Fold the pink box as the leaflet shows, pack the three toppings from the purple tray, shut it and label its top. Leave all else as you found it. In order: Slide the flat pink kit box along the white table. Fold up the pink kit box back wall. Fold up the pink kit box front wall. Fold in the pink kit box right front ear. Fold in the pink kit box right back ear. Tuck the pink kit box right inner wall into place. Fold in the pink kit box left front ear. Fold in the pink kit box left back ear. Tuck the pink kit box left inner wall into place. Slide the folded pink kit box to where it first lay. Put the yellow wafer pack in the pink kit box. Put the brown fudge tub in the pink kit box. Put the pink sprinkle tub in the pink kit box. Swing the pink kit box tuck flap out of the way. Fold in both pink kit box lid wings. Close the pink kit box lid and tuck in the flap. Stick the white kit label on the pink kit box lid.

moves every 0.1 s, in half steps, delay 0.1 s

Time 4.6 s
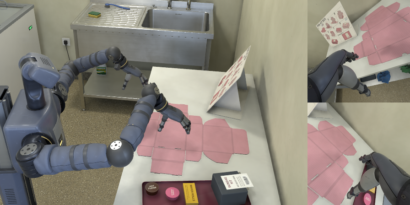C533 R522737558500600500600500509096t515488623i521606624m504606625r487607622l472604602e472706480 L475745657500600500400500491096t515512623i521394624m504394625r487393622l472396602e386734685

hold
R500496500 L500496500
R500486500e500488500 L500486500e500488500
R500474500e500474500 L500474500e498472500
R498462500e500462500 L500462500e500462500
R498454498e500456500 L498454498e504460501
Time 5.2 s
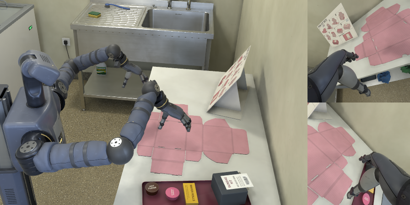C533 R522733558500600500600500509096t515488623i521606624m504606625r487607622l472604602e472703480 L475741657500600500400500491096t515512623i521394624m504394625r487393622l472396602e386731685

R500448500e498452502 L500448498e506458499
R500452500e500456502 L500452500e506460499
R500456500e500458500 L500454500e502460500
R500462500e500460498 L500460500e498458500
R500458500e500456500 L500458500e498456500
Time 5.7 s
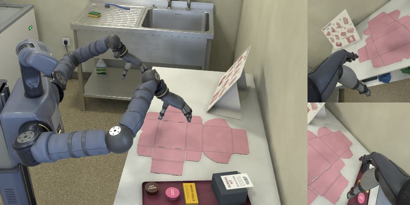C533 R522720558500600500600500509096t515488623i521606624m504606625r487607622l472604602e472691480 L475728657500600500400500491096t515512623i521394624m504394625r487393622l472396602e387720685

R498456500e500456500 L500456498e498456500
R498454500e500456500 L500454498e500454500
R500458500e500458500 L500458500e498456500
R500458498e500456500 L500458500e498456500
R500456500e500456500 L500456500e500456500
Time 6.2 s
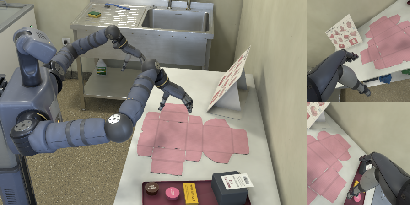C533 R522707558500600500600500509096t515488623i521606624m504606625r487607622l472604602e472676480 L475715657500600500400500491096t515512623i521394624m504394625r487393622l472396602e387706685

R500454500e500456500 L500454500e500456500
R500456500e500456500 L500458500e498456500
R500464500e500460498 L500464500e494456501
R500476500e500470498 L500476500e492464501
L498488500e496480499
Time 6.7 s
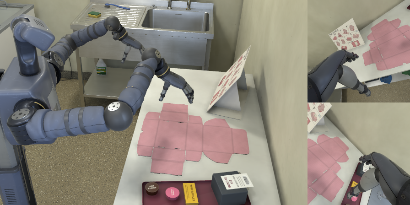C533 R522697558500600500600500509096t515488623i521606624m504606625r487607622l472604602e472667480 L475705657500600500400500491096t515512623i521394624m504394625r487393622l472396602e387696685

R500498498
hold
hold
hold
hold
B500500503
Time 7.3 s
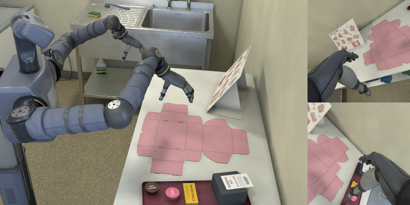C533 R522697558500600500600500509096t515488623i521606624m504606625r487607622l472604602e472665480 L474704657500600500400500491096t515512623i521394624m504394625r487393622l472396602e386694685

B500500509
L500500500 B500500517
B500500525
R497498504 B500500532
L498500502 B500500539
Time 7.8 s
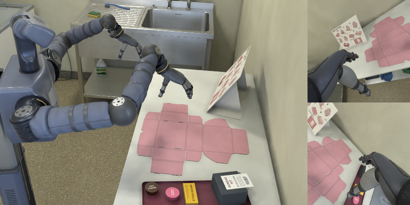C533 R521697569500600500599500516096t515488623i521606624m504606625r487607622l472604602e477665487 L466705664500600500401500484096t515512623i521394624m504394625r487393622l472396602e376694686

B500500546
R500500502 B500500552
B500500557
L498498502 B500500562
B500500568
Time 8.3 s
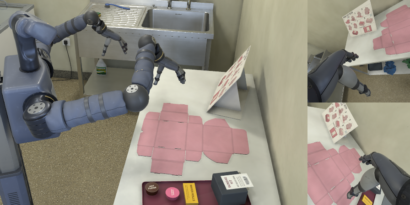C533 R513697599500600500593500536096t515488623i521606624m504606625r487607622l472604602e486665510 L440705681500600500407500464096t515512623i521394624m504394625r487393622l472396602e347693684

B500500572
L498500500 B500500575
R498498500 B500500578
B500500581
B500500583
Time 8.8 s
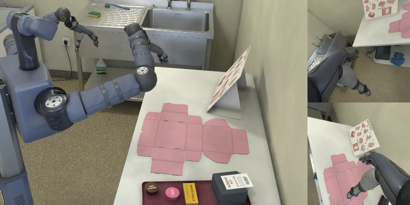C533 R492697638500600500579500561096t515488623i521606624m504606625r487607622l472604602e491665545 L399705696500600500421500439096t515512623i521394624m504394625r487393622l472396602e308693672

B500500584
B500500584
B500500583
B500500582
B500500580
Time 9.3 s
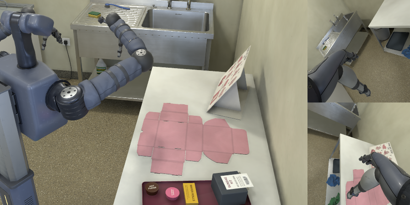C533 R457696671500600500557500582096t515488623i521606624m504606625r487607622l472604602e485665583 L350705697500600500443500417096t515512623i521394624m504394625r487393622l472396602e272693646

B500500578
B500500575
B500500571
B500500566
B500500561
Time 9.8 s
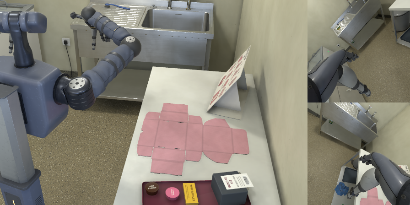C533 R419696690500600500532500595096t515488623i521606624m504606625r487607622l472604602e471665613 L309705686500600500468500405096t515512623i521394624m504394625r487393622l472396602e248693615

B500500555
B500500549
B500500543
B500500537
R504500499 L502500500 B500500529
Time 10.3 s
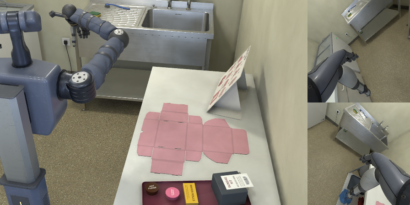C533 R392696696500600500514500599096t515488623i521606624m504606625r487607622l472604602e457665630 L285705672500600500486500401096t515512623i521394624m504394625r487393622l472396602e238693592

B500500522
L504498501 B500500514
R504500501 L504498501 B500500507
B504500501
L502500500 B512500500
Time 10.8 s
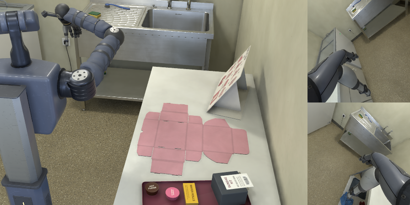C533 R386696697500600500509500600096t515488623i521606624m504606625r487607622l472604602e453665634 L280704669500600500491500400096t515512623i521394624m504394625r487393622l472396602e236694587

B523500499
B535500499
B545500499
B552500500
B558500500
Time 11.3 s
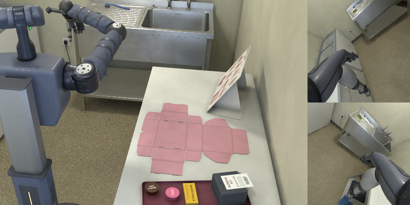C533 R388696718500600500509500600096t515488623i521606624m504606625r487607622l472604602e455665654 L282705689500600500491500400096t515512623i521394624m504394625r487393622l472396602e238694607

B563500500
B565500500
B565500500
B564500500
B560500500
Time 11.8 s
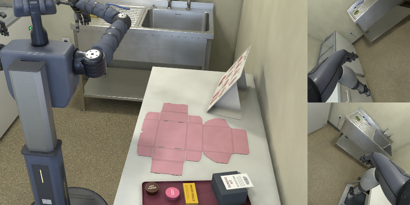C533 R391697753500600500509500600096t515488623i521606624m504606625r487607622l472604602e459665689 L285705724500600500491500400096t515512623i521394624m504394625r487393622l472396602e241694642

B555500499
B547500499
B538500500
B528500500
B517500500
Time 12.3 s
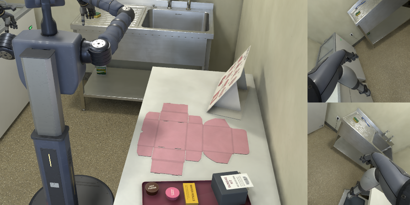C533 R394697777500600499510501600096t515488623i521606624m504606625r487607622l472604602e461665712 L288705748500600500490500400096t515512623i521394624m504394625r487393622l472396602e243694666

B507500499
B501500496
B499500491
B499500483
B500500476
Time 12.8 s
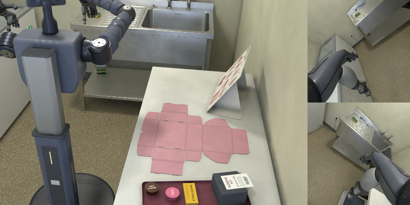C533 R397696777500600500512500599096t515488623i521606624m504606625r487607622l472604602e463665712 L291704751500600500488500401096t515512623i521394624m504394625r487393622l472396602e245694671

L503502505 B500500469
R504502501 L504500503 B500500464
B500500458
R503498496 B500500452
L502500498 B500500447
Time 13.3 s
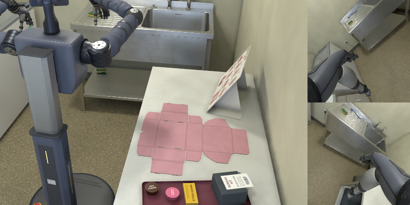C533 R417697773500600500525500597096t515488623i521606624m504606625r487607622l472604602e472665702 L307704761500600500475500403096t515512623i521394624m504394625r487393622l472396602e250694685

L504500501 B500500442
B500500437
B500500433
R502498498 B500500429
B500500426
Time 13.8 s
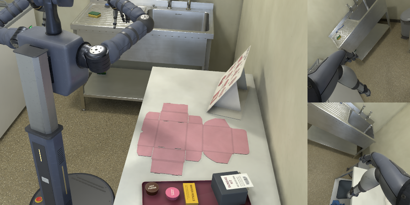C533 R454696758500600500549500587096t515488623i521606624m504606625r487607622l472604602e490665673 L345705775500600500451500413096t515512623i521394624m504394625r487393622l472396602e272694718

R502500498 B500500422
B500500420
L502500500 B500500418
B500500417
L500498498 B500500415
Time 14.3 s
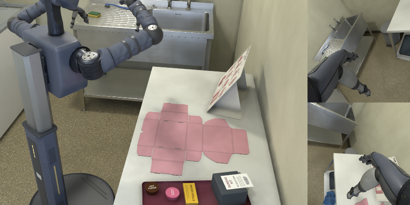C533 R491697729500600500573500568096t515488623i521606624m504606625r487607622l472604602e499665637 L392705778500600500427500432096t515512623i521394624m504394625r487393622l472396602e305694746

B500500415
B500500415
B500500416
B500500417
B500500419
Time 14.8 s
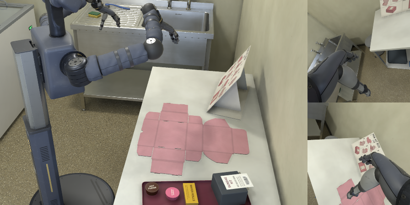C533 R515697693500600500589500545096t515488623i521606624m504606625r487607622l472604602e498665605 L435704768500600500411500455096t515512623i521394624m504394625r487393622l472396602e338694761

B500500421
B500500424
B500500428
B500500432
B500500436
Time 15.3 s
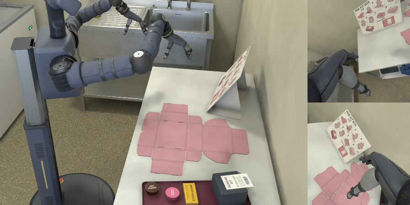C533 R529697647500600500599500515096t515488623i521606624m504606625r487607622l472604602e484665566 L476704743500600500401500485096t515512623i521394624m504394625r487393622l472396602e386694766

B500500440
L498500502 B500500445
B500500450
R498498502 B500500456
B500500461
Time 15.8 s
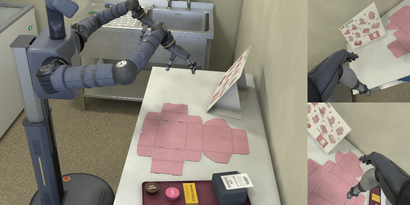C533 R530697618500600500600500496096t515488623i521606624m504606625r487607622l472604602e472665549 L496705723500600500400500504096t515512623i521394624m504394625r487393622l472396602e410694763

B500500468
R500500502 B500500474
L498500502 B500500481
R500500502 B500500487
R499500504
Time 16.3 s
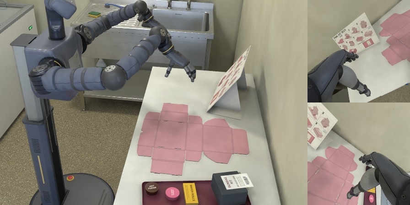C533 R529696602500600500599500486096t515488623i521606624m504606625r487607622l472604602e462665538 L505705710500600500401500514096t515512623i521394624m504394625r487393622l472396602e426694758

hold
L500500502
hold
hold
hold
Li500499500
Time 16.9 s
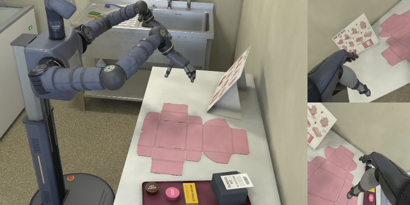C533 R529697602500600500599500485096t515488623i521606624m504606625r487607622l472604602e462665538 L505705710500600500401500514096t515512623i521394624m504394625r487393622l472396602e426694758

Lt500505498i500494497m500497498r500499500
Lt499512494i500487493m500490494r500494497l500497498
Lt499518489i500481488m500486491r500490494l500493495
Lt501519486i500481487m500480486r500481487l498485488
Lt499512490i500487488m500486489r500486489l498484486
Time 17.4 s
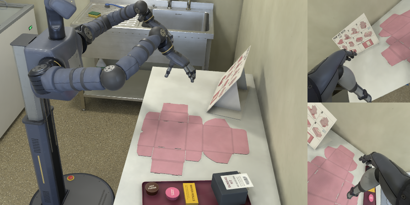C533 R529696603500600500599500486096t515488623i521606624m504606625r487607622l472604602e462665538 L505705710500600500401500514096t515530613i521377614m504378615r487382615l472389597e426694758

Lt500506494m500491493
Lt500502497r500494494
Ll499496495
hold
R497502504502500500500
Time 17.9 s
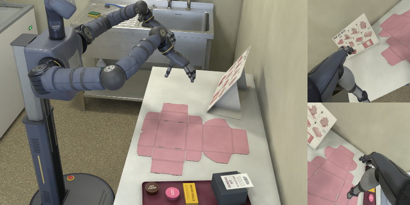C533 R529696602500600500599500486096t515488623i521606624m504606625r487607622l472604602e462665538 L505705710500600500401500514096t515536606i521370607m504370609r487370604l469376585e426694758

R497508510508500503500
R493516519515500508500
R490520529523500511500e502512498
R484524540530502515500e503516496
R479526547538504518500e503524494
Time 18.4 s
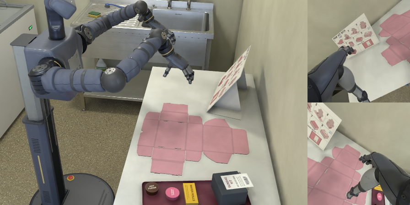C533 R527700608494599513599508486096t515488623i521606624m504606625r487607622l472604602e462667538 L505705710500600500401500514096t515536606i521370607m504370609r487369604l469376584e426694758

R475526557543504522500e505530497
R471524562551506528500e503536492
R468518568558510535500e503544492
R465508572563514540500e503546494
R467496572566518546500e499548492
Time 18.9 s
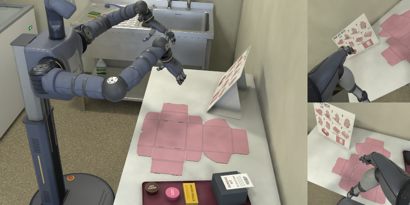C533 R517705629471573562590543492096t515488623i521606624m504606625r487607622l472604602e463678537 L505705710500600500401500514096t515536606i521370607m504370609r487369604l469376584e426693758

R470482566569522553500e499552492
R475470559574526561500e497556492
R487458549577528568500e493562491
R501450535578532576500e491566493
R520446515579534584500e489568494
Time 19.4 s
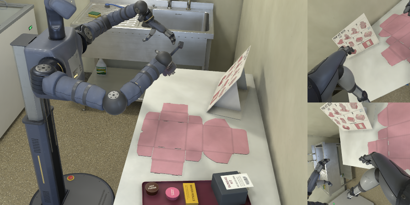C533 R513693646471495596551584519096t515488623i521606624m504606625r487607622l472604602e462693535 L505704710500600500401500514096t515536606i521370607m504370609r487369604l469376584e425693758

R537450495579536592500e485568492
R559460472579536598500e481566491
R574478452580534605500e477572495
R586502434579534611500e473572494
R593534419578534615500e467572493
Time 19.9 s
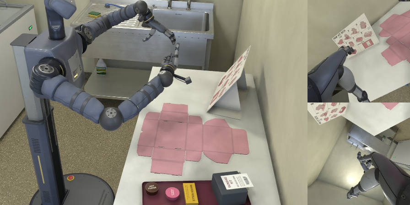C533 R529682638532436569493571570096t515488623i521606624m504606625r487607622l472604602e458708533 L505705710500600500401500514096t515536606i521370607m504370609r487369604l469376584e426693758

R593566406580532617500e464570495
R583602401580530619500e460568494
R567632403580530619500e458566496
R546656408580530619500
R522676416578530618500
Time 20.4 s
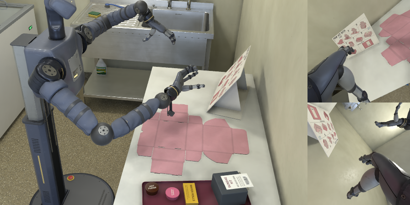C533 R555715608600497509491474596096t515488623i521606624m504606625r487607622l472604602e446729531 L505705710500600500401500514096t515536606i521370607m504370609r487369604l469376584e426693758

R499678421574534616500
R480656428563536606500
R471614435547536590500
R471572437530534573500e491494478
R473542437517534561500e500478474
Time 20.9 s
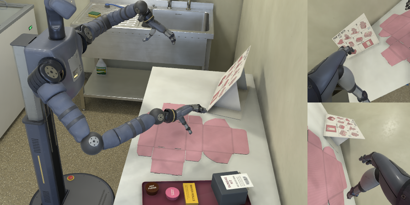C533 R549754588564576500559451564096t515488623i521606624m504606625r487607622l472604602e438735527 L505705710500600500401500514096t515536606i521370607m504370609r487369604l469376584e426693758

R473522437511534552500e504474474
R473512437507534546500e503474476
R469508439506534541500e503474476
R468504445505534537500e503474478
R467502449503532533500e503478482
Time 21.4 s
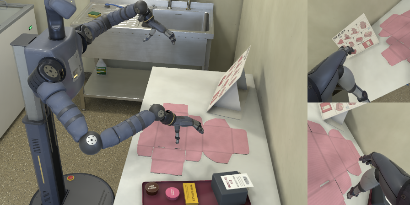C533 R540759573529595494589476539096t515488623i521606624m504606625r487607622l472604602e439730522 L505705710500600500401500514096t515536606i521370607m504370609r487369604l469376584e425693758

R466498455502530529500e500480484
R468498459500528524500e500482484
R471496463501524520500e502482486
R474496468499522518500e501486490
R478494472500518516500e501488492
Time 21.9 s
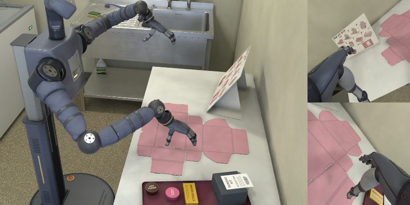C533 R530759560502600491599499511096t515488623i521606624m504606625r487607622l472604602e439724517 L505705710500600500401500514096t515536606i521370607m504370609r487369604l469376584e425693758

R481496481500514512500e501490494
R486496486499510508500
R491498491499506506500
R495498495500504502500
R498500498
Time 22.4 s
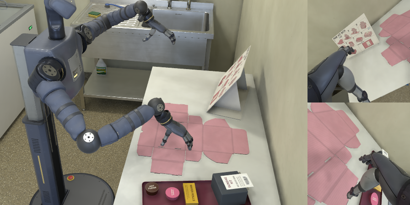C533 R526758557494599491600506503096t515488623i521606624m504606625r487607622l472604602e439722516 L505705710500600500401500514096t515536606i521370607m504370609r487369604l469376584e425693758

hold
hold
hold
R500528502 L520540471502502500500t500493506i500509507m500509507r500508507l502508508e535540483
R500552502500500502500 L542578437504504503500t500488510i500513510m500513510r500512510l503511511
R502544500 L554594421504506503500i500513510m500513510r500511509l502512511
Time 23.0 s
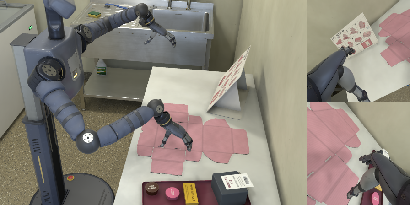C533 R525763557494599491600506502096t515488623i521606624m504606625r487607622l472604602e438724516 L509713704499600501401499516096t515530612i521378614m504377615r487376610l472384593e433701754

L556594423506506501500t500492506i500512508m500512508r500511508l500511509
L549592424506504501500t500495503i500512507m500512507r500511507
L545590426504504501500t500496502i500506503m500505503r500511506
R498498500 L547592426504504501500t500496502i500505503m500505503r500505503
L551594427504506501500t500494503r500503502
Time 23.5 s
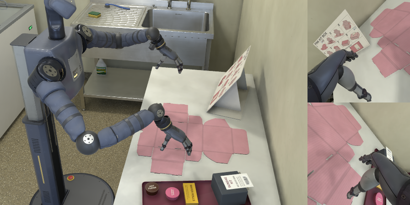C533 R526765557494599491600506502096t515488623i521606624m504606625r487607622l472604602e438725517 L523738683497600506402496520096t515520619i521392623m504391624r487392621l472395602e448719738

L551594427504506501500t500494504i500502501m500501500
L551592427504504501500t500492502i500507502m500505501
L549592426504504501500t500499500i500501500m500501500
L544586432504504501500t500499501i500497499
L528554458t500500501m500498500
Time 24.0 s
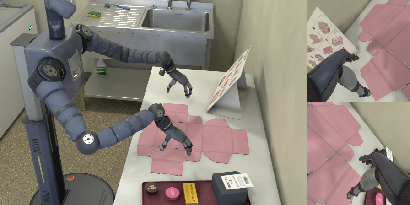C533 R526765557494599491600507502096t515488623i521606624m504606625r487607622l472604602e438725517 L536763663495599510403493525096t515514622i521399626m504395625r487393622l472395602e458731719

L510518487
hold
L497500504
L500500502
hold
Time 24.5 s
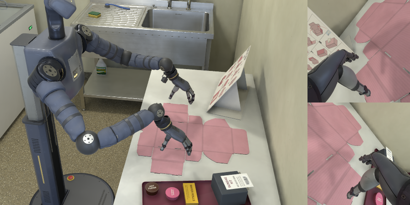C533 R526765557494599491600507502096t515488623i521606624m504606625r487607622l472604602e438725517 L538765662496599510403494525096t515512623i521396625m504393625r487393622l472395602e459732717

L502500500
R500500498 L502500500
hold
R500500500
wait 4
R500504500 L500504500
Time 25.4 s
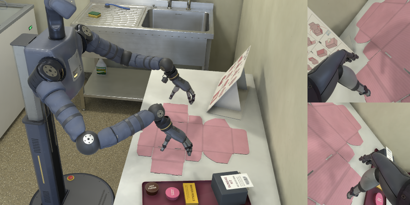C533 R526765557494599491600507502096t515488623i521606624m504606625r487607622l472604602e438725517 L538765661496599510403494525096t515512623i521396625m504393625r487393622l472395602e459732717

R500526500 L500526500
R498552500 L500552500500502500500
R498562500 L500562500
R498558500 L500558500
R500546500 L500546500
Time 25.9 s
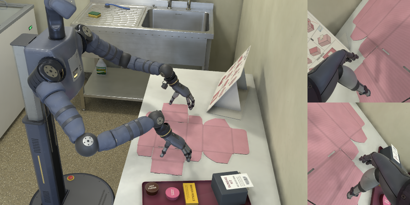C533 R526777557494599491600507502096t515488623i521606624m504606625r487607622l472604602e436729518 L538777661496599510404494525096t515512623i521396625m504393625r487393622l472395602e456736716

R498534502 L498534500
R491516505 L490518499
R481506507 L478506497
R466502509 L466502499
R454502507e475502478 L455502504m500502500
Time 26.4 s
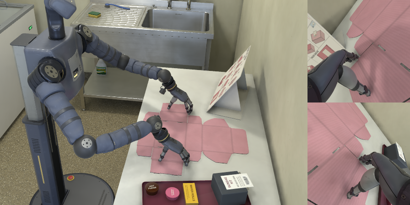C533 R522782558494599491600506502096t515488623i521606624m504608625r487607622l472604602e433732518 L534782661497599510403494525096t515512623i521396625m504392625r487393622l472395602e453738717

R444502508e470502473 L446502508i501498499e473500534
R438502509m500498501e465504475 L438500507
R432502510m500497501e461504474 L432500508m501502500
R428502510 L428500510i501497499
R426502509m501497500 L428500512i500496498
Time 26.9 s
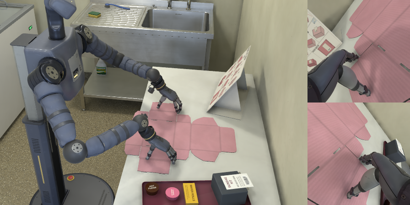C533 R507782561495599491600506502096t515488623i521606624m504607625r487607622l472604602e425733512 L519782663497599510403494525096t515512623i521397625m504394625r487393622l472395602e446738725

R426502509 L428502510i500496498m500499500
R430502510i500499500 L432502508
R436502509 L438500509i501496498
R445502506 L446500508m499501501
R455502506m500499501 L457500506
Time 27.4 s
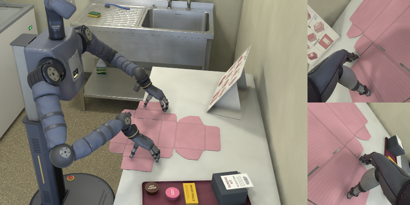C533 R489782563495599491600506502096t515488623i521606624m504606625r487607622l472604602e414733507 L501782666497599510403494525096t515512623i521396625m504393625r487393622l472395602e435737734

R475502504 L475502502i500495498
R492502501 L492502501m500501500
Li500497499
R500502500 Li500499500m501501500
R498496502 L502494500t500491501i500505501m501505500r500504500l500502501
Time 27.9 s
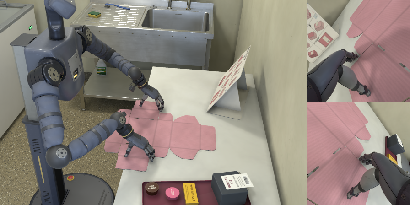C533 R485782564494599491600506502096t515488623i521606624m504607625r487607622l472604602e410733505 L497782666497599510403494525096t515512623i521393624m503393625r487393622l472395602e431736737

R497462510 L506456501498502502500t500483501i500513501m501512500r500512500l501508504
R495428523500496498500e525482498 L514418500490504501500t500485501i500510501m500512500
R486440555503490494500m500501499 L522430503467510501500t500487500i500512500m500512500r500511500l500504502
R474474581505486493500 L527462508445518504500t500487500i500513500m500512500r500511500l500501501
R468492596507484491500 L531482511435522505500t500486500i500513500m500512500r500511500
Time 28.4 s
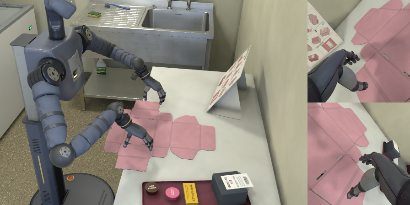C533 R481771575498600493600503509096t515488623i521606624m504606625r487607622l472604602e415733508 L500769666494599488406499534064t515490624i521412625m504411625r488410622l472402606e431728744

R470496595507484491500 L537486509435520503500t500487500i500513500m500512500r500511500l500492496
R473500589505484491500 L541488508437518503500t500489500i500512500m500512500r500512500e480510501
R473502585505484491500 L543490508439516501500t500491500i500512500m500512500r500512500e482558469
R471500589507484491500 L542492506437518503500t500492500i500512500m500512500r500512500e494580447
R470498595507482491500 L542492506435520503500t500492500i500512500m500512500r500513500e515582427
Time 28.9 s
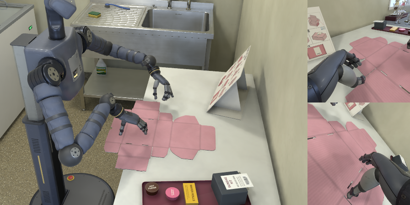C533 R474771600508600499597493524096t515488623i521606624m504606625r487607622l472604602e419744520 L511765666484576437413519546027t515473624i521432625m504430625r488429622l472395602e426733741

R473508591505484491500 L544492504433520502500t500494500i500508500l499500500e537576414
R477528577505486493500 L542494500431522502500t501490497i500505498m500503499r500507500l500501500e558558405
R482532552505490497500 L533494497445518500500t500500499i500503500m500503500l500502501
R491518521 L515496496474508500500t500500501m500504500r500503500l500507504
L502500500l500511505
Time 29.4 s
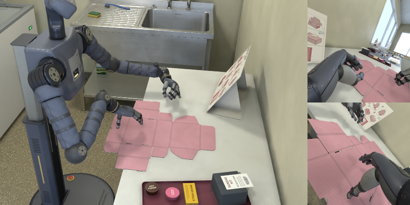C533 R469775617513599504593487533096t515488623i521606624m504606625r487607622l472604602e420750531 L519761665471537412420541544011t515467624i521441625m504440625r488440622l472401605e437746722

Lt500500501l500511504
Lt501492497i499505498m500503499l501513503
Lt502478491i499512495m500506497l501517501
Ri500498501 Lt500497499i500502500m499500500l500506500
Rt517508502i501505498m500503500r500501500 Lt501493498i500503499m500501500l500508499
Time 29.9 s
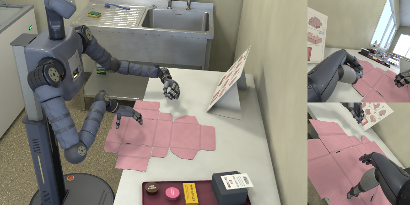C533 R469775617513599504593487533096t515488623i521605624m504606625r487607622l472604602e420750530 L519761665471537412420541544000t516456621i521447623m504446623r488441622l473422610e437746722

Rt548539497i503520490m500512498r499508497l499502499 Lt502485493i500509496m500503499l500513500
Rt559569479i504528483m500533489r498521491l496506496 Lt503481491i499511495m501505498l500517500
Rt536587460i505530477m500534485r497525486l492512490 Lm500504498
Rt494580455m500527484r496526482l491514488 Lt503486493i499510496
Rt477550470m500515488l492513487
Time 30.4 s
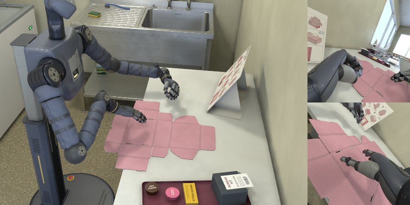C533 R469775617513599504593487533045t577582586i526640601m504644610r484635607l465614595e420750530 L519761665471537412420541544000t515453620i520446624m504447623r488441622l472439609e437746722

Rt482520489i500503496m500509491r498509491 Li500510496
Rt490506499r499504495 Lt503487492
R500504500500500498500m500502498l499502498 Lt499514504i501494502m500494502
R504528501504500488500e480504487 Lt499515504
R508554501509500479500t497501500e460508482
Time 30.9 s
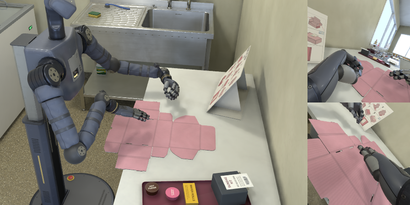C533 R469778617516599505593483533030t556603575i527643597m504654602r482645597l460623586e418750529 L519762665471537412420541544004t514461622i522442626m504443624r488441622l472439609e437746722

R506566503510500473500t500501499e448514484
R506568503510500473500l500500499e447516492 Lt501501501i499500500
R505568505510500473500e450516499
R508566503510500473500t501500500e453516505 Li500501500
R506558503507500477500e460516510 Lt500499500
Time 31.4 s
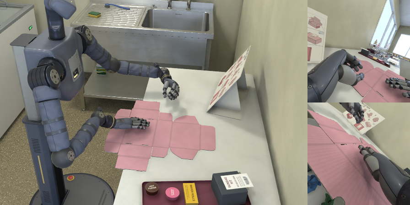C533 R472796618539591514586458530029t556604574i526643597m504654602r482645597l460623585e405755528 L519761665471537412420541544010t515466624i521440626m504441625r488441622l472439609e437746722

R506546501507500481500e470514514
R510526499502500474500l500500501e474512514 Lt500499500i499501499
R515514496497500467500t498501500m500500499e479512517
R517514496495500465500r500499501e485512518
R517512496495502465500t501499500m500499501l500501499e493512519
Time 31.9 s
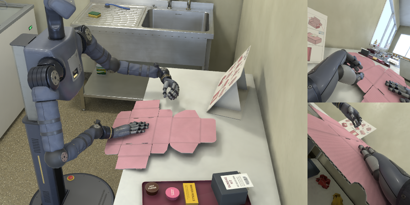C533 R476801619562577515571437530030t555604574i526644596m504654600r482646596l460624585e398758532 L519761665471537412420541544009t515465624i521442625m504441625r488441622l472439609e437746722

R519510497495502465500t501499501r501498502l501500500
R519510497495500463500t500499501
R521508497493502463500t501499501i500499502m500498503r500498503l500499501
R521506495493502463500l499500500
R521504495493502463500m500497503l500499500
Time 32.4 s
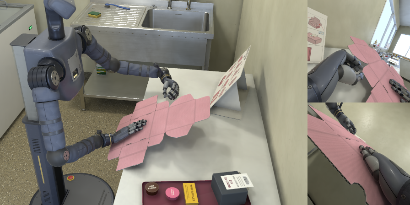C533 R480800618585552513546417533030t554605574i527644596m504655601r482646596l460624584e401760537 L519761665471537412420541544009t515465624i521442625m504441625r488441622l472439609e437746722

R521504497495502467500t502499501i500496504r500497503l500498501
R517504496497502479500t503499500i500496504m500498502r500498503l500499501
R513504496497502492500i500497503m500498502r501498503l500499501
Rt502499500i501499500r501498502l500500501
hold
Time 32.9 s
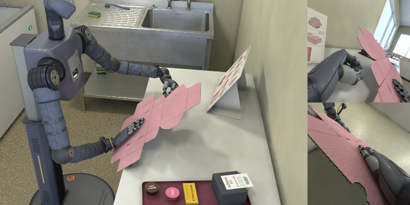C533 R482799618592537512531411534029t556604574i526643597m504653602r482645598l460623585e404761541 L519761665471537412420541544009t515465624i521442625m504441625r488441622l472439609e437746722

Ri501500500m501498502r501498502 L503502496500504500500
Rm501498502r500499501 L505502479496520499500
Rm500498502 L508502459494538499500
Ri499500500m500498502r500500499 L510502449494546499500
L508500447494546499500
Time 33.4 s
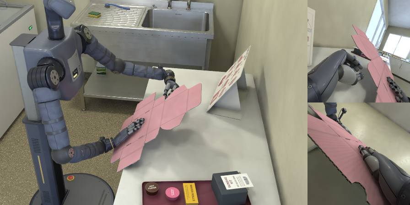C533 R482799618592537512531411535028t555604574i527643597m505652603r482644599l460623585e404761540 L519761658451534420432543560009t515465624i521442625m504441625r488441622l472439609e451743713

L500498441494536499500
Rm500499502r500500499 L497498435496522499500
Rr500500498 L494500430500510500500
Rm500500501r500500497 L494498432500504500500
Rr500501496 L492496458
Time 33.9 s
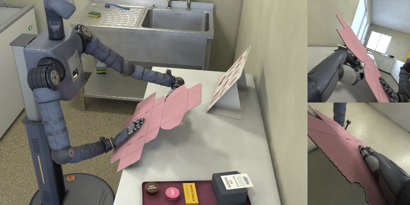C533 R482799618592537512531411535029t556604574i526643597m505653603r482645598l460623585e404761540 L516760641437532430445546570009t515465624i521442625m504441625r488441622l472439609e460740699

R508506497497502504500m500500501r500502496l500499501 L492492487
R502508498498504516500r500502495l500499501 L500492502499498492500
R496508499497508532500m500497504r500500501l500499500 L506494501498500484500
R490508499497508546500i501499501m500498501r500500502 L508496499499500478500
R486506496496508556500m500495505r500500501 L506496499500500476500i501500500e501496510
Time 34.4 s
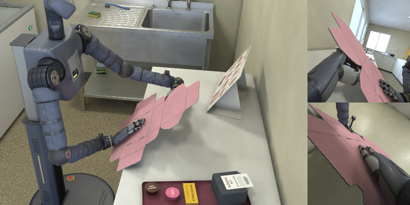C533 R480800618583555510549420534032t556604574i526645594m504656599r482647594l460624584e399760537 L516759639440538430450551570008t515465624i520443625m504441625r488441622l472439609e459742700

R482502495495508564500i501498503m500496504r500498504l501499501e472496482 L504496501501502476500i501499501
R482502495494506566500i501498503m500496505r500498503l501500500e494494485 L500498502501506476500
R484500498494504566500t499500500i501497505r500495506e516492488 L496504501503508478500i501498501
R486500498497504564500t499501500i501495506r500494507l500500501e533492493 L490508501505510479500t501497499i500501499
R486500498498502558500m500494507r500493508l500499502e543490494 L480508501505514477500t501492498i500503499m500501500
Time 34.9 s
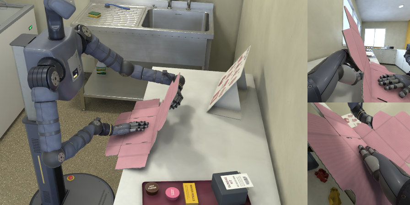C533 R473799618546589506583455532032t557604574i527646594m505656599r483645597l460624583e397759533 L515760639447553434467559574008t514465624i521443625m504441625r488441622l472439609e460740702

R488500498499500550500m500494507r500494506e545490494 L467506503504518472500t502490497i500505498m500502499
R488502498498500538500t499500501i500495506m500494506r499498501e536492499 L453506503508522471500t502490497i500505498m500503499
R490510499498500530500m500494507r499498501 L443508504514526472500t500506502i500497501m500499501
Rr500498501 L439512503516528472500
Rt501500500r500497501 L439514503518528470500i500496502
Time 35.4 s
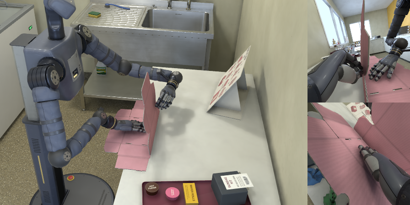C533 R470796618526596508591473532031t556604575i527645596m504656599r482645597l461623585e403757532 L502762641451572451500556583004t515461623i521443625m504442625r488441622l472439609e455742708

R496520497496500516500m500492509r501494505 L447522500520524473500i500497501
Rt501500500i501494506r500495503 L462526500522520477500t500504501
Rm501490511r500496502 L474524500517516482500t500503501
Rt499501500r500497503 L486518500510510487500
Rm501489512r500497504 Lt500504502
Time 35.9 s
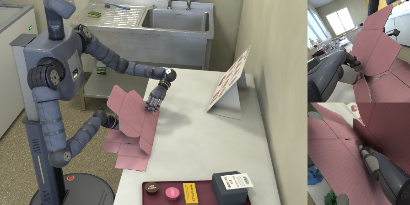C533 R470796618525596509591473532032t557603574i527645595m504656599r482645595l461623585e403757532 L492768642461588471525540588007t515462624i521440626m504441625r488441622l472439609e452742712

R496520497i500493507 L506500501497498504500
Rt498501500m501488513 L524486501487488516500t499506501i500501499
Rt499500500i500493507m501488513r501496505 L546474505476478529500i500502499
Ri500493508m501487513 L568474520475472535500t499506501
Rm501487513r500499502 L581482538477470535500
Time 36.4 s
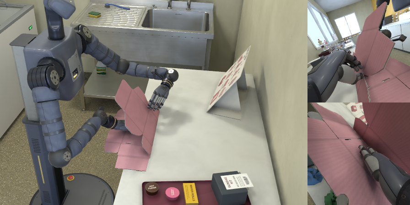C533 R470796618526596509591473532030t555604574i527644596m504655600r482645596l461623585e403757532 L500763643452576455505553584009t515465624i521441625m504441625r488441622l472439609e454742709

Rt501500500m501487514r500498503 L582494559482474530500
Rm501487514r500497503 L576506578487478522500
Rm501486514r501495505 L552508584501466510500
Rm501488512r501495505 L526506583518450501500t501499500e437508588
Rt501500500i500493507r500495505 L508504580527446496500t501497499e410510604
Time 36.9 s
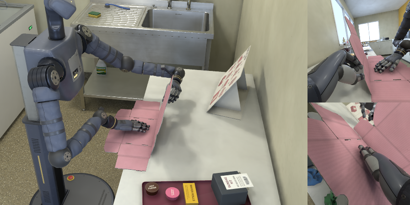C533 R470796618526596509591472532030t556604574i527643597m505655601r483644597l461623585e403757532 L516763662459566437470555578012t514468625i521442625m504441625r488441622l472439609e454738715

Rm500486513r500495505 L503500549517464496500e440504566
Rt499500500 L504502515
Ri501494507m501486514r501496505 Lt500499500
hold
Rm501486514r501496505 L502500500
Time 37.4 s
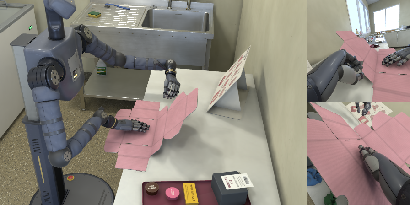C533 R470796618526596509591472532030t555604574i527643597m504654601r483644598l461623585e403757532 L517763668470572437459550576008t515465625i521442625m504441625r488441622l472439609e447738724

Ri500495506m501485514
Ri500494507r501497504
Ri500492508 L504502501
Ri500490509
Ri500495505
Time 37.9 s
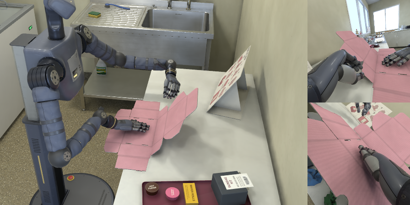C533 R470796618526596509591472532029t555604574i527643598m505654602r483644598l461623585e403757532 L517763668470572437459550576008t515465625i521442625m504441625r488441622l472439609e447738724

Ri500494505r500498502
Ri500496504
R494520497m501485514 L502496500
R494508497e512482504 L502484500e500482502
R494488497e512464504 L502468500e500464500
R494470497e512454502 L502454500e500456500
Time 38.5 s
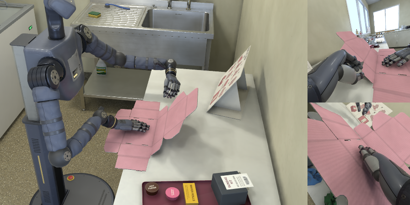C533 R470795618524597508591474532028t555604574i527641599m505652603r483643599l461623585e403754532 L517760668470572437459550576008t515465625i521442625m504441625r488441622l472439609e447734724

R494458497i500499500m500488510r500501499e512456502 L498448500e500456502
R498454500i500504496m500491508r500502497e508458501 L498452500e500458502
R502458500i500505495m499503497e506458503 L500460500e500460500
R500470500m499513488e502460502 L500474500e501462496
Rm499514487e500474500 L500490500e501478496
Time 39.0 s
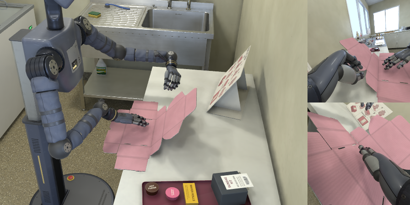C533 R469785618520598507592479532022t555604574i527642598m505639615r483644598l461623585e404744532 L517749668470572437459550576008t515465625i521442625m504441625r488441622l472439609e447725724

hold
hold
Rm500501499
hold
R492500499 L490500499505500497500t500505500i500495500m500495500r500495500l500495500
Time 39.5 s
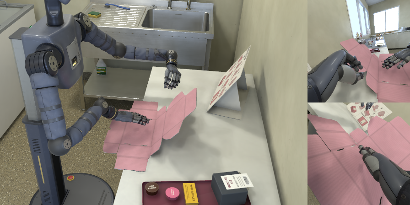C533 R469783618519598507592480533029t555604574i527643597m504654602r483644597l461623585e404741532 L517747668470572437459550576008t515465625i521442625m504441625r488441622l472439609e447722724

R459504490503500496500 L457504488516498488500t500513500i500487500m500487500r500491499l500491500
R424506479503500492500 L421508476525496479500t500521500i500479501m500481500r500485500l500480500
R403506474504500488500 L400512465532496474500t500525500i500475500m500477500r500480501l498475500
R395508472504500488500e413484461 L397514455537496471500t500526500i500474500m500475500r500475501l500478497
R397514475503500490500e416476464 L421522432536504475500t500521500i500480500m500479500r500481500l501485496
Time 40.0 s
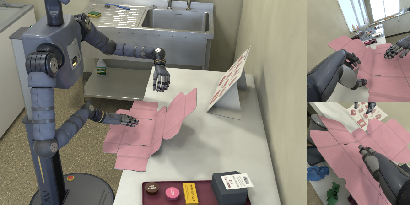C533 R450785613526596509591472532029t555604574i527643597m504654602r483644597l461623585e387739525 L498751662487589457465537586066t515494625i521411626m504413626r488416623l471411609e428722737

R403518474504500488500e420472468 L451532410535512483500t500512499r500484499
R424526479509496479500e431470472 L479538398534514489500r500491499
R447536486517490470500e453476477 L491542394534512489500l500497499
R462542494520484462500e494486483 L493542394532512489500
R474544498522480457500e525500494 L493542396530514488500l500498499
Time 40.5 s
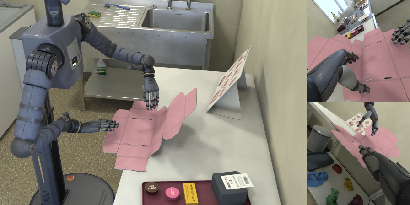C533 R432791609543588519582453532029t555604574i527643597m504654602r483644597l461623585e372733518 L491761639496599485477514596090t515505624i521400626m504401626r487401622l472402605e435725730

R484544502525478455500e537512509 L497550423524510491500
R487548504527478455500e542528528 L498558457515506496500
R489550506527478453500 L498544484
R489548506525478455500 L498516498500500498500
R493532505516484472500
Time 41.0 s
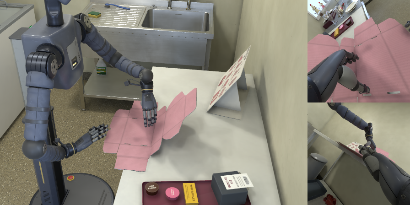C533 R429803610569555547547417530030t555604574i527643597m504654602r483644597l461623585e381738523 L490773625500600501484499599090t515505624i521400626m504401626r488400622l473402606e444732713

R498514502506494489500 L500500502
hold
hold
R502500500500500502500
hold
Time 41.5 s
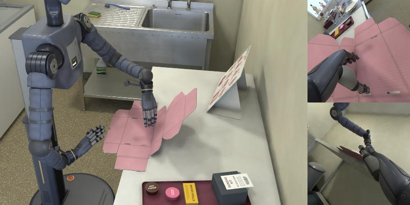C533 R428805611571547553537411528029t555604574i527643597m504654602r483644597l461623585e385742530 L490773625501600500484500599090t515505624i521400626m504401626r488400622l473402606e443732714

hold
L498500500
hold
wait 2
Rt502499500
Rt521484507i498497503m500498502
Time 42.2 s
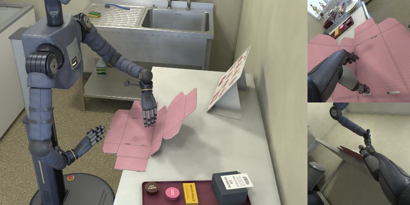C533 R428805611570547553538412528030t555604574i527643597m504654602r483644597l461623585e385742530 L490773626501600500484500599090t515505624i521400626m504401626r488400622l473402606e443732714

Rt530453522i496492506m500493504r501497503l501500500
Rt515421536i495489508m500483506r503492505l504501499
Rt474402534i496490507m500484503r504492505l507502499
Rt434406511m500486501r504491504l507501499
Rt440439496m500494499r502494502l505501499
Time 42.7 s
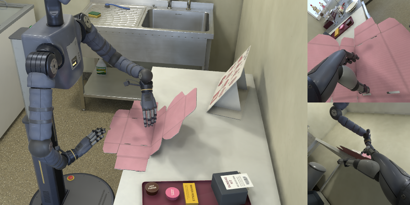C533 R428805611570547553538412528096t565509617i521631606m504635609r486636603l466624584e385742530 L490773626501600500484500599090t515505624i521400626m504401626r488400622l473402606e443732714

Rt465470488i500499500l502501499
Rt493489493
Rt497497496
Rt496499498
R514504498t497507505i500492507m500491507r500491507l502493508 L498516498
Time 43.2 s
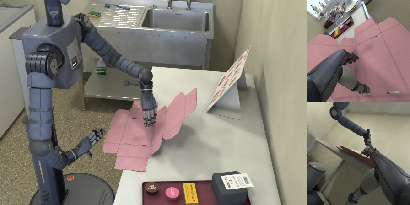C533 R428805611570547553538412528096t517464607i521629607m504631608r487631605l469625583e385742530 L490773626501600500484500599090t515505624i521400626m504401626r488400622l473402606e443732714

R539514498500498500500t500512509i500488510m500488510r500488510l503490511 L493544495500498500500
R559516497i500489509m500488509r500488509l502491510 L491560495
R565508495500498500500t500508505i500488508m500488508r500488508l501490509 L493554495
R547492497498502502500t500505504i500488508m500488508r500488508l500488509 L494536497
R512474500495508505500t500504502i500488506m500489506r500489506l500490507
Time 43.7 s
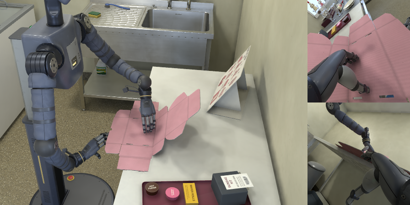C533 R441807610570547554537412529096t515477616i521614619m504614621r488614617l472611597e392742531 L489782624501600499483502599089t515506624i521400626m504403625r488400622l473403606e440735712

R487452504492520513500t500503502i500493504m500495503r500495503 L495524503m500496501
R480428509487532520500t500505503i500495502m500496501r500496501
R488412512486538526500t500507504 Lt501499501i500501499m501495501
R504406513488538529500t500508504 Lt501498501m501494501
R523414511488534527500 Lm501493501
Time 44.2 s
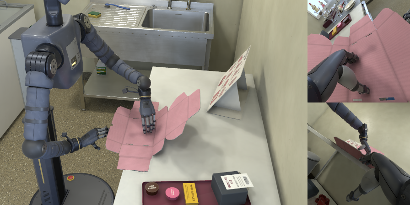C533 R438792611570564531559423525096t515485622i521604625m504602626r488603622l472603603e375737523 L489782624502600499483502598089t514507624i521401626m503404624r488400622l473403606e440735712

R541428508491528523500t500505501i500497501m499500500 L495524505503500505500i500499500m501492501
R552446506493524521500t500510502i500494502m500498500
R556464502495518521500t500500501i500501500m500502500l500499500 Lt502499500m501492501
R557480498495512521500m500504499r499505499l500499500 Lm502491501
R557492496495508519500m500503500r499507498l500501500 Lt503499500
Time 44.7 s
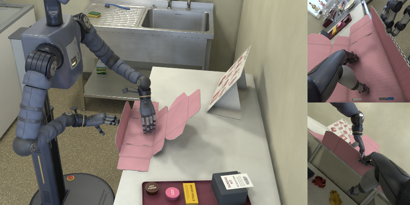C533 R448777612558580511579441514094t515493624i521601626m504602626r488600623l472601603e371740530 L489782624502600499482501598089t514505624i521400625m504403625r488400622l473402606e440735712

R551502495495504518500t500498500 Lm502490501
R543508496498502516500m500501500r498508498
R533510497498502514500
R523512497499502510500m499502499r499505499 Lm501490501
R515510496 Lt503500501m501490501
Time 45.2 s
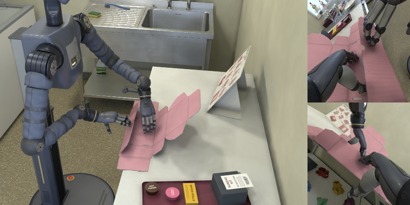C533 R458778612546588507587453512096t515490623i521603625m504603626r487606621l472603603e377743533 L489782624502600499482502598090t514505624i521401625m505401625r488400622l473402606e440735712

hold
R494500497499498496500
R474494498500498486500r500501499e480490487 Lt502500500i500501500m500495500
R455496502503496480500e466486483 Lt501492501i500505501m499502500
R443504502503496476500m500499500r500499500e460484484 Lt501481503i500510502m499506501
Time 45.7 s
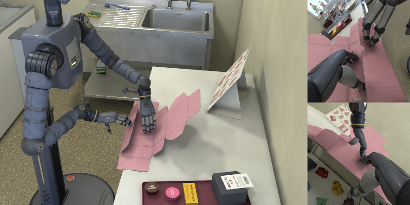C533 R455777612552585508584448513096t515490623i521603625m503605625r487608621l472603603e373741531 L489782624502600498482502598092t514506625i521401625m505396625r488400622l473402606e440735712

R438520485506492475500e467474465 Lt502473503i500513502m500509501
R439538451506484475500r500498501 Lt502476502i500510501
R453550420505490481500
R473552407503510490500r500498501 Lt502482501i500506501
R490542402500518498500 Lt502487501i500503501
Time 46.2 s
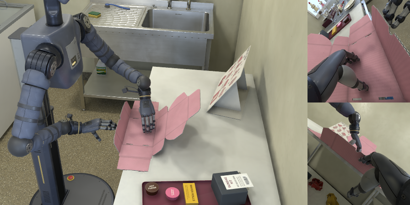C533 R440784600568572515570431515096t515490623i521603625m503604625r487606621l472603603e368732519 L488782624501600500482501598078t513498626i521408626m504402625r488400622l473402606e440735712

R497530398 Lt502494500i500499500m500502500
R498518417500504502500 Lt502498500i500497500m499500500
R502508458 Lt502501500i500496499m500499500
Lt502503500
Lt502504500i501494499
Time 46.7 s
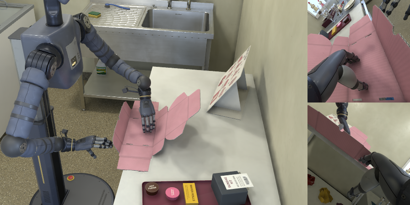C533 R439789581569572510571430510096t515490623i521603625m503604625r487605622l472603603e367726511 L488782623501600500483501598077t513498626i520408627m504403626r488400622l473402606e440735712

hold
Lt501504499
Li500499499
R503500505 Lt501505499
Li500499500
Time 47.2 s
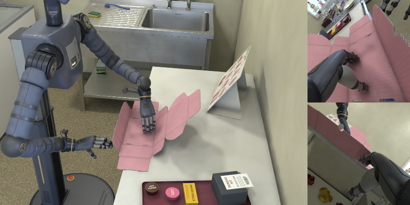C533 R439789581569572510571431510096t515490623i521603625m503604625r487605622l472603603e367726512 L489782623501600500483500598081t513499625i521403626m504404625r488400622l473402606e440735711

Li500499500
Lm500497500
hold
R506500501
R521502497500498500500 Lt502505499
R538500491500496500500 Lm500497501
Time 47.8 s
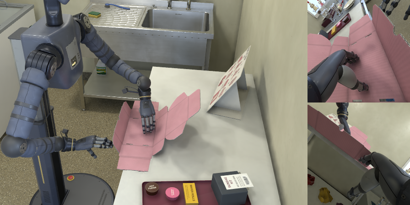C533 R441789581569572510571430510096t515490623i521603625m503604625r487605622l472603603e368726512 L488782623501600500482500598081t513499625i521402625m504404624r488400622l473402606e440735711

R545494482501494506500
R546488474504492511500
R551482467507488519500
R558478466508486525500
R561478483507484533500e545454458
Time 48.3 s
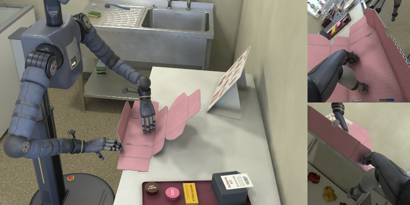C533 R453786574557580519579440514096t515490623i521601626m504604625r487605622l472603603e375718503 L488782623501600500483500598082t513499625i521402625m504404625r488400622l473402606e440735711

R562480507506484539500i500504499e553466469
R550478532501484536500e559484484
R533476547493486531500i500504498
R514476555490486529500
R500482557486486528500i501503499
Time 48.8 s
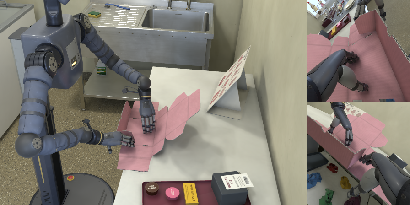C533 R462780582527593524591467526096t515490623i520604624m504604625r487605622l472603603e392713498 L489782623501600500483500598082t513500625i521402625m504404625r488400622l473402606e440735711

R486492555481488519500
R479500549478488511500
R474506539481490505500
R474508528484492502500i501500500
R477510519488494500500i501499500
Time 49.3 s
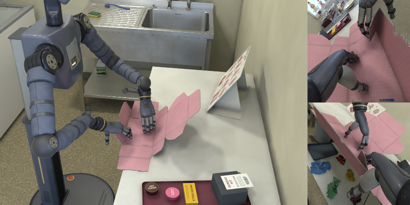C533 R457780592516598511590481539096t515490623i521606624m504604625r487605622l472603603e401718503 L489782623501600500483500598082t514500625i521402625m504404625r488400622l473402606e440735711

R486508512
R493506505i501499500
R502498500i501498500e507494497
R522466491506502501500i501496501
R541430482510506501500i500494502
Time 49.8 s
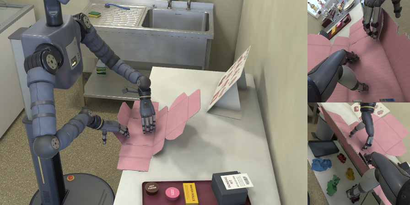C533 R454780594516598508589482541096t515490623i522604624m504604625r487605622l472603603e401720505 L489782623501600500483500598082t514500625i521402625m504404625r488400622l473402606e440735711

R550410477510506501500i500494502
R553414471510508501500i499499501
R559478454518518503500i499504499
R566546433528532504500e470484483
R575556414529542510500e478486487
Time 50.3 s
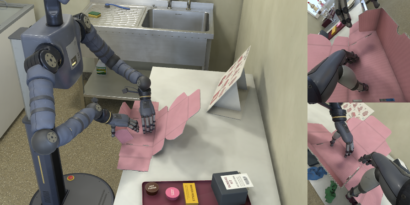C533 R470768583517596522595478523096t515490623i521603625m504604625r487605622l472603603e402708497 L489782623501600500483500598082t514499625i521402625m504404625r488400622l473402606e440735711

R587532406526546516500e497482490
R595514407526548518500e513482494
R595512415525546524500
R589518444523540536500
R582522482524532546500
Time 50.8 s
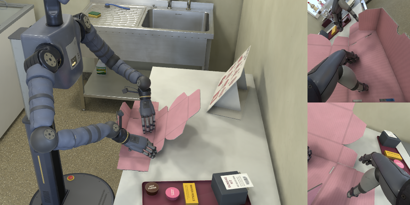C533 R493773561509592539598500478096t515490623i521604624m503604625r487605622l472603603e408704496 L489782623501600500483500598082t513500625i521402625m504404625r488400622l473402606e440735711

R565520540519518535500
R546518588508506515500
R517514579
R493506535
R464494501494492499500
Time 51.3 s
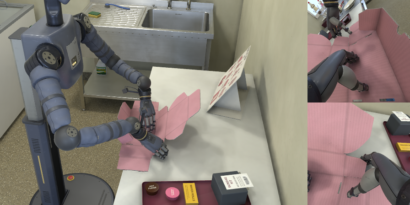C533 R501777574498589546594517471096t515490623i521604624m503604625r487605622l472603603e421711505 L489782623501600500483500598081t514499625i521402625m504403625r488400622l473402606e440735711

R437486489488482496500e468472467
R427486489481468493500
R428490496477458491500
R438494507474452484500
R449498519475448480500i501499500
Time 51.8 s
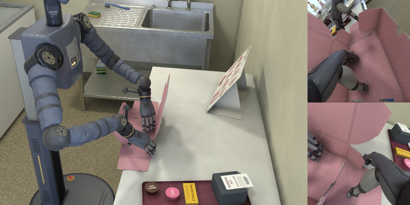C533 R483774571495596528600506499096t515490623i520605624m503604625r487605622l472603603e413704498 L489782623501600500483500598082t514500625i521402625m504404625r488400622l473402606e440735711

R465498533478450483500
R482498542482452485500i501499500
R499498550486454488500i501497501
R510498554487456490500i501494502
R524504556487460492500i501493502e559500527
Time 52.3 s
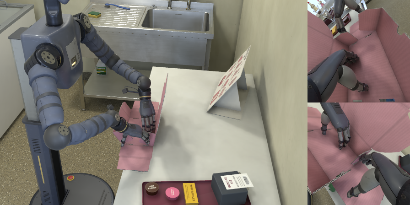C533 R479773582500599510590495543096t515490623i521600625m503604625r487605622l472603603e418704500 L489782623501600500483500598082t514500625i521402625m504404625r488400622l473402606e440735711

R534514556489466494500i501494502e567500536
R538520544491470495500i500499501
R537520526492476497500i500506499m501501501
R527518512496484499500i500508498
R515516508498492500500
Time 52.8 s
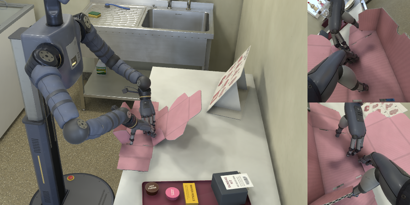C533 R487777591503600503576496564096t515490623i522602626m504605626r487604622l472603603e432703507 L489782623501600500483500598082t514500625i521402625m504404625r488400622l473402606e440735711

R507510505r500502499
R504502503
R492468497502506500500
R475426492504514503500
R456408483504514501500m500500499
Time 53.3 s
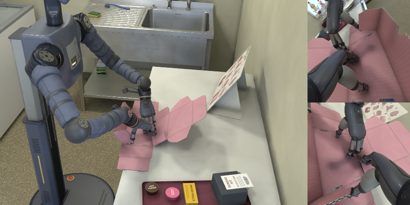C533 R485771591503600504579496561096t515490623i522604625m504605626r487605621l472603603e430701505 L489782623501600500483500598082t514500625i521402625m504404625r488400622l473402606e440735711

R443414475503510494500
R430462453504510486500
R421520432505516479500
R420550428505518477500r500499501
R425552432505516477500e383492471
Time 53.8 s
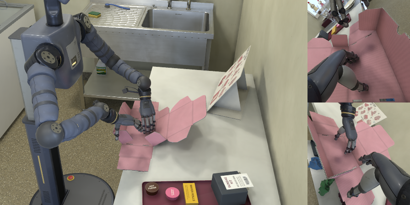C533 R468763579516599506584483551096t515490623i522604625m504605625r487605621l472603603e410698494 L489782623501600500483500598082t514500625i521402625m504404625r488400622l473402606e440735711

R432550438503514478500
R436550440503514478500
R440550443503514478500
R446556452506520475500
R461564464509528467500
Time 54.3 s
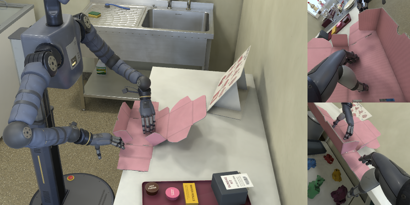C533 R449778561540592506585461536096t515490623i522604625m504605625r487604622l472603603e382697490 L489782623501600500483500598082t513500625i521402625m504404625r488400622l473402606e440735711

R471572476512534459500e478580537
R478584483515540454500e483612560
R485592492515542450500e483630586
R498588500512534459500
R511574506508522475500
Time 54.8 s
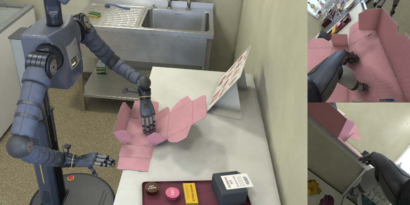C533 R444800556574568497568427502096t515490623i522604625m504605625r487604622l472603603e377724508 L488782623501600500483500598082t513500625i521402625m504404625r488400622l473402606e440735711

R514544504501512490500
hold
hold
R506500501500500500500
R522500501
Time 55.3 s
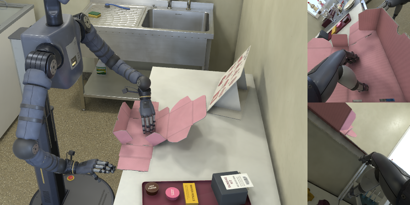C533 R446805556577564494564423498096t515490623i522604625m504605625r487604622l472603603e377730514 L489782623501600500483500598082t513500625i521402625m504404625r488400622l473402606e440735711

R538498502
R544498502
R540494502
R527476498500500502500
R509458493502498502500
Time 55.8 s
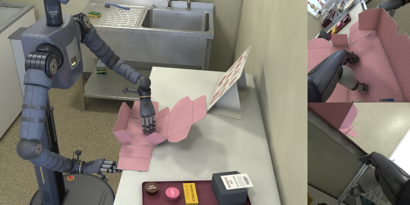C533 R455802556576564494564423498096t515490623i522604625m504604625r487604622l472603603e380730513 L489782623501600500483500598082t514500625i521402625m504404625r488400622l473402606e440735711

R503442494502498502500
R507430497501498504500
R511420506501496504500
R512414516501494504500m500501500e504452460
R510412530501492504500
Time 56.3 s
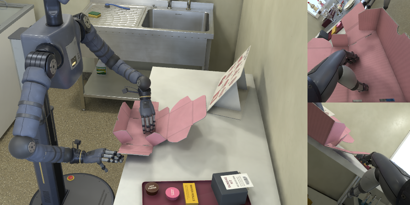C533 R456783557574567497567426498096t515490623i522604625m504604625r487604622l472603603e379718502 L489782623501600500483500598082t514500625i521402625m504404625r488400622l473402606e440735711

R506416543501492504500m500501501
R504422557501494504500
R504430569501494504500i500501500
R505440579501494504500m500499499
R504450583499494506500
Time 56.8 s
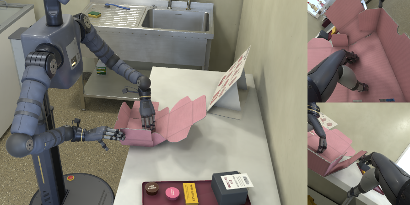C533 R456763573571570502570429502096t515490623i521603625m504604626r487604622l472603603e379716501 L489782623501600500483500598082t514500625i521402625m504404625r488400622l473402606e440735711

R503466575499496510500i500502499e516542531
R505480563499498510500
R505492551501498510500i500503499
R504498541501498510500i501505498
R504502527
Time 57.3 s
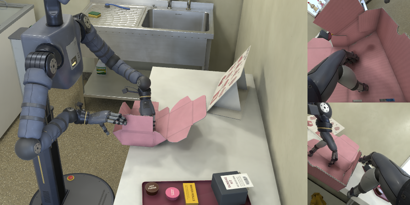C533 R456758589564576503576435504096t515490623i520602625m504604625r487604622l472603603e383727509 L489782623501600500483500598082t514500625i521402625m504404625r488400622l473402606e440735711

Ri501505498
R502502486501500496500
R501502464499500492500i501506498
R501514437500502488500
R502530417502504488500i501505498e488446456
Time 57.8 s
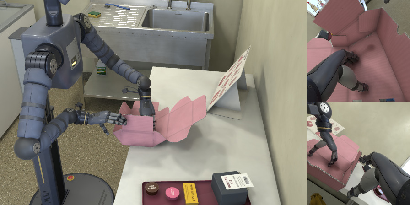C533 R456758582568573503573432503096t515490623i521605624m504604625r487604622l472603603e381722505 L489782623501600500483500598082t514500625i521402625m504404625r488400622l473402606e440735711

R501556409503514490500e490464472
R503576413505524493500e490492497
R501584423501514496500i500501500
R501578437494498497500i500501500
R502548462i500499500
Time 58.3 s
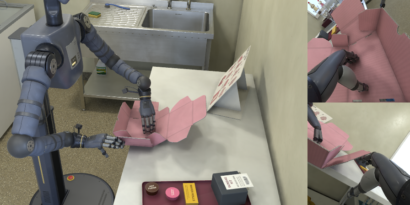C533 R456777560573568497568427496096t515490623i521605624m504604625r487604622l472603603e379717501 L489782623501600500483500598082t513500625i521402625m504404625r488400622l473402606e440735711

R502516488
R504502503
Ri500503499
hold
hold
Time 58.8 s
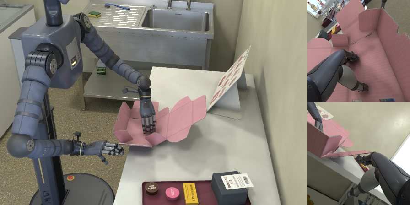C533 R456779559573568497568427497096t515490623i521601626m504604625r487604622l472603603e379717501 L489782623501600500483500598082t514500625i521402625m504404625r488400622l473402606e440735711

L511494536491492507500t501506500i500498500m500496501r500499500l499498499
L527464567478486513500t502511498i500493498m500491499r500494499l499494497
L546452588465478517500t501513495i500489496m500489497r500489497l500490494
L552460603458474522500t500512495i500489496m500489497r500489497l500493495e467478558
L555468609456470524500
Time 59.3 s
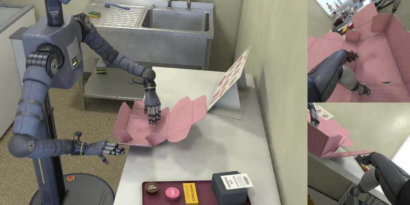C533 R456779559573568497568427497096t515490623i521601626m504604625r487604622l472603603e379717501 L496774640490597477467518593096t515514621i521391622m504391623r487390619l473395602e435730724

L555474605456470526500r500497499l500496497
L557490593459470532500l500496498
L557506581464468541500
L552518570468468550500l499496497
L548526556468470552500
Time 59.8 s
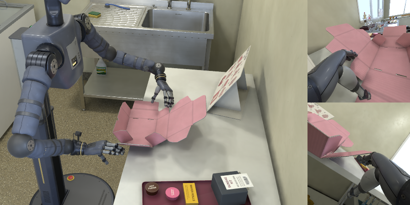C533 R456779559573568497568427497096t515490623i521602626m504604625r487604622l472603603e379717501 L510771661475578443437532570096t515518620i521388621m504388622r487387618l473392600e432729726

L532530517469478548500
L512532473470488540500
L494526443476496529500
L485520435481502517500
L488510456
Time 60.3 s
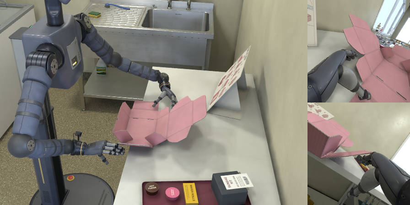C533 R456779559573568497568427497096t515490623i521602626m504604625r487604622l472603603e379717501 L514777657460547421418521554096t515518620i521388621m504388622r487387618l472390598e441733714

L496504485498500502500
L498502500500500500500
L500500502
L498500498
L490504482
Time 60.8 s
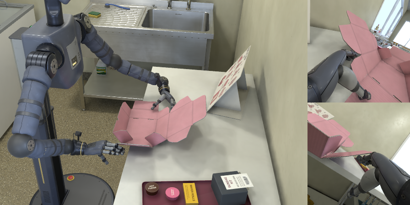C533 R456779559573568497568427497096t515490623i521602625m504604625r487604622l472603603e379717501 L512778653459544420418521554096t515518620i521388621m504388622r487387618l472390598e441735711

L481510467
L484514473496502499500
L494514489492508499500
L497508495489514494500
R502498502 L493504493486520488500i500501500
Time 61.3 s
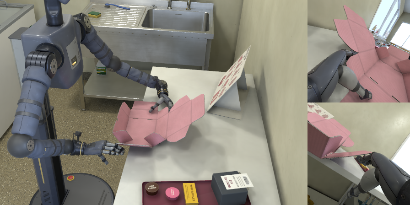C533 R456779559573568497568427497096t515490623i521602625m504604625r487604622l472603603e379717501 L509780648455541420422525557096t519518620i521388621m504388622r487387618l472390598e443736706

R501476518 L489498492486520482500t495500500
R501452536504504501500 L487494492489516476500t492500500
R500442557510514501500 L483494493494516471500t490500500
R500440571518522505500 L481496491499518465500t488500499
R503446577522524503500i500502499e502564557 L481498489503518464500t487501499
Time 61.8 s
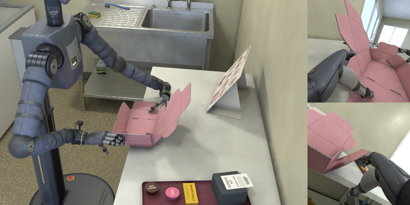C533 R456767570572570496569429485096t515490623i521602625m504604625r487604622l472603603e378722506 L506777647451546426440544567096t523516621i521389621m504388622r487387618l472390598e448734702

R507456576522524501500i500503499 L479502489507516463500t485502498
R508468570520520501500 L479504491510512461500t483503498e474508526
R510478558516514500500i501505498 L479506493508510461500t481503497
R528494541510504501500 L484510496504506472500t479504497
R551506522504494503500 L492514497t477505496i501500500
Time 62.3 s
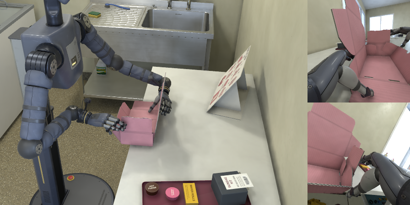C533 R459760587570571496566434464096t515490623i521602625m504604625r487604622l472603603e380737522 L503776646460565436461552577096t523515621i520388621m504388622r487387618l472390598e443735708

R560508505 Lt476506495
R557504500497494504500i500505498e537502497 Lt475506494
R542502506493488509500e536494487 Lt474506494
R529502512489478517500 Lt473505494i501500500
R522502517487472522500i501505498 Lt472505493
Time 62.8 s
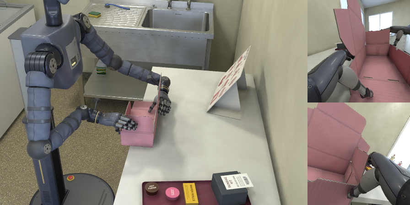C533 R470761589565576501574438475096t514488623i520603625m504604625r487604622l472603603e389736520 L502775645460566436461551577096t521516621i521388621m504388622r487387618l472390598e443735709

R521502519484470526500t501502501i501505498 Lt472506493
R521504521483472530500i502505498 L500520502495502493500
R521506523485476534500 Lt474507493
R523510524489482537500t501503500i503505498 Li502500501
R525512522491486537500t502503501 Lt474507492
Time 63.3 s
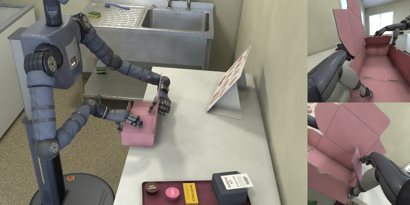C533 R473762594541591503591459500096t514488623i520604625m504604625r487604622l472603603e400733518 L502775645461566436461551577096t520517621i520388621m504388622r487387618l472390598e442735709

R522514515493492533500t502504501e555496514 Lt474508492
R517514511496498530500t501503501i501499500m500498500r500494500l500496502e545496513 Lt474508491i503501500
R513514508498500526500t500508503i500495502m500496501e532498513 Lt476509491
R507512505499498522500t500512503i499494502m500495501l500496502e523498505 Lt477509491
R486506498497482522500t501508502i499498501m500497501 Li501500500
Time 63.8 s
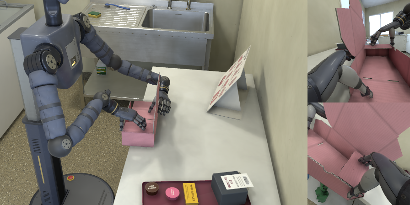C533 R475765596517599501598483506096t514490624i521600626m504603625r487599622l472599605e411732520 L502775645461566436461551576096t521517621i522389621m504388622r487387618l472390598e442735709

R467502489495464523500m500495501r500497500l500497501 Lt478508492
R477498480493450523500t500501501l500498501 Lt479507492
R494498475491442523500t500498499m500496500 Lt481507492
R506500475491438523500t500493498i501507498m500503500r500508500l500505498 Lt482507493i499500500
R510502475493436521500m501504500r500507500l500507497 Lt484507494
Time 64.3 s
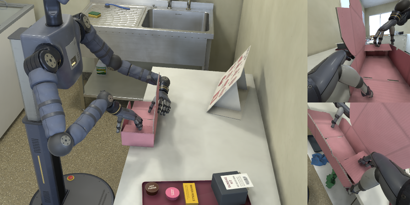C533 R470763591499600497586502550091t516494625i521598627m503602625r487599622l472598606e415718508 L502775645461566436461551576096t522516620i522388621m504388622r487387618l472390598e442735709

R514506476503436510500r500508499 Lt485507495
R520512477512436498500m501502500r500502499 Lt487507495
R522516475517438492500r500501500 Lt488506495
R524518475517440492500e511456481 Lt488506495
R526518477515444492500m500499501e519470493 Lt488505496i500501500
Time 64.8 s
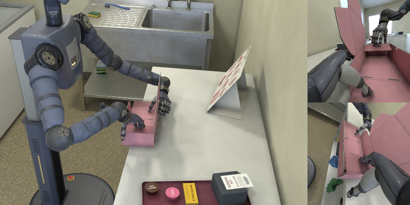C533 R474765585501600506543495590096t515490623i521603625m504607625r487605622l472602604e417704499 L502776645461566436462552577096t524516618i521387620m504388622r487387618l472390598e443735708

R527516480515446492500
R518512486513460494500m499498501 Lt489505499i500502501
R509506495506480499500m499497500 Lt490498502i500505502m500502500
Ri499500500 Lt490491504i500508503m500504501
R500504500m500497500 Lt490487504i500509503m500505501
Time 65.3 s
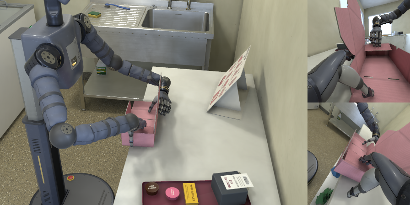C533 R478767583503599515515485598096t515490623i521604625m504606625r487605622l472602604e420704500 L503776646461566436462552577096t525514620i520391622m504390622r487387618l472390598e443735709

Lt490490503i500506502m500502501
Rm500497501
Lt491500500i501501500
R506500503502500500500t500512501i500492501m500490500r500492500l500493504 Lt491505499i501498499m500498499
R514494514508498499500t500515501i500488501m500488500r500488500l500490505 Lt491507498i501497499
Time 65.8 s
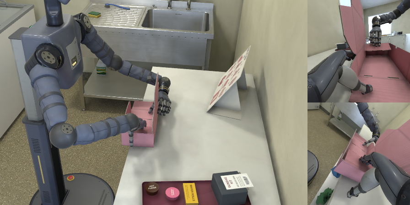C533 R478767583502599516516484597095t515493624i521602625m504603625r487603622l472600605e420704500 L503776646461566436463552577096t524506623i520394622m504392623r487387618l472390598e443735708

R523488522512494498500t500513500i500488500m500488500r500489500l500489504 Lt491508498i501497499m500498499
R525486524512494498500t499511500i500490500m500488500r500489500l500489502 Lt491509498i500497500m500498500
R523494524510496499500t499511500i500489500m500488500r500488500l500493501 Lt491509498i500498500
R517508523506496499500t500507500i500489500m500488500r500488500l500494500 Lm500499500
R510518518498498500500t500505500i500496500m500495500r500495500l500496500 Lt491509498
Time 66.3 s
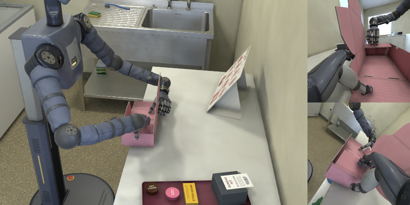C533 R483765589503597526511474596055t515513625i521582626m504583625r487583622l472584609e423708505 L503776645461566436463553576096t524508623i520390622m504389623r487387618l472390598e443735708

R504522513490500501500i500496500m500495500r500496500 Li501499499
R503520508484500502500t501509499i500495499m500498500 Lt491509497
R503516507479500503500t501519497i500490499m500496500r500495500l500497500
R501514504477500503500t501512498i500495499m500498500 Lt491509497
R501514506477500503500t500507499i500497500m500497500r500495500l500495500e529484510
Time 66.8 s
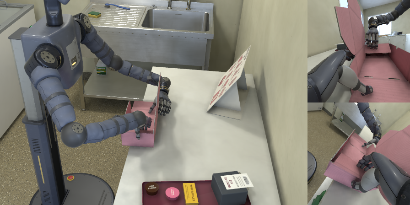C533 R484769590502599511511489599043t515519624i521576625m504579625r487577622l472579609e429707507 L503776645461566436463553576096t524508622i521389621m504389622r487387618l472390598e443735708

R501520508482498501500t500506500 Lt491506499i500501501
R499532506490494501500t500507499i500497500m500498500 Lt491505499i500502501m500501500
R497540504494492501500t501510499i500497500m500497500r500497500l500497500
R496542501496490501500t501508499i500498500m500498500 Lt491507498i501501500
R496532501498492502500t501505500i501500500 Lt491508498m500499500
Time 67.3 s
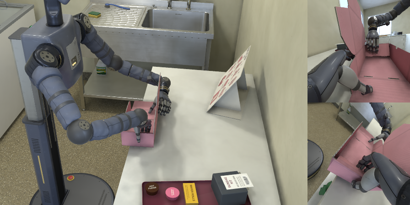C533 R484776590501600501506499600040t515519624i520573625m504575625r488572622l472574609e433707511 L503776645461566436463553576096t524508623i520389621m504389622r487387618l472390598e443735708

Rt501503500i500501500m500501500
R499506504t500501500i500501500 Lt491509498
Ri500501500 Lt491509497i500499500
Rt500501500
Rt501506499i500498500
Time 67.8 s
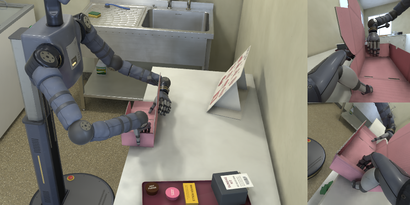C533 R483778591500600500504500600042t515518624i521575625m504575625r487571622l472573609e433708512 L503776645461566436463553576096t524508623i520388621m504388622r487387618l472390598e443735708

R500504498t502522495i500490498m500495499r500498499
R501506496t502523495i500490498
R501506496t502523495i500489498m500494499r500497499l500498500
R500504500t502521495i500490499m500495500l500497500 Lt491509498
R500504500t502520494i500490498m500495499r500498500l500496500
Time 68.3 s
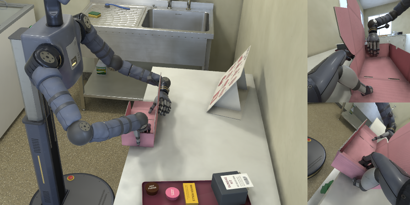C533 R483779588500600500504500600025t515528623i521568624m504569624r488569621l472572609e432708511 L503776645461566436463553576096t524509622i520388621m504388622r487387618l472390598e443735708

R498504500t502521494i499489498m500495500l500496500
R498506498t502522493i499488497m500495499r500498500
R498506498t502523493i499486497m500494499r500498500l500498500 Lt491509497
R500506498t503524492i500484496m500493498r500498500l500498500
Rt503525491i500483495m500492498r500497500l500497500
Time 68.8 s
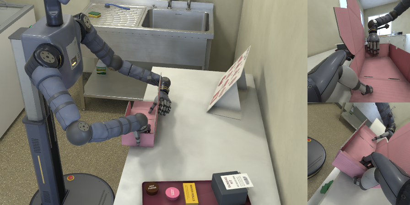C533 R483779588500600501504499600022t515531623i521567625m504567624r487567621l472567609e432708510 L503776645461566436463553576096t524508623i520388621m504388622r487387618l472390598e443735708

Rt503526490i500481494m500490497
Rt503527489r500497499
Rt503528488i499482494r500497499l501498500
Rt503529488m500493497
hold
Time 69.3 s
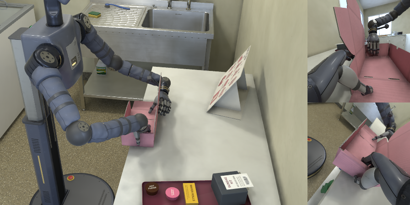C533 R483779587500600500504500600010t515535622i521560624m504561623r487563620l473564609e431708510 L503776645461566436463553577096t524509622i520388621m504388622r487387618l472390598e443735708

R499500506t504529487i499485494m500494498r500498500l500498500
R499496506t504528487i499485495m501494499l500497500
R501492506t504527487i499485494m501494498
R501488504t504528486i499483493m501492497r500498500l500498500
R502488502t504530485i499481492m500491497l500498500
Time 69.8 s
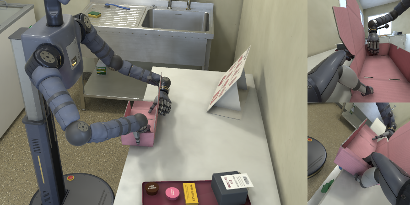C533 R483778586500600500504500600003t515540622i520558624m505559623r487560620l473560609e431708509 L503776645461566436463552577096t525510622i521388621m504388622r487387618l472390598e443735708

R502488500t504530484r500498500l500498500
R502494500t505531483i501478491m500489496r501498500l500498500
R504504501t506532482i502477490m501488495r501497499l500498500
R504510501t506534481i503476489m501487494r500496499
R502510500
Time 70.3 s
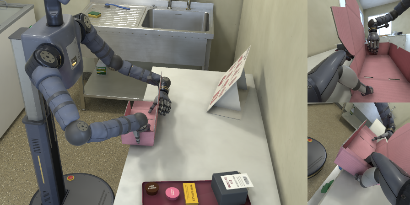C533 R483778586500600500504500600003t515540622i519558624m505558624r488558620l472558609e431708509 L503776645461566436463553576096t525510622i521388621m504388622r487387618l472390598e443735708

R500508500t506535480l500497499
hold
R500502500
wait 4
R500500498
hold
R500502498t504535480r501496499l501498500
hold
hold
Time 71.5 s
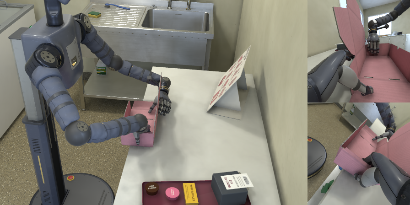C533 R483779586500600501504499600003t516540622i521558625m505558624r488558621l473557609e431708510 L503776645461566436463553576096t525510622i521388621m504388622r487387618l472390598e443735708

R498500500498500500500t502525488i499483493m500491496r500497499l500499499
R496498501498498500500t500508497i500495498m500497499r500499500l500500499
R495496503500498500500t500499500i500501500m500501500r500501500l500501500
R495488503500498500500t500498500i500502500m500502500r500503500l500503500 Lt489509497m500499500
R496456501t500498500i500503500m500504500r500504500l500504501 Lt487511497
R500440500t500496500i500504500m500505500r500505500l500506500e504468484 Lt485512496
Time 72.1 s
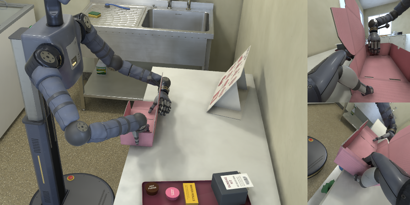C533 R481777587500600500502500600008t515537623i521561625m505560624r488559621l473558609e430706508 L503776645461566436463553576096t525510622i521388621m504388622r487387618l472390598e443735708

R502464500t500491501i500508500m500507501r500507500l500509500 Lt483514495i501500500
Rt500491501i500505500m500505501r500506501l500508500 Lt482515493
Rl499506500 Lt480516492
R502500500 Lt479516490
Lt478517490
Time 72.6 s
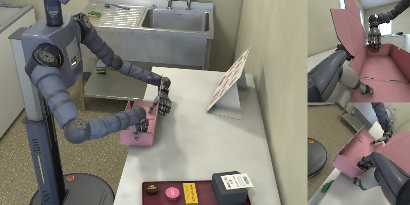C533 R481770586501600500502500600025t515527624i521567625m505567625r488567622l473569609e431703507 L503776645461565435462552576096t524512623i521388621m504388622r487387618l472390598e443735708

L502502502500500500500t478518489
R504502503 L504502503t474518487
Lt479515488
Lt480512489
Lt483512489
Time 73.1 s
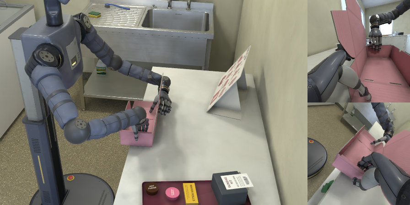C533 R481770586501600500502500600025t515527624i521567625m505567625r488567622l472570609e431703507 L503774644460565436461551576096t514522619i521388621m504388622r487387618l472390598e443735709

Lt486511490
R499478494500504500500 L498522512497502495500t488510491
R491434478500510502500 L495536518495504493500t489509492
R491432476500512502500 L493542517495504493500
R496476485m499498500 L490540513495504495500t485511491
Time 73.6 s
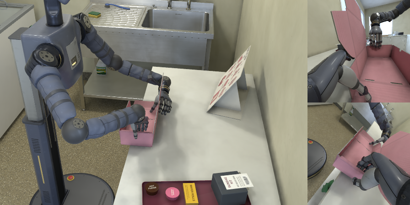C533 R479761583500600500507500600027t515527624i521569625m505569625r488568622l472570609e428698502 L504775645461566435462553576096t517520619i521388621m504388622r487387618l472390598e444734708

R502510498i500499500 Lt482512490
R505518505
R507516505 L489538508t480513490
R506516503i500501501
R504522501m500502500 L487536506492500497500t481514489
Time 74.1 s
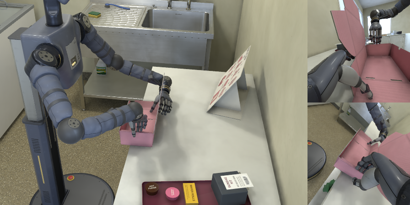C533 R479761582500600501508499600023t515527624i521565624m504565625r488568622l472570609e427699502 L504775646461567437464552577096t519518620i521388621m504388622r487387618l472390598e445734708

R504526501i500504502 Lt483515489
R504530499m501504501
Ri500506502
Ri500508503m500505502 Lt484515490
Ri500509503
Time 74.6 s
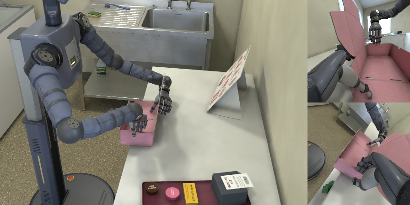C533 R479761583501600502508498600022t515527624i521563624m504565624r488568622l472570609e427700502 L504775646461567437464552577096t519518620i521388621m504388622r487387618l472390598e445734708

Ri500510503m500505502
Ri499510503m500505502
Ri499511503m500505502
Ri499512503
Rm500505502 Lt485515489
Ri500513502
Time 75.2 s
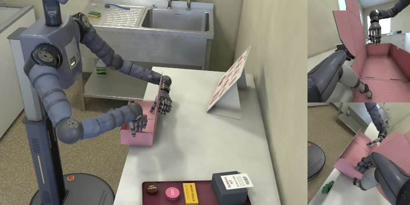C533 R479761583500600502508498600024t515527624i521564625m504567625r488568622l472570609e427700502 L504775646461567437464552578096t519517621i521388621m504388622r487387618l472390598e445734708

Rm499505502
Ri500514502
Lt481513490
Ri500515503 Lt484514491
hold
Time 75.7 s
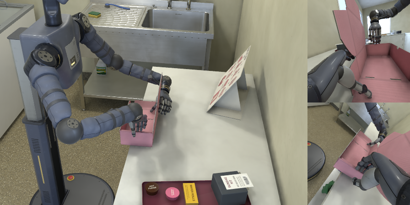C533 R479761583501600502508498600024t515527624i521565625m504567625r488568622l472570609e427700502 L504775646461567437464552578096t518516619i521388621m504388622r487387618l472390598e445734708

Ri500516503 Lt484515491
Lt485514491
Lt481513491
Ri501517503 Lt486514491
Lt484513491
Ri501518502 Lt492514492
Rm500504502 L492538503t490514492
Lt494516492
Ri501518503 Lt496515492
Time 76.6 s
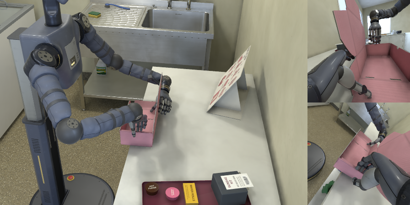C533 R479761582501600502508498600025t515527624i521566625m504568625r488568622l472570609e427700502 L504775646461567437464552578096t519517619i521388621m504388622r487387618l472390598e445734708

Ri500519503m499503503 Lt493514492
Lt493514492
Ri500520502 Lt494513493
R505528507494504501500t500494501i500526501m499509502r500505500l500505500 L495528509492498501500t493508498i500500499m500499498r500497498l500498498
R510510530495512503500t500486501i500536498m499518501r500512500l500513500 L505506537489498508500t492497502i499507502m500503499
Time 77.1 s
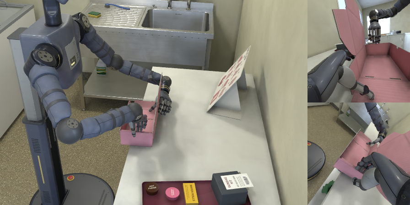C533 R479761582501600502508498600025t515527624i521565625m504568626r488568622l472570609e427700502 L503776646461567437465552578096t525522617i521388621m504388622r487387618l472390598e445734708

R516492555496522501500t500479500i500549494m499530500r500517500l500518500 L513484567490496515500t492480507i499515504m500508500
R518484582496532501500t500480500m500529499r500516500l501516499 L515474575501496518500t494466508i499520505m500511502
R518484585498534500500i500499500m501514498r500514500e543506537 L506472568521500519500t498473505i500512502m500506501l500499500
R508510570500526498500i500484504m501499499l500505498 L497476548542504516500t497519493i501483494m500490498l500500501
R504540545500516498500i500484504m500494500 L494482529555506514500t497527493i501479494
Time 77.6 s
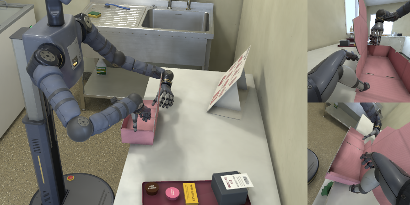C533 R483759599500600500531500595085t515502625i521605623m504599625r488591622l473592608e436702510 L505771663451566443456538582076t518493626i520406625m504397623r487384616l472387596e446728717

R503570521500508500500i500492502 L489486519557502510500t498523493
R501582506t500503500m500497500 L486488516552492504500e484466556
R495584495t500510501 L480490513542472490500l500499499
R508504499500500502500i500502500m500503500r500504500l499506498 L508504499500500502500
R510502497504500501500t505518504i500503500
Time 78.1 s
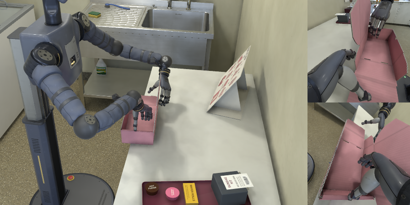C533 R484764605500600494537506593092t511485621i521593626m504592625r488593622l473591609e439705516 L501767669452583473449499586096t515520618i521386619m504385620r487384616l472388597e441720730

Ri500503500l499505498
Rt501499500
Rt499496499
Rt499495499
R500500502t499501500i500496500m500496500r500496500l500499501 L496502501503496496500
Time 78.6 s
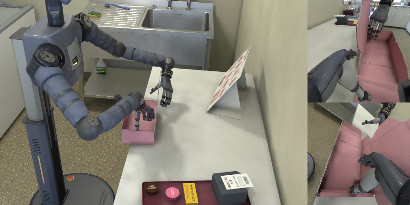C533 R485764605500600495537505593081t515500624i521596626m504596625r488597622l472596607e439706515 L503768667447579470455503589096t515521618i521386619m504385620r487384616l472389598e445722726

R502502502504496501500t500506500i500498500m500498500 L488498500514480490500
R495500507508494499500t500501500i500500499r500500499 L471486504523462481500
R484496512508494497500t500505500i500498500m500498500r500499500 L456478508526452474500
R480494513507494497500t500498500i500498500m500499500 L448474507529450470500
R488506510504494499500t500499500 L451476501528452472500
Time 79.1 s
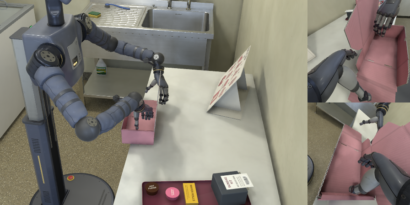C533 R483764607501600500533500594074t515504624i521593625m504593625r488594622l472594607e438706515 L497765669469591473431498572096t515521618i521386619m504385620r487384616l472389598e427714744

R499526504 L458478496526454475500e440470536
R504538499 L464482497524456475500e442502512
R502536498 L464482499526454474500
R498532500 L464482501524456475500
R498520502 L477486503514472484500
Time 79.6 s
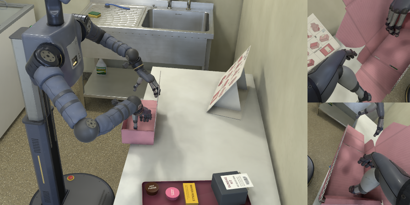C533 R483771608501600501531498595075t515502624i521592625m504592625r488593622l472594607e437710516 L487760670501600490407505537096t515521618i521386619m504385620r487384616l473389598e412715746

L494496501507490495500
R502502498
L504504501
hold
hold
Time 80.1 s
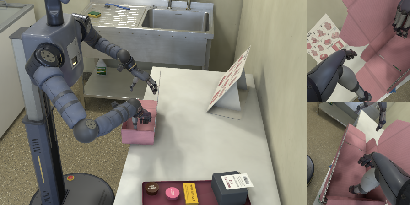C533 R483772608501600502531498595075t515502624i521592625m504592625r488593622l472594607e436710516 L485759670507600495405508529096t515521618i521386619m504385620r487384616l473389598e410717745

R498498500 L498500500
R498498502 L498500500
hold
hold
hold
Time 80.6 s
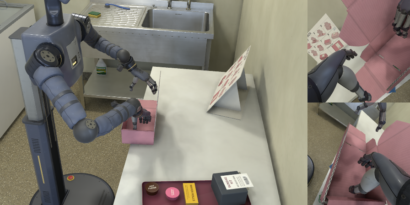C533 R482772608501600501531498595075t515502624i521592625m504592625r488593622l472594607e436710516 L485759670506600495405508529096t515521618i521386619m504385620r487384616l473389598e410717745

hold
Le516478513
Le535456525
Le538448528
Le537450522
Le536454517
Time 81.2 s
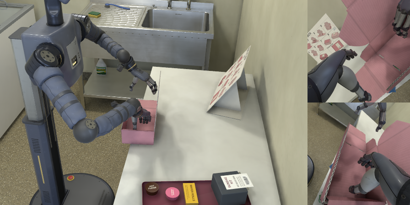C533 R482772608501600501531498595075t515502624i521592625m504592625r488593622l472594607e436710516 L485759670507600495405508529096t515521618i521386619m504385620r487384616l473389598e418707750

Le532458515
Le531460511
L500500500e527466508
Le516480504
hold
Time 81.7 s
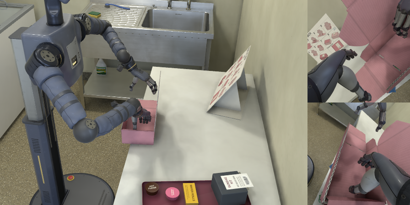C533 R482772608501600501531498595075t515502624i521592625m504592625r488593622l472594607e436710516 L485759670507600495405508529096t515521618i521386619m504385620r487384616l473389598e425698753

hold
hold
R496530499500502500500 L460512484483510489500t500495503i500506503m500505503r500506504l499508505
R494558497 L421524470466522481500t500491505i500507505l499505503
R492554499 L410524467462526482500t500489504i500505502m500503501r500506503
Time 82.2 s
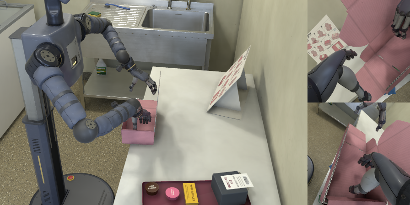C533 R482777608501600501532499595075t515502624i521592625m504592625r488593622l472594607e435713517 L480761668511598487407515533096t515518620i521389621m504388622r487387619l472395602e419695755

R494536501 L419520470466524485500t500498501i500502501m500502502r500504502l499500500
R498526500500502500500 L427518473472520484500t500499501i500504502m500504503r500505501l500499500
R501520496500504500500 L429504477483514475500i500502502r500504501
L428488479493506467500t500497501i500503502m500505501e434514498
R499518492502504500500 L428478479496498461500t500482504i500508503m500506501
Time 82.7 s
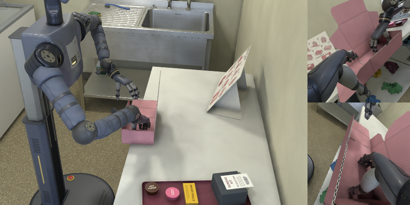C533 R481782608501600501534499594078t515499624i521592625m504592625r488593622l472594607e434714519 L459763660525589461419541543096t515512623i521394624m504393625r487395621l472397603e403695757

R499518490502506500500t500503501 L424472479501494452500t500497501i500502501m500501500
R501518490502506500500t500504501 L429484486506486448500t500503500i500499500
R501518490502506500500 L458532498503474464500t500508498m500499499
R499518490502506500500m500500501 L485580508501466482500
Rt500503500 L502602514501466492500
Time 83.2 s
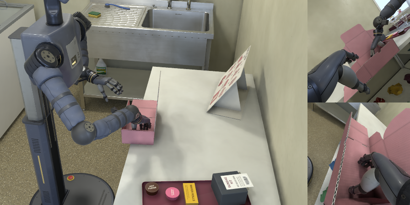C533 R482782608501600501538499592077t515501625i521592625m504593625r488593622l472594607e434715519 L443764658560573469434568533096t515509624i521397625m504396625r487395622l472397603e380708747

Rt500503500m499499501 L506592513501472496500
Rm499498501 L505552507500484498500
hold
L504502501
hold
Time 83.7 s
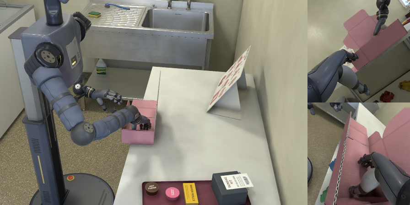C533 R482782607501600501539498592077t515501624i521592625m504594626r488593622l472594607e433715518 L444779661567571479432570522096t515510624i521397625m504396625r487395622l472397603e376717739

R501520492m499497500 L508506497
R501522492t501503501 L524526491
R499524494 L538540491502500502500
L544526502503500507500
L546504517504500511500
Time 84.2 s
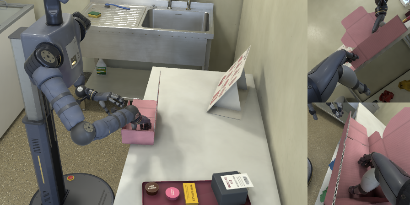C533 R482782607501600501539499592077t515500624i521592625m504592625r488593622l472594607e434715519 L449785660566572480431569522096t515510624i521397625m504396625r487395622l472397603e378721737

Rt500504500 L549492525506504517500
L553488522509504524500
Rt499505500 L554486504510506530500
L549484483510506532500i500498499e539502512
Rm501499501 L540482463510510530500i500497499
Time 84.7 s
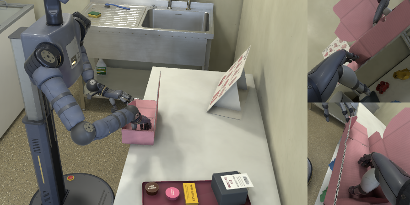C533 R482782607501600501539499592077t515500624i521592625m503592625r488593622l472594607e433715519 L462783663550585483420552529096t515510624i521399626m504396625r487395622l472397603e385718742

Rt499505501m501499501 L529486452512514530500
L518490448512516530500i500494498
Rt499506501 L505494450514516528500
Rm501500501 L496494457514516528500i501496498
L494494461514516526500
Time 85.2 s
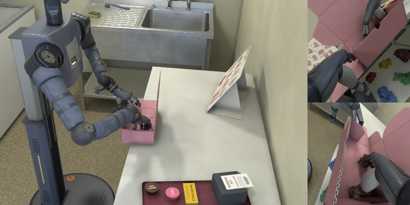C533 R482782607501600501540499592077t515500624i521592625m504592625r488593622l472594607e433715518 L465780652524596489414526544096t515510624i520396625m504396625r487395622l472397603e405722741

L487494464513514524500
Rt499507501 L480494469511512522500
L481496479508508513500i501496498
L486498486505506507500
Rt498507501 L489500490i501495498
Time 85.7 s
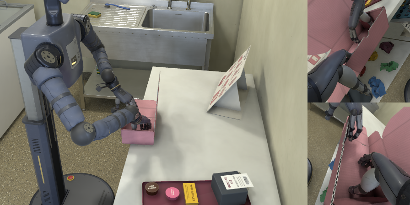C533 R482782607501600501539499592077t515500624i521592625m505592625r488593622l472594607e433715518 L461778645506600497417507555096t515510624i521397625m504396625r487395622l472397603e414726737

L499498496
Rt499508501m498500501 L515478508497496493500
L534450519494492487500
Rt500504500m498500500 L542424518
Rt501506501i500497501m499498500 L542412516498496498500i501497499e542468518
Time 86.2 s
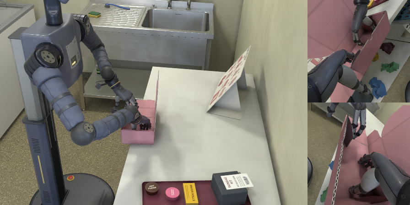C533 R482782607501600501539499592076t514501625i521592625m505593626r488593622l472594607e433715518 L463772646510599495416511553096t515511624i521396625m504396625r487395622l472397603e414723739

Rt501511501i500494501m499497500 L543442541491482509500i500499500
Rt501512501m499496500 L542488571483466520500
Rt500513501i500495500 L544522589476456527500i499501500
Rt500514500i500495500 L549534592472452528500
Rt500512500m500498500 L563538578470450528500
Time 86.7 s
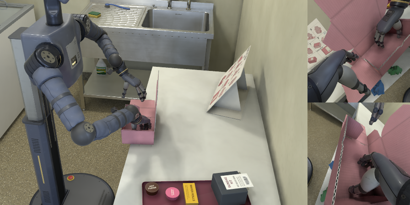C533 R482782607501600501539499592074t515501625i521590626m504590625r488593622l472594607e434715518 L474763662499598481404504527096t515511624i521396625m504396625r487395622l472397603e416705752

Rt500510500i500497500m500499500 L579536556470452528500
Rt500508501i500499500 L586526523474454525500
R499524494t500507501m500500501 L584514490479458519500
Rt500505501i500501500 L556512448488472510500e532576444
Rt500504500m500501500 L524512417497490504500
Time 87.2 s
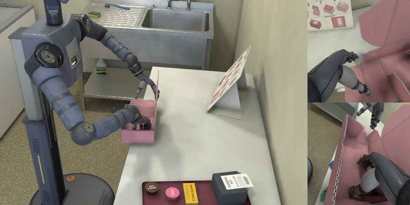C533 R482782607501600501539499592074t515501624i521589626m504590625r488593622l472594607e433715518 L494769669492589455402484487096t515511624i521396625m504396625r487395622l472397603e421714745

L502508434
Rt499503500 L490504474
Ri500501500 L475504502505510497500
L466506513511520496500
L460510514518532490500
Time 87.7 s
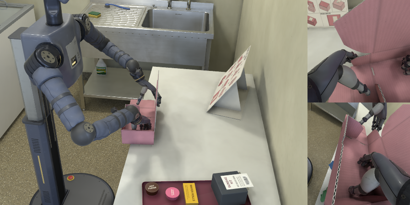C533 R482782607501600501539499592075t516501624i521590626m504591625r488593622l472594607e433715518 L491771659491590458402485490096t515511624i521396624m504396625r487395622l472397603e422718742

Rt499502501 L454514509522544485500
L453516501525550481500
L457516492524550477500
L467514477519550479500
L477514464514548484500i501502501
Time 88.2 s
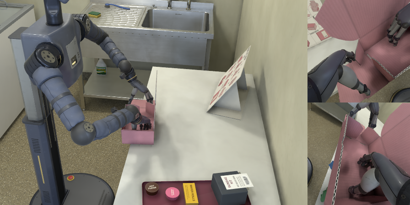C533 R482782607501600501539499592075t516500624i521590626m504591625r488593622l472594607e434715518 L479775661495598481404501529096t515511624i520395624m504396625r487395622l472397603e420713746

L491512452512546488500
L500510447512544488500
L512508445510538489500
L520508446509534493500
L524506457508528497500
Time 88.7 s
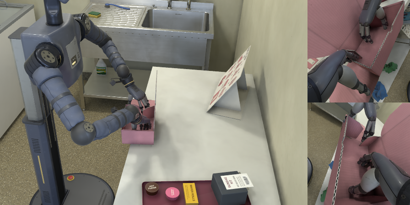C533 R482782607501600501539499592075t516501624i521590626m504591625r488593622l472594607e434715518 L478777648502600493424506565096t515511624i521397625m504397625r487395622l472397603e428718739

L524504473507524497500i500499500m500499500
L518502485504516499500
L514502490502508498500l500501500
L509502493
L505498497
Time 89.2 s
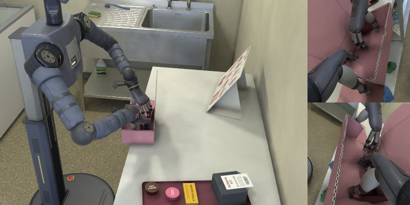C533 R482782607501600501539499592075t516500624i521590626m504591625r488593622l472594607e434715518 L482778643504600497435504576096t515511624i521397625m504396625r487395622l473399604e434719736

L493472505498492502500
L480440515495486503500l499497499
L471418522497488504500l500499500e491460537
L468412526498492500500l500501501e492448541
L478448537492482487500l500499500
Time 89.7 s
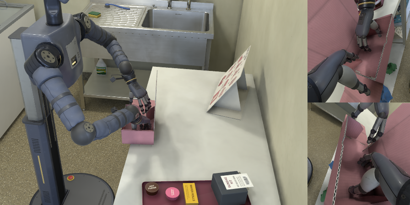C533 R482782607501600501539499592075t516501625i521590626m504591625r488593622l472594607e434715519 L477764646503600495430505571096t515511624i521397625m504396625r488395622l472398603e432711743

L487498551483468475500
L489524559480464471500
L493534562480464469500
L495540560480464469500
L494542556480464471500
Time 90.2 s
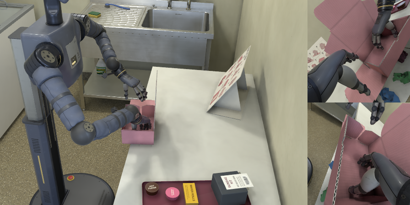C533 R482782607501600501539499592075t516500625i521590626m504591625r488593622l472594607e434715519 L474764660530594484417534545096t515511624i521397625m504396625r487395622l472398603e407707752

L488542553480464471500
L480542552482462469500
L454542538482460471500e381540444
L424540519482458471500e415532447
L418544510486464472500e439530449
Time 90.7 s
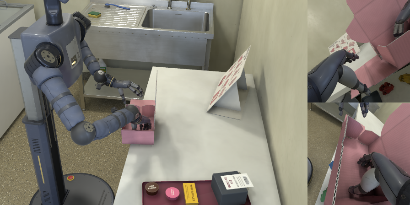C533 R482782607501600501539499592075t516501625i521590626m504591625r488593622l472594607e434715518 L466774673560579484421561507096t515511624i521397625m504396625r487395622l472398603e376716741

L427564514496476473500e459534450
L446588524507490479500
L470602536516504484500
L495604536522510491500
L513594522517508496500
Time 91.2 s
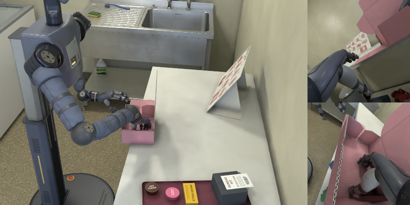C533 R482782607501600501539499592075t516501625i521590626m504591625r488593622l472594607e434715518 L452795681576564494436577500096t515511624i521397625m504396625r487395622l472398603e374726731

L517568509510504499500
L510534501506502501500
hold
hold
hold
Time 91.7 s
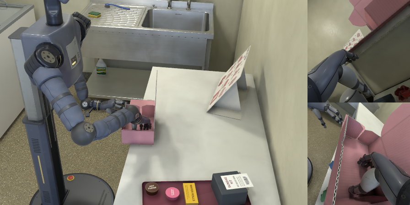C533 R482782607501600501539499592075t516501625i521590626m504591625r488593622l472594607e434715518 L454806683577563495437577508096t515511624i521397625m504396625r487395622l472398603e378730727

hold
hold
L506502499
hold
hold
hold
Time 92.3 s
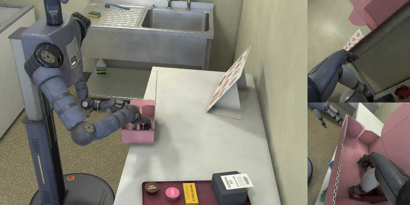C533 R482782607501600501539499592075t516501625i521590626m504591625r488593622l472594607e434715518 L454806683577564496437577508096t515511624i521397625m504396625r487395622l472398603e378731727

L527500492500496500500
L547496485500494500500
L538476491500496502500
L514456502
L503438507500500502500
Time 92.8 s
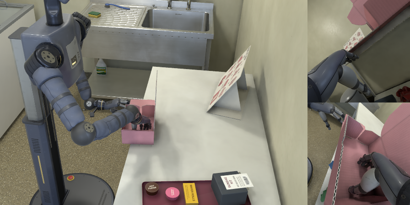C533 R482782607501600501539499592075t516501625i521590626m504591625r488593622l472594607e434715518 L460801681577564498436577506096t515511624i521397625m504396625r487395622l472398603e378730728

L502426502497502504500
L501414494497504504500e479448543
L502406484499510506500m500499500e485442546
L507400483501528518500
L511400481502548531500m500498500
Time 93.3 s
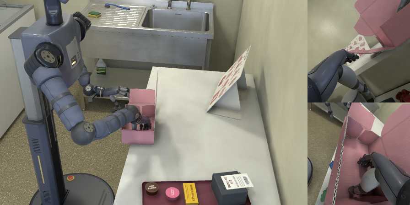C533 R482782607501600501539499592075t516501625i521590626m504591625r488593622l472594607e434715519 L460778680570570490431571512096t515511624i521397625m504396625r487395622l472398603e377713743

L517402466503556537500
L522410449507556537500
L521428442510550532500i500497499e627404545
L520448448510540526500m500501500e610430522
L520462458511534522500i500496499
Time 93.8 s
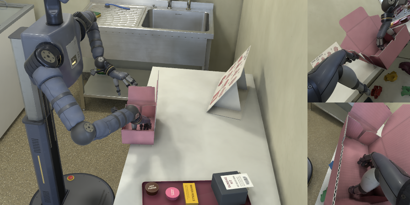C533 R482782607501600501539499592075t516500625i521590626m504591625r488593622l472594607e433715518 L462758668538588470427548548096t515511624i521398625m504395625r487395622l472398603e401688759

L517472468512528518500
L516482476512524512500
L515490478513520510500i501498499
L517490478511520510500
L519492479513522510500
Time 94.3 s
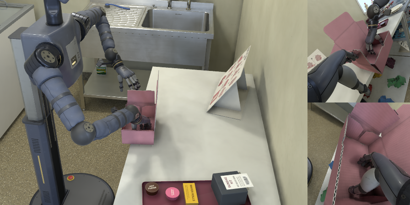C533 R482782607501600501539499592075t516500625i521590626m504591625r488593622l472594607e434715518 L465752660518595475437531571096t515511624i521396624m504396625r487395622l472398603e417682759

L521496483517522511500
L519498483517524509500
L519498481517526509500
L526502477523532509500
L533510470531540511500
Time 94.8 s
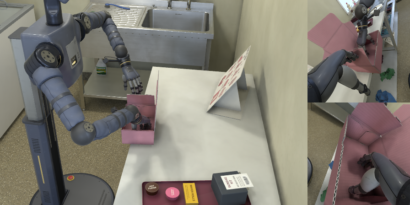C533 R482782607501600501539499592075t515500625i521590626m504591625r488593622l472594607e434715518 L470751656505599489454512588096t515511624i521395624m504396625r487395622l472398603e427690755

L530518474521540507500
L522528485504528501500i500501500
L516538498492518497500i500502500
L514540502488516498500i500504501
L516542502486516498500i500506502
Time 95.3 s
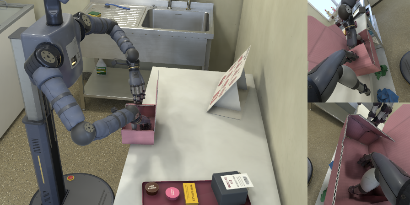C533 R482782607501600501539499592075t516501625i521590626m504591625r488593622l472594607e434715519 L475758653502600491479509597096t515511624i521397624m504395625r487395622l472398603e434697750

L516542500486518498500i500502501
L518542499488520498500i500498500
L521540497488520498500i500496499
L516532498492514499500
L508516499496506499500
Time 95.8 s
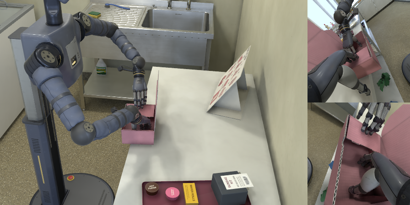C533 R482782607501600501539499592075t516500625i521590626m504591625r488593622l472594607e434715518 L478767652502598479496521598096t515511624i522396625m504395625r487395622l472398603e435702747

Li499499500
hold
Li499498499r500501500l500501501
L509500493500502500500t500492501i500507501r500509500l500508504
L517492480498502502500t500489501i500512501r500512500l500509504
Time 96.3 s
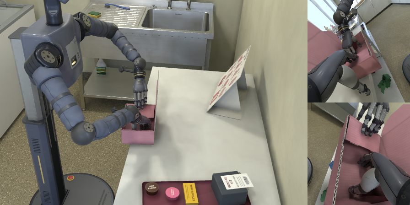C533 R482782607501600501539499592075t516501625i521590626m504591625r488593622l472594607e434715519 L478767652502597477497523597096t515508624i521398625m504395625r488398622l472400605e435703746

L522486473496502501500t500487500i500499499r500512500l500509504
L524486471494504499500t500490500i500494498r500512500l500509502
L522494473496504499500t500489500i500493499r500512500l500509502
L518504474t500498500i500502501m500501500r500496500l500499500
L509516479504500501500t501487499i500513502m500505500r500490500l500490497
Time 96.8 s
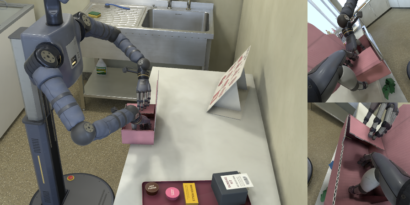C533 R482782607501600501539499592075t516501625i521590626m504591625r488593622l472594607e434715518 L483765644501596474500526596080t515491625i521397625m504396625r488415622l472413609e440707742

L506522487512500502500t502472496i500521502m500510501l500491497
L503522492518500501500t503456488i500528500m500515500r500497500l500497499
L503518494520500501500t503461486i500526498m500515500r500503500l500501500
L502514488520500501500t503463484i499524495m500515498r500507500l500504501
L501514482520502501500t504462482i499524493m500517497r500514500l500512502
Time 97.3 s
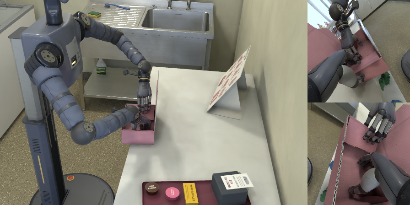C533 R482782607501600501539498592077t514498624i521589626m504591625r488593622l472594607e433715518 L484769645501599489499511599029t516465620i521426626m504416625r488409622l473408608e445708738

Rt501507501 L501520482516504500500t503474490i500517496m500512498r500516500l500515501
Rt502512501i501500500 L498530486510506499500t502487497i500507499m500504500e517508482
Rt502516501i500498500m500499500 L495542491506510501500t501496500i500502500m500496501
Rt503519501i500495500m500498500 L495550495506510503500t500502502i500498501m500494502
Rt503516501i500496500 L498542500506508503500t500503501i501498500m500494501
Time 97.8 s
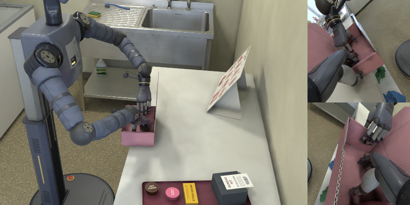C533 R482782607501600501539499592077t513498624i521590625m504591625r488593622l472594607e433715518 L483775643501600498505502600022t515463621i520427625m504423624r488425622l473423609e449710734

Rt502512501i500497500m500499500 Lt500504502i501499500
Rt502508501i500499500 Lt500505501m500497500
Rt501506501i500500501m500501501 Lt500504501i500500501
Rt501504501i500501501 Lt500517501m500504500r500498500l500498500
L502504502t500501501i499500500r500505500l500506500
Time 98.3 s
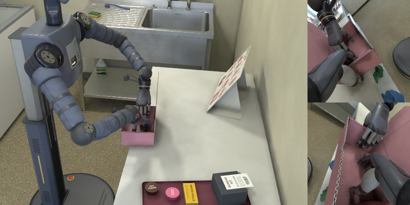C533 R482782607501600501539499592074t514501624i521589626m504590625r488593622l472594607e433715518 L483778643501600499507501600036t515472623i521422626m504420625r488424622l473423609e449711733

Rt501503500m500502500 L501506504t500499501i500501500m500505501r500501500l500506500
Ri500502499 L503508507t500497500m500504500r500500499
L503508510t500497500m500499500r500499500l500505500
Rt501502501 L502508512l500505500
Ri500502500 L504510513l500500501
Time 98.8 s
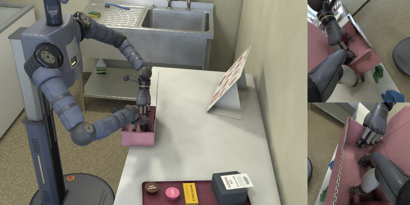C533 R482782607501600501539499592075t514501624i521590625m504591625r488593622l472594607e433715518 L483778643501600499508501600035t515470624i521420626m504421625r487423622l472429609e448711734

L504510515t500498500i500501499r500501500l501500500
L504510517t500498500l500501500
L504510517i500500499m500501500r500501500l500500499
Lt499498500m500501500r500501500
Li500501500m500501500r500501500l500501500
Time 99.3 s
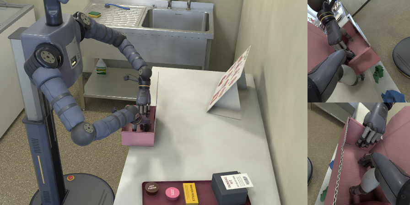C533 R482782607501600501539499592076t514501624i521591625m504591625r488593622l472594607e434715519 L483778645501600498508501600035t515468624i521417625m504418626r487420622l472425609e448710734

Li500501501m500501500r500501499
Lt500498501m500501500l500501500
Lt500498500i500501500m500501500r500501500l500501500
Lt500497500i500499500m500501500r500501500
Lt500496500m500501500r500501500
L503506510t500497500m500501500r500501500
L503502510t500497500m500501500r501500500l500501500
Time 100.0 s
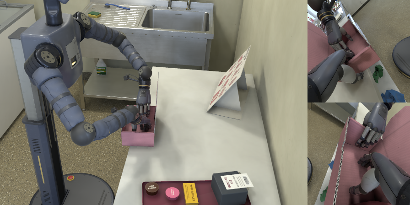C533 R482782607501600501539499592076t514500624i521591625m504591625r488593622l472594607e434715519 L483778645501600499508501600033t515463625i521414626m504415625r487417622l472423609e447710735

L503500510t500496500i500499500m500501500
L502496512m500501500r500501500
L502492512t500496500i500499500m500501500r500501500l500502500
L504490511500498500500t500494498i500503500m500503499r500501500l500495500
L505496509t502480491i500512500m501508499r500503500
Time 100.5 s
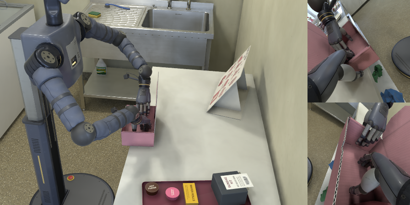C533 R482782607501600501539499592076t514500624i521591625m504591625r488593622l472594607e434715518 L483777647501600499508500600031t515457624i521411625m504412626r487414622l472419609e447709736

L505504507t505468481i499521498m501513498r500505500
L505512507t506466476i499527497m501516497r501506499
L505514507t505471479i499527497m500516497r501507499l500501500
L505516507r500507499l500502501
Lt505472481m500514498r500507500l500503501
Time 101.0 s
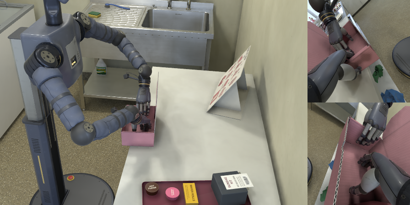C533 R482782607501600500539499592076t513500624i521591625m504591625r488593622l472594607e434715519 L483777647501600498507502600014t516445619i521416625m504416625r488417621l472417609e447709736

Lt505472481i499523496r500507500l500503500
Lt505472481m500512498l500501500
Lt504471481i500521496r500506500l500501500
L503510494t504474484m500510498r500505500l500503500
L503512492
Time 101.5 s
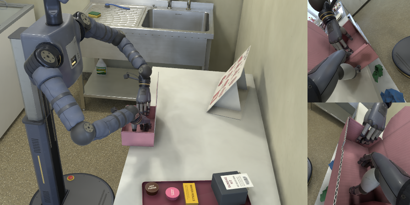C533 R482782607501600501539499592076t513500624i521591625m504590625r488593622l472594607e434715518 L483778648501600498507501600003t516440618i521422625m504422624r488423621l472419609e446709736

L503514490t504473482r500506499
L502516488t505471480i499520496r500504499l500502500
L502518488
hold
Lt505470478l500499500
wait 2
L503512490
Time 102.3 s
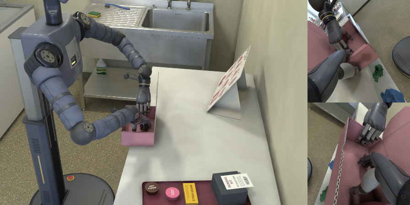C533 R482782607502600501539499592076t513499624i521590625m504590625r488593622l472594607e433715518 L483778648501600498507502600003t516441620i521423625m504423624r488424621l473421609e447709736

L503506490l500502500
L503500492
L503494494
L503490494r500504499l500498500
L503486496
L503492496
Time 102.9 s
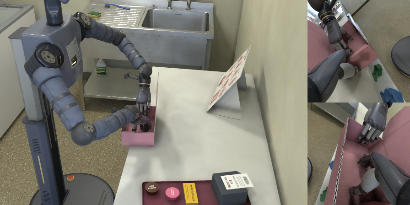C533 R482782607501600501539499592076t514499624i521591625m504590625r488593622l472594607e433715518 L483777648500600500507500600003t516441620i521423625m504423625r487423621l473421609e447709736

L505502495t505469478i500523494m500513497r501506499l500503500
L505510497
L503512496
L503512496t505468477r500506499l500503500
hold
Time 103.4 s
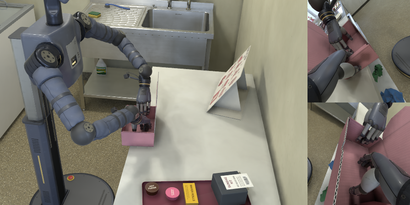C533 R482782607501600501539499592076t513499624i521591625m504591625r488593622l472594607e433715518 L483777648501600499507501600003t517441620i521423625m504423625r488424621l473423609e447709736

hold
R504502499500500500500
hold
hold
hold
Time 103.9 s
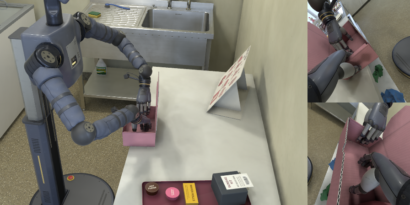C533 R483782607501600500539499592075t515501625i521592625m504591625r488593622l472594607e434715519 L483778647501600498508502600002t517441620i521423625m504424625r488424621l473425609e446709736

Lr500506499l500499500
R502500500500500500500
hold
Ll500503500
hold
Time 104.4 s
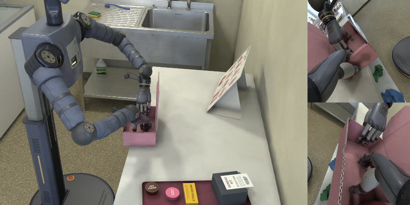C533 R482782607501600500539500592075t515502625i521592625m504592625r488593622l472594607e434715519 L483778647501600498508502600002t517441620i521423625m504423625r487424621l473424609e446709736

R502502498 Lt503474482i499519496m501510497r500504499l500502500
Rt500499500m500501500r500501500 L501510496502502500500t501489494i500507499m500504499r500502500l500499500
Rt500498500i500502500m500502500r500502500l500501500 L501508490502504500500t500501500i500499500m500499500r500499500l500498500
Rt500497500i500503500m500503500l500502499 L504506484502504500500t500502500i500498500m500498500r500498500l500497500
Rr500502500 L503498482502504500500t500503499i500497500m500497500r500496500l500496500
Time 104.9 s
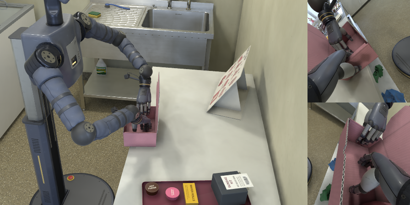C533 R483782607501600500539499592076t514501625i521592625m504592625r488594622l472595607e434715519 L483778647501600498509502600005t517442621i521422625m504423625r487424621l473424609e447710735

L501464490t500503499i500496500m500496500r500496500l500496500
Rm500502501 L498426498i500498500m500498500r500499500l500499500
Rt501500500 L494410515500494500500t500500499i500501500m500502500r500503500l500503500
R498498502l499503499 L487418531500488500500t500499499i500504500m500505500r500505500l500505500
R496484499502500500500m500502500 L488456527500490500500t499508501i500506500m500506500r500506500l500506500
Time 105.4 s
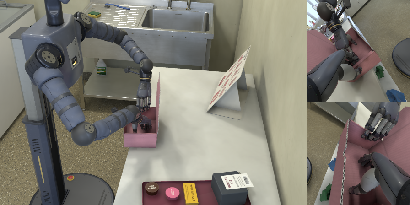C533 R483782607501600500539499592081t515499625i521595625m504595626r488595622l473593608e434715518 L483763647501600499508501600012t517447620i521419625m504420625r487423621l473422609e447703740

R495464495m500500499 L496498512t499515503i500506500m500505500r500506500l500507500
R497444495502500500500 L500516500500498502500t498522503i500505500m500505500r500506500
R499434496m500499500 L500518498t499518502i500505500m500505500r500505500
R499432494500498498500 L500516498t499512501i500506500m500506500
R496434487499494496500 L500514500t500506501i500506500
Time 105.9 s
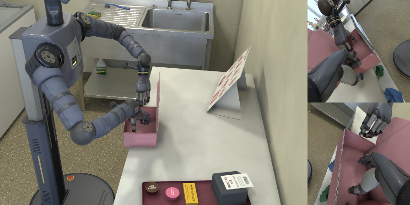C533 R482769606502600502539497592081t515499625i521595625m504595625r488596622l472596607e434710514 L482762649501600499504501600025t515469623i521428625m504429625r487432621l473430609e446703741

R492448473496484485500 L500514502i500504501
R490466460495476477500 L500514500m500500501
R492484469496480483500 L498512498
Lm500497502
R500500498 Li500499499
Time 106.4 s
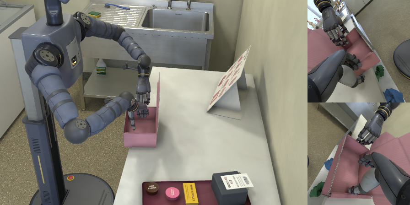C533 R480758599515599500525496597081t515499625i521595625m504595625r488596622l472596607e430704507 L482764649501600498504502600023t515473624i521434626m504437624r487432621l473430609e445703741

Lm500494503
R502500500 Li500499500m500494503
Rt500501500i500498500m500498500r500499500l500499501 Lt500502500i500498500m500491503r500498500l499498500
R501500490499496496500t500509500i500490500m500490500r500491500l500491503 L498498500t500503500i500497500m500489502r500497500l499497500
R501498478497488490500t500511500i500488500m500488500r500489500l500490502 L498480498t500503500m500488502
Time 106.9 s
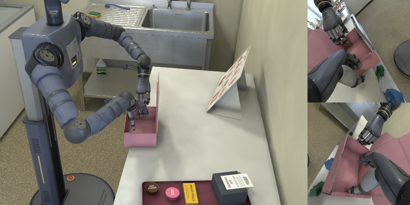C533 R480758599515599500525496597079t515500625i521593625m504594625r488595622l472595607e430703506 L482763649501600498504502600026t515474624i521432625m504434625r487431621l473429609e445703741

R502496470498484488500t500510500i500488500m500488500r500489500l500489501 L500472488504500488500m500494501
R501496468498482486500t500510500i500488500m500488500r500489500l500487500 L497476477503496468500m500501499
R499496467498482486500t500510500i500488500m500488500r500488500l500488500 L492486471500494458500m500504499
R499496467496482487500t500509500i500495500m500495500r500489500l500494500 L490492468499494453500m500504499
R500496470496482487500t500505500i500498500m500498500r500494500l500497500 L496496475499496465500
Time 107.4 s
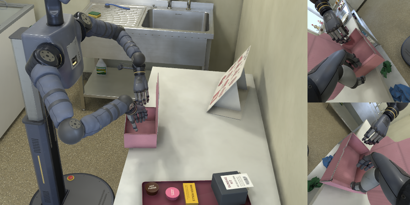C533 R481757591527596501509497600041t515517625i521573626m504573625r488575622l473575609e425699501 L482758644524597500501500600032t515476624i521430625m504428626r487430621l472427609e443704741

R502498470498484488500t501512498i500492499m500495499
R503516478499488490500t500503500i500497500m500497500 L502518498m500501500
R501542490t501511498i500493499m500496499 L500542500
R498558498t499498500i500503500m500501500 L500554500
R498556502i500503500m500501500e505516509 L500554502
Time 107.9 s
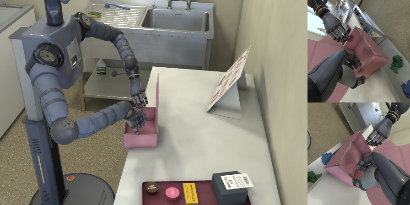C533 R482763586535594503498498600025t516528624i521566625m504569625r488571622l473573609e421699499 L482764642534594500500500600032t515476624i521430625m504430625r487430621l472427609e441709740

R498538502t500495501e505510507 L500536502
R502514500 L500514500
L500502500500500498500
hold
hold
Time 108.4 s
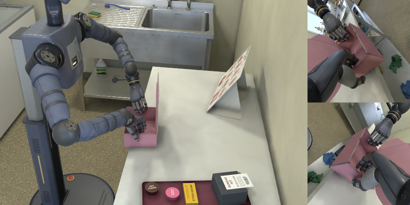C533 R482769586535594502498498600033t515523624i521570625m504570625r488571622l473573609e422701500 L482770642535594500500500600032t515476624i521430625m504430625r487430621l472427609e440711739

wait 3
R502500500 L498498500
hold
hold
R500502498t500502500i500499500m500499500r500497500l500498500 Lt500499500i500501500m500502500r500501500l500502500
R501502496t500506500i500496500m500496500r500494500l500495500 L499502496t500496500i500504500m500505500r500505500l500505500
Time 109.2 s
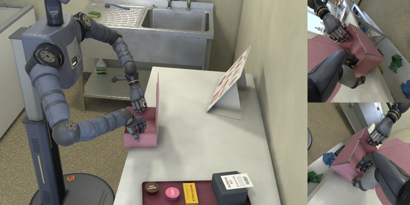C533 R482769586535594502498498600033t515523624i521570625m504570625r488571622l473573609e422701500 L482770642535594500500500600031t515476624i521430625m504430625r487430621l472427609e440710739

R501502494r500494500l500495500 Lm500505500l500505500
R501502494t500505500i500496500m500496500r500494500l500495500 L499502496t500496500i500504500m500505500r500505500l500505500
R501502496t500504500i500496500m500496500r500494500l500495500 L501502496t500497500i500504500m500505500r500505500l500505500
R503502496t500504500i500496500m500496500r500494500l500495500 L503504494t500497500i500504500m500505500r500505500l500505500
R517504494t500504500i500496500m500495500r500494499l500495500 L517504494t500497500i500504500m500506500r500505500l500505500
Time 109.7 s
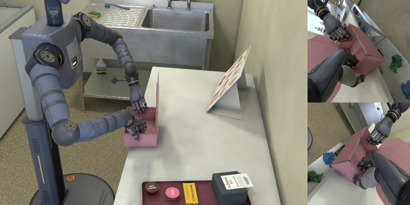C533 R482770584535594502498498600019t515530624i521564625m504564625r488562622l473565609e422701500 L482770641535594500500500600019t515471624i521436625m504438626r487437621l472435609e441712738

R533504495t500504500i500496500m500495500r500494499l500495500 L535504493t500497500i500504500m500506500r500505500l500505500
R546502493500502500500t500504500i500496500m500495500r500494500l500495500 L554502492500502500500t500496500i500504500m500506499r500505500l500505500
R554500490500504500500t499505500i500496500m500495500r500501500l500495500 L562500491500504500500t500496500i500504500m500501499r500505500l500505500
R562502489500504500500t499503500i500495500m500495500l500495500 L568500490500504500500t500496500i500505500r500505500l500505500
R567502487500504500500t500500499i500495500m501500500l500495500 L574500491500504500500t500496500i500505500r501500500l500505500
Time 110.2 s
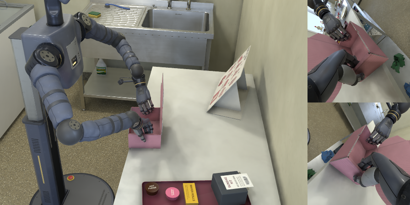C533 R493770582535594502500498600008t515535625i521558625m504558626r488558622l473557609e427702504 L494771638535594499502500600009t515466624i521442625m504443625r487444622l472443609e449711733

R571500486500506500500t500505498i500499499m500499499r500499499l500498500 L580500490500504500500t500501500i500505500r500499500e545488466
R577502485498506500500t501512496i500497498m500497498 L587502488500504500500t500496499i500502499m500501500r500502499l501501500
R579502485498506500500t502518494i499493497m500495498r500498499 L589502489500504500500t501489496i499505497m500503499r500502499
R579500485500506500500t502518494i499491497m500494498l501498499 L589500489500504500500t501482494i499508497m500504499r500503499
R577500487 L589500487500504500500i499508497m500504498
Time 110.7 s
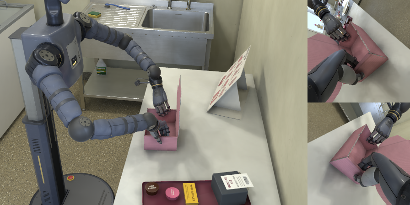C533 R513770579535594500504498600005t515537624i521557625m504558625r487558621l472556609e437703512 L516771635534594498506500600006t515465624i521444625m504444625r487444622l472445610e460710722

R577500487500504500500e542500543 L587500486500504500500i500509497l500502499
R575500487500506500500l501499500 L583500488498504500500r501503499
R570500488500506500500 L576500489498504498500
R562500489500506500500 L570500490500504498500
R556500490 L564500491
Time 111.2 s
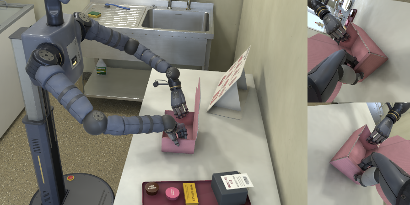C533 R533770575534594499508498600005t515537624i521557625m504557626r487558621l473556609e448704525 L539771631534594496511501599005t515464624i522445625m504444624r488445622l472446609e470709705

R550500491500504498500 L556500492500502500500
R540502492500504500500 L546500493
R523500495 L525500496
L508500499
hold
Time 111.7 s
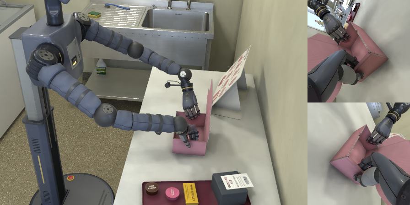C533 R543770573534594498510498599005t515537624i521557625m504557626r487558621l473556609e454703534 L550771629534594495513500599005t515464624i522445625m504444624r488445622l472446609e474708694

hold
Rt501508498i500496499m500497499r500499500l500499500 Lt501492498i499504499m500502500r500501500l500501500
Rt500499500i500499500m500499500r500499500l501500500 Lt500499500i500500501m500501500r500501500l501500500
Rt500499500i500501500m500502500r500502500l500502500 Lt500501500i500499500m500499500r500499500l500498500
Rt500498500i500503500m500503500r500503500l500503500 Lt500502499i500497499m500497499r500497500l500497500
Rt500497500i500504500m500504500r500505500 Lt500503499i500496499m500496499r500496500l500496500
Rt500492500i500508500m500508500r500508500l500507500 Lt500508500i500490500m500492500r500491500l500491500
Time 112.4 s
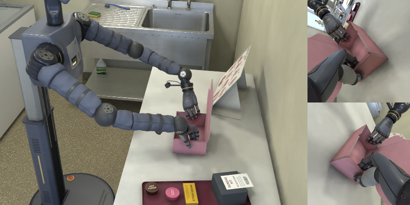C533 R543770573534594498511498599009t515535625i521559625m503559626r487560621l473558610e454703534 L550771629534594495513500599009t515466624i522443626m504443625r488443622l472444609e474708694

Rt500490500i500509500m500509500r500508500l500513500 Lt500509501i500489500m500490501r500491499l500487500
Rr500506500 Lr500491500
Lt500503500l500493500
Lr500497500
Rm501500499 Lm500499500
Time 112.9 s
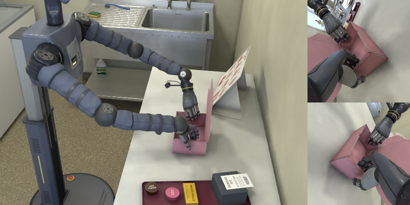C533 R543770573534594498511498599029t515525624i521569625m503569626r487570621l472571610e454704534 L550771629534594495512500599029t515475624i522431625m504431625r488431622l472429610e474708694

hold
hold
hold
R500450500t500496500i500504500m500504500r500504500l500504500 L500450500t500498500i499502500m500502500r500502500l500502500
R499406496500504500500t500488500i500512500m500512500r500512500l500513500e495454451 L495404503500498500500t500493499i499503500e510458544
R490404474504516503500t500483500i500517500m500517500r500515500l500517500e482450433 L477400521495488507500t500498500i500502500
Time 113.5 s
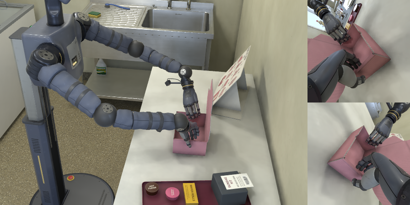C533 R544760573534594498512498599039t515520625i521574626m504574625r487575622l472577610e453699529 L550761629535594496512500599026t515473624i521432625m504432625r488431622l472429610e475704699

R477432452507532505500r500513500 L451428541490476515500t500493498i500504499m500502499
R468460427509550509500 L431456559487466520500t500502501i501500500m501500500
R465480410512562512500 L419476569484458526500i500499501m500500501
R462492401514566512500 L414486576482454528500i500498501m500499501
R460494401514566512500e435472434 L414486576482454528500e424478604
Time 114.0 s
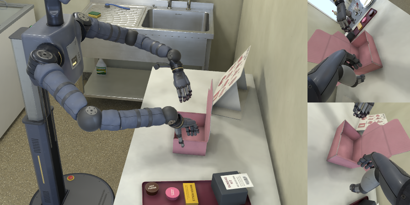C533 R536750555525596493550493586065t515507625i521587625m504587625r487587622l472589609e443692512 L534749643520598493482511598025t515473624i521433626m504433626r488432622l472430610e466701721

R460492401514566512500 L412486576482456528500
R462490401514566512500 L412486576482456528500
R462492399514566514500 L412486576483454530500
R462492399514568514500 L421486571484458528500
R462494399512568512500 L451492543489474517500
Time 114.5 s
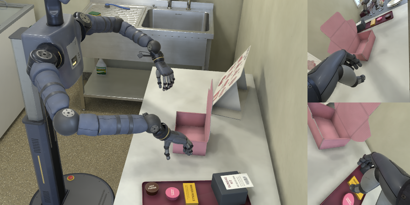C533 R523748526508600495594494533065t515506624i521587625m504587625r487587622l472589609e423685495 L507745666499598480437515576026t515473625i521432626m504432626r488432622l472430610e439689750

R465494406512562512500 L484498514
R480498441509538507500
R495502479502514502500
R502500500
hold
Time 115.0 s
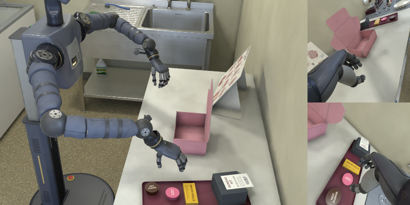C533 R518747512502600500600498503065t515506624i521587625m504587625r487587622l472589609e417683492 L506745667497598478434514574026t515473625i521432626m504432626r488432622l472430610e437688752

hold
hold
L498500498
R498502500
Re502490498
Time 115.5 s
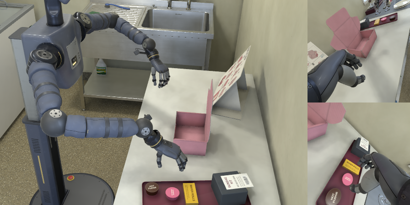C533 R518747513502600499600498504065t515506624i521587625m504587625r487587622l472589609e417683492 L505745667497598478434515574026t515473625i521432626m504432626r488432622l472430610e437688752

hold
hold
hold
B504500500
B517500500
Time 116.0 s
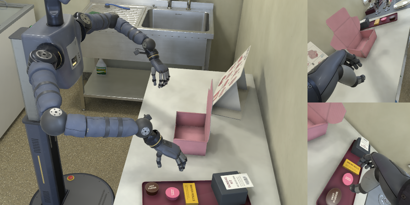C533 R518747513503600499600497504065t515506624i521587625m504587625r487587622l472589609e417682492 L505745667497598478434515574026t515473625i521432626m504432626r488432622l472430610e437688752

B532500500
R510506499502500502500 B543500500
B547500500
B542500500
B528500500
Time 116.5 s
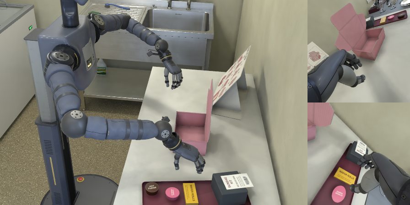C533 R541748510501600500600499504065t515506624i521587625m504587625r487587622l472589609e438682489 L528746664497598478434514574026t515473625i521432626m504432626r488432622l472430610e458688749

B511500500
hold
hold
hold
hold
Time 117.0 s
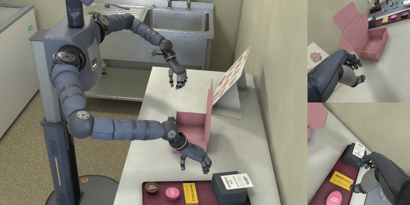C533 R540746510503600500600497504065t515506624i521587625m504587625r487587622l472589609e441682488 L527744664498598478434515574026t515473625i521432626m504432626r488432622l472430610e460688749

hold
hold
hold
hold
hold
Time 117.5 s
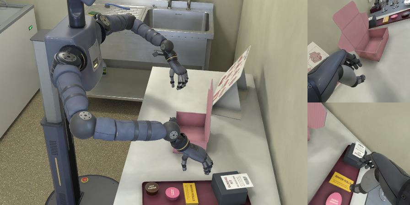C533 R542747510502600500600498504065t515506624i521587625m504587625r487587622l472589609e441682488 L529745664497598478434515574026t515473625i521432626m504432626r488432622l472430610e461688749

hold
Re498516502
Re493528503
Re493536505
Re493538507
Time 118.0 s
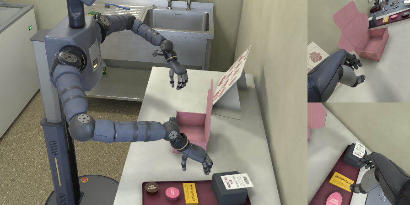C533 R542747510502600500600498504065t515506624i521587625m504587625r487587622l472589609e440687489 L529745664497598478434515574026t515473625i521432626m504432626r488432622l472430610e461688749

Re495538509
Re495536509
Re496538512
Re496540514
Re498542516
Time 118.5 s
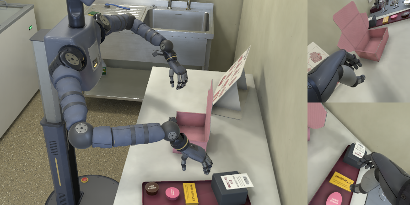C533 R542747510502600500600498504065t515506624i521587625m504587625r487587622l472589609e439698492 L529745664497598478434515574026t515473625i521432626m504432626r488432622l472430610e460688749

Re499542518
Re499542520
Re501540522
hold
hold
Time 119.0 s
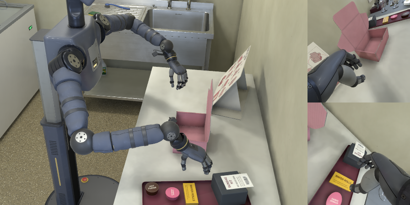C533 R542747510502600500600498504065t515506624i521587625m504587625r487587622l472589609e438707497 L529745664497598478434515574026t515473625i521432626m504432626r488432622l472430610e460688749

R502506502t500499500i500501500m500501500r500501500l500501500
R507544507500498502500t500493500i500507500m500507500r500507500l500507498
R516584514r500507500
R518596517500498502500
R516584514500498502500
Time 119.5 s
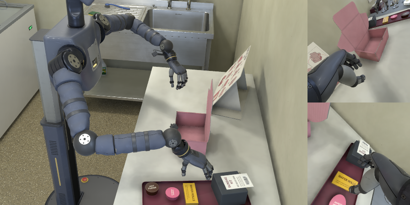C533 R544759512501600500600499505078t515501625i521593626m504593625r487594622l473593608e440711499 L529745664497598478434515574026t515473625i521432626m504432626r488432622l472430610e461688749

R509550509
hold
hold
hold
hold
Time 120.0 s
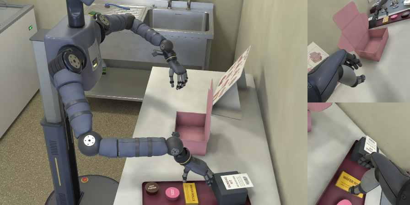C533 R546768513500600500600500506079t515500624i521594626m504594625r487594622l473594607e443715504 L529745664497598478434515574026t515473625i521432626m504432626r488432622l472430610e461688749

hold
hold
R502500498
hold
hold
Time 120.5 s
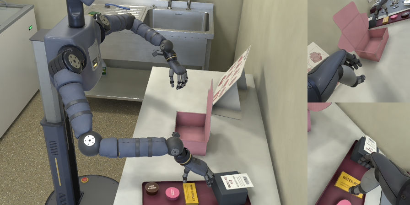C533 R546768513500600500600500506079t515500624i521594626m504594625r487594622l473594607e443715504 L529745664497598478434515574026t515473625i521432626m504432626r488432622l472430610e461688749

hold
R490526501
R482550501
R482558501
R490546501
R494528501
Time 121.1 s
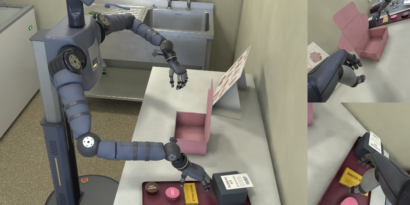C533 R543778513500600500600500506079t515500624i521594626m504594625r487594622l473594607e440718505 L529745664497598478434515574026t515473625i521432626m504432626r488432622l472430610e461688749

hold
R500500500
R500500500
Rt500504500i500496500m500495500r500496500l500495502
R500504500t500511500i500489500m500488500r500488500l500488502
R500508500t500511500i500489500m500488500r500488500l500488501
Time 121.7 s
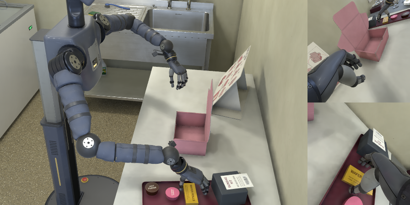C533 R543780513500600500600500506074t515502625i521591626m504591625r487592622l473591609e440719506 L529745664497598478434515574026t515473625i521432626m504432626r488432622l472430610e461688749

Rt500511500i500489500m500488500r500488500l500489500
R500496500t500510500i500489500m500488500r500488500l500490500
R508466499t500510500i500488500m500488500r500488500l500491500
R516434500t501500500i500493500m500499500r500495500l500496500
R514416500t500503499i500500499l500501500
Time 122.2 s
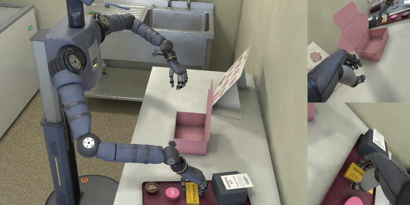C533 R543778513500600500600500506046t515514625i521575626m504574626r487573622l473573610e441718506 L529745664497598478434515574026t515473625i521432626m504432626r488432622l472430610e461688749

R508414501t500509499i500500499m500501499r500499500
R504414501t500514498i500498499m500499499r500498500l500501500
R502422500t501510499i500495500
R500452498t501510499i500490499m500496500r500498500l500497500
R500484500i500488499
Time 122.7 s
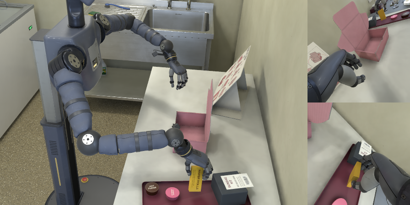C533 R546755513500600500600500506043t515518624i521578626m504574624r487570622l473574610e443711501 L529745664497598478434515574026t515473625i521432626m504432626r488432622l472430610e461688749

Rm500497500r500498500l500497500
Rt502511499m500498500l500498500
R499498508500496500500
R490488553498476500500i499490498r500498500
R481478600496456499500
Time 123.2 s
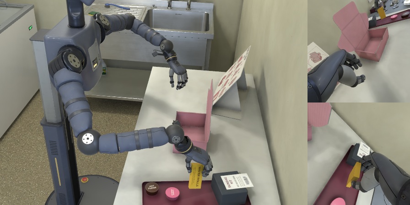C533 R546754515500600500600500509041t515517624i522576626m504570625r487568622l472570610e443711501 L529745664497598478434515574026t515473625i521432626m504432626r488432622l472430610e461688749

R478476624494446497500
R478478626496444497500
R481490627498438500500
R488502626500432502500
R492510626501428504500
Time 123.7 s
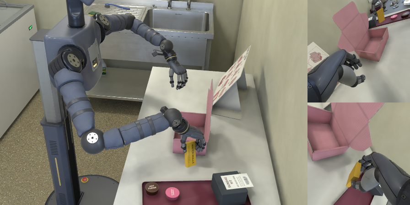C533 R540749548503600497581500559041t515517625i521576626m504570625r487567622l472570610e450713506 L529745664497598478434515574026t515473625i521432626m504432626r488432622l472430610e461688749

R494516626503426505500
R494520626504426503500
R494524622502428502500
R495544602502440502500
R497568574502456502500
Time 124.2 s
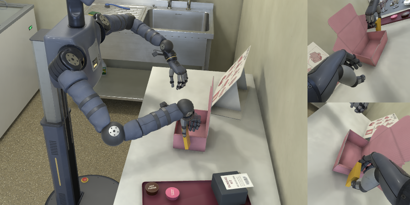C533 R539755582501600499526500597041t515517625i521576626m504570625r487567622l472570610e467715525 L529745664497598478434514574026t515473625i521432626m504432626r488432622l472430610e461688749

R498596538502476500500
R500608512
R492630489
R510506497500500502500
L516506498
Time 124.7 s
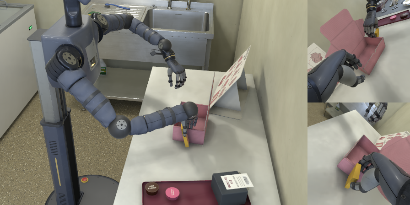C533 R539762591502600506511494599042t516513625i520572623m504568624r487567622l472570610e469717532 L528744664498598478434515574026t515473625i521432626m504432626r488432622l472430610e460688749

hold
L498496502
hold
hold
R501506496
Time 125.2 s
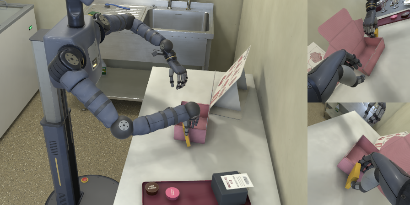C533 R541762592502600506511493599042t515515625i521575625m504569625r487567622l472570610e470717532 L529745664498598478434515574026t515473625i521432626m504432626r488432622l472430610e460688749

hold
R501502496
Rt502512498
R501500496m500504500r501503500l500505500
Ri499492499r501504500
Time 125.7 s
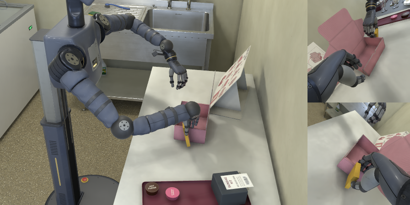C533 R541762592502600506511494599041t515516625i521575625m504570625r487567622l472570610e470717532 L529745664497598478434515574026t515473625i521432626m504432626r488432622l472430610e461688749

Rm500504500r501504500l501505500
Rt501511499m500505501r500504500l501505500
R500502498m500505501r500504500
Rt501510499m500505501r500504500l501504500
Rm500504500r500505500l500503500
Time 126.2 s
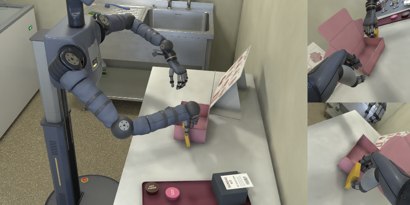C533 R541761591502600505511495599045t516516625i521576625m504576625r488573622l473578610e470717532 L529745664497598478434515574026t515473625i521432626m504432626r488432622l472430610e461688749

hold
R500502498
Rm500504500r500505500l500503500
hold
Rr499504500
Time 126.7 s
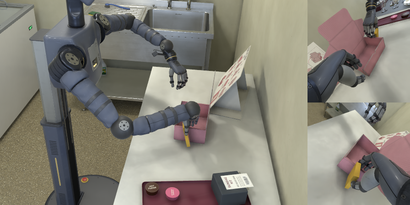C533 R541761591502600505511494599048t515516625i521576625m504583625r488581622l473583610e470717532 L529745664497598478434515574026t515473625i521432626m504432626r488432622l472430610e461688749

Rr499504500l500502500
R500498498l499502500 L507502497503506496500t500503500i500497500m500497500r500497500l500497500
R499480492l499503500 L528512488508526485500
R500460488498500500500 L550520477516548474500
R503450492 L559526472518558470500
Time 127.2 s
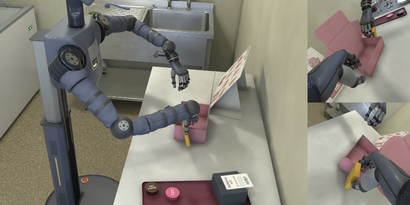C533 R541757590502600504511495599049t515516625i520576625m504584625r487585622l472587610e470716530 L535747662504599484451516585031t515476625i521430626m504430626r488429622l473427610e466692744

R502450498498500502500 L559526472519560468500
R500450500496500501500 L558526474519560468500
R500448502496500501500 L558526476519558468500
R500450502498502502500 L556526476519558466500
R500450502498502502500 L552530477517554470500
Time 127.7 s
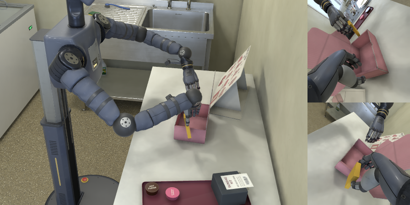C533 R541744590501600502512498599049t515516625i520576625m504584625r487585622l472587610e473710529 L552754655527596493507506600032t515476625i521430626m504429626r488429622l473427610e481701729

R500450500496500501500 L530546486511532481500e528514460
R502454502 L511558496
R499472504 L500562502
L498554502500500500500
L498530502
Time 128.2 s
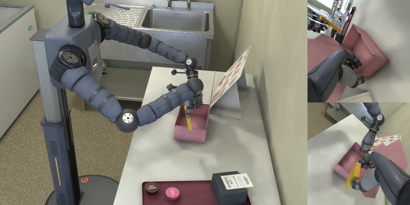C533 R541735590500600500512500599049t515516625i520576625m504584625r487585622l472587610e475706529 L556768653533594493521500598032t515476625i521430626m504429626r488429622l473427610e484705722

hold
hold
R498500500
Lt500493500i500506500m500506500r500505500l500504500
L500500500
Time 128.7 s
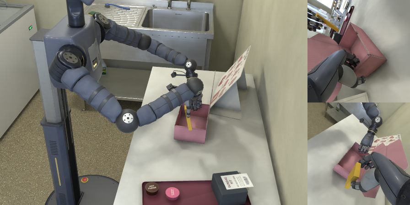C533 R541735590500600500512500599049t515516625i520576625m504584625r487585622l472587610e475706529 L556770653533594493521500598029t515475625i521431626m504431626r488430622l472428610e484707721

L502502498t500494500i500507500m500506500r500505500l500505500
Lt500495500i500507500m500506500r500505500l500505500
L500502500t500495500i500506500m500506500r500505500l500506500
Lt500495500i500507500m500506500r500505500l500506500
L498502498t500494499i500507499m500506499r500505500l500506500
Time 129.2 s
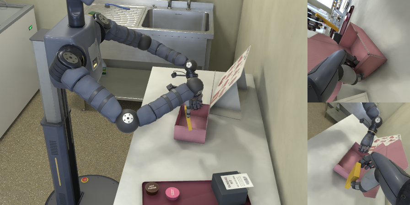C533 R541735590500600500512500599049t515516625i520576625m504584625r487585622l472587610e475706529 L556770653533594493521500598011t515466625i521441626m504440626r488438622l473436610e484707721

L496504485t500495499i500502499m500506499r500505500l500506500
L492504473500498500500t500498499i500502499m500501499r500506500l500507500
L490504460500496500500t501490497i499505498m500501499r500508500l500507500
L487504452500494500500t502482493i499509497m500503498
L485502447500492500500t503477492i499511497m500505498r500503499
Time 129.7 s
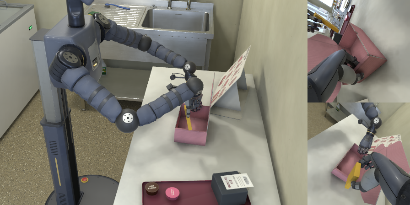C533 R541735590500600500512500599049t515516625i520576625m504584625r487585622l472587610e475706529 L554771645534594494519500598005t515465624i521444625m504444625r487447623l472447610e485709718

L486502445500492500500i500511496r501504498
L487502448500494500500i500512495e511502483
L489502452500494500500t502480492e511500483
L490502460t501480492r500503499
L492502469500496500500
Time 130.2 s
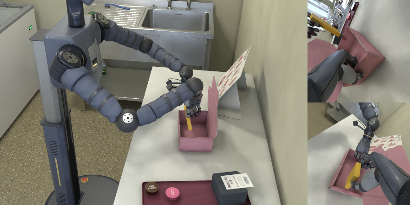C533 R541735590500600500512500599049t515516625i520576625m504584625r487585622l472587610e475706529 L551771633534594496513500599004t516464624i522444626m504445625r487447622l473447610e487709714

L495502481
hold
hold
R504504501
R524522501500492500500
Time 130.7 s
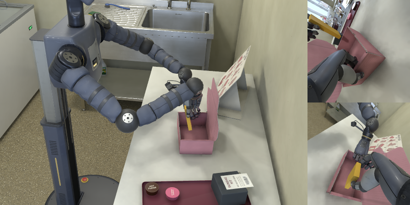C533 R541735590500600500512500599049t515516625i520576625m504584625r487585622l472587610e475706529 L550771630534594496512500599004t516464624i522444625m504445625r487447622l473447610e488710713

R546542501500486500500
R552554504500484500500 Lr501504498
R546562503498488500500
R532568503498494500500
R518570501
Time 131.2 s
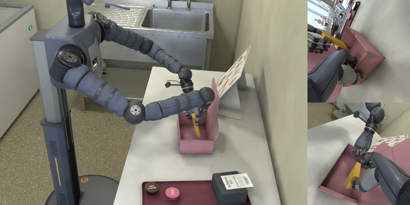C533 R553750590500600500501500600049t515516625i520576625m504584625r487585622l472587610e482704542 L550771630534594496512500599004t516464624i522444626m504445625r487447622l473447610e488710713

R506562499
R502550498500500498500
R500534500
R496520499
R488510500
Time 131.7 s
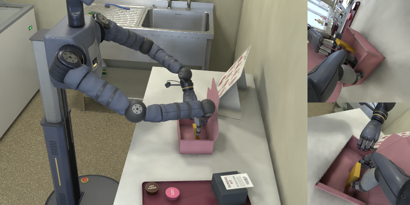C533 R553762590500600500500500600049t515516625i520576625m504584625r487585622l472587610e482707546 L550771630534594496512500599004t516464624i522444626m504445625r487447622l473447610e488710713

R482508499
R478508499
R476510499e484514473
R474512500 Lt500481493
R472514500
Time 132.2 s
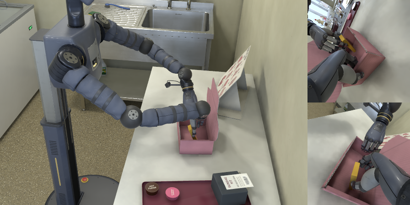C533 R548763590501600499501501600049t516516625i520576625m504584625r487585622l472587610e478710541 L550771630534594496512500599004t516464624i522444626m504445625r487447622l473447610e488710713

R472518500
R474520500
R478524501
R482528499
R492532501
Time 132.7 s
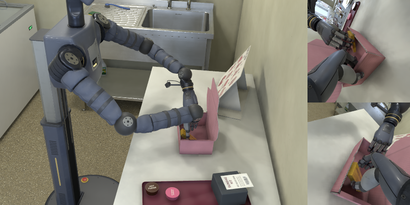C533 R541769590501600500501500600048t515516625i520576625m504584625r487585622l472587610e472716536 L550771630534594496512500599004t516464624i522444626m504445625r487447622l473447610e488710713

R502536500
R508538501
R512534500
R512526500
R510520499
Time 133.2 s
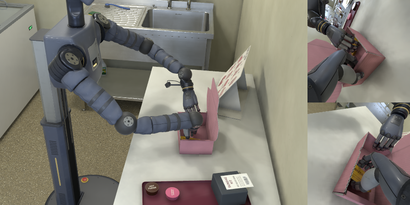C533 R542778590500600500501500600048t515517625i520576625m504584625r487585622l472587610e473718541 L550771630534594496512500599004t516464624i522444626m504445625r487447622l473447610e488710713

R508512501
R504506503
hold
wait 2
Rt501505500i500495500l500501500 Lt499490497i499506498m500502499r500502499
Rt499500500i500499500l501500500 Lt500499500i500501500m500501500r500501500
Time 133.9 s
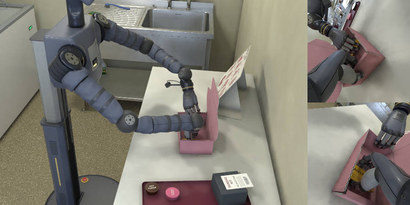C533 R543780590500600500501500600048t515517625i520576625m504584625r487585622l472587610e474717543 L550771630534594496512500599004t516464624i522444626m504445625r487447622l473447610e488710713

Rt500498500i500501500m500502500r500502500l500501500 Lt500501500i500498500m500498500r500498500l500498500
Rt500497500i500503500m500503500r500503500l500502499 Lt500502500i500497500m500497500r500497500l500497500
Rt500497500i500504500m500505500r500505500l499504499 Lt500503500i500496500m500496500r500496500l500495500
Rt500494500i500508500m500505500r500505500l500504498 Lt500507500i500492500m500492500r500489500l500491500
Ri500506500m500501500r500501500l500504499 Lt500509499i500490499m500489500r501490499l500488500
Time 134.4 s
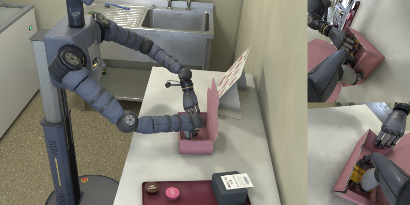C533 R543780590500600500501500600056t515513625i521580626m504588625r487589622l472589609e474717543 L550771630534594496512500599012t516467625i522439626m504441625r487443622l473443610e488710713

Rm500497500r500497500l500501500 Lt500507500r500490499
Rl499500500 Li499496500r500493500l500492500
Ll500494500
hold
hold
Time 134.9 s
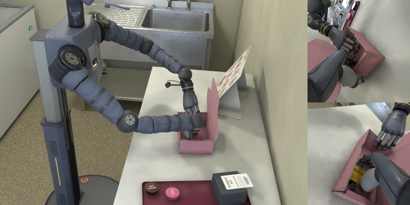C533 R543780590500600500501500600062t515508625i521585626m504586625r487587622l472589609e474717543 L550771630534594496512500599030t515476625i521430625m503431625r487430622l473429610e488710713

R500448500t500495500i500505500m500505500r500504500l500504498 L500454500
R498396498 L498410502500498502500
R490380482500502500500 L490404515495490505500
R479396465502504500500e489476438 L479426531492478511500
R463436434504508501500e461492420 L468450552487462518500
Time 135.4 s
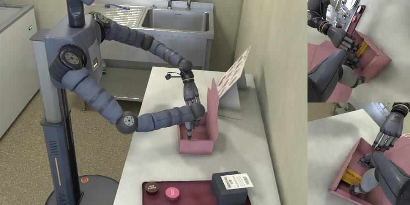C533 R542760588501600500502500600071t515504625i521590626m504591625r487591622l473589609e472713532 L549755632532595496506502600030t515476625i521430625m504431625r487430622l473428610e487703720

R449478406506512501500e432508409 L458474567482450524500
R439498390508516499500e415512407 L453486574480446527500
R438500388508516499500 L453486574480446527500
R438500388508514499500 L451486574480446527500
R441500390508514499500 L453486576480444527500
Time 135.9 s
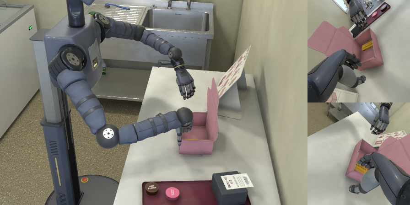C533 R528755562502600506514494599072t515503625i521590626m504591625r487591622l473589609e450714508 L537748651513599490459514590030t515476625i521430625m504431625r487430622l473428610e470697740

R441500390506516501500 L454486576480444527500
R441500390506516501500 L455488570482450526500
R439500390506514499500 L472492542489468517500
R439500390506514499500 L490498513
R442502388508516499500
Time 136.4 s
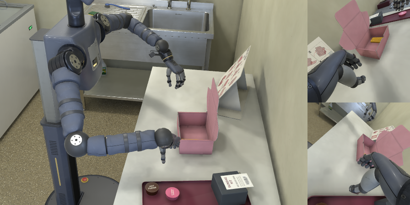C533 R513754535505599511526488596072t515503625i521590626m504591625r487591622l473589609e430709495 L526745666500598478425514564030t515476625i521430625m504431625r487430622l473428610e456686751

R447510395508514501500e432456468
R460540427504510501500
R478568460
R492554487
hold
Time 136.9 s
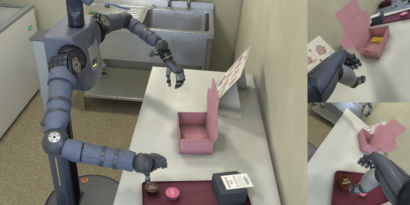C533 R500764513507599516536483592072t515503625i521590626m504591625r487591622l473589609e416705490 L526745666499598478424514564030t515476625i521430625m504431625r487430622l473428610e456687751

R502502500500500500500
hold
hold
hold
hold
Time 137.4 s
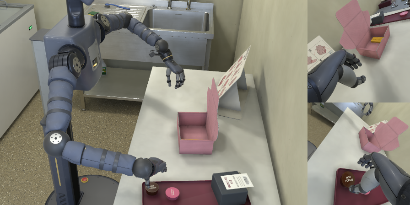C533 R500764512507598516536483592072t515503625i521590626m504591625r487591622l473589609e416705490 L526745666499598478424514564030t515476625i521430625m504431625r487430622l473428610e456687751

hold
L502500500
hold
hold
hold
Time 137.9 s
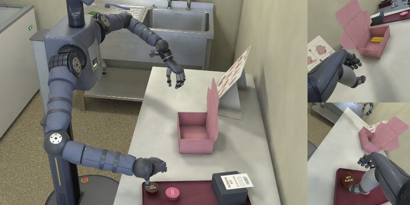C533 R501764512507599516536483592072t515503625i521590626m504591625r487591622l473589609e416705490 L527745666499598478424514564030t515476625i521430625m504431625r487430622l473428610e456687751

R498532500
R496562499
R496570499
R498556498 L500500500
R498532500
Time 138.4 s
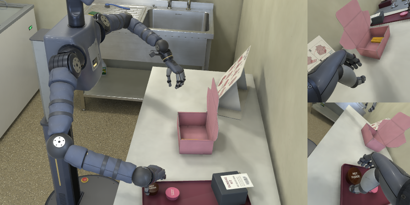C533 R500778512506598516536483592072t515503625i521590626m504591625r487591622l473589609e418711494 L527745666499598478424514564030t515476625i521430625m504431625r487430622l473428610e456687751

hold
hold
hold
hold
Rt500502500i500497500m500496500r500496500l500498500
R500502498t500510500i500489500m500488500r500488500l500490500
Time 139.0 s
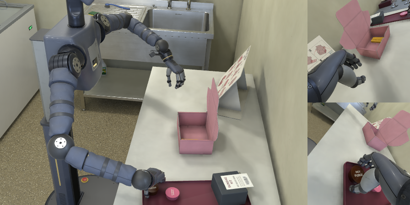C533 R500779512507599516536483592072t515503625i521590626m504591625r487591622l473589609e418712495 L527745666499598478424514564030t515476625i521430625m504431625r487430622l473428610e456687751

Rm500488500
R500502500t500510500i500490500m500488500r500488500l499494499
R500502502t500504500m500495500r500495500l499499499
R500504500t500500499i500500499m500500499r500497500l500498500
R500504500t500506499i500499499m500500499
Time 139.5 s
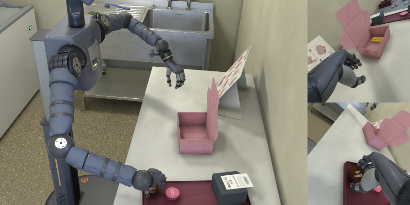C533 R500779512507599516536483592053t515511625i521579626m504578626r487576622l472578609e418712495 L527745666499598478424514564030t515476625i521430625m504431625r487430622l473428610e456687751

R500504500t501511499i500496499m500498499
hold
R500498500t501512499i500493500m500494500r500497500l500498500
R500470500t500511499
R500438500i500492499l500498500
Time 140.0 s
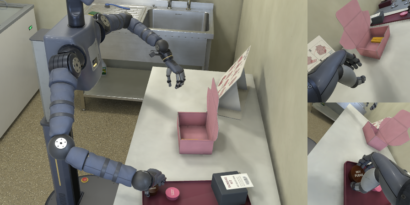C533 R500777512506599516536483592051t515513624i521579625m504579626r487573622l473575609e418711494 L527745666499598478424514564030t515476625i521430625m504431625r487430622l473428610e456687751

R500420500i500493499
R500418502t500512499
R500420500e489456478
R500426500
R500454500
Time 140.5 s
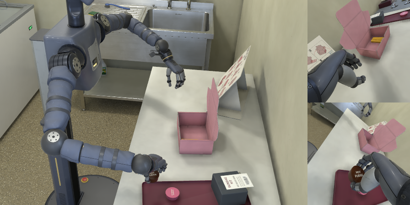C533 R500756512507599516536483592051t515512624i521578625m504578626r487572622l473574609e414700488 L527745666499598478424514564030t515476625i521430625m504431625r487430622l473428610e456687751

hold
hold
hold
hold
R523500548500510500500
R547500594500520500500
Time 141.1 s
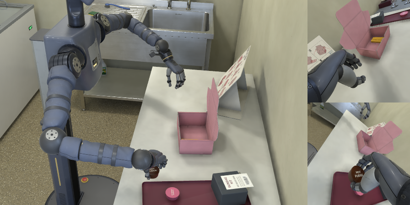C533 R500754513507599516537483591051t515512624i521578625m504578626r487572622l473574609e414700488 L527745666499598478424514564030t515476625i521430625m504431625r487430622l473428610e456687751

R556500615500524500500
R558498616500524500500
R558498616500522500500
R556498613500522498500
R556500611500524498500
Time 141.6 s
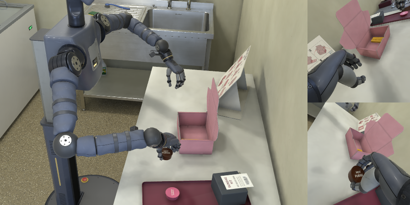C533 R517755546509599513557484580051t515512624i521578625m504578626r487572622l473574609e426711495 L527745666499598478424513564030t515476625i521430625m504431625r487430622l473428610e456687751

R556500613500524498500
R556498615500524498500
R556500613500524498500
R554500613500524500500
R554500611500522500500
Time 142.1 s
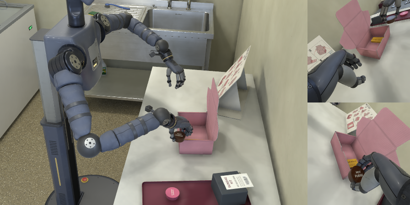C533 R533755577512599511574483566051t515512624i521578625m504578626r487572622l473574609e444723512 L527745666499598478424513564030t515476625i521430625m504431625r487430622l473428610e456687751

R556500611500522498500
R554504611500524498500
R546528598500520500500
R537556578500516500500
R520586543
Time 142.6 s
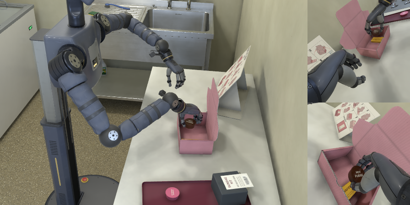C533 R547761604514599509585483551051t515512624i521578625m504578626r487572622l473574609e458730538 L527745667499598478424514564030t515476625i521430625m504431625r487430622l473428610e456687751

R504604513500504500500
R499592496
R497564495
R499532496
hold
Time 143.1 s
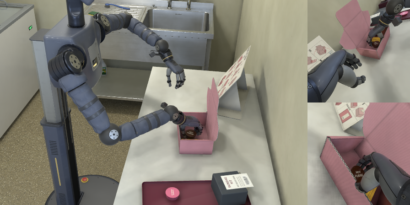C533 R548780605514599509585483549051t515512624i521578625m504578626r487572622l473574609e455734543 L527745666499598478424514564030t515476625i521430625m504431625r487430622l473428610e456687751

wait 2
Rt501509500i499495500m500496499
Rt500503500i500498500m500499500
Rt500499500i500501500m500501500r500501500l500501500
R500502500t500498500i500502500m500502500r500503500l500503500
Rt500497500i500503500m500503500r500504500l500504500
Rt500496500i500504500m500504500r500505500l500505500
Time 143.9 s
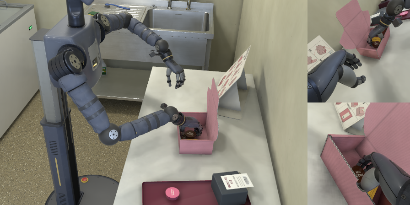C533 R548780605514599509585483549054t515511624i521580625m504580626r487574622l473575610e455735543 L527745666499598478424514564030t515476625i521430625m504431625r487430622l473428610e456687751

Rt500490500i500509500m500510500r500515500l500514499
Rt500490500m500508500r500514500l500513499
Rt500491499
hold
hold
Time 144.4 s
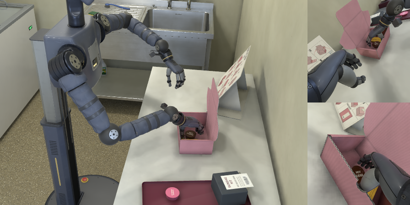C533 R548780605514599509585483549073t515501624i521589625m504590626r487590622l472592608e455734543 L527745666499598478424514564030t515476625i521430625m504431625r487430622l473428610e456687751

hold
R500448500i500501500m500501500r500501500l500501499
R499396496
R497380481498502498500t500502501
R490398460498504502500t500504501
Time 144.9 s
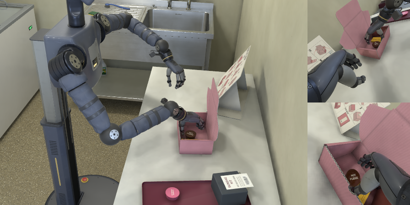C533 R547766605515599508586483549077t515499624i521590625m504591626r487591622l473589609e457732539 L527745666499598478424514564030t515476625i521430625m504431625r487430622l473428610e456687751

R483438425499508504500e491478438
R475476395499512506500
R469498378499514508500
R470500376499512506500
R469500378497512506500
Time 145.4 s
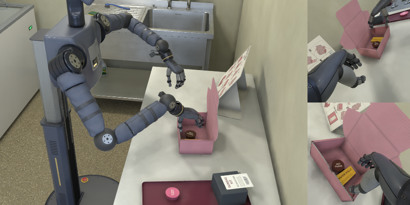C533 R541755580511599506591487541073t515503625i521590625m504591626r487591622l473589609e448727520 L527745666499598478424514564030t515476625i521430625m504431625r487430622l473428610e456687751

R469498380497514506500
R471500381497514508500
R471500381497514508500
R471500379499514506500
R469500378499512506500
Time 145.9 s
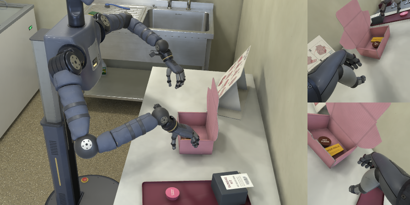C533 R533755547506600502595493529073t515503625i521590625m504591626r487591622l473589609e433719503 L527745666499598478424514564030t515476625i521430625m504431625r487430622l473428610e456687751

R469498378497512508500
R471498381497514506500
R471506383497514506500
R474518391497514506500
R482550427
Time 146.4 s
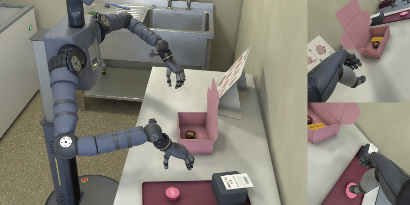C533 R524755514501600500599499517073t515503625i521590625m504591626r487591622l473589609e421708493 L527745666499598478424514564030t515476625i521430625m504431625r487430622l473428610e456687751

R491578466
R497558492500500502500
R500520500
hold
hold
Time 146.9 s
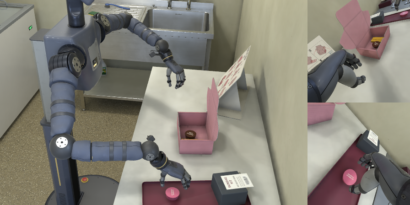C533 R522767507500600500599500514073t515503625i521590625m504591626r487591622l473589609e420711494 L527745666499598478424514564030t515476625i521430625m504431625r487430622l473428610e456687751

hold
hold
R500530500
R498558502
R496564501
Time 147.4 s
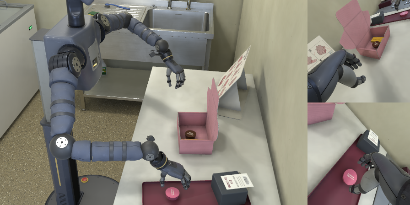C533 R522769507500600500599500515073t515503625i521590625m504591626r487591622l473589609e420712495 L527745666499598478424514564030t515476625i521430625m504431625r487430622l473428610e456687751

R498552500
R498530500
hold
hold
hold
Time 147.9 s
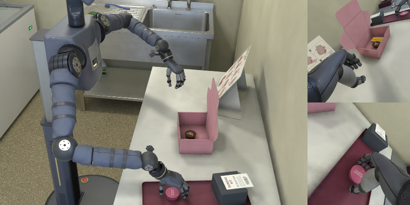C533 R522780507500600500599500515073t515503625i521590625m504591626r487591622l473589609e420716498 L527745666499598478424514564030t515476625i521430625m504431625r487430622l473428610e456687751

R500500500
Rt500503500i500496500m500496500r500497500l499498500
Rt500510500i500488500m500488500r500489500l499490500
R500502500t500511500i500488500m500488500r500489500
Rt500510500i500488500m500488500r500489500l500494499
R500502500t500510500i500495500m500494500r500495500l500499499
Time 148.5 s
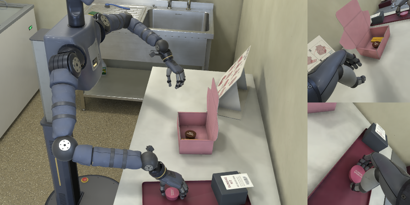C533 R522780507500600500599500514052t515511625i521579626m504579626r487579622l473579609e420716498 L527745666499598478424514564030t515476625i521430625m504431625r487430622l473428610e456687751

R500502500t500501500i500499500m500500499r500494500l500497500
R500504500t500506499i500498499m500500498
Rt501510499i500496499m500498499
R500504500t501511499i500495500
Rt500512499i500493500m501494500r500498500l500497500
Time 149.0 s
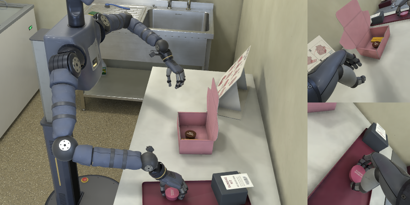C533 R522781507500600500599500514050t515513624i521578625m503579625r487574622l473576609e420717498 L527745666499598478424514564030t515476625i521430625m504431625r487430622l473428610e456687751

R500498500i500492499r500497500
R500468500m500494499l500497500
R500434500m500494499
R500416498t501512499i499493499
R500416500
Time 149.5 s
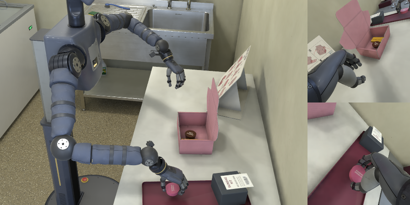C533 R522770507500600500599500514049t515513625i522577625m504578626r487571622l472572609e419712495 L527745666499598478424513564030t515476625i521430625m504431625r487430622l473428610e456687751

R500416500
R500422500
R500452500
R500484500
hold
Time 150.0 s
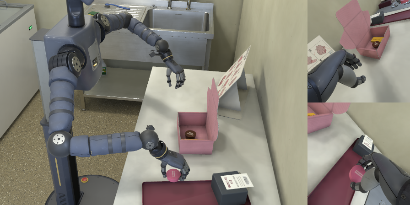C533 R522754507500600500599500514049t515513625i521577625m504577626r487571622l472572609e419706491 L527745666499598478424514564030t515476625i521430625m504431625r487430622l473428610e456687751

R500500500
R503500508500502500500
R513500552500506500500
R526500599500510500500
R533500620500512500500
R535500622500512500500
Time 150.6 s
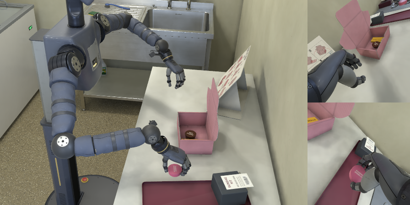C533 R525754521500600500600500509049t515513625i521577625m504577626r487571622l472572609e427714497 L527745666499598478424514564030t515476625i521430625m504431625r487430622l473428610e456687751

R533500622500512500500
R533500620500512500500
R531500620500512500500
R531500620498512500500
R533500620498512500500
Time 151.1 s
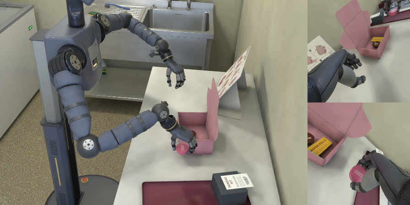C533 R534755551499600500600501499049t515513625i521577625m504577626r487571622l472572609e441724512 L527745666499598478424513564030t515476625i521430625m504431625r487430622l473428610e456687751

R533500622500512500500
R531500620500512498500
R531500620500512498500e559506594
R531500620500512500500e558496597
R533500620500512500500e554490603
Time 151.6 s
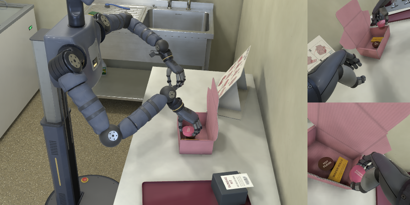C533 R544755587500600500599500486049t515513625i521577625m504577626r487571622l472572609e462729542 L527745666499598478424513564030t515476625i521430625m504431625r487430622l473428610e456687751

R533500620500512500500
R529506617500512500500e546472598
R524532600500510498500e542462569
R519562576500508498500e534462543
R511590538e524472518
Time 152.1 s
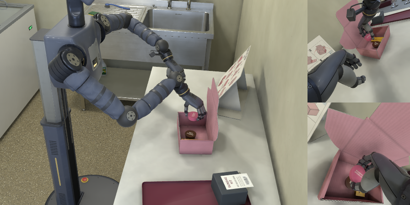C533 R552760617500600499597500475049t515513625i521577625m504577626r487571622l472572609e474721565 L527745667499598478424514564030t515476625i521430625m504431625r487430622l473428610e456687751

R505604509e516480498
R501590494e511488494
R499562494e506494499
R496532497t499512498e502498500
R498508500
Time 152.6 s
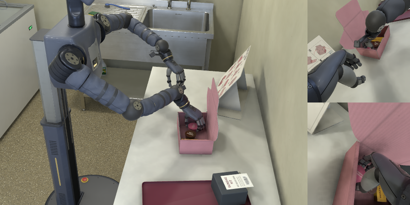C533 R553781620500600499597500474049t515513625i521577625m504577626r487571622l472572609e477718565 L527745666499598478424513564030t515476625i521430625m504431625r487430622l473428610e456687751

hold
hold
Rt500509499i500495499m501496499
Rt500503500i500498500m500499500
Rt500499500i500501500m500501500r500501500l500501500
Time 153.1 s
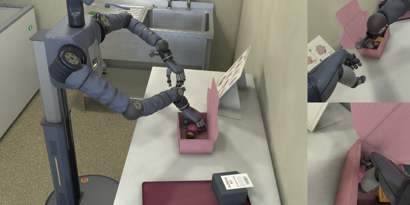C533 R553781620500600500597500474051t514512624i521577625m504578626r487571622l472572609e477718565 L527745666499598478424514564030t515476625i521430625m504431625r487430622l473428610e456687751

Rt500498500i500502500m500502500r500503500l500503500
Rt500497500i500504500m500503500r500504500l500504500
Rt500496500i500504500m500504500r500505500l500505500
Rt500492500i500510500m500510500r500515500l500517499
Rt500494500r500515500
Rr500511499
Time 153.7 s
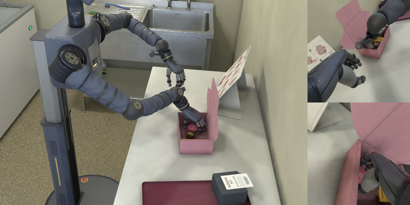C533 R553781620500600500597500474062t514507624i521584625m504584626r487579622l472582610e477718565 L527745666499598478424514564030t515476625i521430625m504431625r487430622l473428610e456687751

Rt501500500
hold
hold
R500452500t500510500i499491500m500492499r500491500l500492501e523468479 L504508484505528497500t500496499i500502500r500502500l500502500
R500404500t500514500i499487500m500488499r500487500l500488501e538446463 L511516465511554494500t500491498i500504499m501501500
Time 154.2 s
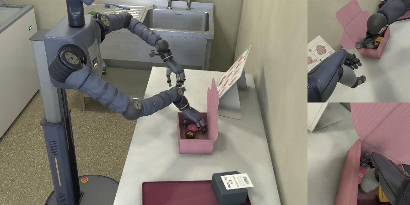C533 R553778620500600500597500474066t515506624i521587625m504588625r487588621l472589609e479716563 L527746665498598480430513570029t515475624i521431625m504431625r487430622l473428610e458688750

R501384496t500513500i500488500m500488500r500488500l500488500e533448464 L520520444513562492500t500496499i500501499m501500500r500502500e567544455
R497386492t500510500i500490500m500489500r500490500l500490500e523458469 L527520429513558492500t500494499i500503499m500501500
R491388478501496494500t500509499i500495500m500498500r500495500l500496500e515464452 L533518412515552492500t501490497i500505499m500503499
R481392463498490488500t500499500m500498500l500498500e506468432 L537520402517546492500t501488497i500506499
R475398452498488484500t500501500i500498500m500499500r500498500l500499500e499470421 L536532406515540494500t499508502i500497501m500500501
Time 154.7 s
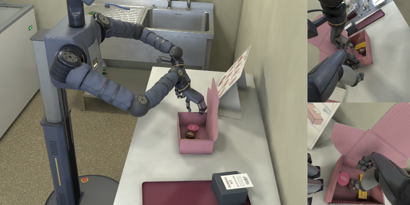C533 R551747616505600499597495478036t515522624i521573625m504575625r487573621l472575609e484704550 L535752646498600494475505597011t516461621i521438624m504434624r487432622l473430610e479700731

R473400448499486482500t501516497i500490498m500493499 L530542421511530496500m500499501
R474400446499486482500t500502500i500499500m500497500 L517532456507516497500
R477398450497486481500t500509498i500496499m500497499 L506510489503506496500
R488398458497484479500t499492502i500505501m500501501e489458436
R505402464498482475500e488456442
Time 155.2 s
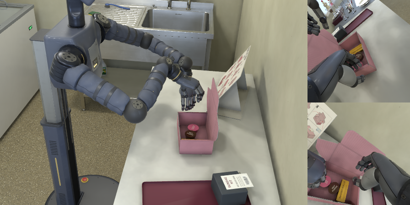C533 R546720602524597499597476491025t515529623i521568625m504570625r487572621l472574609e481695530 L539758635500600500490500599026t515473624i521433625m504433625r487432622l473430610e488704719

R539414479498476469500
R571434496499472464500
R586466508501476468500
R581494514500482474500
R551504511500490484500 L500500502
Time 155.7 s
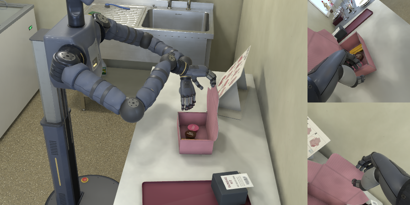C533 R564705601549587506586450511034t515522625i521571625m504571626r487572621l472574609e480691525 L539758635500600500489500599026t515474624i521433625m504433625r487432622l473430610e487704719

R518504505501496494500
hold
hold
hold
hold
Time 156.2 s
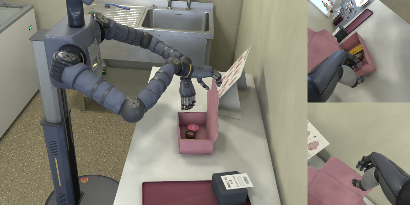C533 R566705601552585507585448512034t515522625i521571625m504571626r487572621l472574609e480692526 L539758635500600500489500599026t515474624i521433625m504433625r487432622l473430610e487704719

hold
hold
hold
R510518501t500503500i500497500m500497500r500497500l500497500e503500505 L500510500
R522534503t501507498m500498499 L502522500
R526536504t500502500m500498500 L502526500
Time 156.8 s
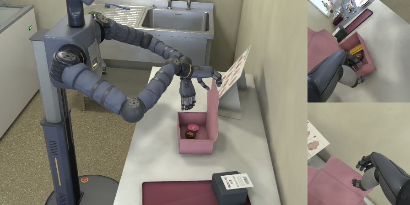C533 R568708602551585507585448512031t515524625i521570625m504569626r487570621l472573609e481693527 L539759635500600500489500599026t515474624i521433625m504433625r487432622l473430610e487705719

R522530503 L502520500
R512518502 L500516502
hold
Li500498501
hold
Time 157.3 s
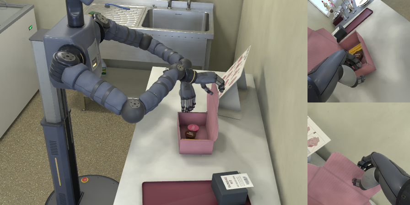C533 R571713602552585507584448512029t515525625i521568625m504568626r487569621l472571609e481695529 L539761635501600499489501599025t515474624i521435624m504433625r487432622l473430610e487706718

Li500497502
Li500496502m500499501
hold
R504500499 Li500495502
hold
Li500494502
R504502501 Li500494501
Li500494501
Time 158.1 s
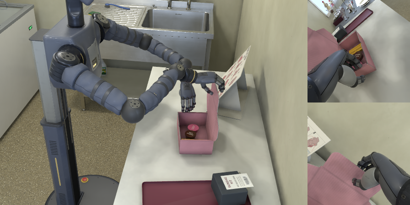C533 R571713602552585507584448512029t515525625i521568625m504568626r487569621l472571609e481695529 L539761635501600498489502599025t515474624i521434626m504432626r487432622l473430610e487706718

Li500494501
R502502500500500498500t500506500i500495500m500494500r500495500l500495500 Li500493501
R500502500501500496500 Lm500500499
R500502500501500492500t500506500i500495500m500494500r500495500l500495500
R500502498501500490500t500506500i500495500m500494500r500495500l500494500
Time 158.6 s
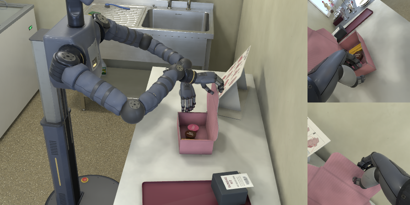C533 R571713602555583508583445512018t515530625i521564625m504563626r487564621l472567609e480696528 L539761635501600498489502599026t515474624i521433625m504433625r487432622l473430610e487706718

R498504498501502492500t500505500i500495500m500494500r500495500l500494500
R498504500501502492500t500505500i500495500m500494500r500495500l500494500 Li500493501
R500504500501500490500t500506500i500494500m500494500r500495500l500494500
R500502500501500490500t500502500i500499500m500494500r500495500l501494500
R488506498503500480500t501506498i500496499m500499499r500494500l501498500
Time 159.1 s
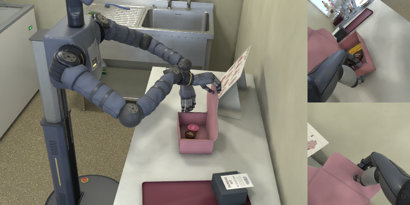C533 R570713602562578508578438511006t515535626i521558626m504553626r487556622l472558610e478700527 L539761635501600499489501599026t515474624i521433625m504432625r487432622l473430610e487706718

R468514497506500458500t502516494i500492497m500499498l501498499e456564485
R458520496508500445500t503524490i499489495m501497497l501497499e439584489 Li500493502
R462524496508500443500t503524490i499488495l500497499e441578500
R470526498510500443500t502522491i499490496m500496498r501496498e450566509
R474532498511500441500e461558519
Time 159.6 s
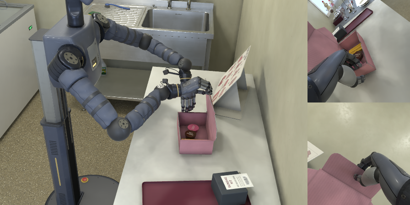C533 R561715602590543512542410506002t515538624i521556624m504553624r487552622l472559610e465717526 L539761635501600499489502599026t515474624i521432625m504432625r487432622l473430610e487706718

R472538498510500445500t503521491l501496499e470548526
R470548498509500455500e480536527 Li501494502
R474556498507500465500
R484562500506500471500t503519492m501494497r501495498l500497499
R498564500505500477500
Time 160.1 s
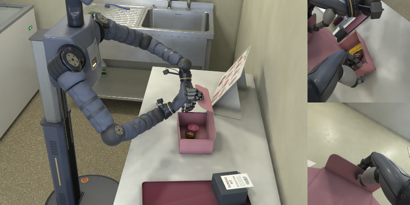C533 R553725602599504514504400501000t515541623i520554624m504554625r487553622l473556609e460726533 L539761635501600499489502599026t515474624i521433626m504432625r487432622l473430610e487706718

R514564500502500484500
R524552501501500490500
R518532501i500495498r501494497 Li500493501
hold
hold
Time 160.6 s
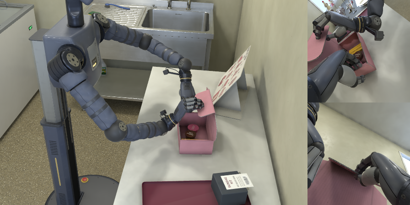C533 R556733602599493513493400500000t514540623i521554624m504555625r487554622l472555609e462729541 L539761635501600499489502599026t515474624i521433626m504432625r487432622l473430610e487706718

Li500493501
Rt502511496i500497499m500495498r501496498 L503500505502498502500t500503500i500489501m500497501r500497500l500497500
R506508501t500502500i500499500m500499500r500499500 L510460512495486505500
R504506501t500499500i500501500m500501500r500501500l500501500 L522424517487470508500m500498500
R500502500t500498500i500502500m500502500r500502500l500503500 L534416531478454511500i500504499
R488484498501500504500t500497500i500503500m500503500r500503499l500505500 L538426542470442512500i500507499
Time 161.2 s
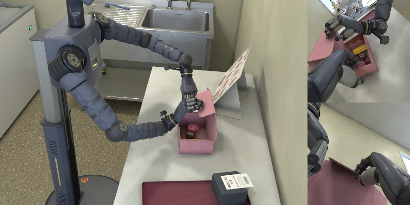C533 R556734602599494513494400500003t514539624i521556624m504557625r487557622l472556609e462729541 L542750638497600492474507596035t514477624i521423626m504430625r487429622l473427610e485702724

R464448495501500510500t500493500i500506500m500506500r500509500l500508500 L540434544468438513500
R447426486500504516500t500487500i500515500m500513499r500515500l500513501 L541440540470438514500e472478540
R446440472504516527500t501488500i500516500r501512499 L544448533469440518500e477480531
R457466461509528538500i500509500m500506500r501505499l500508500e456514469 L544460529469440522500
R474482458512538544500i500500501e468522499 L543474524468440526500
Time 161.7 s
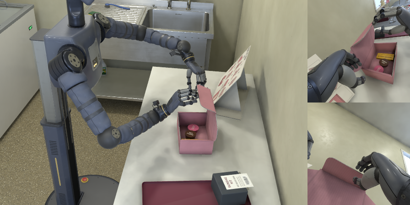C533 R545721598599511505511401497031t515525624i521573625m504570625r487571622l473570610e452729527 L554733647496592461424523561032t514477624i521429625m504430625r487429622l473427610e477698734

R490492456513546548500t500499501e484526526 L543482522467442530500
R500498456515548551500e499524546 L545486521465442531500
R507502453515544551500e513516550 L545492513467444530500
R511504449517530549500e517504533 L539508496472452524500
R520504444524512546500e514492502 L531516484479462519500
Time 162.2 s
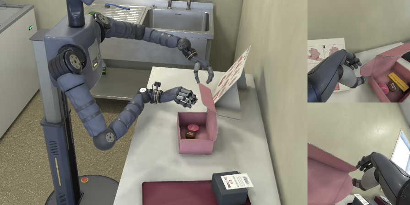C533 R543721585582551475545414475032t515524625i521571626m504570625r488571621l473573609e451734535 L565729651500577436401511512032t514477624i521429625m504430625r487429622l473427610e477698734

R533504438532484541500 L516512486488480510500
R543506438539464536500
R549506440544458533500
R551506443544458533500
R550508447542460530500
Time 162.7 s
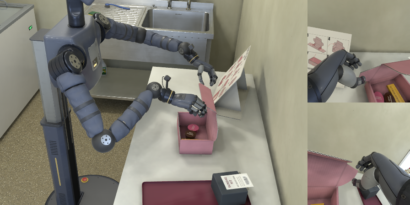C533 R553724570554583512581452466032t515524625i521571626m504570625r488571621l473573609e451724518 L569731649506571429400503495032t514477624i521429625m504430625r487429622l473427610e478702731

R552508449540462528500
R552508449538464528500e520454473
R550508447538466528500e534476505
R549512455539468526500e548490533
R546526474535468523500e561490551 L500500500
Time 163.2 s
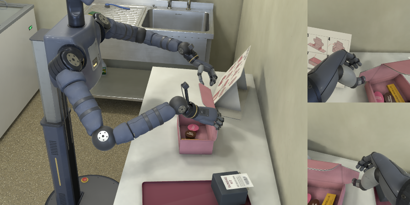C533 R565727557520581556598486486032t515524625i521571626m504570625r488571621l473573609e459714514 L569731649506571430400503495032t514477624i521429625m504430625r487429622l473427610e478702731

R537532493528472518500
R518520501515486510500
R504506501
R496500499500500500500
R496500497
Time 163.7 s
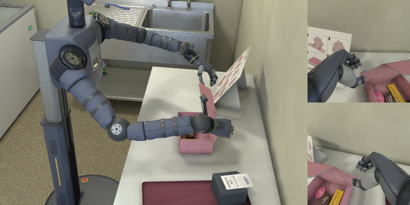C533 R571731556501571571600498500032t515524625i521571626m504570625r488571621l473573609e467711521 L569731649505571429400503495032t514477624i521429625m504430625r487429622l473427610e478702731

hold
hold
R503518521t500504500i500496500m500496500r500496500l500496500 L505520482500502502500t501499500i500502500m500501500r500504500l500504500
R504536539t501510498i500495499m500498500 L505536464500504502500t501489498i500506499m500503500
R506542543500498502500t500503500i500496500m500498500r500498500 L506540458500504502500t500497500i500503500l500502500
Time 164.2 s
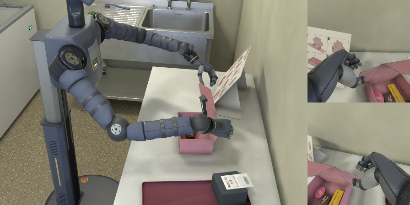C533 R571734559501571571600498500028t515526625i521569626m504568625r488569621l473571609e467713523 L569733646504571429400502496030t515476624i521431625m504430625r487431622l473429610e480704728

R505536535t501509498i500495499m500498500r500499500 L507534467500504500500t501489497i500506498m500503499l500501500
R503520521t499497500i500500501 L505522481t502478492i500513496m500507498
Ri500501500m500499500 Lt500497500i500502500m500501500
R498498500t499495501 Lt500495499i500502500m500502500r500505500l500506500
Lt499517505i500492503m500497502r500500499l500501500
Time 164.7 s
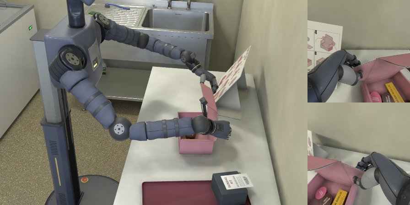C533 R572740565500571571600499501022t515528624i521566625m504566625r488567621l473569609e468715527 L571739640502571429400502498007t516460621i521440624m504436624r487433622l473431610e482707724

Lt499512503m500498501r500499500
Li500495501
hold
hold
hold
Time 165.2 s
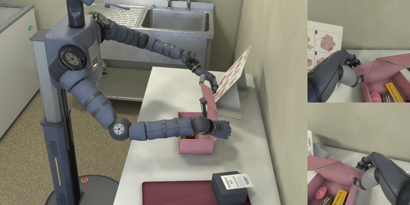C533 R572740565500571571600499501024t515527624i521566625m504566625r488567621l473569609e468715527 L570739640502571429400502498024t515473625i521434625m504434625r487433622l473432610e482707724

hold
hold
Rt500505500i500496500m500495500r500496500l500495500 Lt500494500i500505500m500505500r500505500l500506499
hold
Rt500505500i500496500m500495500r500496500l500495500 Lt500494500i500505500m500505500r500505500l500505500
Rt500504500i500495500m500495500r500496500l500495500 Lt500495500i500505500m500505500r500505500l500504500
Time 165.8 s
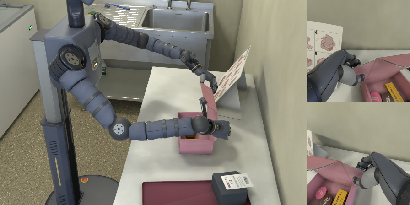C533 R572740565500571571600499501016t515531624i521563625m504562625r488564621l473565609e468715527 L570739640502571429400502498015t515468625i521438625m504438625r487438622l473437609e482707724

Rt500504500m500495500r500496500l500495500 Lt500495500i500505500m500505500r500505500l500504500
Rt500504500i500495500m500495500r500496500l500495500 Lt500495500i500505500m500505500r500506500l500505500
Rt500505500i500495500m500495500r500496500l500495500 Lt500495500i500505500m500506500r500506500l500505500
Rt500505500i500495500m500495500r500496500l500495500 Lt500495500i500505500m500506500r500506500l500505500
Rt500505500i500495500m500495500r500496500l500495500 Li500504500m500503500r500505500l500505500
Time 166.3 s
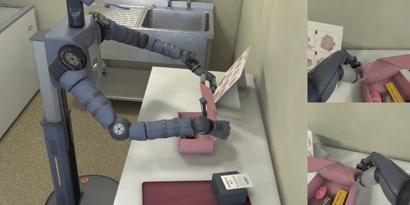C533 R572740565500571571600499501003t515537625i521556625m504554625r488557621l473557609e468715527 L570739640503571429400502498001t515461625i521445626m504446626r487446622l473444609e482707724

Rt500505498i500498499m500499499r500492500l500495500 Lt501488496i500505498m500502498r500503499l500505500
Rt502515494i500493497m500497498 Lt503477490i499510495m500504496r501504498
Rt503525488i499489494m501494496 Lt504470485i499513493m500507496r501505498
Rt503527487i499487494m501493496r500496498 Lt503473486i499514493r501504498
Ri499486494m500492496r501495498l500499500 Lt503473487i498516493m501508496l500501500
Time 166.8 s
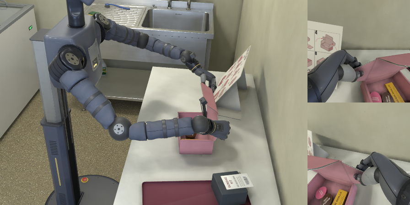C533 R572740565500571571600499501000t515540624i521553625m504553625r487552622l473551609e468715527 L570739640502571429400502498000t515459624i521446625m504446625r487448622l473449609e482707724

Rt503525488m500492496 Lr501504498
hold
hold
hold
R498498500
L498500502
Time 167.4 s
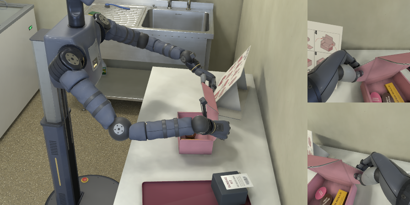C533 R571740565500571571600499501000t516541624i522553625m504552625r488551622l473550609e468715527 L570739640502570429400502498000t515459624i517446625m504447625r488449622l473450609e482707724

R498498500
L498498502
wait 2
R490500499500518500500 L492502499502484502500
R482502501500534502500 L482502495500466502500t502473487i503517493m500507497r500503499
R475502504500540500500 L477502495500460500500
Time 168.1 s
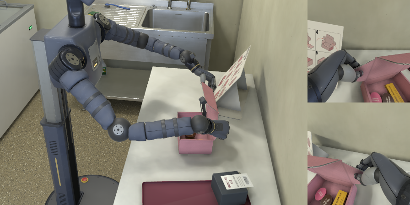C533 R571740565503571570600499496000t516541624i522553625m504552625r488551622l473550609e466716525 L570739640505571429400501494000t515459624i517446625m504447625r488449622l473450609e481707725

R477502507502542500500t502525489r501495497 L477504491500460500500i499515494
R480504511502542500500 L480504487500458500500i493511496m501507497r501505498
R480504513502540500500 L480504485498458500500
R479504517502540502500 L478506483498458502500i498514494
R479504521502542502500 L477506476498460502500
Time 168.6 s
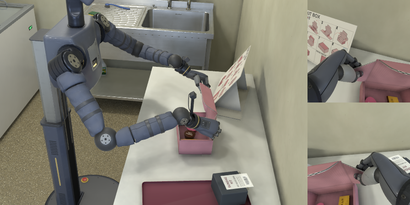C533 R566740566530571564591498459000t515540624i522553625m504553625r488552622l473550609e454726523 L565739639532570437410502457000t514459624i521447626m504447625r487447623l473450609e475720719

R478504529502542500500 L478506471500460502500e501540436
R478504537502540500500 L477508462500460502500e507536424
R483506550502538502500t502525488i498484493m500493497r500497498 L481508449498460502500t504473487i501516492e511534409
R488506557502534502500e508524572 L487508439498466502500e516528403
R496504544502520502500t500524489i498483493m501495498r500501501e510512544 L495508453500480502500t503474488i499517493
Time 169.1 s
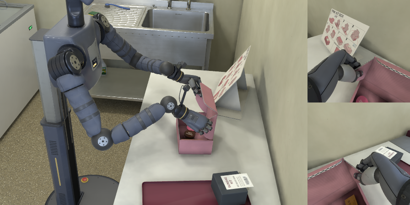C533 R560739573554570547566499425000t517541624i521557626m504552625r488547619l473550609e449737541 L560739632555570454435501424000t516458624i523443626m504448625r488452621l473450609e476731697

R500506530e507504519 L498504469t498475488m500506497
Re503500508 Lt500474487i496520492m501508496
Rt498522489m500492496r500499500
hold
R494510525502496498500t497518492i501483493m501493496 L491510478496508497500t500479490i499519493m501508496
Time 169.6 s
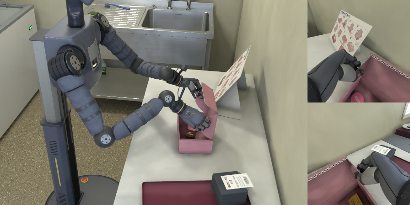C533 R560739575558570542560498420000t517542623i519558626m504554625r488548621l473550609e450738543 L560739630558571460441502419000t518456624i521441627m504446626r488452620l473450609e477732694

R479518533503498494500t498515494i501484494m501494497 L476516468497510493500t499482492i499517494m500507497
R465528535504496486500t497513495i501485495 L462526466498512486500t498484493i499517494
R457536530504494474500t500515494i500485495m500494497r499501500 L454536471498510473500i500517494m500507497r500499500
R456546524503492468500t500514494m501493497 L451546479497510467500t498486494
R458552522503492466500t500513495i500484495e411528503 L454552481497510467500t498487495e448522525
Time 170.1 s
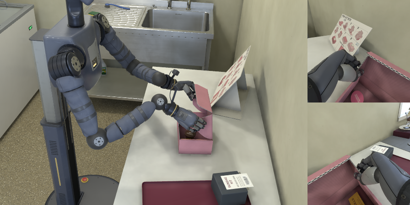C533 R553743577570560539556487418001t517543623i520562627m503556626r488548620l473550609e434745545 L553743628570559460442514419001t519456623i521436627m503444627r488452620l473450609e467737697

R465554517503492468500t499512495m501493497e417522514 L460554482496510469500t498488495i499519494e455516520
R472554514502492470500t499511496e428518526 L466556485496510469500r500499501e460514514
R480548515501490478500i500483495e450510521 L474546486499510478500t498488496i498519495
Re481504507 L486528484t498489496
R502516516
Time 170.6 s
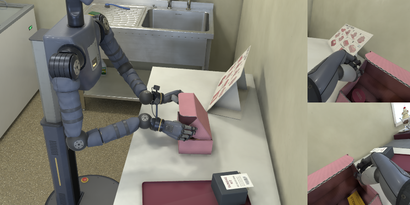C533 R544752577584538540552471419003t518542623i521563627m504557627r487548620l473550609e417749550 L544752628583537459448529420002t519456624i523435628m503443627r488451621l473450609e458740700

R504512517501494504500 L500510486
Lm502508497
hold
Rt499509496i499486496m500494497
Rt500503499i500495499m500498499
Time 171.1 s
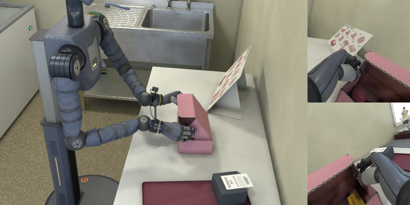C533 R544752577584537540551472419003t518542623i521563628m504556627r487548620l473550609e417749550 L544752628583537459447529420002t519456624i522435628m504443627r488450621l473450609e458740700

Rt500499500i500501500m500501500r500501500l500501500
Rt500498500i500501500m500502500r500502500l500502500
Rt499497500i500500499m500503500r500504500l500504500
Rt498497500i500500499m500504500r500505500l500505500
Rt497488500i500503498m500510499r500516501l500517500
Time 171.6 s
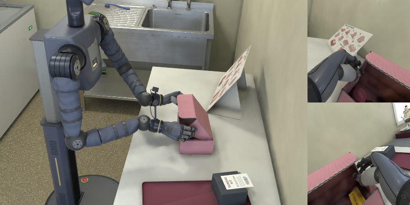C533 R544752579583538542553472420013t519538624i521571628m504561627r488552620l473554609e417749550 L544753628583537458447529420003t519457624i522436628m504443627r488450621l473450609e458740700

Rt496486500i500500497m500508499r500515501
R506506501i500497497m500504499 L498506488
R504504501t498497500i500495498r500504500l500504500 L497506490
Ri500494499
Ri500494499r500501500 L497506493
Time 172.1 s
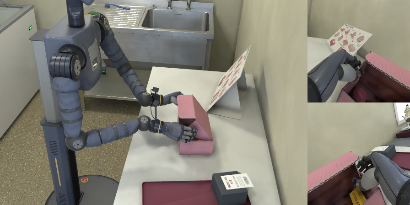C533 R545753579582538542554472420029t515526624i521571625m504568626r487567621l473570609e418749549 L545753627583537458447529420002t519457624i522436628m504444627r488450621l473450609e458741699

R503504505i500494500
Ri500494500
Ri500494500
Rt500504499i500498499m500498499r500496500l500496500
R497500504t501506499i500498499m500497499
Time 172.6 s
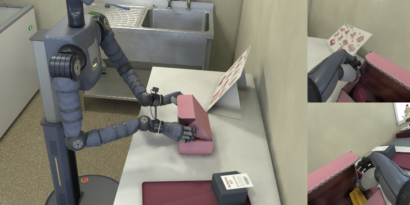C533 R545753579582538542554472420027t515526624i521568625m504568626r487568621l473570609e418749550 L544753627583537458447528420002t519457624i522436628m504444627r488450621l473450609e458740700

R459482502t500501500i500501500m500502500r500501501l499500500e468498481
R416460496498500502500t500490501i500508501m500511501r500512501l500510501e433494462
R396444477482502512500t500483501i501512500m500516500r500513501l500517500e432484440 Lt500488495i498517495m500506497
R403436456464506523500t500484501i501511500m500513500r500512500l501513499e457474423
R438428457454502536500r500509499l500509499e518474422 Lt500487494i499513495m500503498
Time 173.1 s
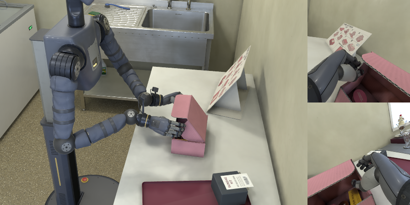C533 R527743575581546537554469422047t515517625i521580626m504579625r487576622l473580610e407747542 L544753627582538457445528421000t519457624i522440628m504446626r488450621l473450609e458740700

R478420471455496548500t500496500
R529414494459488559500e658494513 L502504498
R570416520464478565500e708488583
R581432554469466562500i500499500e715454576
R574454577472456554500e689412522
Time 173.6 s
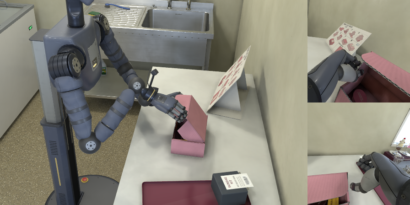C533 R531722574539590519580477445058t515510625i521584626m504583625r487584621l472586609e446740542 L544753627581538456445528421000t519457623i522440627m504446625r488450621l473450609e458740700

R558482587473450547500e646400495
R545506595474444541500e612400492
R539524607476438537500e597398498
R537532606479440535500e586396508
R528546573486460526500e553428512
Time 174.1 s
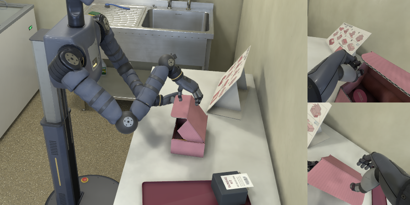C533 R542724600495600502600505496058t515510625i521583626m504583625r487584621l472586609e478712542 L544753627581538456445528422000t519456623i522439627m504446625r488450621l473450609e458740700

R515556535496484516500e515478508
R503544510501496506500
R500520500
hold
hold
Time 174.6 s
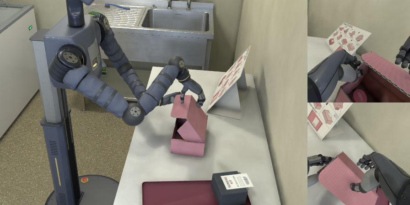C533 R544732605488599499599512504058t515510625i521583626m504583625r487584621l472586609e480709544 L544753627581538456445528422000t519456623i522439627m504446625r488450621l473450609e458740700

R500500500
Lt500486495i498513496m500502499
R492502497500508500500e501496494
R473508490499526504500e501490482
R468510487499530504500e501488480
R483506491500518502500e500494488
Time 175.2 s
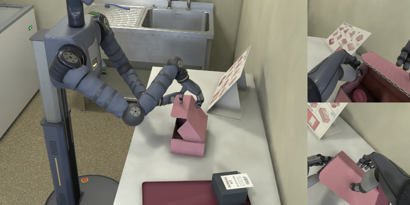C533 R540733603486599501599514492058t515510625i521583626m504583625r487584621l472586609e480708541 L544753627581538456445528422000t519456623i522439627m504446626r488450621l473450609e458740700

R496502497
hold
hold
hold
hold
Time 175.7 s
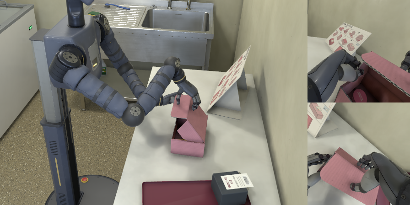C533 R539733603486599501598514487058t515510625i521583626m504583625r487584621l472586609e480708541 L544753626581538456445528422000t519456623i522439627m504446626r488450621l473450609e458740700

R502502502
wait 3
Lt500493497i500507498m500502499
Lt500499500i500501500m500501500
Lt500501500i500499500m500499500r500498500l500498500
Lt500502500i499498500m500497500r500497500l500497500
Lt500503500i500497500m500496500r500496500l500496500
Lt498508500i500495499m500493500r500491500l500490500
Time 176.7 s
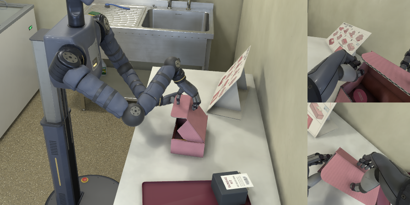C533 R539734603486599501598514487058t515510625i521583626m504583625r487584621l472586609e480708541 L544753626581539456444528422003t520458624i521437627m504444626r488448621l473448609e458740700

Lt497514500i500493498m500490499r500486500l499487500
Lt497512501i499496499r500487500l500487500
Lt497508500i500499499m500495500l500491500
Lt498504500l500495500
Li500502499
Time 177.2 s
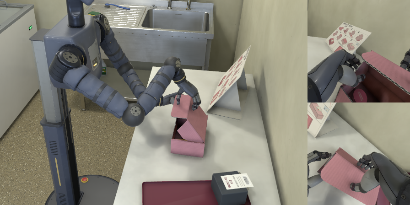C533 R539733603486599501598514487058t515510625i521583626m504583625r487584621l472586609e480708541 L544753626581539456444528422025t516472624i521431626m504433625r488433621l473432609e458740700

Rt499500499 Li500501500
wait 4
Lr499500500
hold
Rt500500501 L500500498
hold
hold
hold
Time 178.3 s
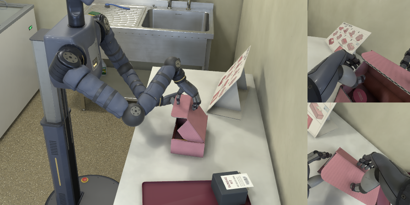C533 R539733603486599501598514487058t515510625i521583626m504583625r487584621l472586609e480708541 L544753626581539456444528422026t515474624i521433625m504433625r487432621l473430609e459740700

R498504500 L469488504t500504500i500496500m500496500r500496500l500496500
R498506500 L442476508
R496506499 L439476513
R496506499500500498500 L456482526500502500500
L492494553501506504500e495474564
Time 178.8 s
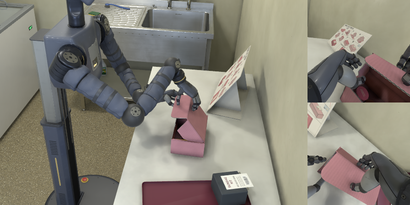C533 R539734603486599501598514487058t515510625i521583626m504583625r487584621l472586609e479708541 L535750628581539456444528422033t515477624i521429625m504429625r487429621l473427609e454741703

L527502575504512513500e511450589
R502504502 L539500562510528528500e528430597
L533492535516544543500e543414591
Ri499500500 L526488516517548547500e553406577
L525488510517546547500
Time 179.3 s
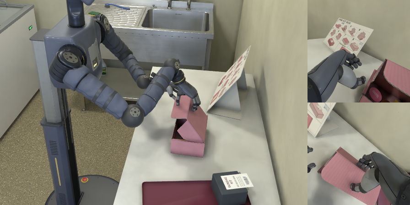C533 R539735603487599501598513487058t514510625i521583626m504583625r487584621l472586609e479709540 L539749642556560443421518441034t515477624i521429625m504429625r487428621l473427609e461721729

Rt501501500 L529494510520548543500
Rt501501499 L533498511521552537500
R500500500i500499499 L537504511525558522500
Rm501501499 L539512510528564502500
Rm501501500 L539520510528566490500
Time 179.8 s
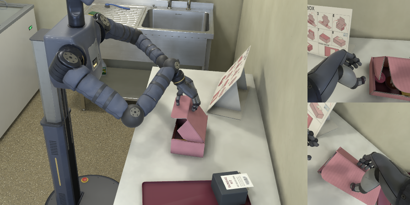C533 R539735603487599501598513487058t515510624i520584625m504583625r487584621l472586609e479709540 L546749644506583444401499488034t515478624i521429625m504429625r487428621l473427609e474701735

L537524507526566486500e546450487
Ri501499500 L536522503526564486500e552448477
Rt500500501i501499501m500499500 L535516499524560485500
L538520487522556487500
L555530468516552488500
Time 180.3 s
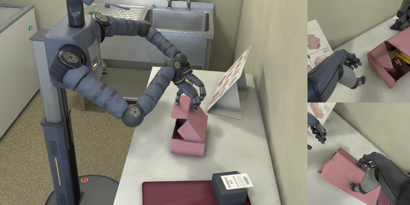C533 R539735603487599501598513487058t515510624i521583625m505584625r487584621l472586609e479708540 L556755646491594467411507546034t515478624i521429625m504429625r487428621l473427609e487691728

L572536448512550490500
L572538434507544491500
Rt500499500 L561536430507540491500
R494506499499500492500 L534530436505532493500
R484518502497500477500 L497522451503516494500
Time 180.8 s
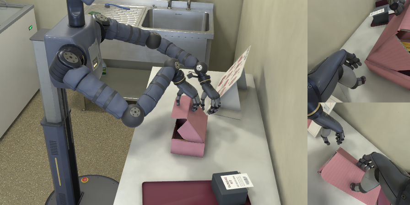C533 R539735603487599501598513487058t515510625i521583626m505583625r487584621l472586609e479709540 L572765630487597480439508579034t515477624i521429625m504429625r487428621l473427609e500700697

R477530503495500465500i499500500 L476514470
R481536503494500459500 L481504489
R492542503496500461500
R502544498497500467500t499501500 L500502502
R511544496497500477500 L498502500
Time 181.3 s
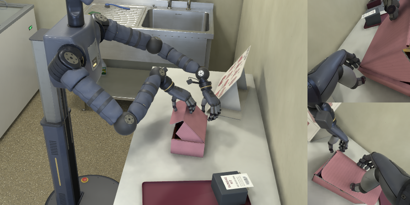C533 R536743604519598497597481487059t515509625i521583626m505583625r487584621l472586609e470718535 L569767625488598481442509581034t515478624i521429625m504429625r487428621l473427609e500701697

R521542495e493508495
R523534495500500500500 L498500502
R515518496
Rt500502500r500499500l500498500
Rt501507500i500497500m499498500r500494500l500494500
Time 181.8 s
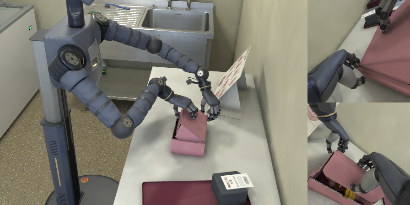C533 R540751603525597497596475487060t514508624i521583626m505583625r487584621l472586609e469719534 L569767625488598481442509581034t515478624i521428626m504429625r487428621l473427609e499702698

Rt501508500 Li500502500
R500512498498500498500t500504500i500498500m500499500r500499500l500499500
R498528500499500494500t500499500i500501500m501501500r500504500l500504500 L502500498
R490536497t500497500i500502500m501503500r500506500l500505500 L504500499
R479532491t500497500i500503500m500503500r500505500l500505500 L507500497i499502499
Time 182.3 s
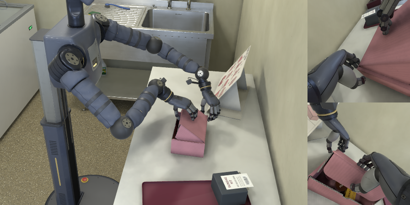C533 R540754603528596496595472487062t514507624i521584626m504584625r487582621l472584609e467721534 L569767625488597481442509581034t515478624i521428626m504429625r487428621l473427609e500702697

R472524486499500506500 L506500499500502500500
R468518481500502514500 L504500499i500499500
R474514484502502527500t500505500i500498500m499499500r500497500l500497500
R485518492504500539500t501508500i500496500m500498500
R492524497504500539500t500501500i500501500m500499500r500503500l500501500e515486506
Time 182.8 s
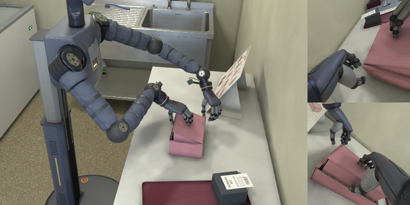C533 R533758600516599498598484487066t515507624i521587625m504589625r487584621l473585609e466721532 L570767625488597481442509581034t515478624i521429625m504429625r487428621l473427609e500702696

R498528500504500531500t500498500i500501500l500505500
R498524500503500519500m499497500
R498512500
hold
R498512500499500504500m500496501
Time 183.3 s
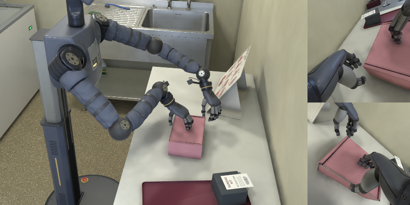C533 R532762600498600501599502487067t515507624i521588625m504589625r487588621l472590609e467720533 L570767625488598481443509581034t515478624i521429625m504429625r487428621l473427609e500702696

R498512500i501500500
hold
Rm500496501
L502502500
Rm500495501
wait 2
R509484477488494510500t500508500i500492500m500491500r500492500l500493500 L509462520t500496500i500505500m500505500r500504500l500505500
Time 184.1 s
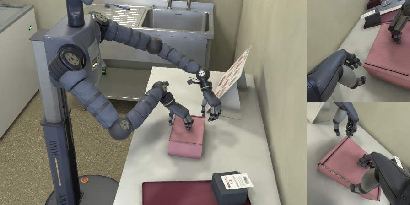C533 R532762600498600500599502487066t515506624i521587625m504588625r487588621l473590609e467720533 L570767625488597481443509581034t515478624i521429625m504429625r487428621l473427609e500702696

R525456453478486515500t500512500i500487500m500488500r500488500l500488500 L509424538502502498500e503456547
R545450430467480517500t500512500i500488500m500488500r500488500l500489500 L473418545509514491500r500504500e495444576
R551466416459474520500t500510500i500490500m500490500r500490500l500490500 L425434540518528486500t500497500l500501500
R554474409454472522500t500502500i500495500m500495500r500495500l500495500 L402444536523534483500t501489498i500506499m500503499
R556476407455472520500t500502500i500497500m500497500r500497500l500497500 L405450531521532483500t500499500i500502500m500501500
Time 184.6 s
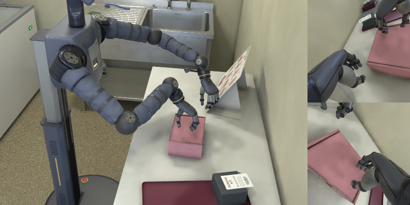C533 R541753582486595471599515501036t515520625i521572625m504572625r487572622l473574609e477706531 L561751635494599491455505589024t515473624i521434625m504434625r487433621l473431609e496689716

R556480407455472520500t500499500i499500500m499500500 L439472517514522490500i500499500m500499500
R556482407455472520500t501509498i500495499m500497499r500499500 L479490505
R556482405453470519500t500503500i500499500m500499500 Lm500499500
R554484405453470519500t500509499i500496500m500498500
R552482407455472520500t499498501i500502501m500501501e518462513
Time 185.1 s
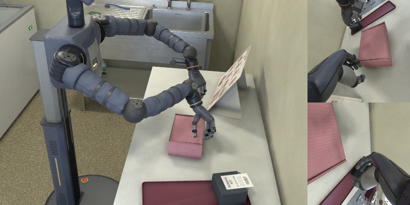C533 R556747555483570430591538515029t515525624i521568625m504570625r487571622l473573609e483694533 L551745638500600500467500594023t515472624i521434625m504433625r487433621l473431609e494686721

R550480406455472520500
R550482404455472520500i500502500
R550486404455472520500t500499500
R547486412459472518500
R540488423463476517500
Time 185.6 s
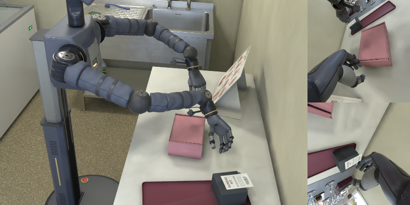C533 R570741528494532405577562515031t515524624i521569625m504570626r487571622l473573609e487689538 L551745638500600500467500594024t515472624i521434625m504433625r487433621l473431609e494686721

R523492455478486509500
R506498487492494503500
R500500502
hold
hold
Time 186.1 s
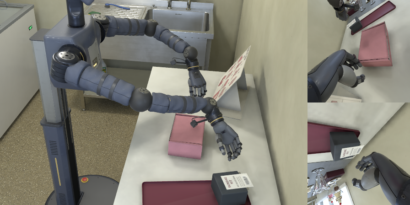C533 R575739520501518402572568513031t515524624i521569625m504570626r487571622l473573609e487689540 L551745638500600500467500594024t515472624i521434625m504433625r487433621l473431609e494686721

hold
L500500500
R498502500
hold
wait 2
R498500498
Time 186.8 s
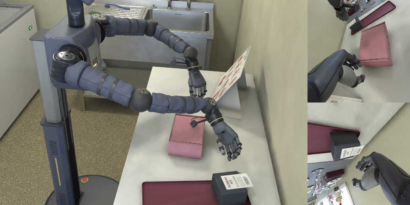C533 R575739520501518402572568513031t515524624i521569625m504570626r487571622l473573609e487689540 L551745638500600500467500594024t515472624i521434625m504433625r487433621l473431609e494686721

hold
R497500495 L500500502 B500500502
L499500504500498500500 B500500504
R497500495500502500500 L499500506 B500500505
R497498493 L499500508 B500500506
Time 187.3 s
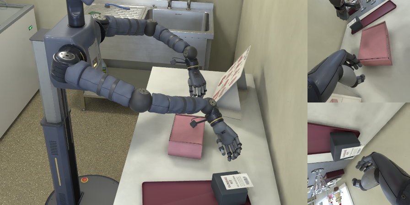C533 R575739520501518402572568513031t515524624i521569625m504570626r487571622l473573609e488689539 L551745640500600500465500594024t515472624i521434625m504433625r487433621l473431609e493686722

R493498491500502500500 L499500506 B500500507
R492500487 L497500504 B500500508
R490500482500502500500 L497498504500498500500 B500500509
R489500478500504500500 L499498506 B500500510
R487500478500504500500 L499500506 B500500510
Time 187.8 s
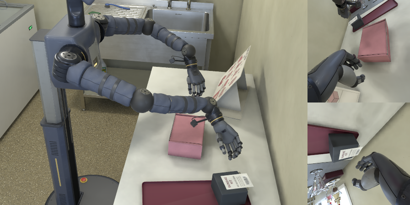C533 R576739521502518402572568514031t515524624i521569625m504570626r487571622l473573609e489689538 L550745646500600500461500592024t515472624i521434625m504433625r487433621l473431609e489686726

R485500478500504500500 L499500504 B500500511
R484498473500506500500 L499500504 B500500513
R484500471 L499500506500498500500 B500500514
R482500469500504500500e492492473 L497500506 B500500515
R481500467500506500500 L497500504 B500500515
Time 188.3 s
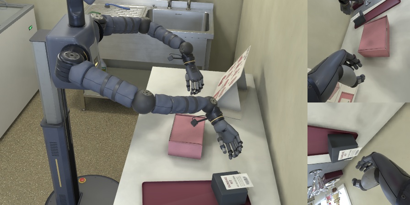C533 R576739523503518402572568515031t515524624i521569625m504570626r487571622l473573609e491688536 L548745655500600500456500590024t515472624i521434625m504433625r487433621l473431609e483686731

R479498463500508500500 L499500504 B500500516
R478500460502508500500 L499500504 B500500517
R478500460500506500500 L499498504500498500500 B500500518
R476500458500506500500 L497498504 B500500519
R474500456500508500500 L497500504 B500500520
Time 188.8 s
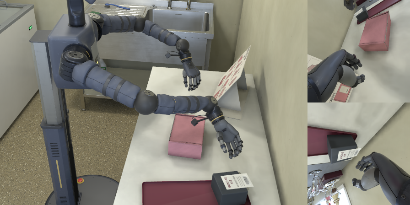C533 R577739523503519402572568515031t515524624i521569625m504570626r487571622l473573609e493687533 L546745665500600500449500586024t515472624i521434625m504433625r487433621l473431609e475686737

R475500452500508500500 L497500504 B500500520
R473500452500508500500 L499500504 B500500521
R471500449500510500500 B500500521
R469500447500510500500 L500500502 B500500522
R470500445500508500500e483490461 L497500504 B500500522
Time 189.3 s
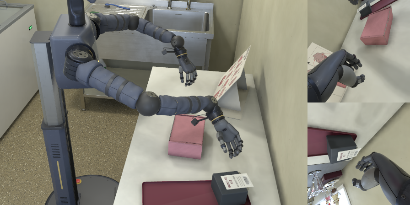C533 R577739524503519402572568515031t515524624i521569625m504570626r487571622l473573609e495687530 L542745676500600500443500582024t515472624i521434625m504433625r487433621l473431609e467686742

R470500445500508500500 L497500504500498500500 B500500523
R468498445500510500500 B500500524
R468498443500510500500 L500498502 B500500524
R468500441500510500500 L500498502 B500500524
R467500439500510500500 B500500524
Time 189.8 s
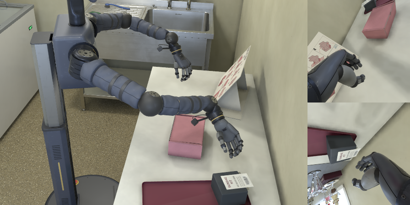C533 R577739524504519402572568516031t515524624i521569625m504570626r487571622l473573609e498685527 L536745690500600500435500576024t515472624i521434625m504433625r487433621l473431609e453686748

R465500438500510500500 L498500500 B500500525
R465500438500512500500 L498500502 B500500525
R464500440500512500500 B500500525
R465498438500510500500 B500500525
R465500436500510500500 B500500525
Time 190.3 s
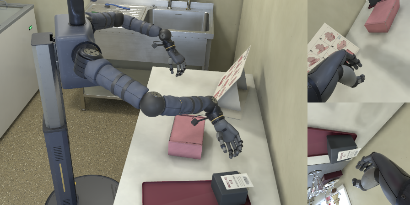C533 R577739524503519402572568515031t515524624i521569625m504570626r487571622l473573609e499684525 L529745702500600500429500570024t515472624i521434625m504433625r487433621l473431609e443686752

R465500436500510500500 B500500525
R465500438500512500500 B500500525
R465500438500512500500e475486466 B500500525
R465500438500510500500 B500500525
R465498438500510500500 B500500524
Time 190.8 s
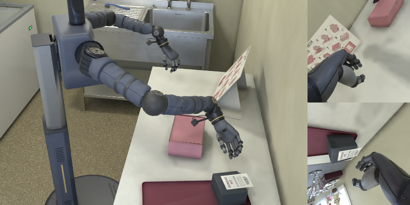C533 R577739523503519402572568515031t515524624i521569625m504570626r487571622l473573609e501681523 L520745715500600500422500562024t515472624i521434625m504433625r487433621l473431609e428685756

R463500438500510502500 B500500524
R465500438500510500500 L500500498 B500500524
R466500440500510500500 B500500524
R466500440500510500500 B500500523
R466500442500510500500 L500500500 B500500523
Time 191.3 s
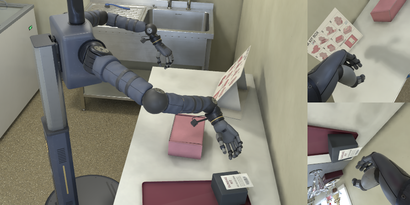C533 R576739522502519402572568515031t515524624i521569625m504570626r487571622l473573609e502678523 L511745725500600500416500555024t515472624i521434625m504433625r487433621l473431609e416686758

R466500442500510500500 L502500498 B500500522
R468500443500510500500 B500500522
R468500443500510500500 L502498498 B500500521
R467498447500510500500 L500498498 B500500521
R469498449500510500500 L500500498 B500500520
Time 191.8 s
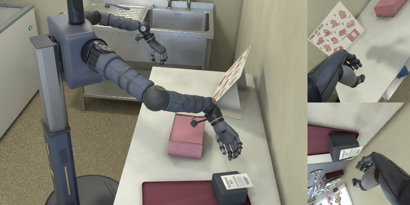C533 R575739520501519402572568514031t515524624i521569625m504570626r487571622l473573609e502675523 L503745733500600500412500548024t515472624i521434625m504433625r487433621l473431609e406686758

R469500449500508500500 L502500498500502500500 B500500519
R471500449500508500500 L502500498 B500500518
R473500452500508500500 L503500496 B500500518
R472500454500508500500 B500500517
R474500456500508500500 L502500498 B500500516
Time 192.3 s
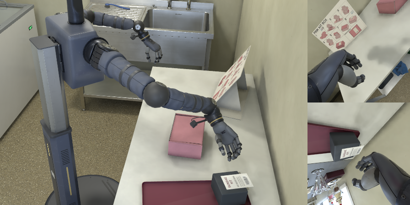C533 R574739519501519402572568514031t515524624i521569625m504570626r487571622l473573609e502672524 L496745739500600500409500542024t515472624i521434625m504433625r487433621l473431609e397686758

R476500458500508500500 L502500498 B500500515
R476500460500506500500 L502500498 B500500515
R477500462500506500500 L504500499500502500500 B500500514
R479500465500506500500 L505498497 B500500512
R479500467500506500500 L505498497 B500500511
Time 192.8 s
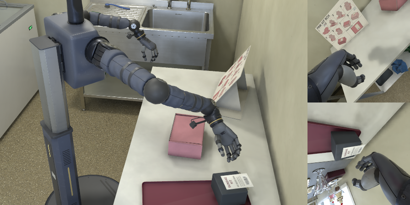C533 R573739518500519402572568513031t515524624i521569625m504570626r487571622l473573609e502669525 L490745744500600500408500538024t515472624i521434625m504433625r487433621l473431609e391686757

R480500469500506500500 L505500497 B500500510
R482500471500506500500 L503500496 B500500510
R486500474 L503500496500502500500 B500500509
R487498478500504500500 L502500498 B500500508
R487498480500504500500 L504500499 B500500506
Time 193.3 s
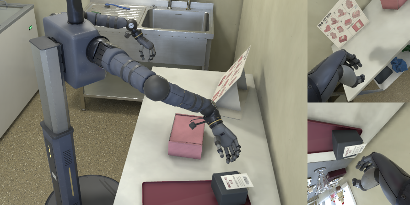C533 R572739516499519402572568512031t515524624i521569625m504570626r487571622l473573609e502666525 L487745746500600500407500536024t515472624i521434625m504433625r487433621l473431609e387686757

R489500480500504500500e492502489 L505500497 B500500505
R490500482 L505500497e508494501 B500500504
R492500487500502500500 L505500497500502500500 B500500503
R492500489 L505498497
R495500493 L503500496
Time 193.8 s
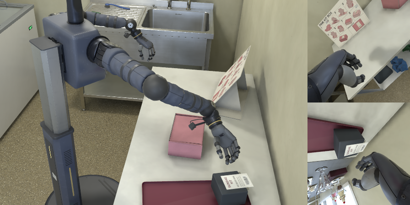C533 R571739514498519402572568511031t515524624i521569625m504570626r487571622l473573609e501666525 L487745746500600500406500535024t515472624i521434625m504433625r487433621l473431609e387686757

R497500495500502500500 L505500497
R497500495
hold
R498500498 L500500500
L500500500500502500500
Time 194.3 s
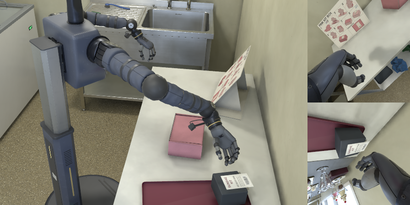C533 R571739513497519402573568511031t515524624i521569625m504570626r487571622l473573609e501665525 L487745746500600500407500536024t515472624i521434625m504433625r487433621l473431609e387686756

hold
hold
R548520505500498500500
R596540508
R617550513500496500500
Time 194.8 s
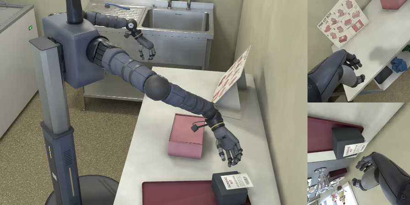C533 R580743513497519402573568511031t515524624i521569625m504570626r487570622l473573609e508670530 L487745745500600500407500536024t515472624i521434625m504433625r487433621l473431609e387686756

R615550515
R601544513500496500500
R586536508500496500500
R554522506
R522508503
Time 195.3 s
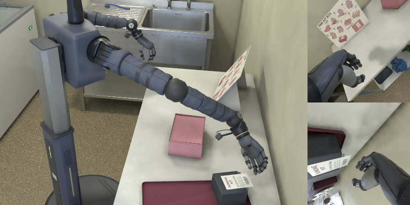C533 R605754516499518402572568512031t515524624i521570625m504570626r487570622l473573609e523684552 L487745746500600500407500536024t515472624i521434625m504433625r487433621l473431609e387686756

hold
R500500500502498500500
hold
hold
hold
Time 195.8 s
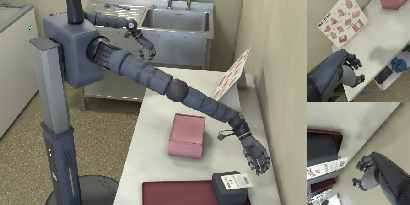C533 R605754516500519402572568513031t515524624i521570625m504570626r487570622l473573609e523684552 L487745746500600500407500536024t515472624i521434625m504433625r487433621l473431609e387686756

hold
R500498500
R498496500
hold
hold
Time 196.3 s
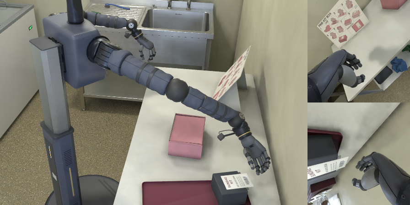C533 R605754516500519402572568514031t515524624i521570625m504570626r487570622l473573609e523684552 L487745746500600500407500536024t515472624i521434625m504433625r487433621l473431609e388686756

hold
R496528497
R492554497
R484562496
R475554492
R463534491
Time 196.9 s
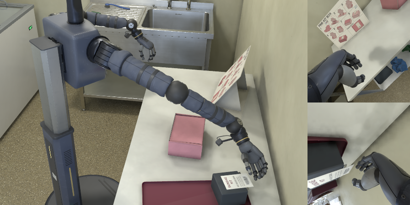C533 R603764515500519402572568513031t515524624i521570625m504570626r487570622l473573609e523690555 L488745746500600500407500536024t515472624i521434625m504433625r487433621l473431609e387686756

R459514492
R473500494
hold
hold
hold
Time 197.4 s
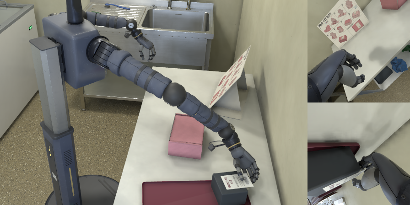C533 R596767514500519402572568513031t515524624i521570625m504570626r487570622l473573609e521688550 L487745746500600500407500536024t515472624i521434625m504433625r487433621l473431609e387686756

hold
hold
Rt500505500i500495500m500494500r500495500l500496500
R500498500
R502496500t500505500i500495500m500494500r500495500l500495500
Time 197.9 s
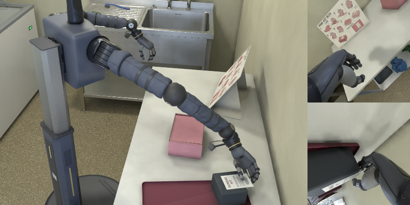C533 R596767514500519402572568513026t515526624i521567625m504567626r487568622l473571609e521688550 L487745746500600500407500536024t515472624i521434625m504433625r487433621l473431609e388686756

R502494500t500504500i500495500m500494500r500495500l500495500
R500492500t500504500i500495500m500494500r500495500l500495500
R500492500t500504500i500495500m500494500r500495500l500495500
R500492498t500504500i500495500m500494500r500495500l500494500
R500494500t500504500i500495500m500494500r500495500l500495500
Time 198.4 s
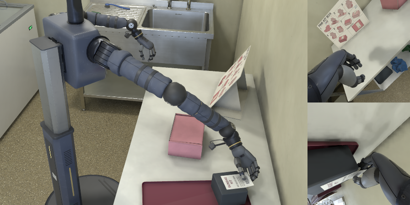C533 R597766514500519402572568514011t515533624i521559626m504558626r487560622l473563609e521687549 L487745746500600500407500536024t515472624i521434625m504433625r487433621l473431609e388686756

R500496500t500505500i500494500m500494499r500495500l500494500
Rt500505500i500494500m500495499r500495500l500494500
Rt500503499i500498499m500498499r500492500l500492500
Rt501508497i500498498m500498498r500494500
Rt501512496i500497498m501496498
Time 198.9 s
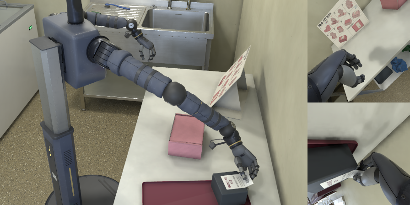C533 R597765514500519402572568513003t515535625i521553625m504553626r487551622l472553610e520687549 L487745746500600500407500536024t515472624i521434625m504433625r487433621l473431609e388686756

Rt501512496i500496498
R500496502t501512496m500494498r500499500l500499500
R496476499t501513495i499496498m500494497
R490456499
R482446497i499495498
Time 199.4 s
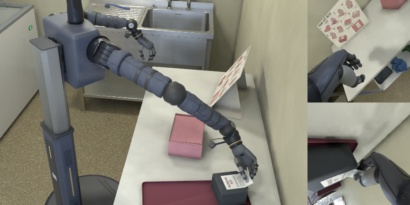C533 R596761514500519402572568514000t516540623i521552624m504551625r487548622l473550610e519683545 L488745746500600500407500536024t515472624i521434625m504433625r487433621l473431609e388686756

R473446494t500504499i500496499m500497499
R471448494
R472448498500502500500t500505499i500495499
R475434521506506503500t500508497i500495498
R475420547513512508500t500510497
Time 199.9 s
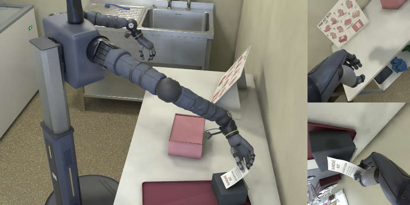C533 R589747514500520402572568514000t516539624i521551625m504551625r487548622l473550610e512673534 L487745746500600500407500536024t515472624i521434625m504433625r487433621l473431609e388686756

R468428578522518513500t500510496i500495497
R461446601528522516500t500510496i499493497m501496498r500499500l500499500
R458456609530524517500
R458460609532524517500t500510497
R458462609534524517500
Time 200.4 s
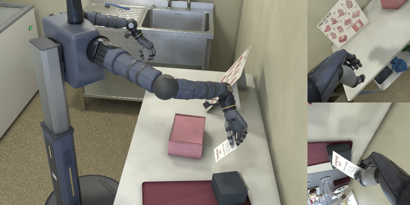C533 R579731538480541411566573518000t515540623i521551624m505551625r487547622l473549610e512670534 L487745746500600500407500536024t515472624i521434625m504433625r487433621l473431609e388686756

R457464611532526517500
R457470613528532514500e530500533
R459480615525540510500e533500537
R459494615521548505500e531506539
R459504613518554505500e529508539
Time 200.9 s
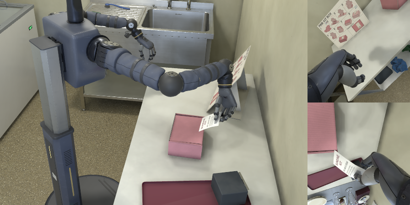C533 R567724568452559435564574519000t515540624i520551624m505551625r487547622l473549610e518671542 L487745746500600500407500536024t515472624i521434625m504433625r487433621l473431609e388686756

R459506613516556502500
R459506611516556502500
R457506611516556502500t500507498i500494498m500497499
R457506611516556500500t500509497i500493498
R456508609516556500500t500507498
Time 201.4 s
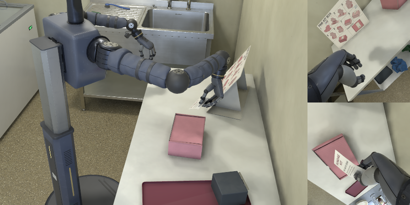C533 R554726601427564476567574496000t515540624i521551624m505551625r487547622l473549610e524673550 L487745746500600500407500536024t515472624i521434625m504433625r487433621l473431609e387686756

R456508609516556500500t500509497i499493497m500496498
R456508609516556500500t500510496
R456506609516556500500t500512496i499493497m500495498e508502515
R454508608516556502500t500511496i500492497
R454508610516556504500
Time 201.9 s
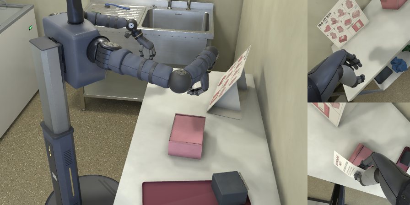C533 R542728632427564524559577474000t515540624i520551625m504550625r487547622l473549610e526675555 L487745746500600500407500536024t515472624i521434625m504433625r487433621l473431609e388686756

R454510610512552512500
R455512611511546524500
R457516613507542533500
R457516613506540539500
R455516613506538539500
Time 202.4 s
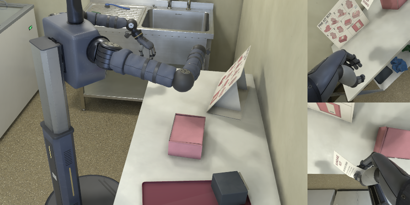C533 R530731665435547560527588461000t515539624i521550625m504550626r487547622l473549610e530683570 L487745746500600500407500536024t515472624i521434625m504433625r487433621l473431609e387686756

R455516611506536539500e506534568
R454516610508536542500e502536569
R454516610508538542500
R457516603507536537500
R465512590506530531500
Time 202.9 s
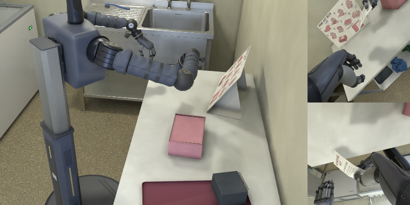C533 R518734696448519583479592466000t515539624i521550625m504550626r487547622l473549610e530694589 L487745746500600500407500536024t515472624i521434625m504433625r487433621l473431609e387686756

R480508554503518519500
hold
R500500498t500509497i499493497m500497498
Rt500507498i499495498
hold
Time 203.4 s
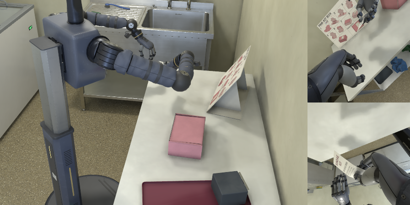C533 R515735706455512589465589471000t515539624i521550625m504550625r487547622l473549610e529697593 L487745746500600500407500536024t515472624i521434625m504433625r487433621l473431609e387686756

Rm500497499
Rm500498499 B500500498
B500500491
B500500480
R503500496 B500500468
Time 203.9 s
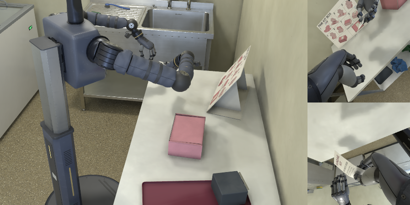C533 R516735704457512589465589471000t515539624i521550625m504551625r487547622l473549610e528697589 L489745744500600500407500538024t515472624i521434625m504433625r487433621l473431609e391686757

R503500494 L505500497 B500500458
B500500449
B500500442
R500500498 L500498498 B500500435
B500500430
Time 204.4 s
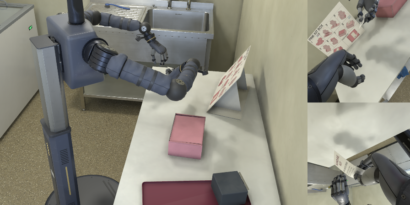C533 R529735682474512596460589478000t515539624i521550625m504551625r487547622l473549610e519697565 L511746726500600500416500554024t515472624i521434625m504433625r487433621l473431609e418686756

B500500425
B500500422
R500498498 B500500420
B500500421
B500500422
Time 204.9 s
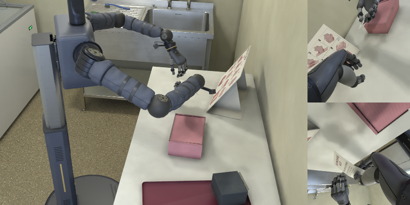C533 R541735642502512599456589491000t515539624i521550625m504551625r487547622l473549610e498697533 L536745690500600500435500576024t515472624i521434625m504433625r487433621l473431609e457686746

R498500500 L498500500 B500500425
B500500430
B500500436
B500500442
B500500450
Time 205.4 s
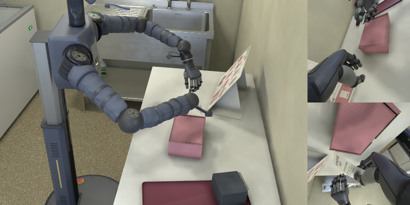C533 R541735604529512595455589503000t515539624i521550625m504551625r487547622l473549610e471697511 L549745652500600500457500590024t515472624i521434625m504433625r487433621l473431609e486686727

R499500504 B500500460
L499500504 B500500470
B500500479
B500500490
R501498504 L499498504
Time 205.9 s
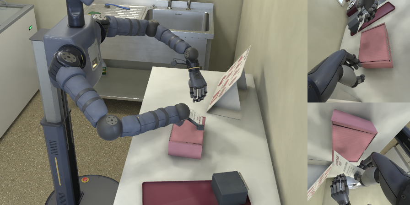C533 R538735588540512591455589508000t515539624i521550625m504551625r487547622l473549610e460697505 L551745635500600500469500595024t515472624i521434625m504433625r487433621l473431609e496686719

hold
L500500502
hold
hold
R504520513495500503500 L499506449508510501500
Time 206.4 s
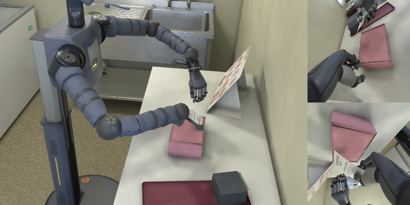C533 R538735588540512591455589508000t515539624i521550625m504551625r487547622l473549610e460697505 L552745635500600500469500595024t515472624i521434625m504433625r487433621l473431609e496686719

R510538528489498506500 L500512401518520503500
R513546532487498508500 L504516379522524503500
R512546526489498508500 L504514387520522503500e544492377
R501542518493500505500 L500508431512514502500
R491534509 L498500473504504499500
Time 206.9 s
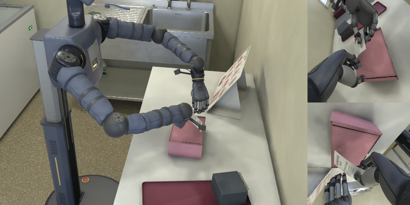C533 R541746595537522590450587500000t515539624i521550625m504551625r487547622l473549610e467699513 L552749610498599515486485598024t515472624i521434625m504433625r487433621l473431609e508685691

R481528507 L491514476
R477524507 L489532454
R477524503t500509497i500496498 L490550446
R484520500t499511497i500495498m501497499 L493554452i500496501
R490512501t499509497i500497499m501496498 L496542475
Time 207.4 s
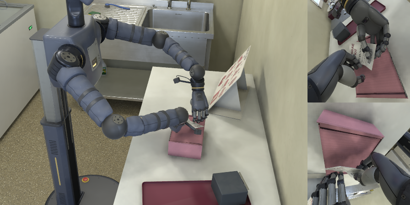C533 R536753596538523590450587500000t515539624i521550624m504550625r487547622l473549610e464703512 L550757601499599516486484598023t515472624i521435625m504433625r487433621l473431609e508691681

Rt499508498 L499528496
Rm500496498 L499512504
Ri499495498 Li500499500
hold
hold
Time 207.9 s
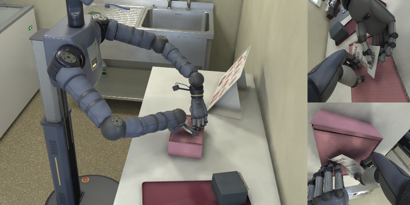C533 R535754596538523590450587499000t515539625i521551625m504550625r487547622l473549610e463703512 L550761599499599515486485598024t515472624i521433625m504433625r487433621l473431609e507693680

L499508504i501500501
R502498500 L501506510
R508486499 L504492529
R514472498 L507478552
R516464498 L510460558e500472553
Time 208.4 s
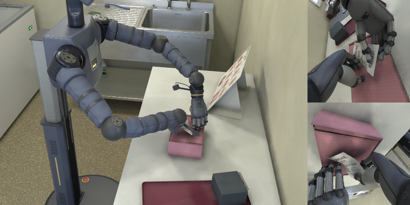C533 R536752596538522590450587500000t515539625i521551625m504550625r487547622l473549610e464702512 L550759602499599516486485598024t515472624i522433626m504434625r487433621l473431609e507691685

R516462500 L508454554
R518464499 L506446543i499500499
R519470497 L503446533
R513482496 L504464517
L501488506
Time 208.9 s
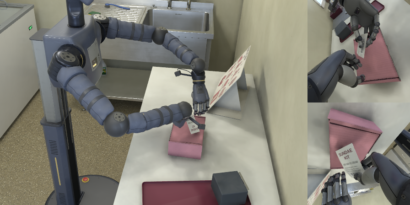C533 R541743595538523590450587499000t515539625i521551625m504550625r487547622l473549610e467698513 L552747614499599515486485598024t515472624i521433625m504434625r487433621l473431609e507685695

R500498500t501508497 L500498500
hold
hold
hold
hold
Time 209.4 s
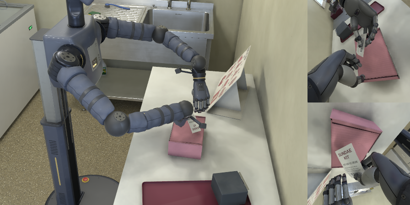C533 R541743595538523590450587499000t515539624i521551625m504550625r487547622l473549610e467698513 L552746614499599516486484598024t515472624i521433625m504434625r487433621l473431609e507685695

L498500500
hold
hold
hold
R498504498507484493500
R496506497514468488500
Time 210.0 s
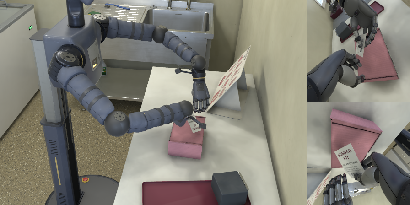C533 R541743595537522590451587499000t515539624i521551625m504550625r487547622l473549610e467699513 L552746614499599516486484598024t515472624i521433625m504434625r487433621l473431609e507685695

R496508499518464486500
R498506502518464486500
R498508500518464486500
R498506500518464486500
R498506502518464486500
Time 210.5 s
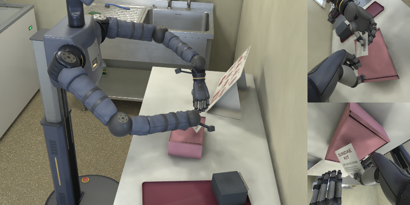C533 R539744595506503600462593499000t515539624i521551625m504550625r487547622l473549610e471704522 L552746614499599516486484598024t515472624i521433625m504434625r487433621l473431609e507685695

R498508502516466488500
R498516502509480491500
R500526502
R498530500500498500500
R498526500
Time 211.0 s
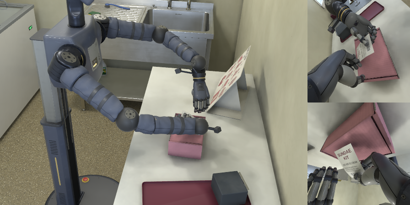C533 R538749595486494599469595502000t515539624i521551625m504550625r487547622l473549610e475706531 L552746614499599516486484598024t515472624i521433625m504434625r487433621l473431609e507685695

R500516500
hold
hold
hold
L498504473
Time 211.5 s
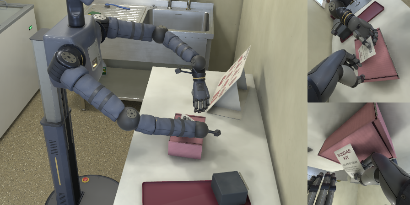C533 R538752595486494599469595501000t515539624i521551625m504550625r487547622l473549610e476707533 L552746614499599516486484598024t515472624i521433625m504434625r487433621l473431609e507685695

L498508447
L499512435
L499518437
L496534459e502512462
L494550483e497518479
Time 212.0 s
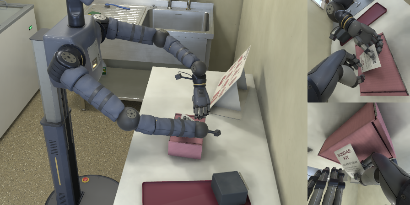C533 R538752595486494599469595501000t515539624i521551625m504550625r487547622l473549610e476707533 L552750600499599516486484598024t515472624i521433625m504434625r487433621l473431609e509687682

L494550497
L496540501
L496530501
L498522500
hold
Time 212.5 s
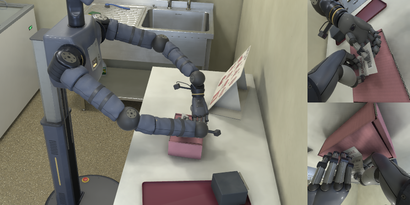C533 R538752595486494599469595501000t516539624i521553625m504549625r487547622l473549610e476707533 L551760600499599515486485598023t515472624i521435624m504434625r487433621l473431609e507692680

Rt499509497i500491497 L498510502i501497501
Rt499510497i500490496 Li501496502
Rt499511496i499489496m500497499 Li501495502
Rt498511496 L499506504i500494503
L499498504i500493502
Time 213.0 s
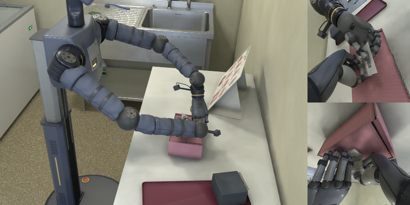C533 R537752595486494599469595501000t516540624i521553626m504548625r487547622l473549610e476707533 L551761599499599515486485598022t515472624i521437624m504434625r487433621l473431609e507692680

L498492502i500493502
Rt499508497i499491496 L498492502i500494501
Rt499507497i500493497m500498498 Li500496501
Ri500494498 Li500502499
Ri500495498 Li500504499
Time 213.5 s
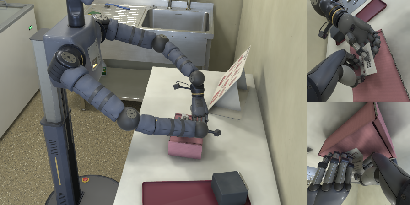C533 R538751595486494599469595501000t515539624i521550625m504549625r487547622l473549610e476707533 L550759600499599516486484598026t515472624i521430627m504434625r487433621l473431609e507691681

R498498500 L502496500
R500488500 L508480499
R502476500e500486486 L515462496
R504470499 L517452496
R508470497 L515452496
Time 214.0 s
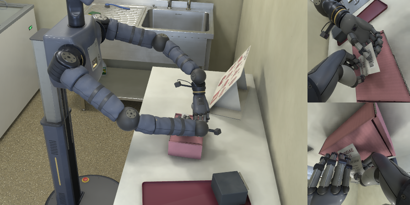C533 R538748595486494599469595501000t515539624i521550625m504549625r487547622l473549610e476705530 L553754599499599516486484598024t515472624i521434626m504434625r487433621l473431609e508688680

R514472498 L515450496
R516478498 L514454498e507472493
R512486500 L510472499
hold
hold
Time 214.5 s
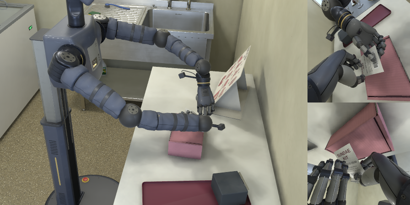C533 R541742595486494599469595501000t515539624i521550625m504549625r487547622l473549610e478702532 L556743599499599516486484598024t515472624i521434626m504434625r487433621l473431609e510683679

hold
hold
hold
R498502500
hold
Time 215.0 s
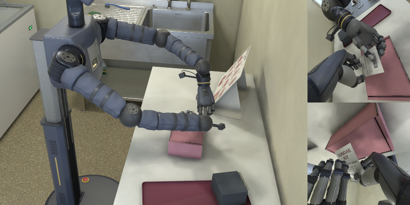C533 R541742595486494599469595501000t515539624i521550625m504549625r487547622l473549610e478702532 L556743599499599516486484598024t515472624i521434626m504434625r487433621l473431609e510683679

hold
hold
R502512498
R504524499 L500502502
R504528501 L500516502
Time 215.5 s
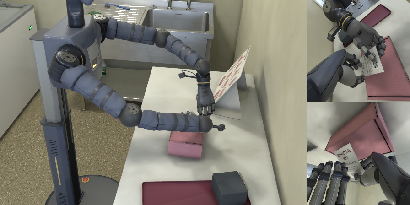C533 R541745594486494599469595501000t515539624i521550625m504549625r487547622l473549610e478703534 L556744599499599516486484598024t515472624i521434626m504434625r487433621l473431609e510683679

R504528501 L498530500
R504528501 L496536499
R502524500 L496536501
R500514500 L498536502
L498538500
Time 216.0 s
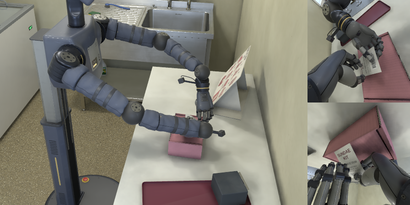C533 R542752594486494599469595502000t515539624i521550625m504549625r487547622l473549610e480704540 L555753599499599516486484598024t515472624i521434626m504434625r487433621l473431609e509688678

L496536499
L494532499
L498526500
L500520502
Rt499508498i499492497 L499516504
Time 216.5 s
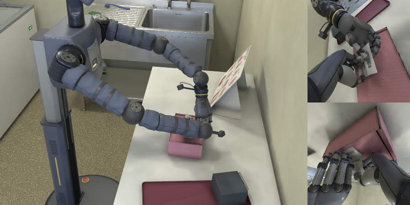C533 R542752594486494599469595501000t516539624i521553626m504548624r487547622l473549610e480704540 L555760598499599515486485598023t515472624i521436625m504434625r487433621l473431609e507693676

Rt499509498i499489496
Rt498510497i498487495 Li500497501
Ri498486494m500497499 Li500496501
R500500500500500500500
Li500495501
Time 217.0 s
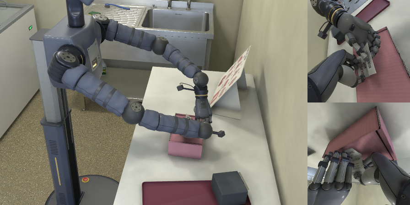C533 R542752594486494599469595501000t516540624i520554626m504548624r487547622l473549610e480704540 L555760598499599515486485598023t515472624i521436625m504434625r487433621l473431609e507693676

R500500500m501498499 L499508504
Li500495501
Rt498508497i500488495m500499499 Li500494501
Rt499504499i500495498m500499500 Li500494502
Rt500499500i500501500m499500500
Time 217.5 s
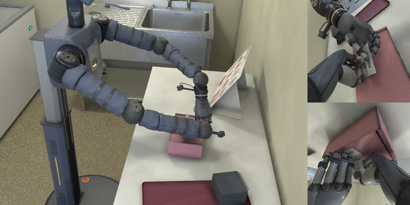C533 R542752594486494599469595501000t517540624i521554626m504548624r487547622l473549610e480704540 L555760598499599515486485598023t515472624i521435625m504434625r487433621l473431609e507693676

Rt500498500i499502500m500502500r500502500l500502500 Li500494502
Rt499496500i499502500m500503500r500504500l500504500 Li500493502
Rt499496500i499503500m500505500r500505500l500505500
Rt499492500i500507499m500511500r500510500l499513500
Rt499495500i501507499m500510501l500509500 Li500493501
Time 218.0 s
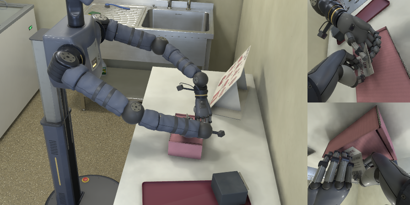C533 R542752595486494599469595501007t516535624i519559626m504554624r487553622l473556610e480704540 L554760599499599515486485598023t515472624i521435626m504434625r487433621l473431609e507693676

Rr500509500
Ri502503499m500503501l500504500 Li500493501
Rm500502500 Li500493501
Ri501500500 Li500492501
Ri500498501m501500500
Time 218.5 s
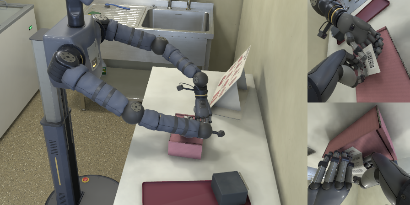C533 R542752595486494599469595501017t515531624i522564624m504563626r487562622l473564610e480704540 L554760599499599515486485598023t515472624i521435625m504434625r487433621l473431609e507693677

hold
hold
Ri499499500 Li500492502
Ri499499500
Rm500499499
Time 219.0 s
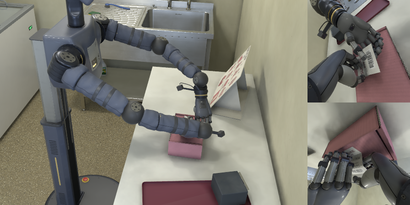C533 R542752594486494599469595501016t515531624i521563625m505563626r487562622l472565610e480704540 L554760599499599515486485598023t515472624i521434625m504434625r487433621l473431609e507693677

R504500499i500498500
hold
hold
hold
R482500499
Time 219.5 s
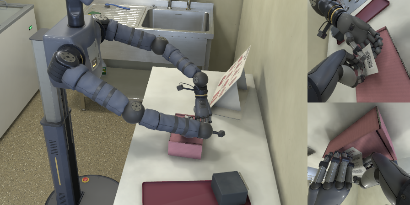C533 R542752594486494599469595501015t515531624i521561626m505562625r487562622l472565610e480704540 L554760599499599515486485598024t515472624i521434625m504434625r487433621l473431609e507693677

R462496498
R450496495i500501500 Li500491501
R448494494
R441490487 Li501491502
R432482478
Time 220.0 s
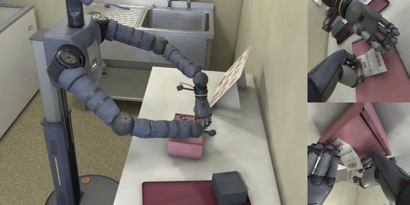C533 R529750593486494599469595501015t515531624i521562625m505562625r487562622l472565610e468709522 L554760599499599515486485598024t515472624i521434625m504434625r487433621l473431609e507693677

R432470470e442492425
R436458466e446480429
R442452465
R450454468
R468470481 Li500491501
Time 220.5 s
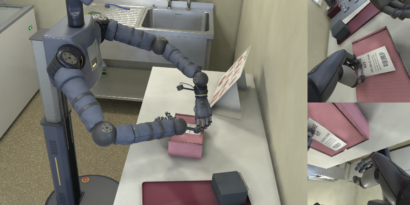C533 R512739585486494599469595501015t515531624i521562625m505562625r487562622l472565610e453704504 L555760599499599515486485598024t515472624i521434626m504434625r487433621l473431609e507693677

hold
hold
hold
Li500491502
Rt500496500i500505500m499505501r500505500l500504500 L500506500
Rt500487500i500513500m499513501r500511500l500511500 L500496500
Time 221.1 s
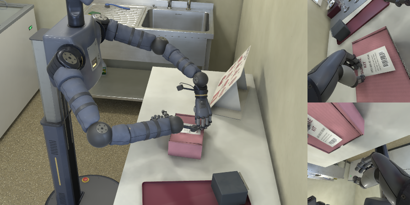C533 R510738584486494599469595501015t515531624i521562625m505562625r487562622l472565610e452704503 L554760599499599515486485598024t515472624i521434625m504434625r487433621l473431609e507693677

Rt500485500i500516500m500516500r501511500l500513500 L498486500
Ri500511500r500512500l500512500 L480486501
L459492502i500505499
R498498502500500498500 L453500503i500508498
L461504504
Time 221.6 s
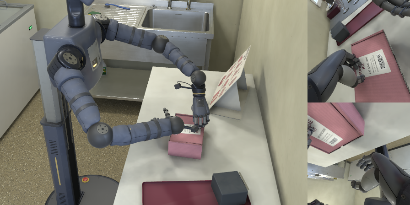C533 R511738584486494599469595501047t515516624i521578626m504578625r487578622l473581610e452704503 L549758599499599516486484598026t515472624i521428626m504434625r487433621l473431609e507692682

L477510503
L494516499i500501500
L500516498
L500512500
L500508502
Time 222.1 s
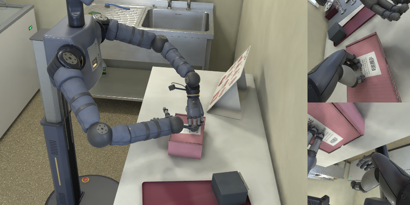C533 R511738584486494599469595501048t515516624i521578626m504579625r487579622l473581610e452704503 L545761599499599515486485598023t515473624i521435625m504434625r487433621l473431609e507693683

L500504502
R502502500 L500494502
L498484502
L488482502
L475490506e501488518
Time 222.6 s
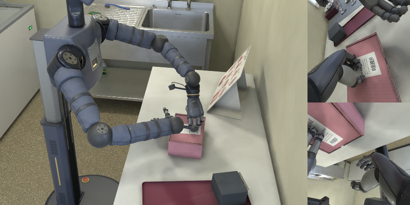C533 R511738584486494599469595501048t515516624i521578626m504579625r487579622l473581610e452704503 L545759599499599516486484598024t515473624i521434625m504434625r487433621l473431609e507692685

L471498506
L475502504
L488512502
L496518499
L500516498
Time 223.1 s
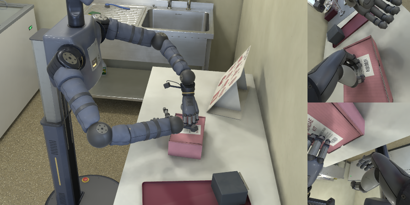C533 R511738584486494599469595501048t515516624i521578626m504579625r487579622l473581610e452704503 L539760601499599516486484598024t515473624i521434625m504434625r487433621l473431609e506692687

L500510500
hold
L500504502
L500492502
L497482504i500498501
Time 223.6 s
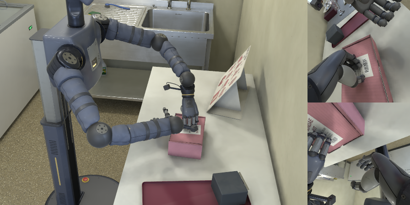C533 R510738584486494599469595501048t515516624i521578626m504579625r487579622l473581610e452704503 L539761600499599515486485598023t515473624i521435625m504434625r487433621l473431609e506693687

L487482504
L475492504i500501500
L471500504
L477502505
L488510502
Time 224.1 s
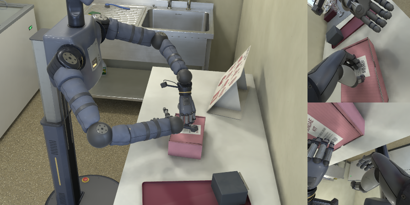C533 R510738584486494599469595501048t515516624i521578626m504579625r487579622l473581610e452704503 L534758601499599516486484598024t515473624i521434626m504434625r487433621l473431609e506692691

L496518499
L498516500
L500510500
Li500499500
hold
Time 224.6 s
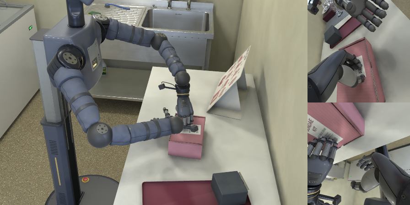C533 R510738584486494599469595501048t515516624i521578626m504579625r487579622l473581610e452704503 L533761601499599515486485598023t515473624i521435625m504434625r487433621l473431609e506693691

hold
L500490502i500498500e504488501
L501472506e505480507
L504442525e504466527
L505424551
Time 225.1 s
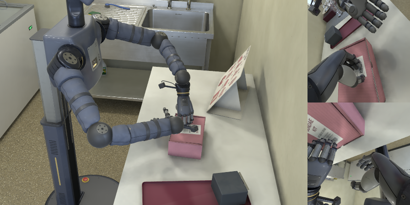C533 R511738584486494599469595501048t515516624i521578626m504579625r487579622l473581610e452704503 L533757602499599516486484598024t515473624i521433625m504434625r487433621l473431609e506689693

L503430579i500501500
L498450597
L495466604
L497472605
L495474604e456476580
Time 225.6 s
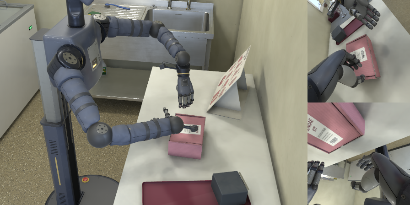C533 R511738584486494599469595501048t515516624i521578626m504579625r487579622l473581610e452704503 L534743623499599515486485598024t515473624i521434625m504434625r487433621l473431609e501683712

L494474596
L497484560
L499496522
hold
hold
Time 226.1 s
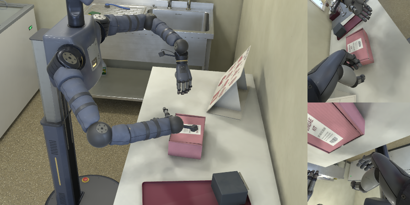C533 R510738584486494599469595501048t515516624i521578626m504579625r487579622l473581610e452704503 L533738643499599515486485598024t515473624i521434625m504434625r487433621l473431609e492679727

hold
hold
R484488484t500492500i500508500m500508500r500508500l500508499 L491492521t500509500i500490500m500491500r500491500l500491500
R471476465t500486500i500514500m500514500r500514500l500512498 L484484538t500518500i500482500m500482500r500483500l500482500
R464472458 L479480545i500484500r500484500
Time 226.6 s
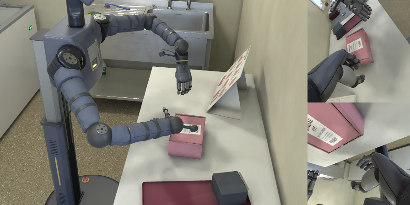C533 R509736582486494599469595501056t515511624i521583626m504583625r487584622l472586609e449702500 L532737645499599516486484598034t515477624i521428625m504428625r487428621l473426610e489678730

R461472460 L477480545t500510500
R464474458l500502499 L481480546
R469476463t500499500 L484482542
R481486477l500501500 L490490527
Rl500499501 L497496510
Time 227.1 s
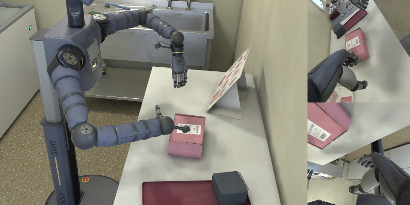C533 R499729571486494599469595501076t515501624i521592626m504592625r487593622l472594607e439697492 L527732657499599515486485598060t515491624i521416625m504416625r487415621l473413609e481676738

Rl500499500
R502500500
hold
Rl499503499
R498498502
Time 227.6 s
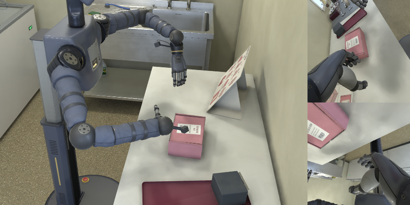C533 R499729571486494599469595501076t515501624i521592626m504592625r487593622l473590609e439697492 L527732657499599516486484598060t515491624i521416625m504416625r487415621l473413609e481676738

hold
R500498500
hold
hold
hold
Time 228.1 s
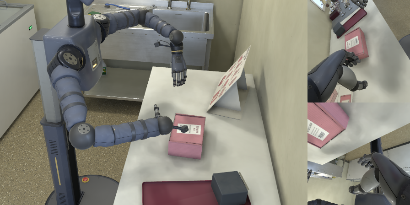C533 R499729571486494599469595501076t515501624i521592626m504592625r487593622l472593608e439697492 L527732657499599516486484598060t515491624i521416625m504416625r487415621l473413609e481676738

hold
hold
hold
hold
hold
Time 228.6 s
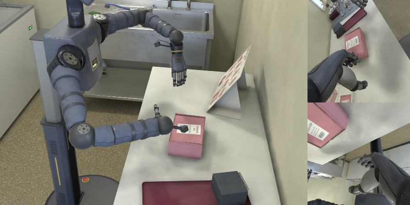C533 R499729571486494599469595501076t515501624i521592626m504592625r487593622l472593608e439697492 L527732657499599516486484598060t515491624i521416625m504416625r487415621l473413609e481676738

done
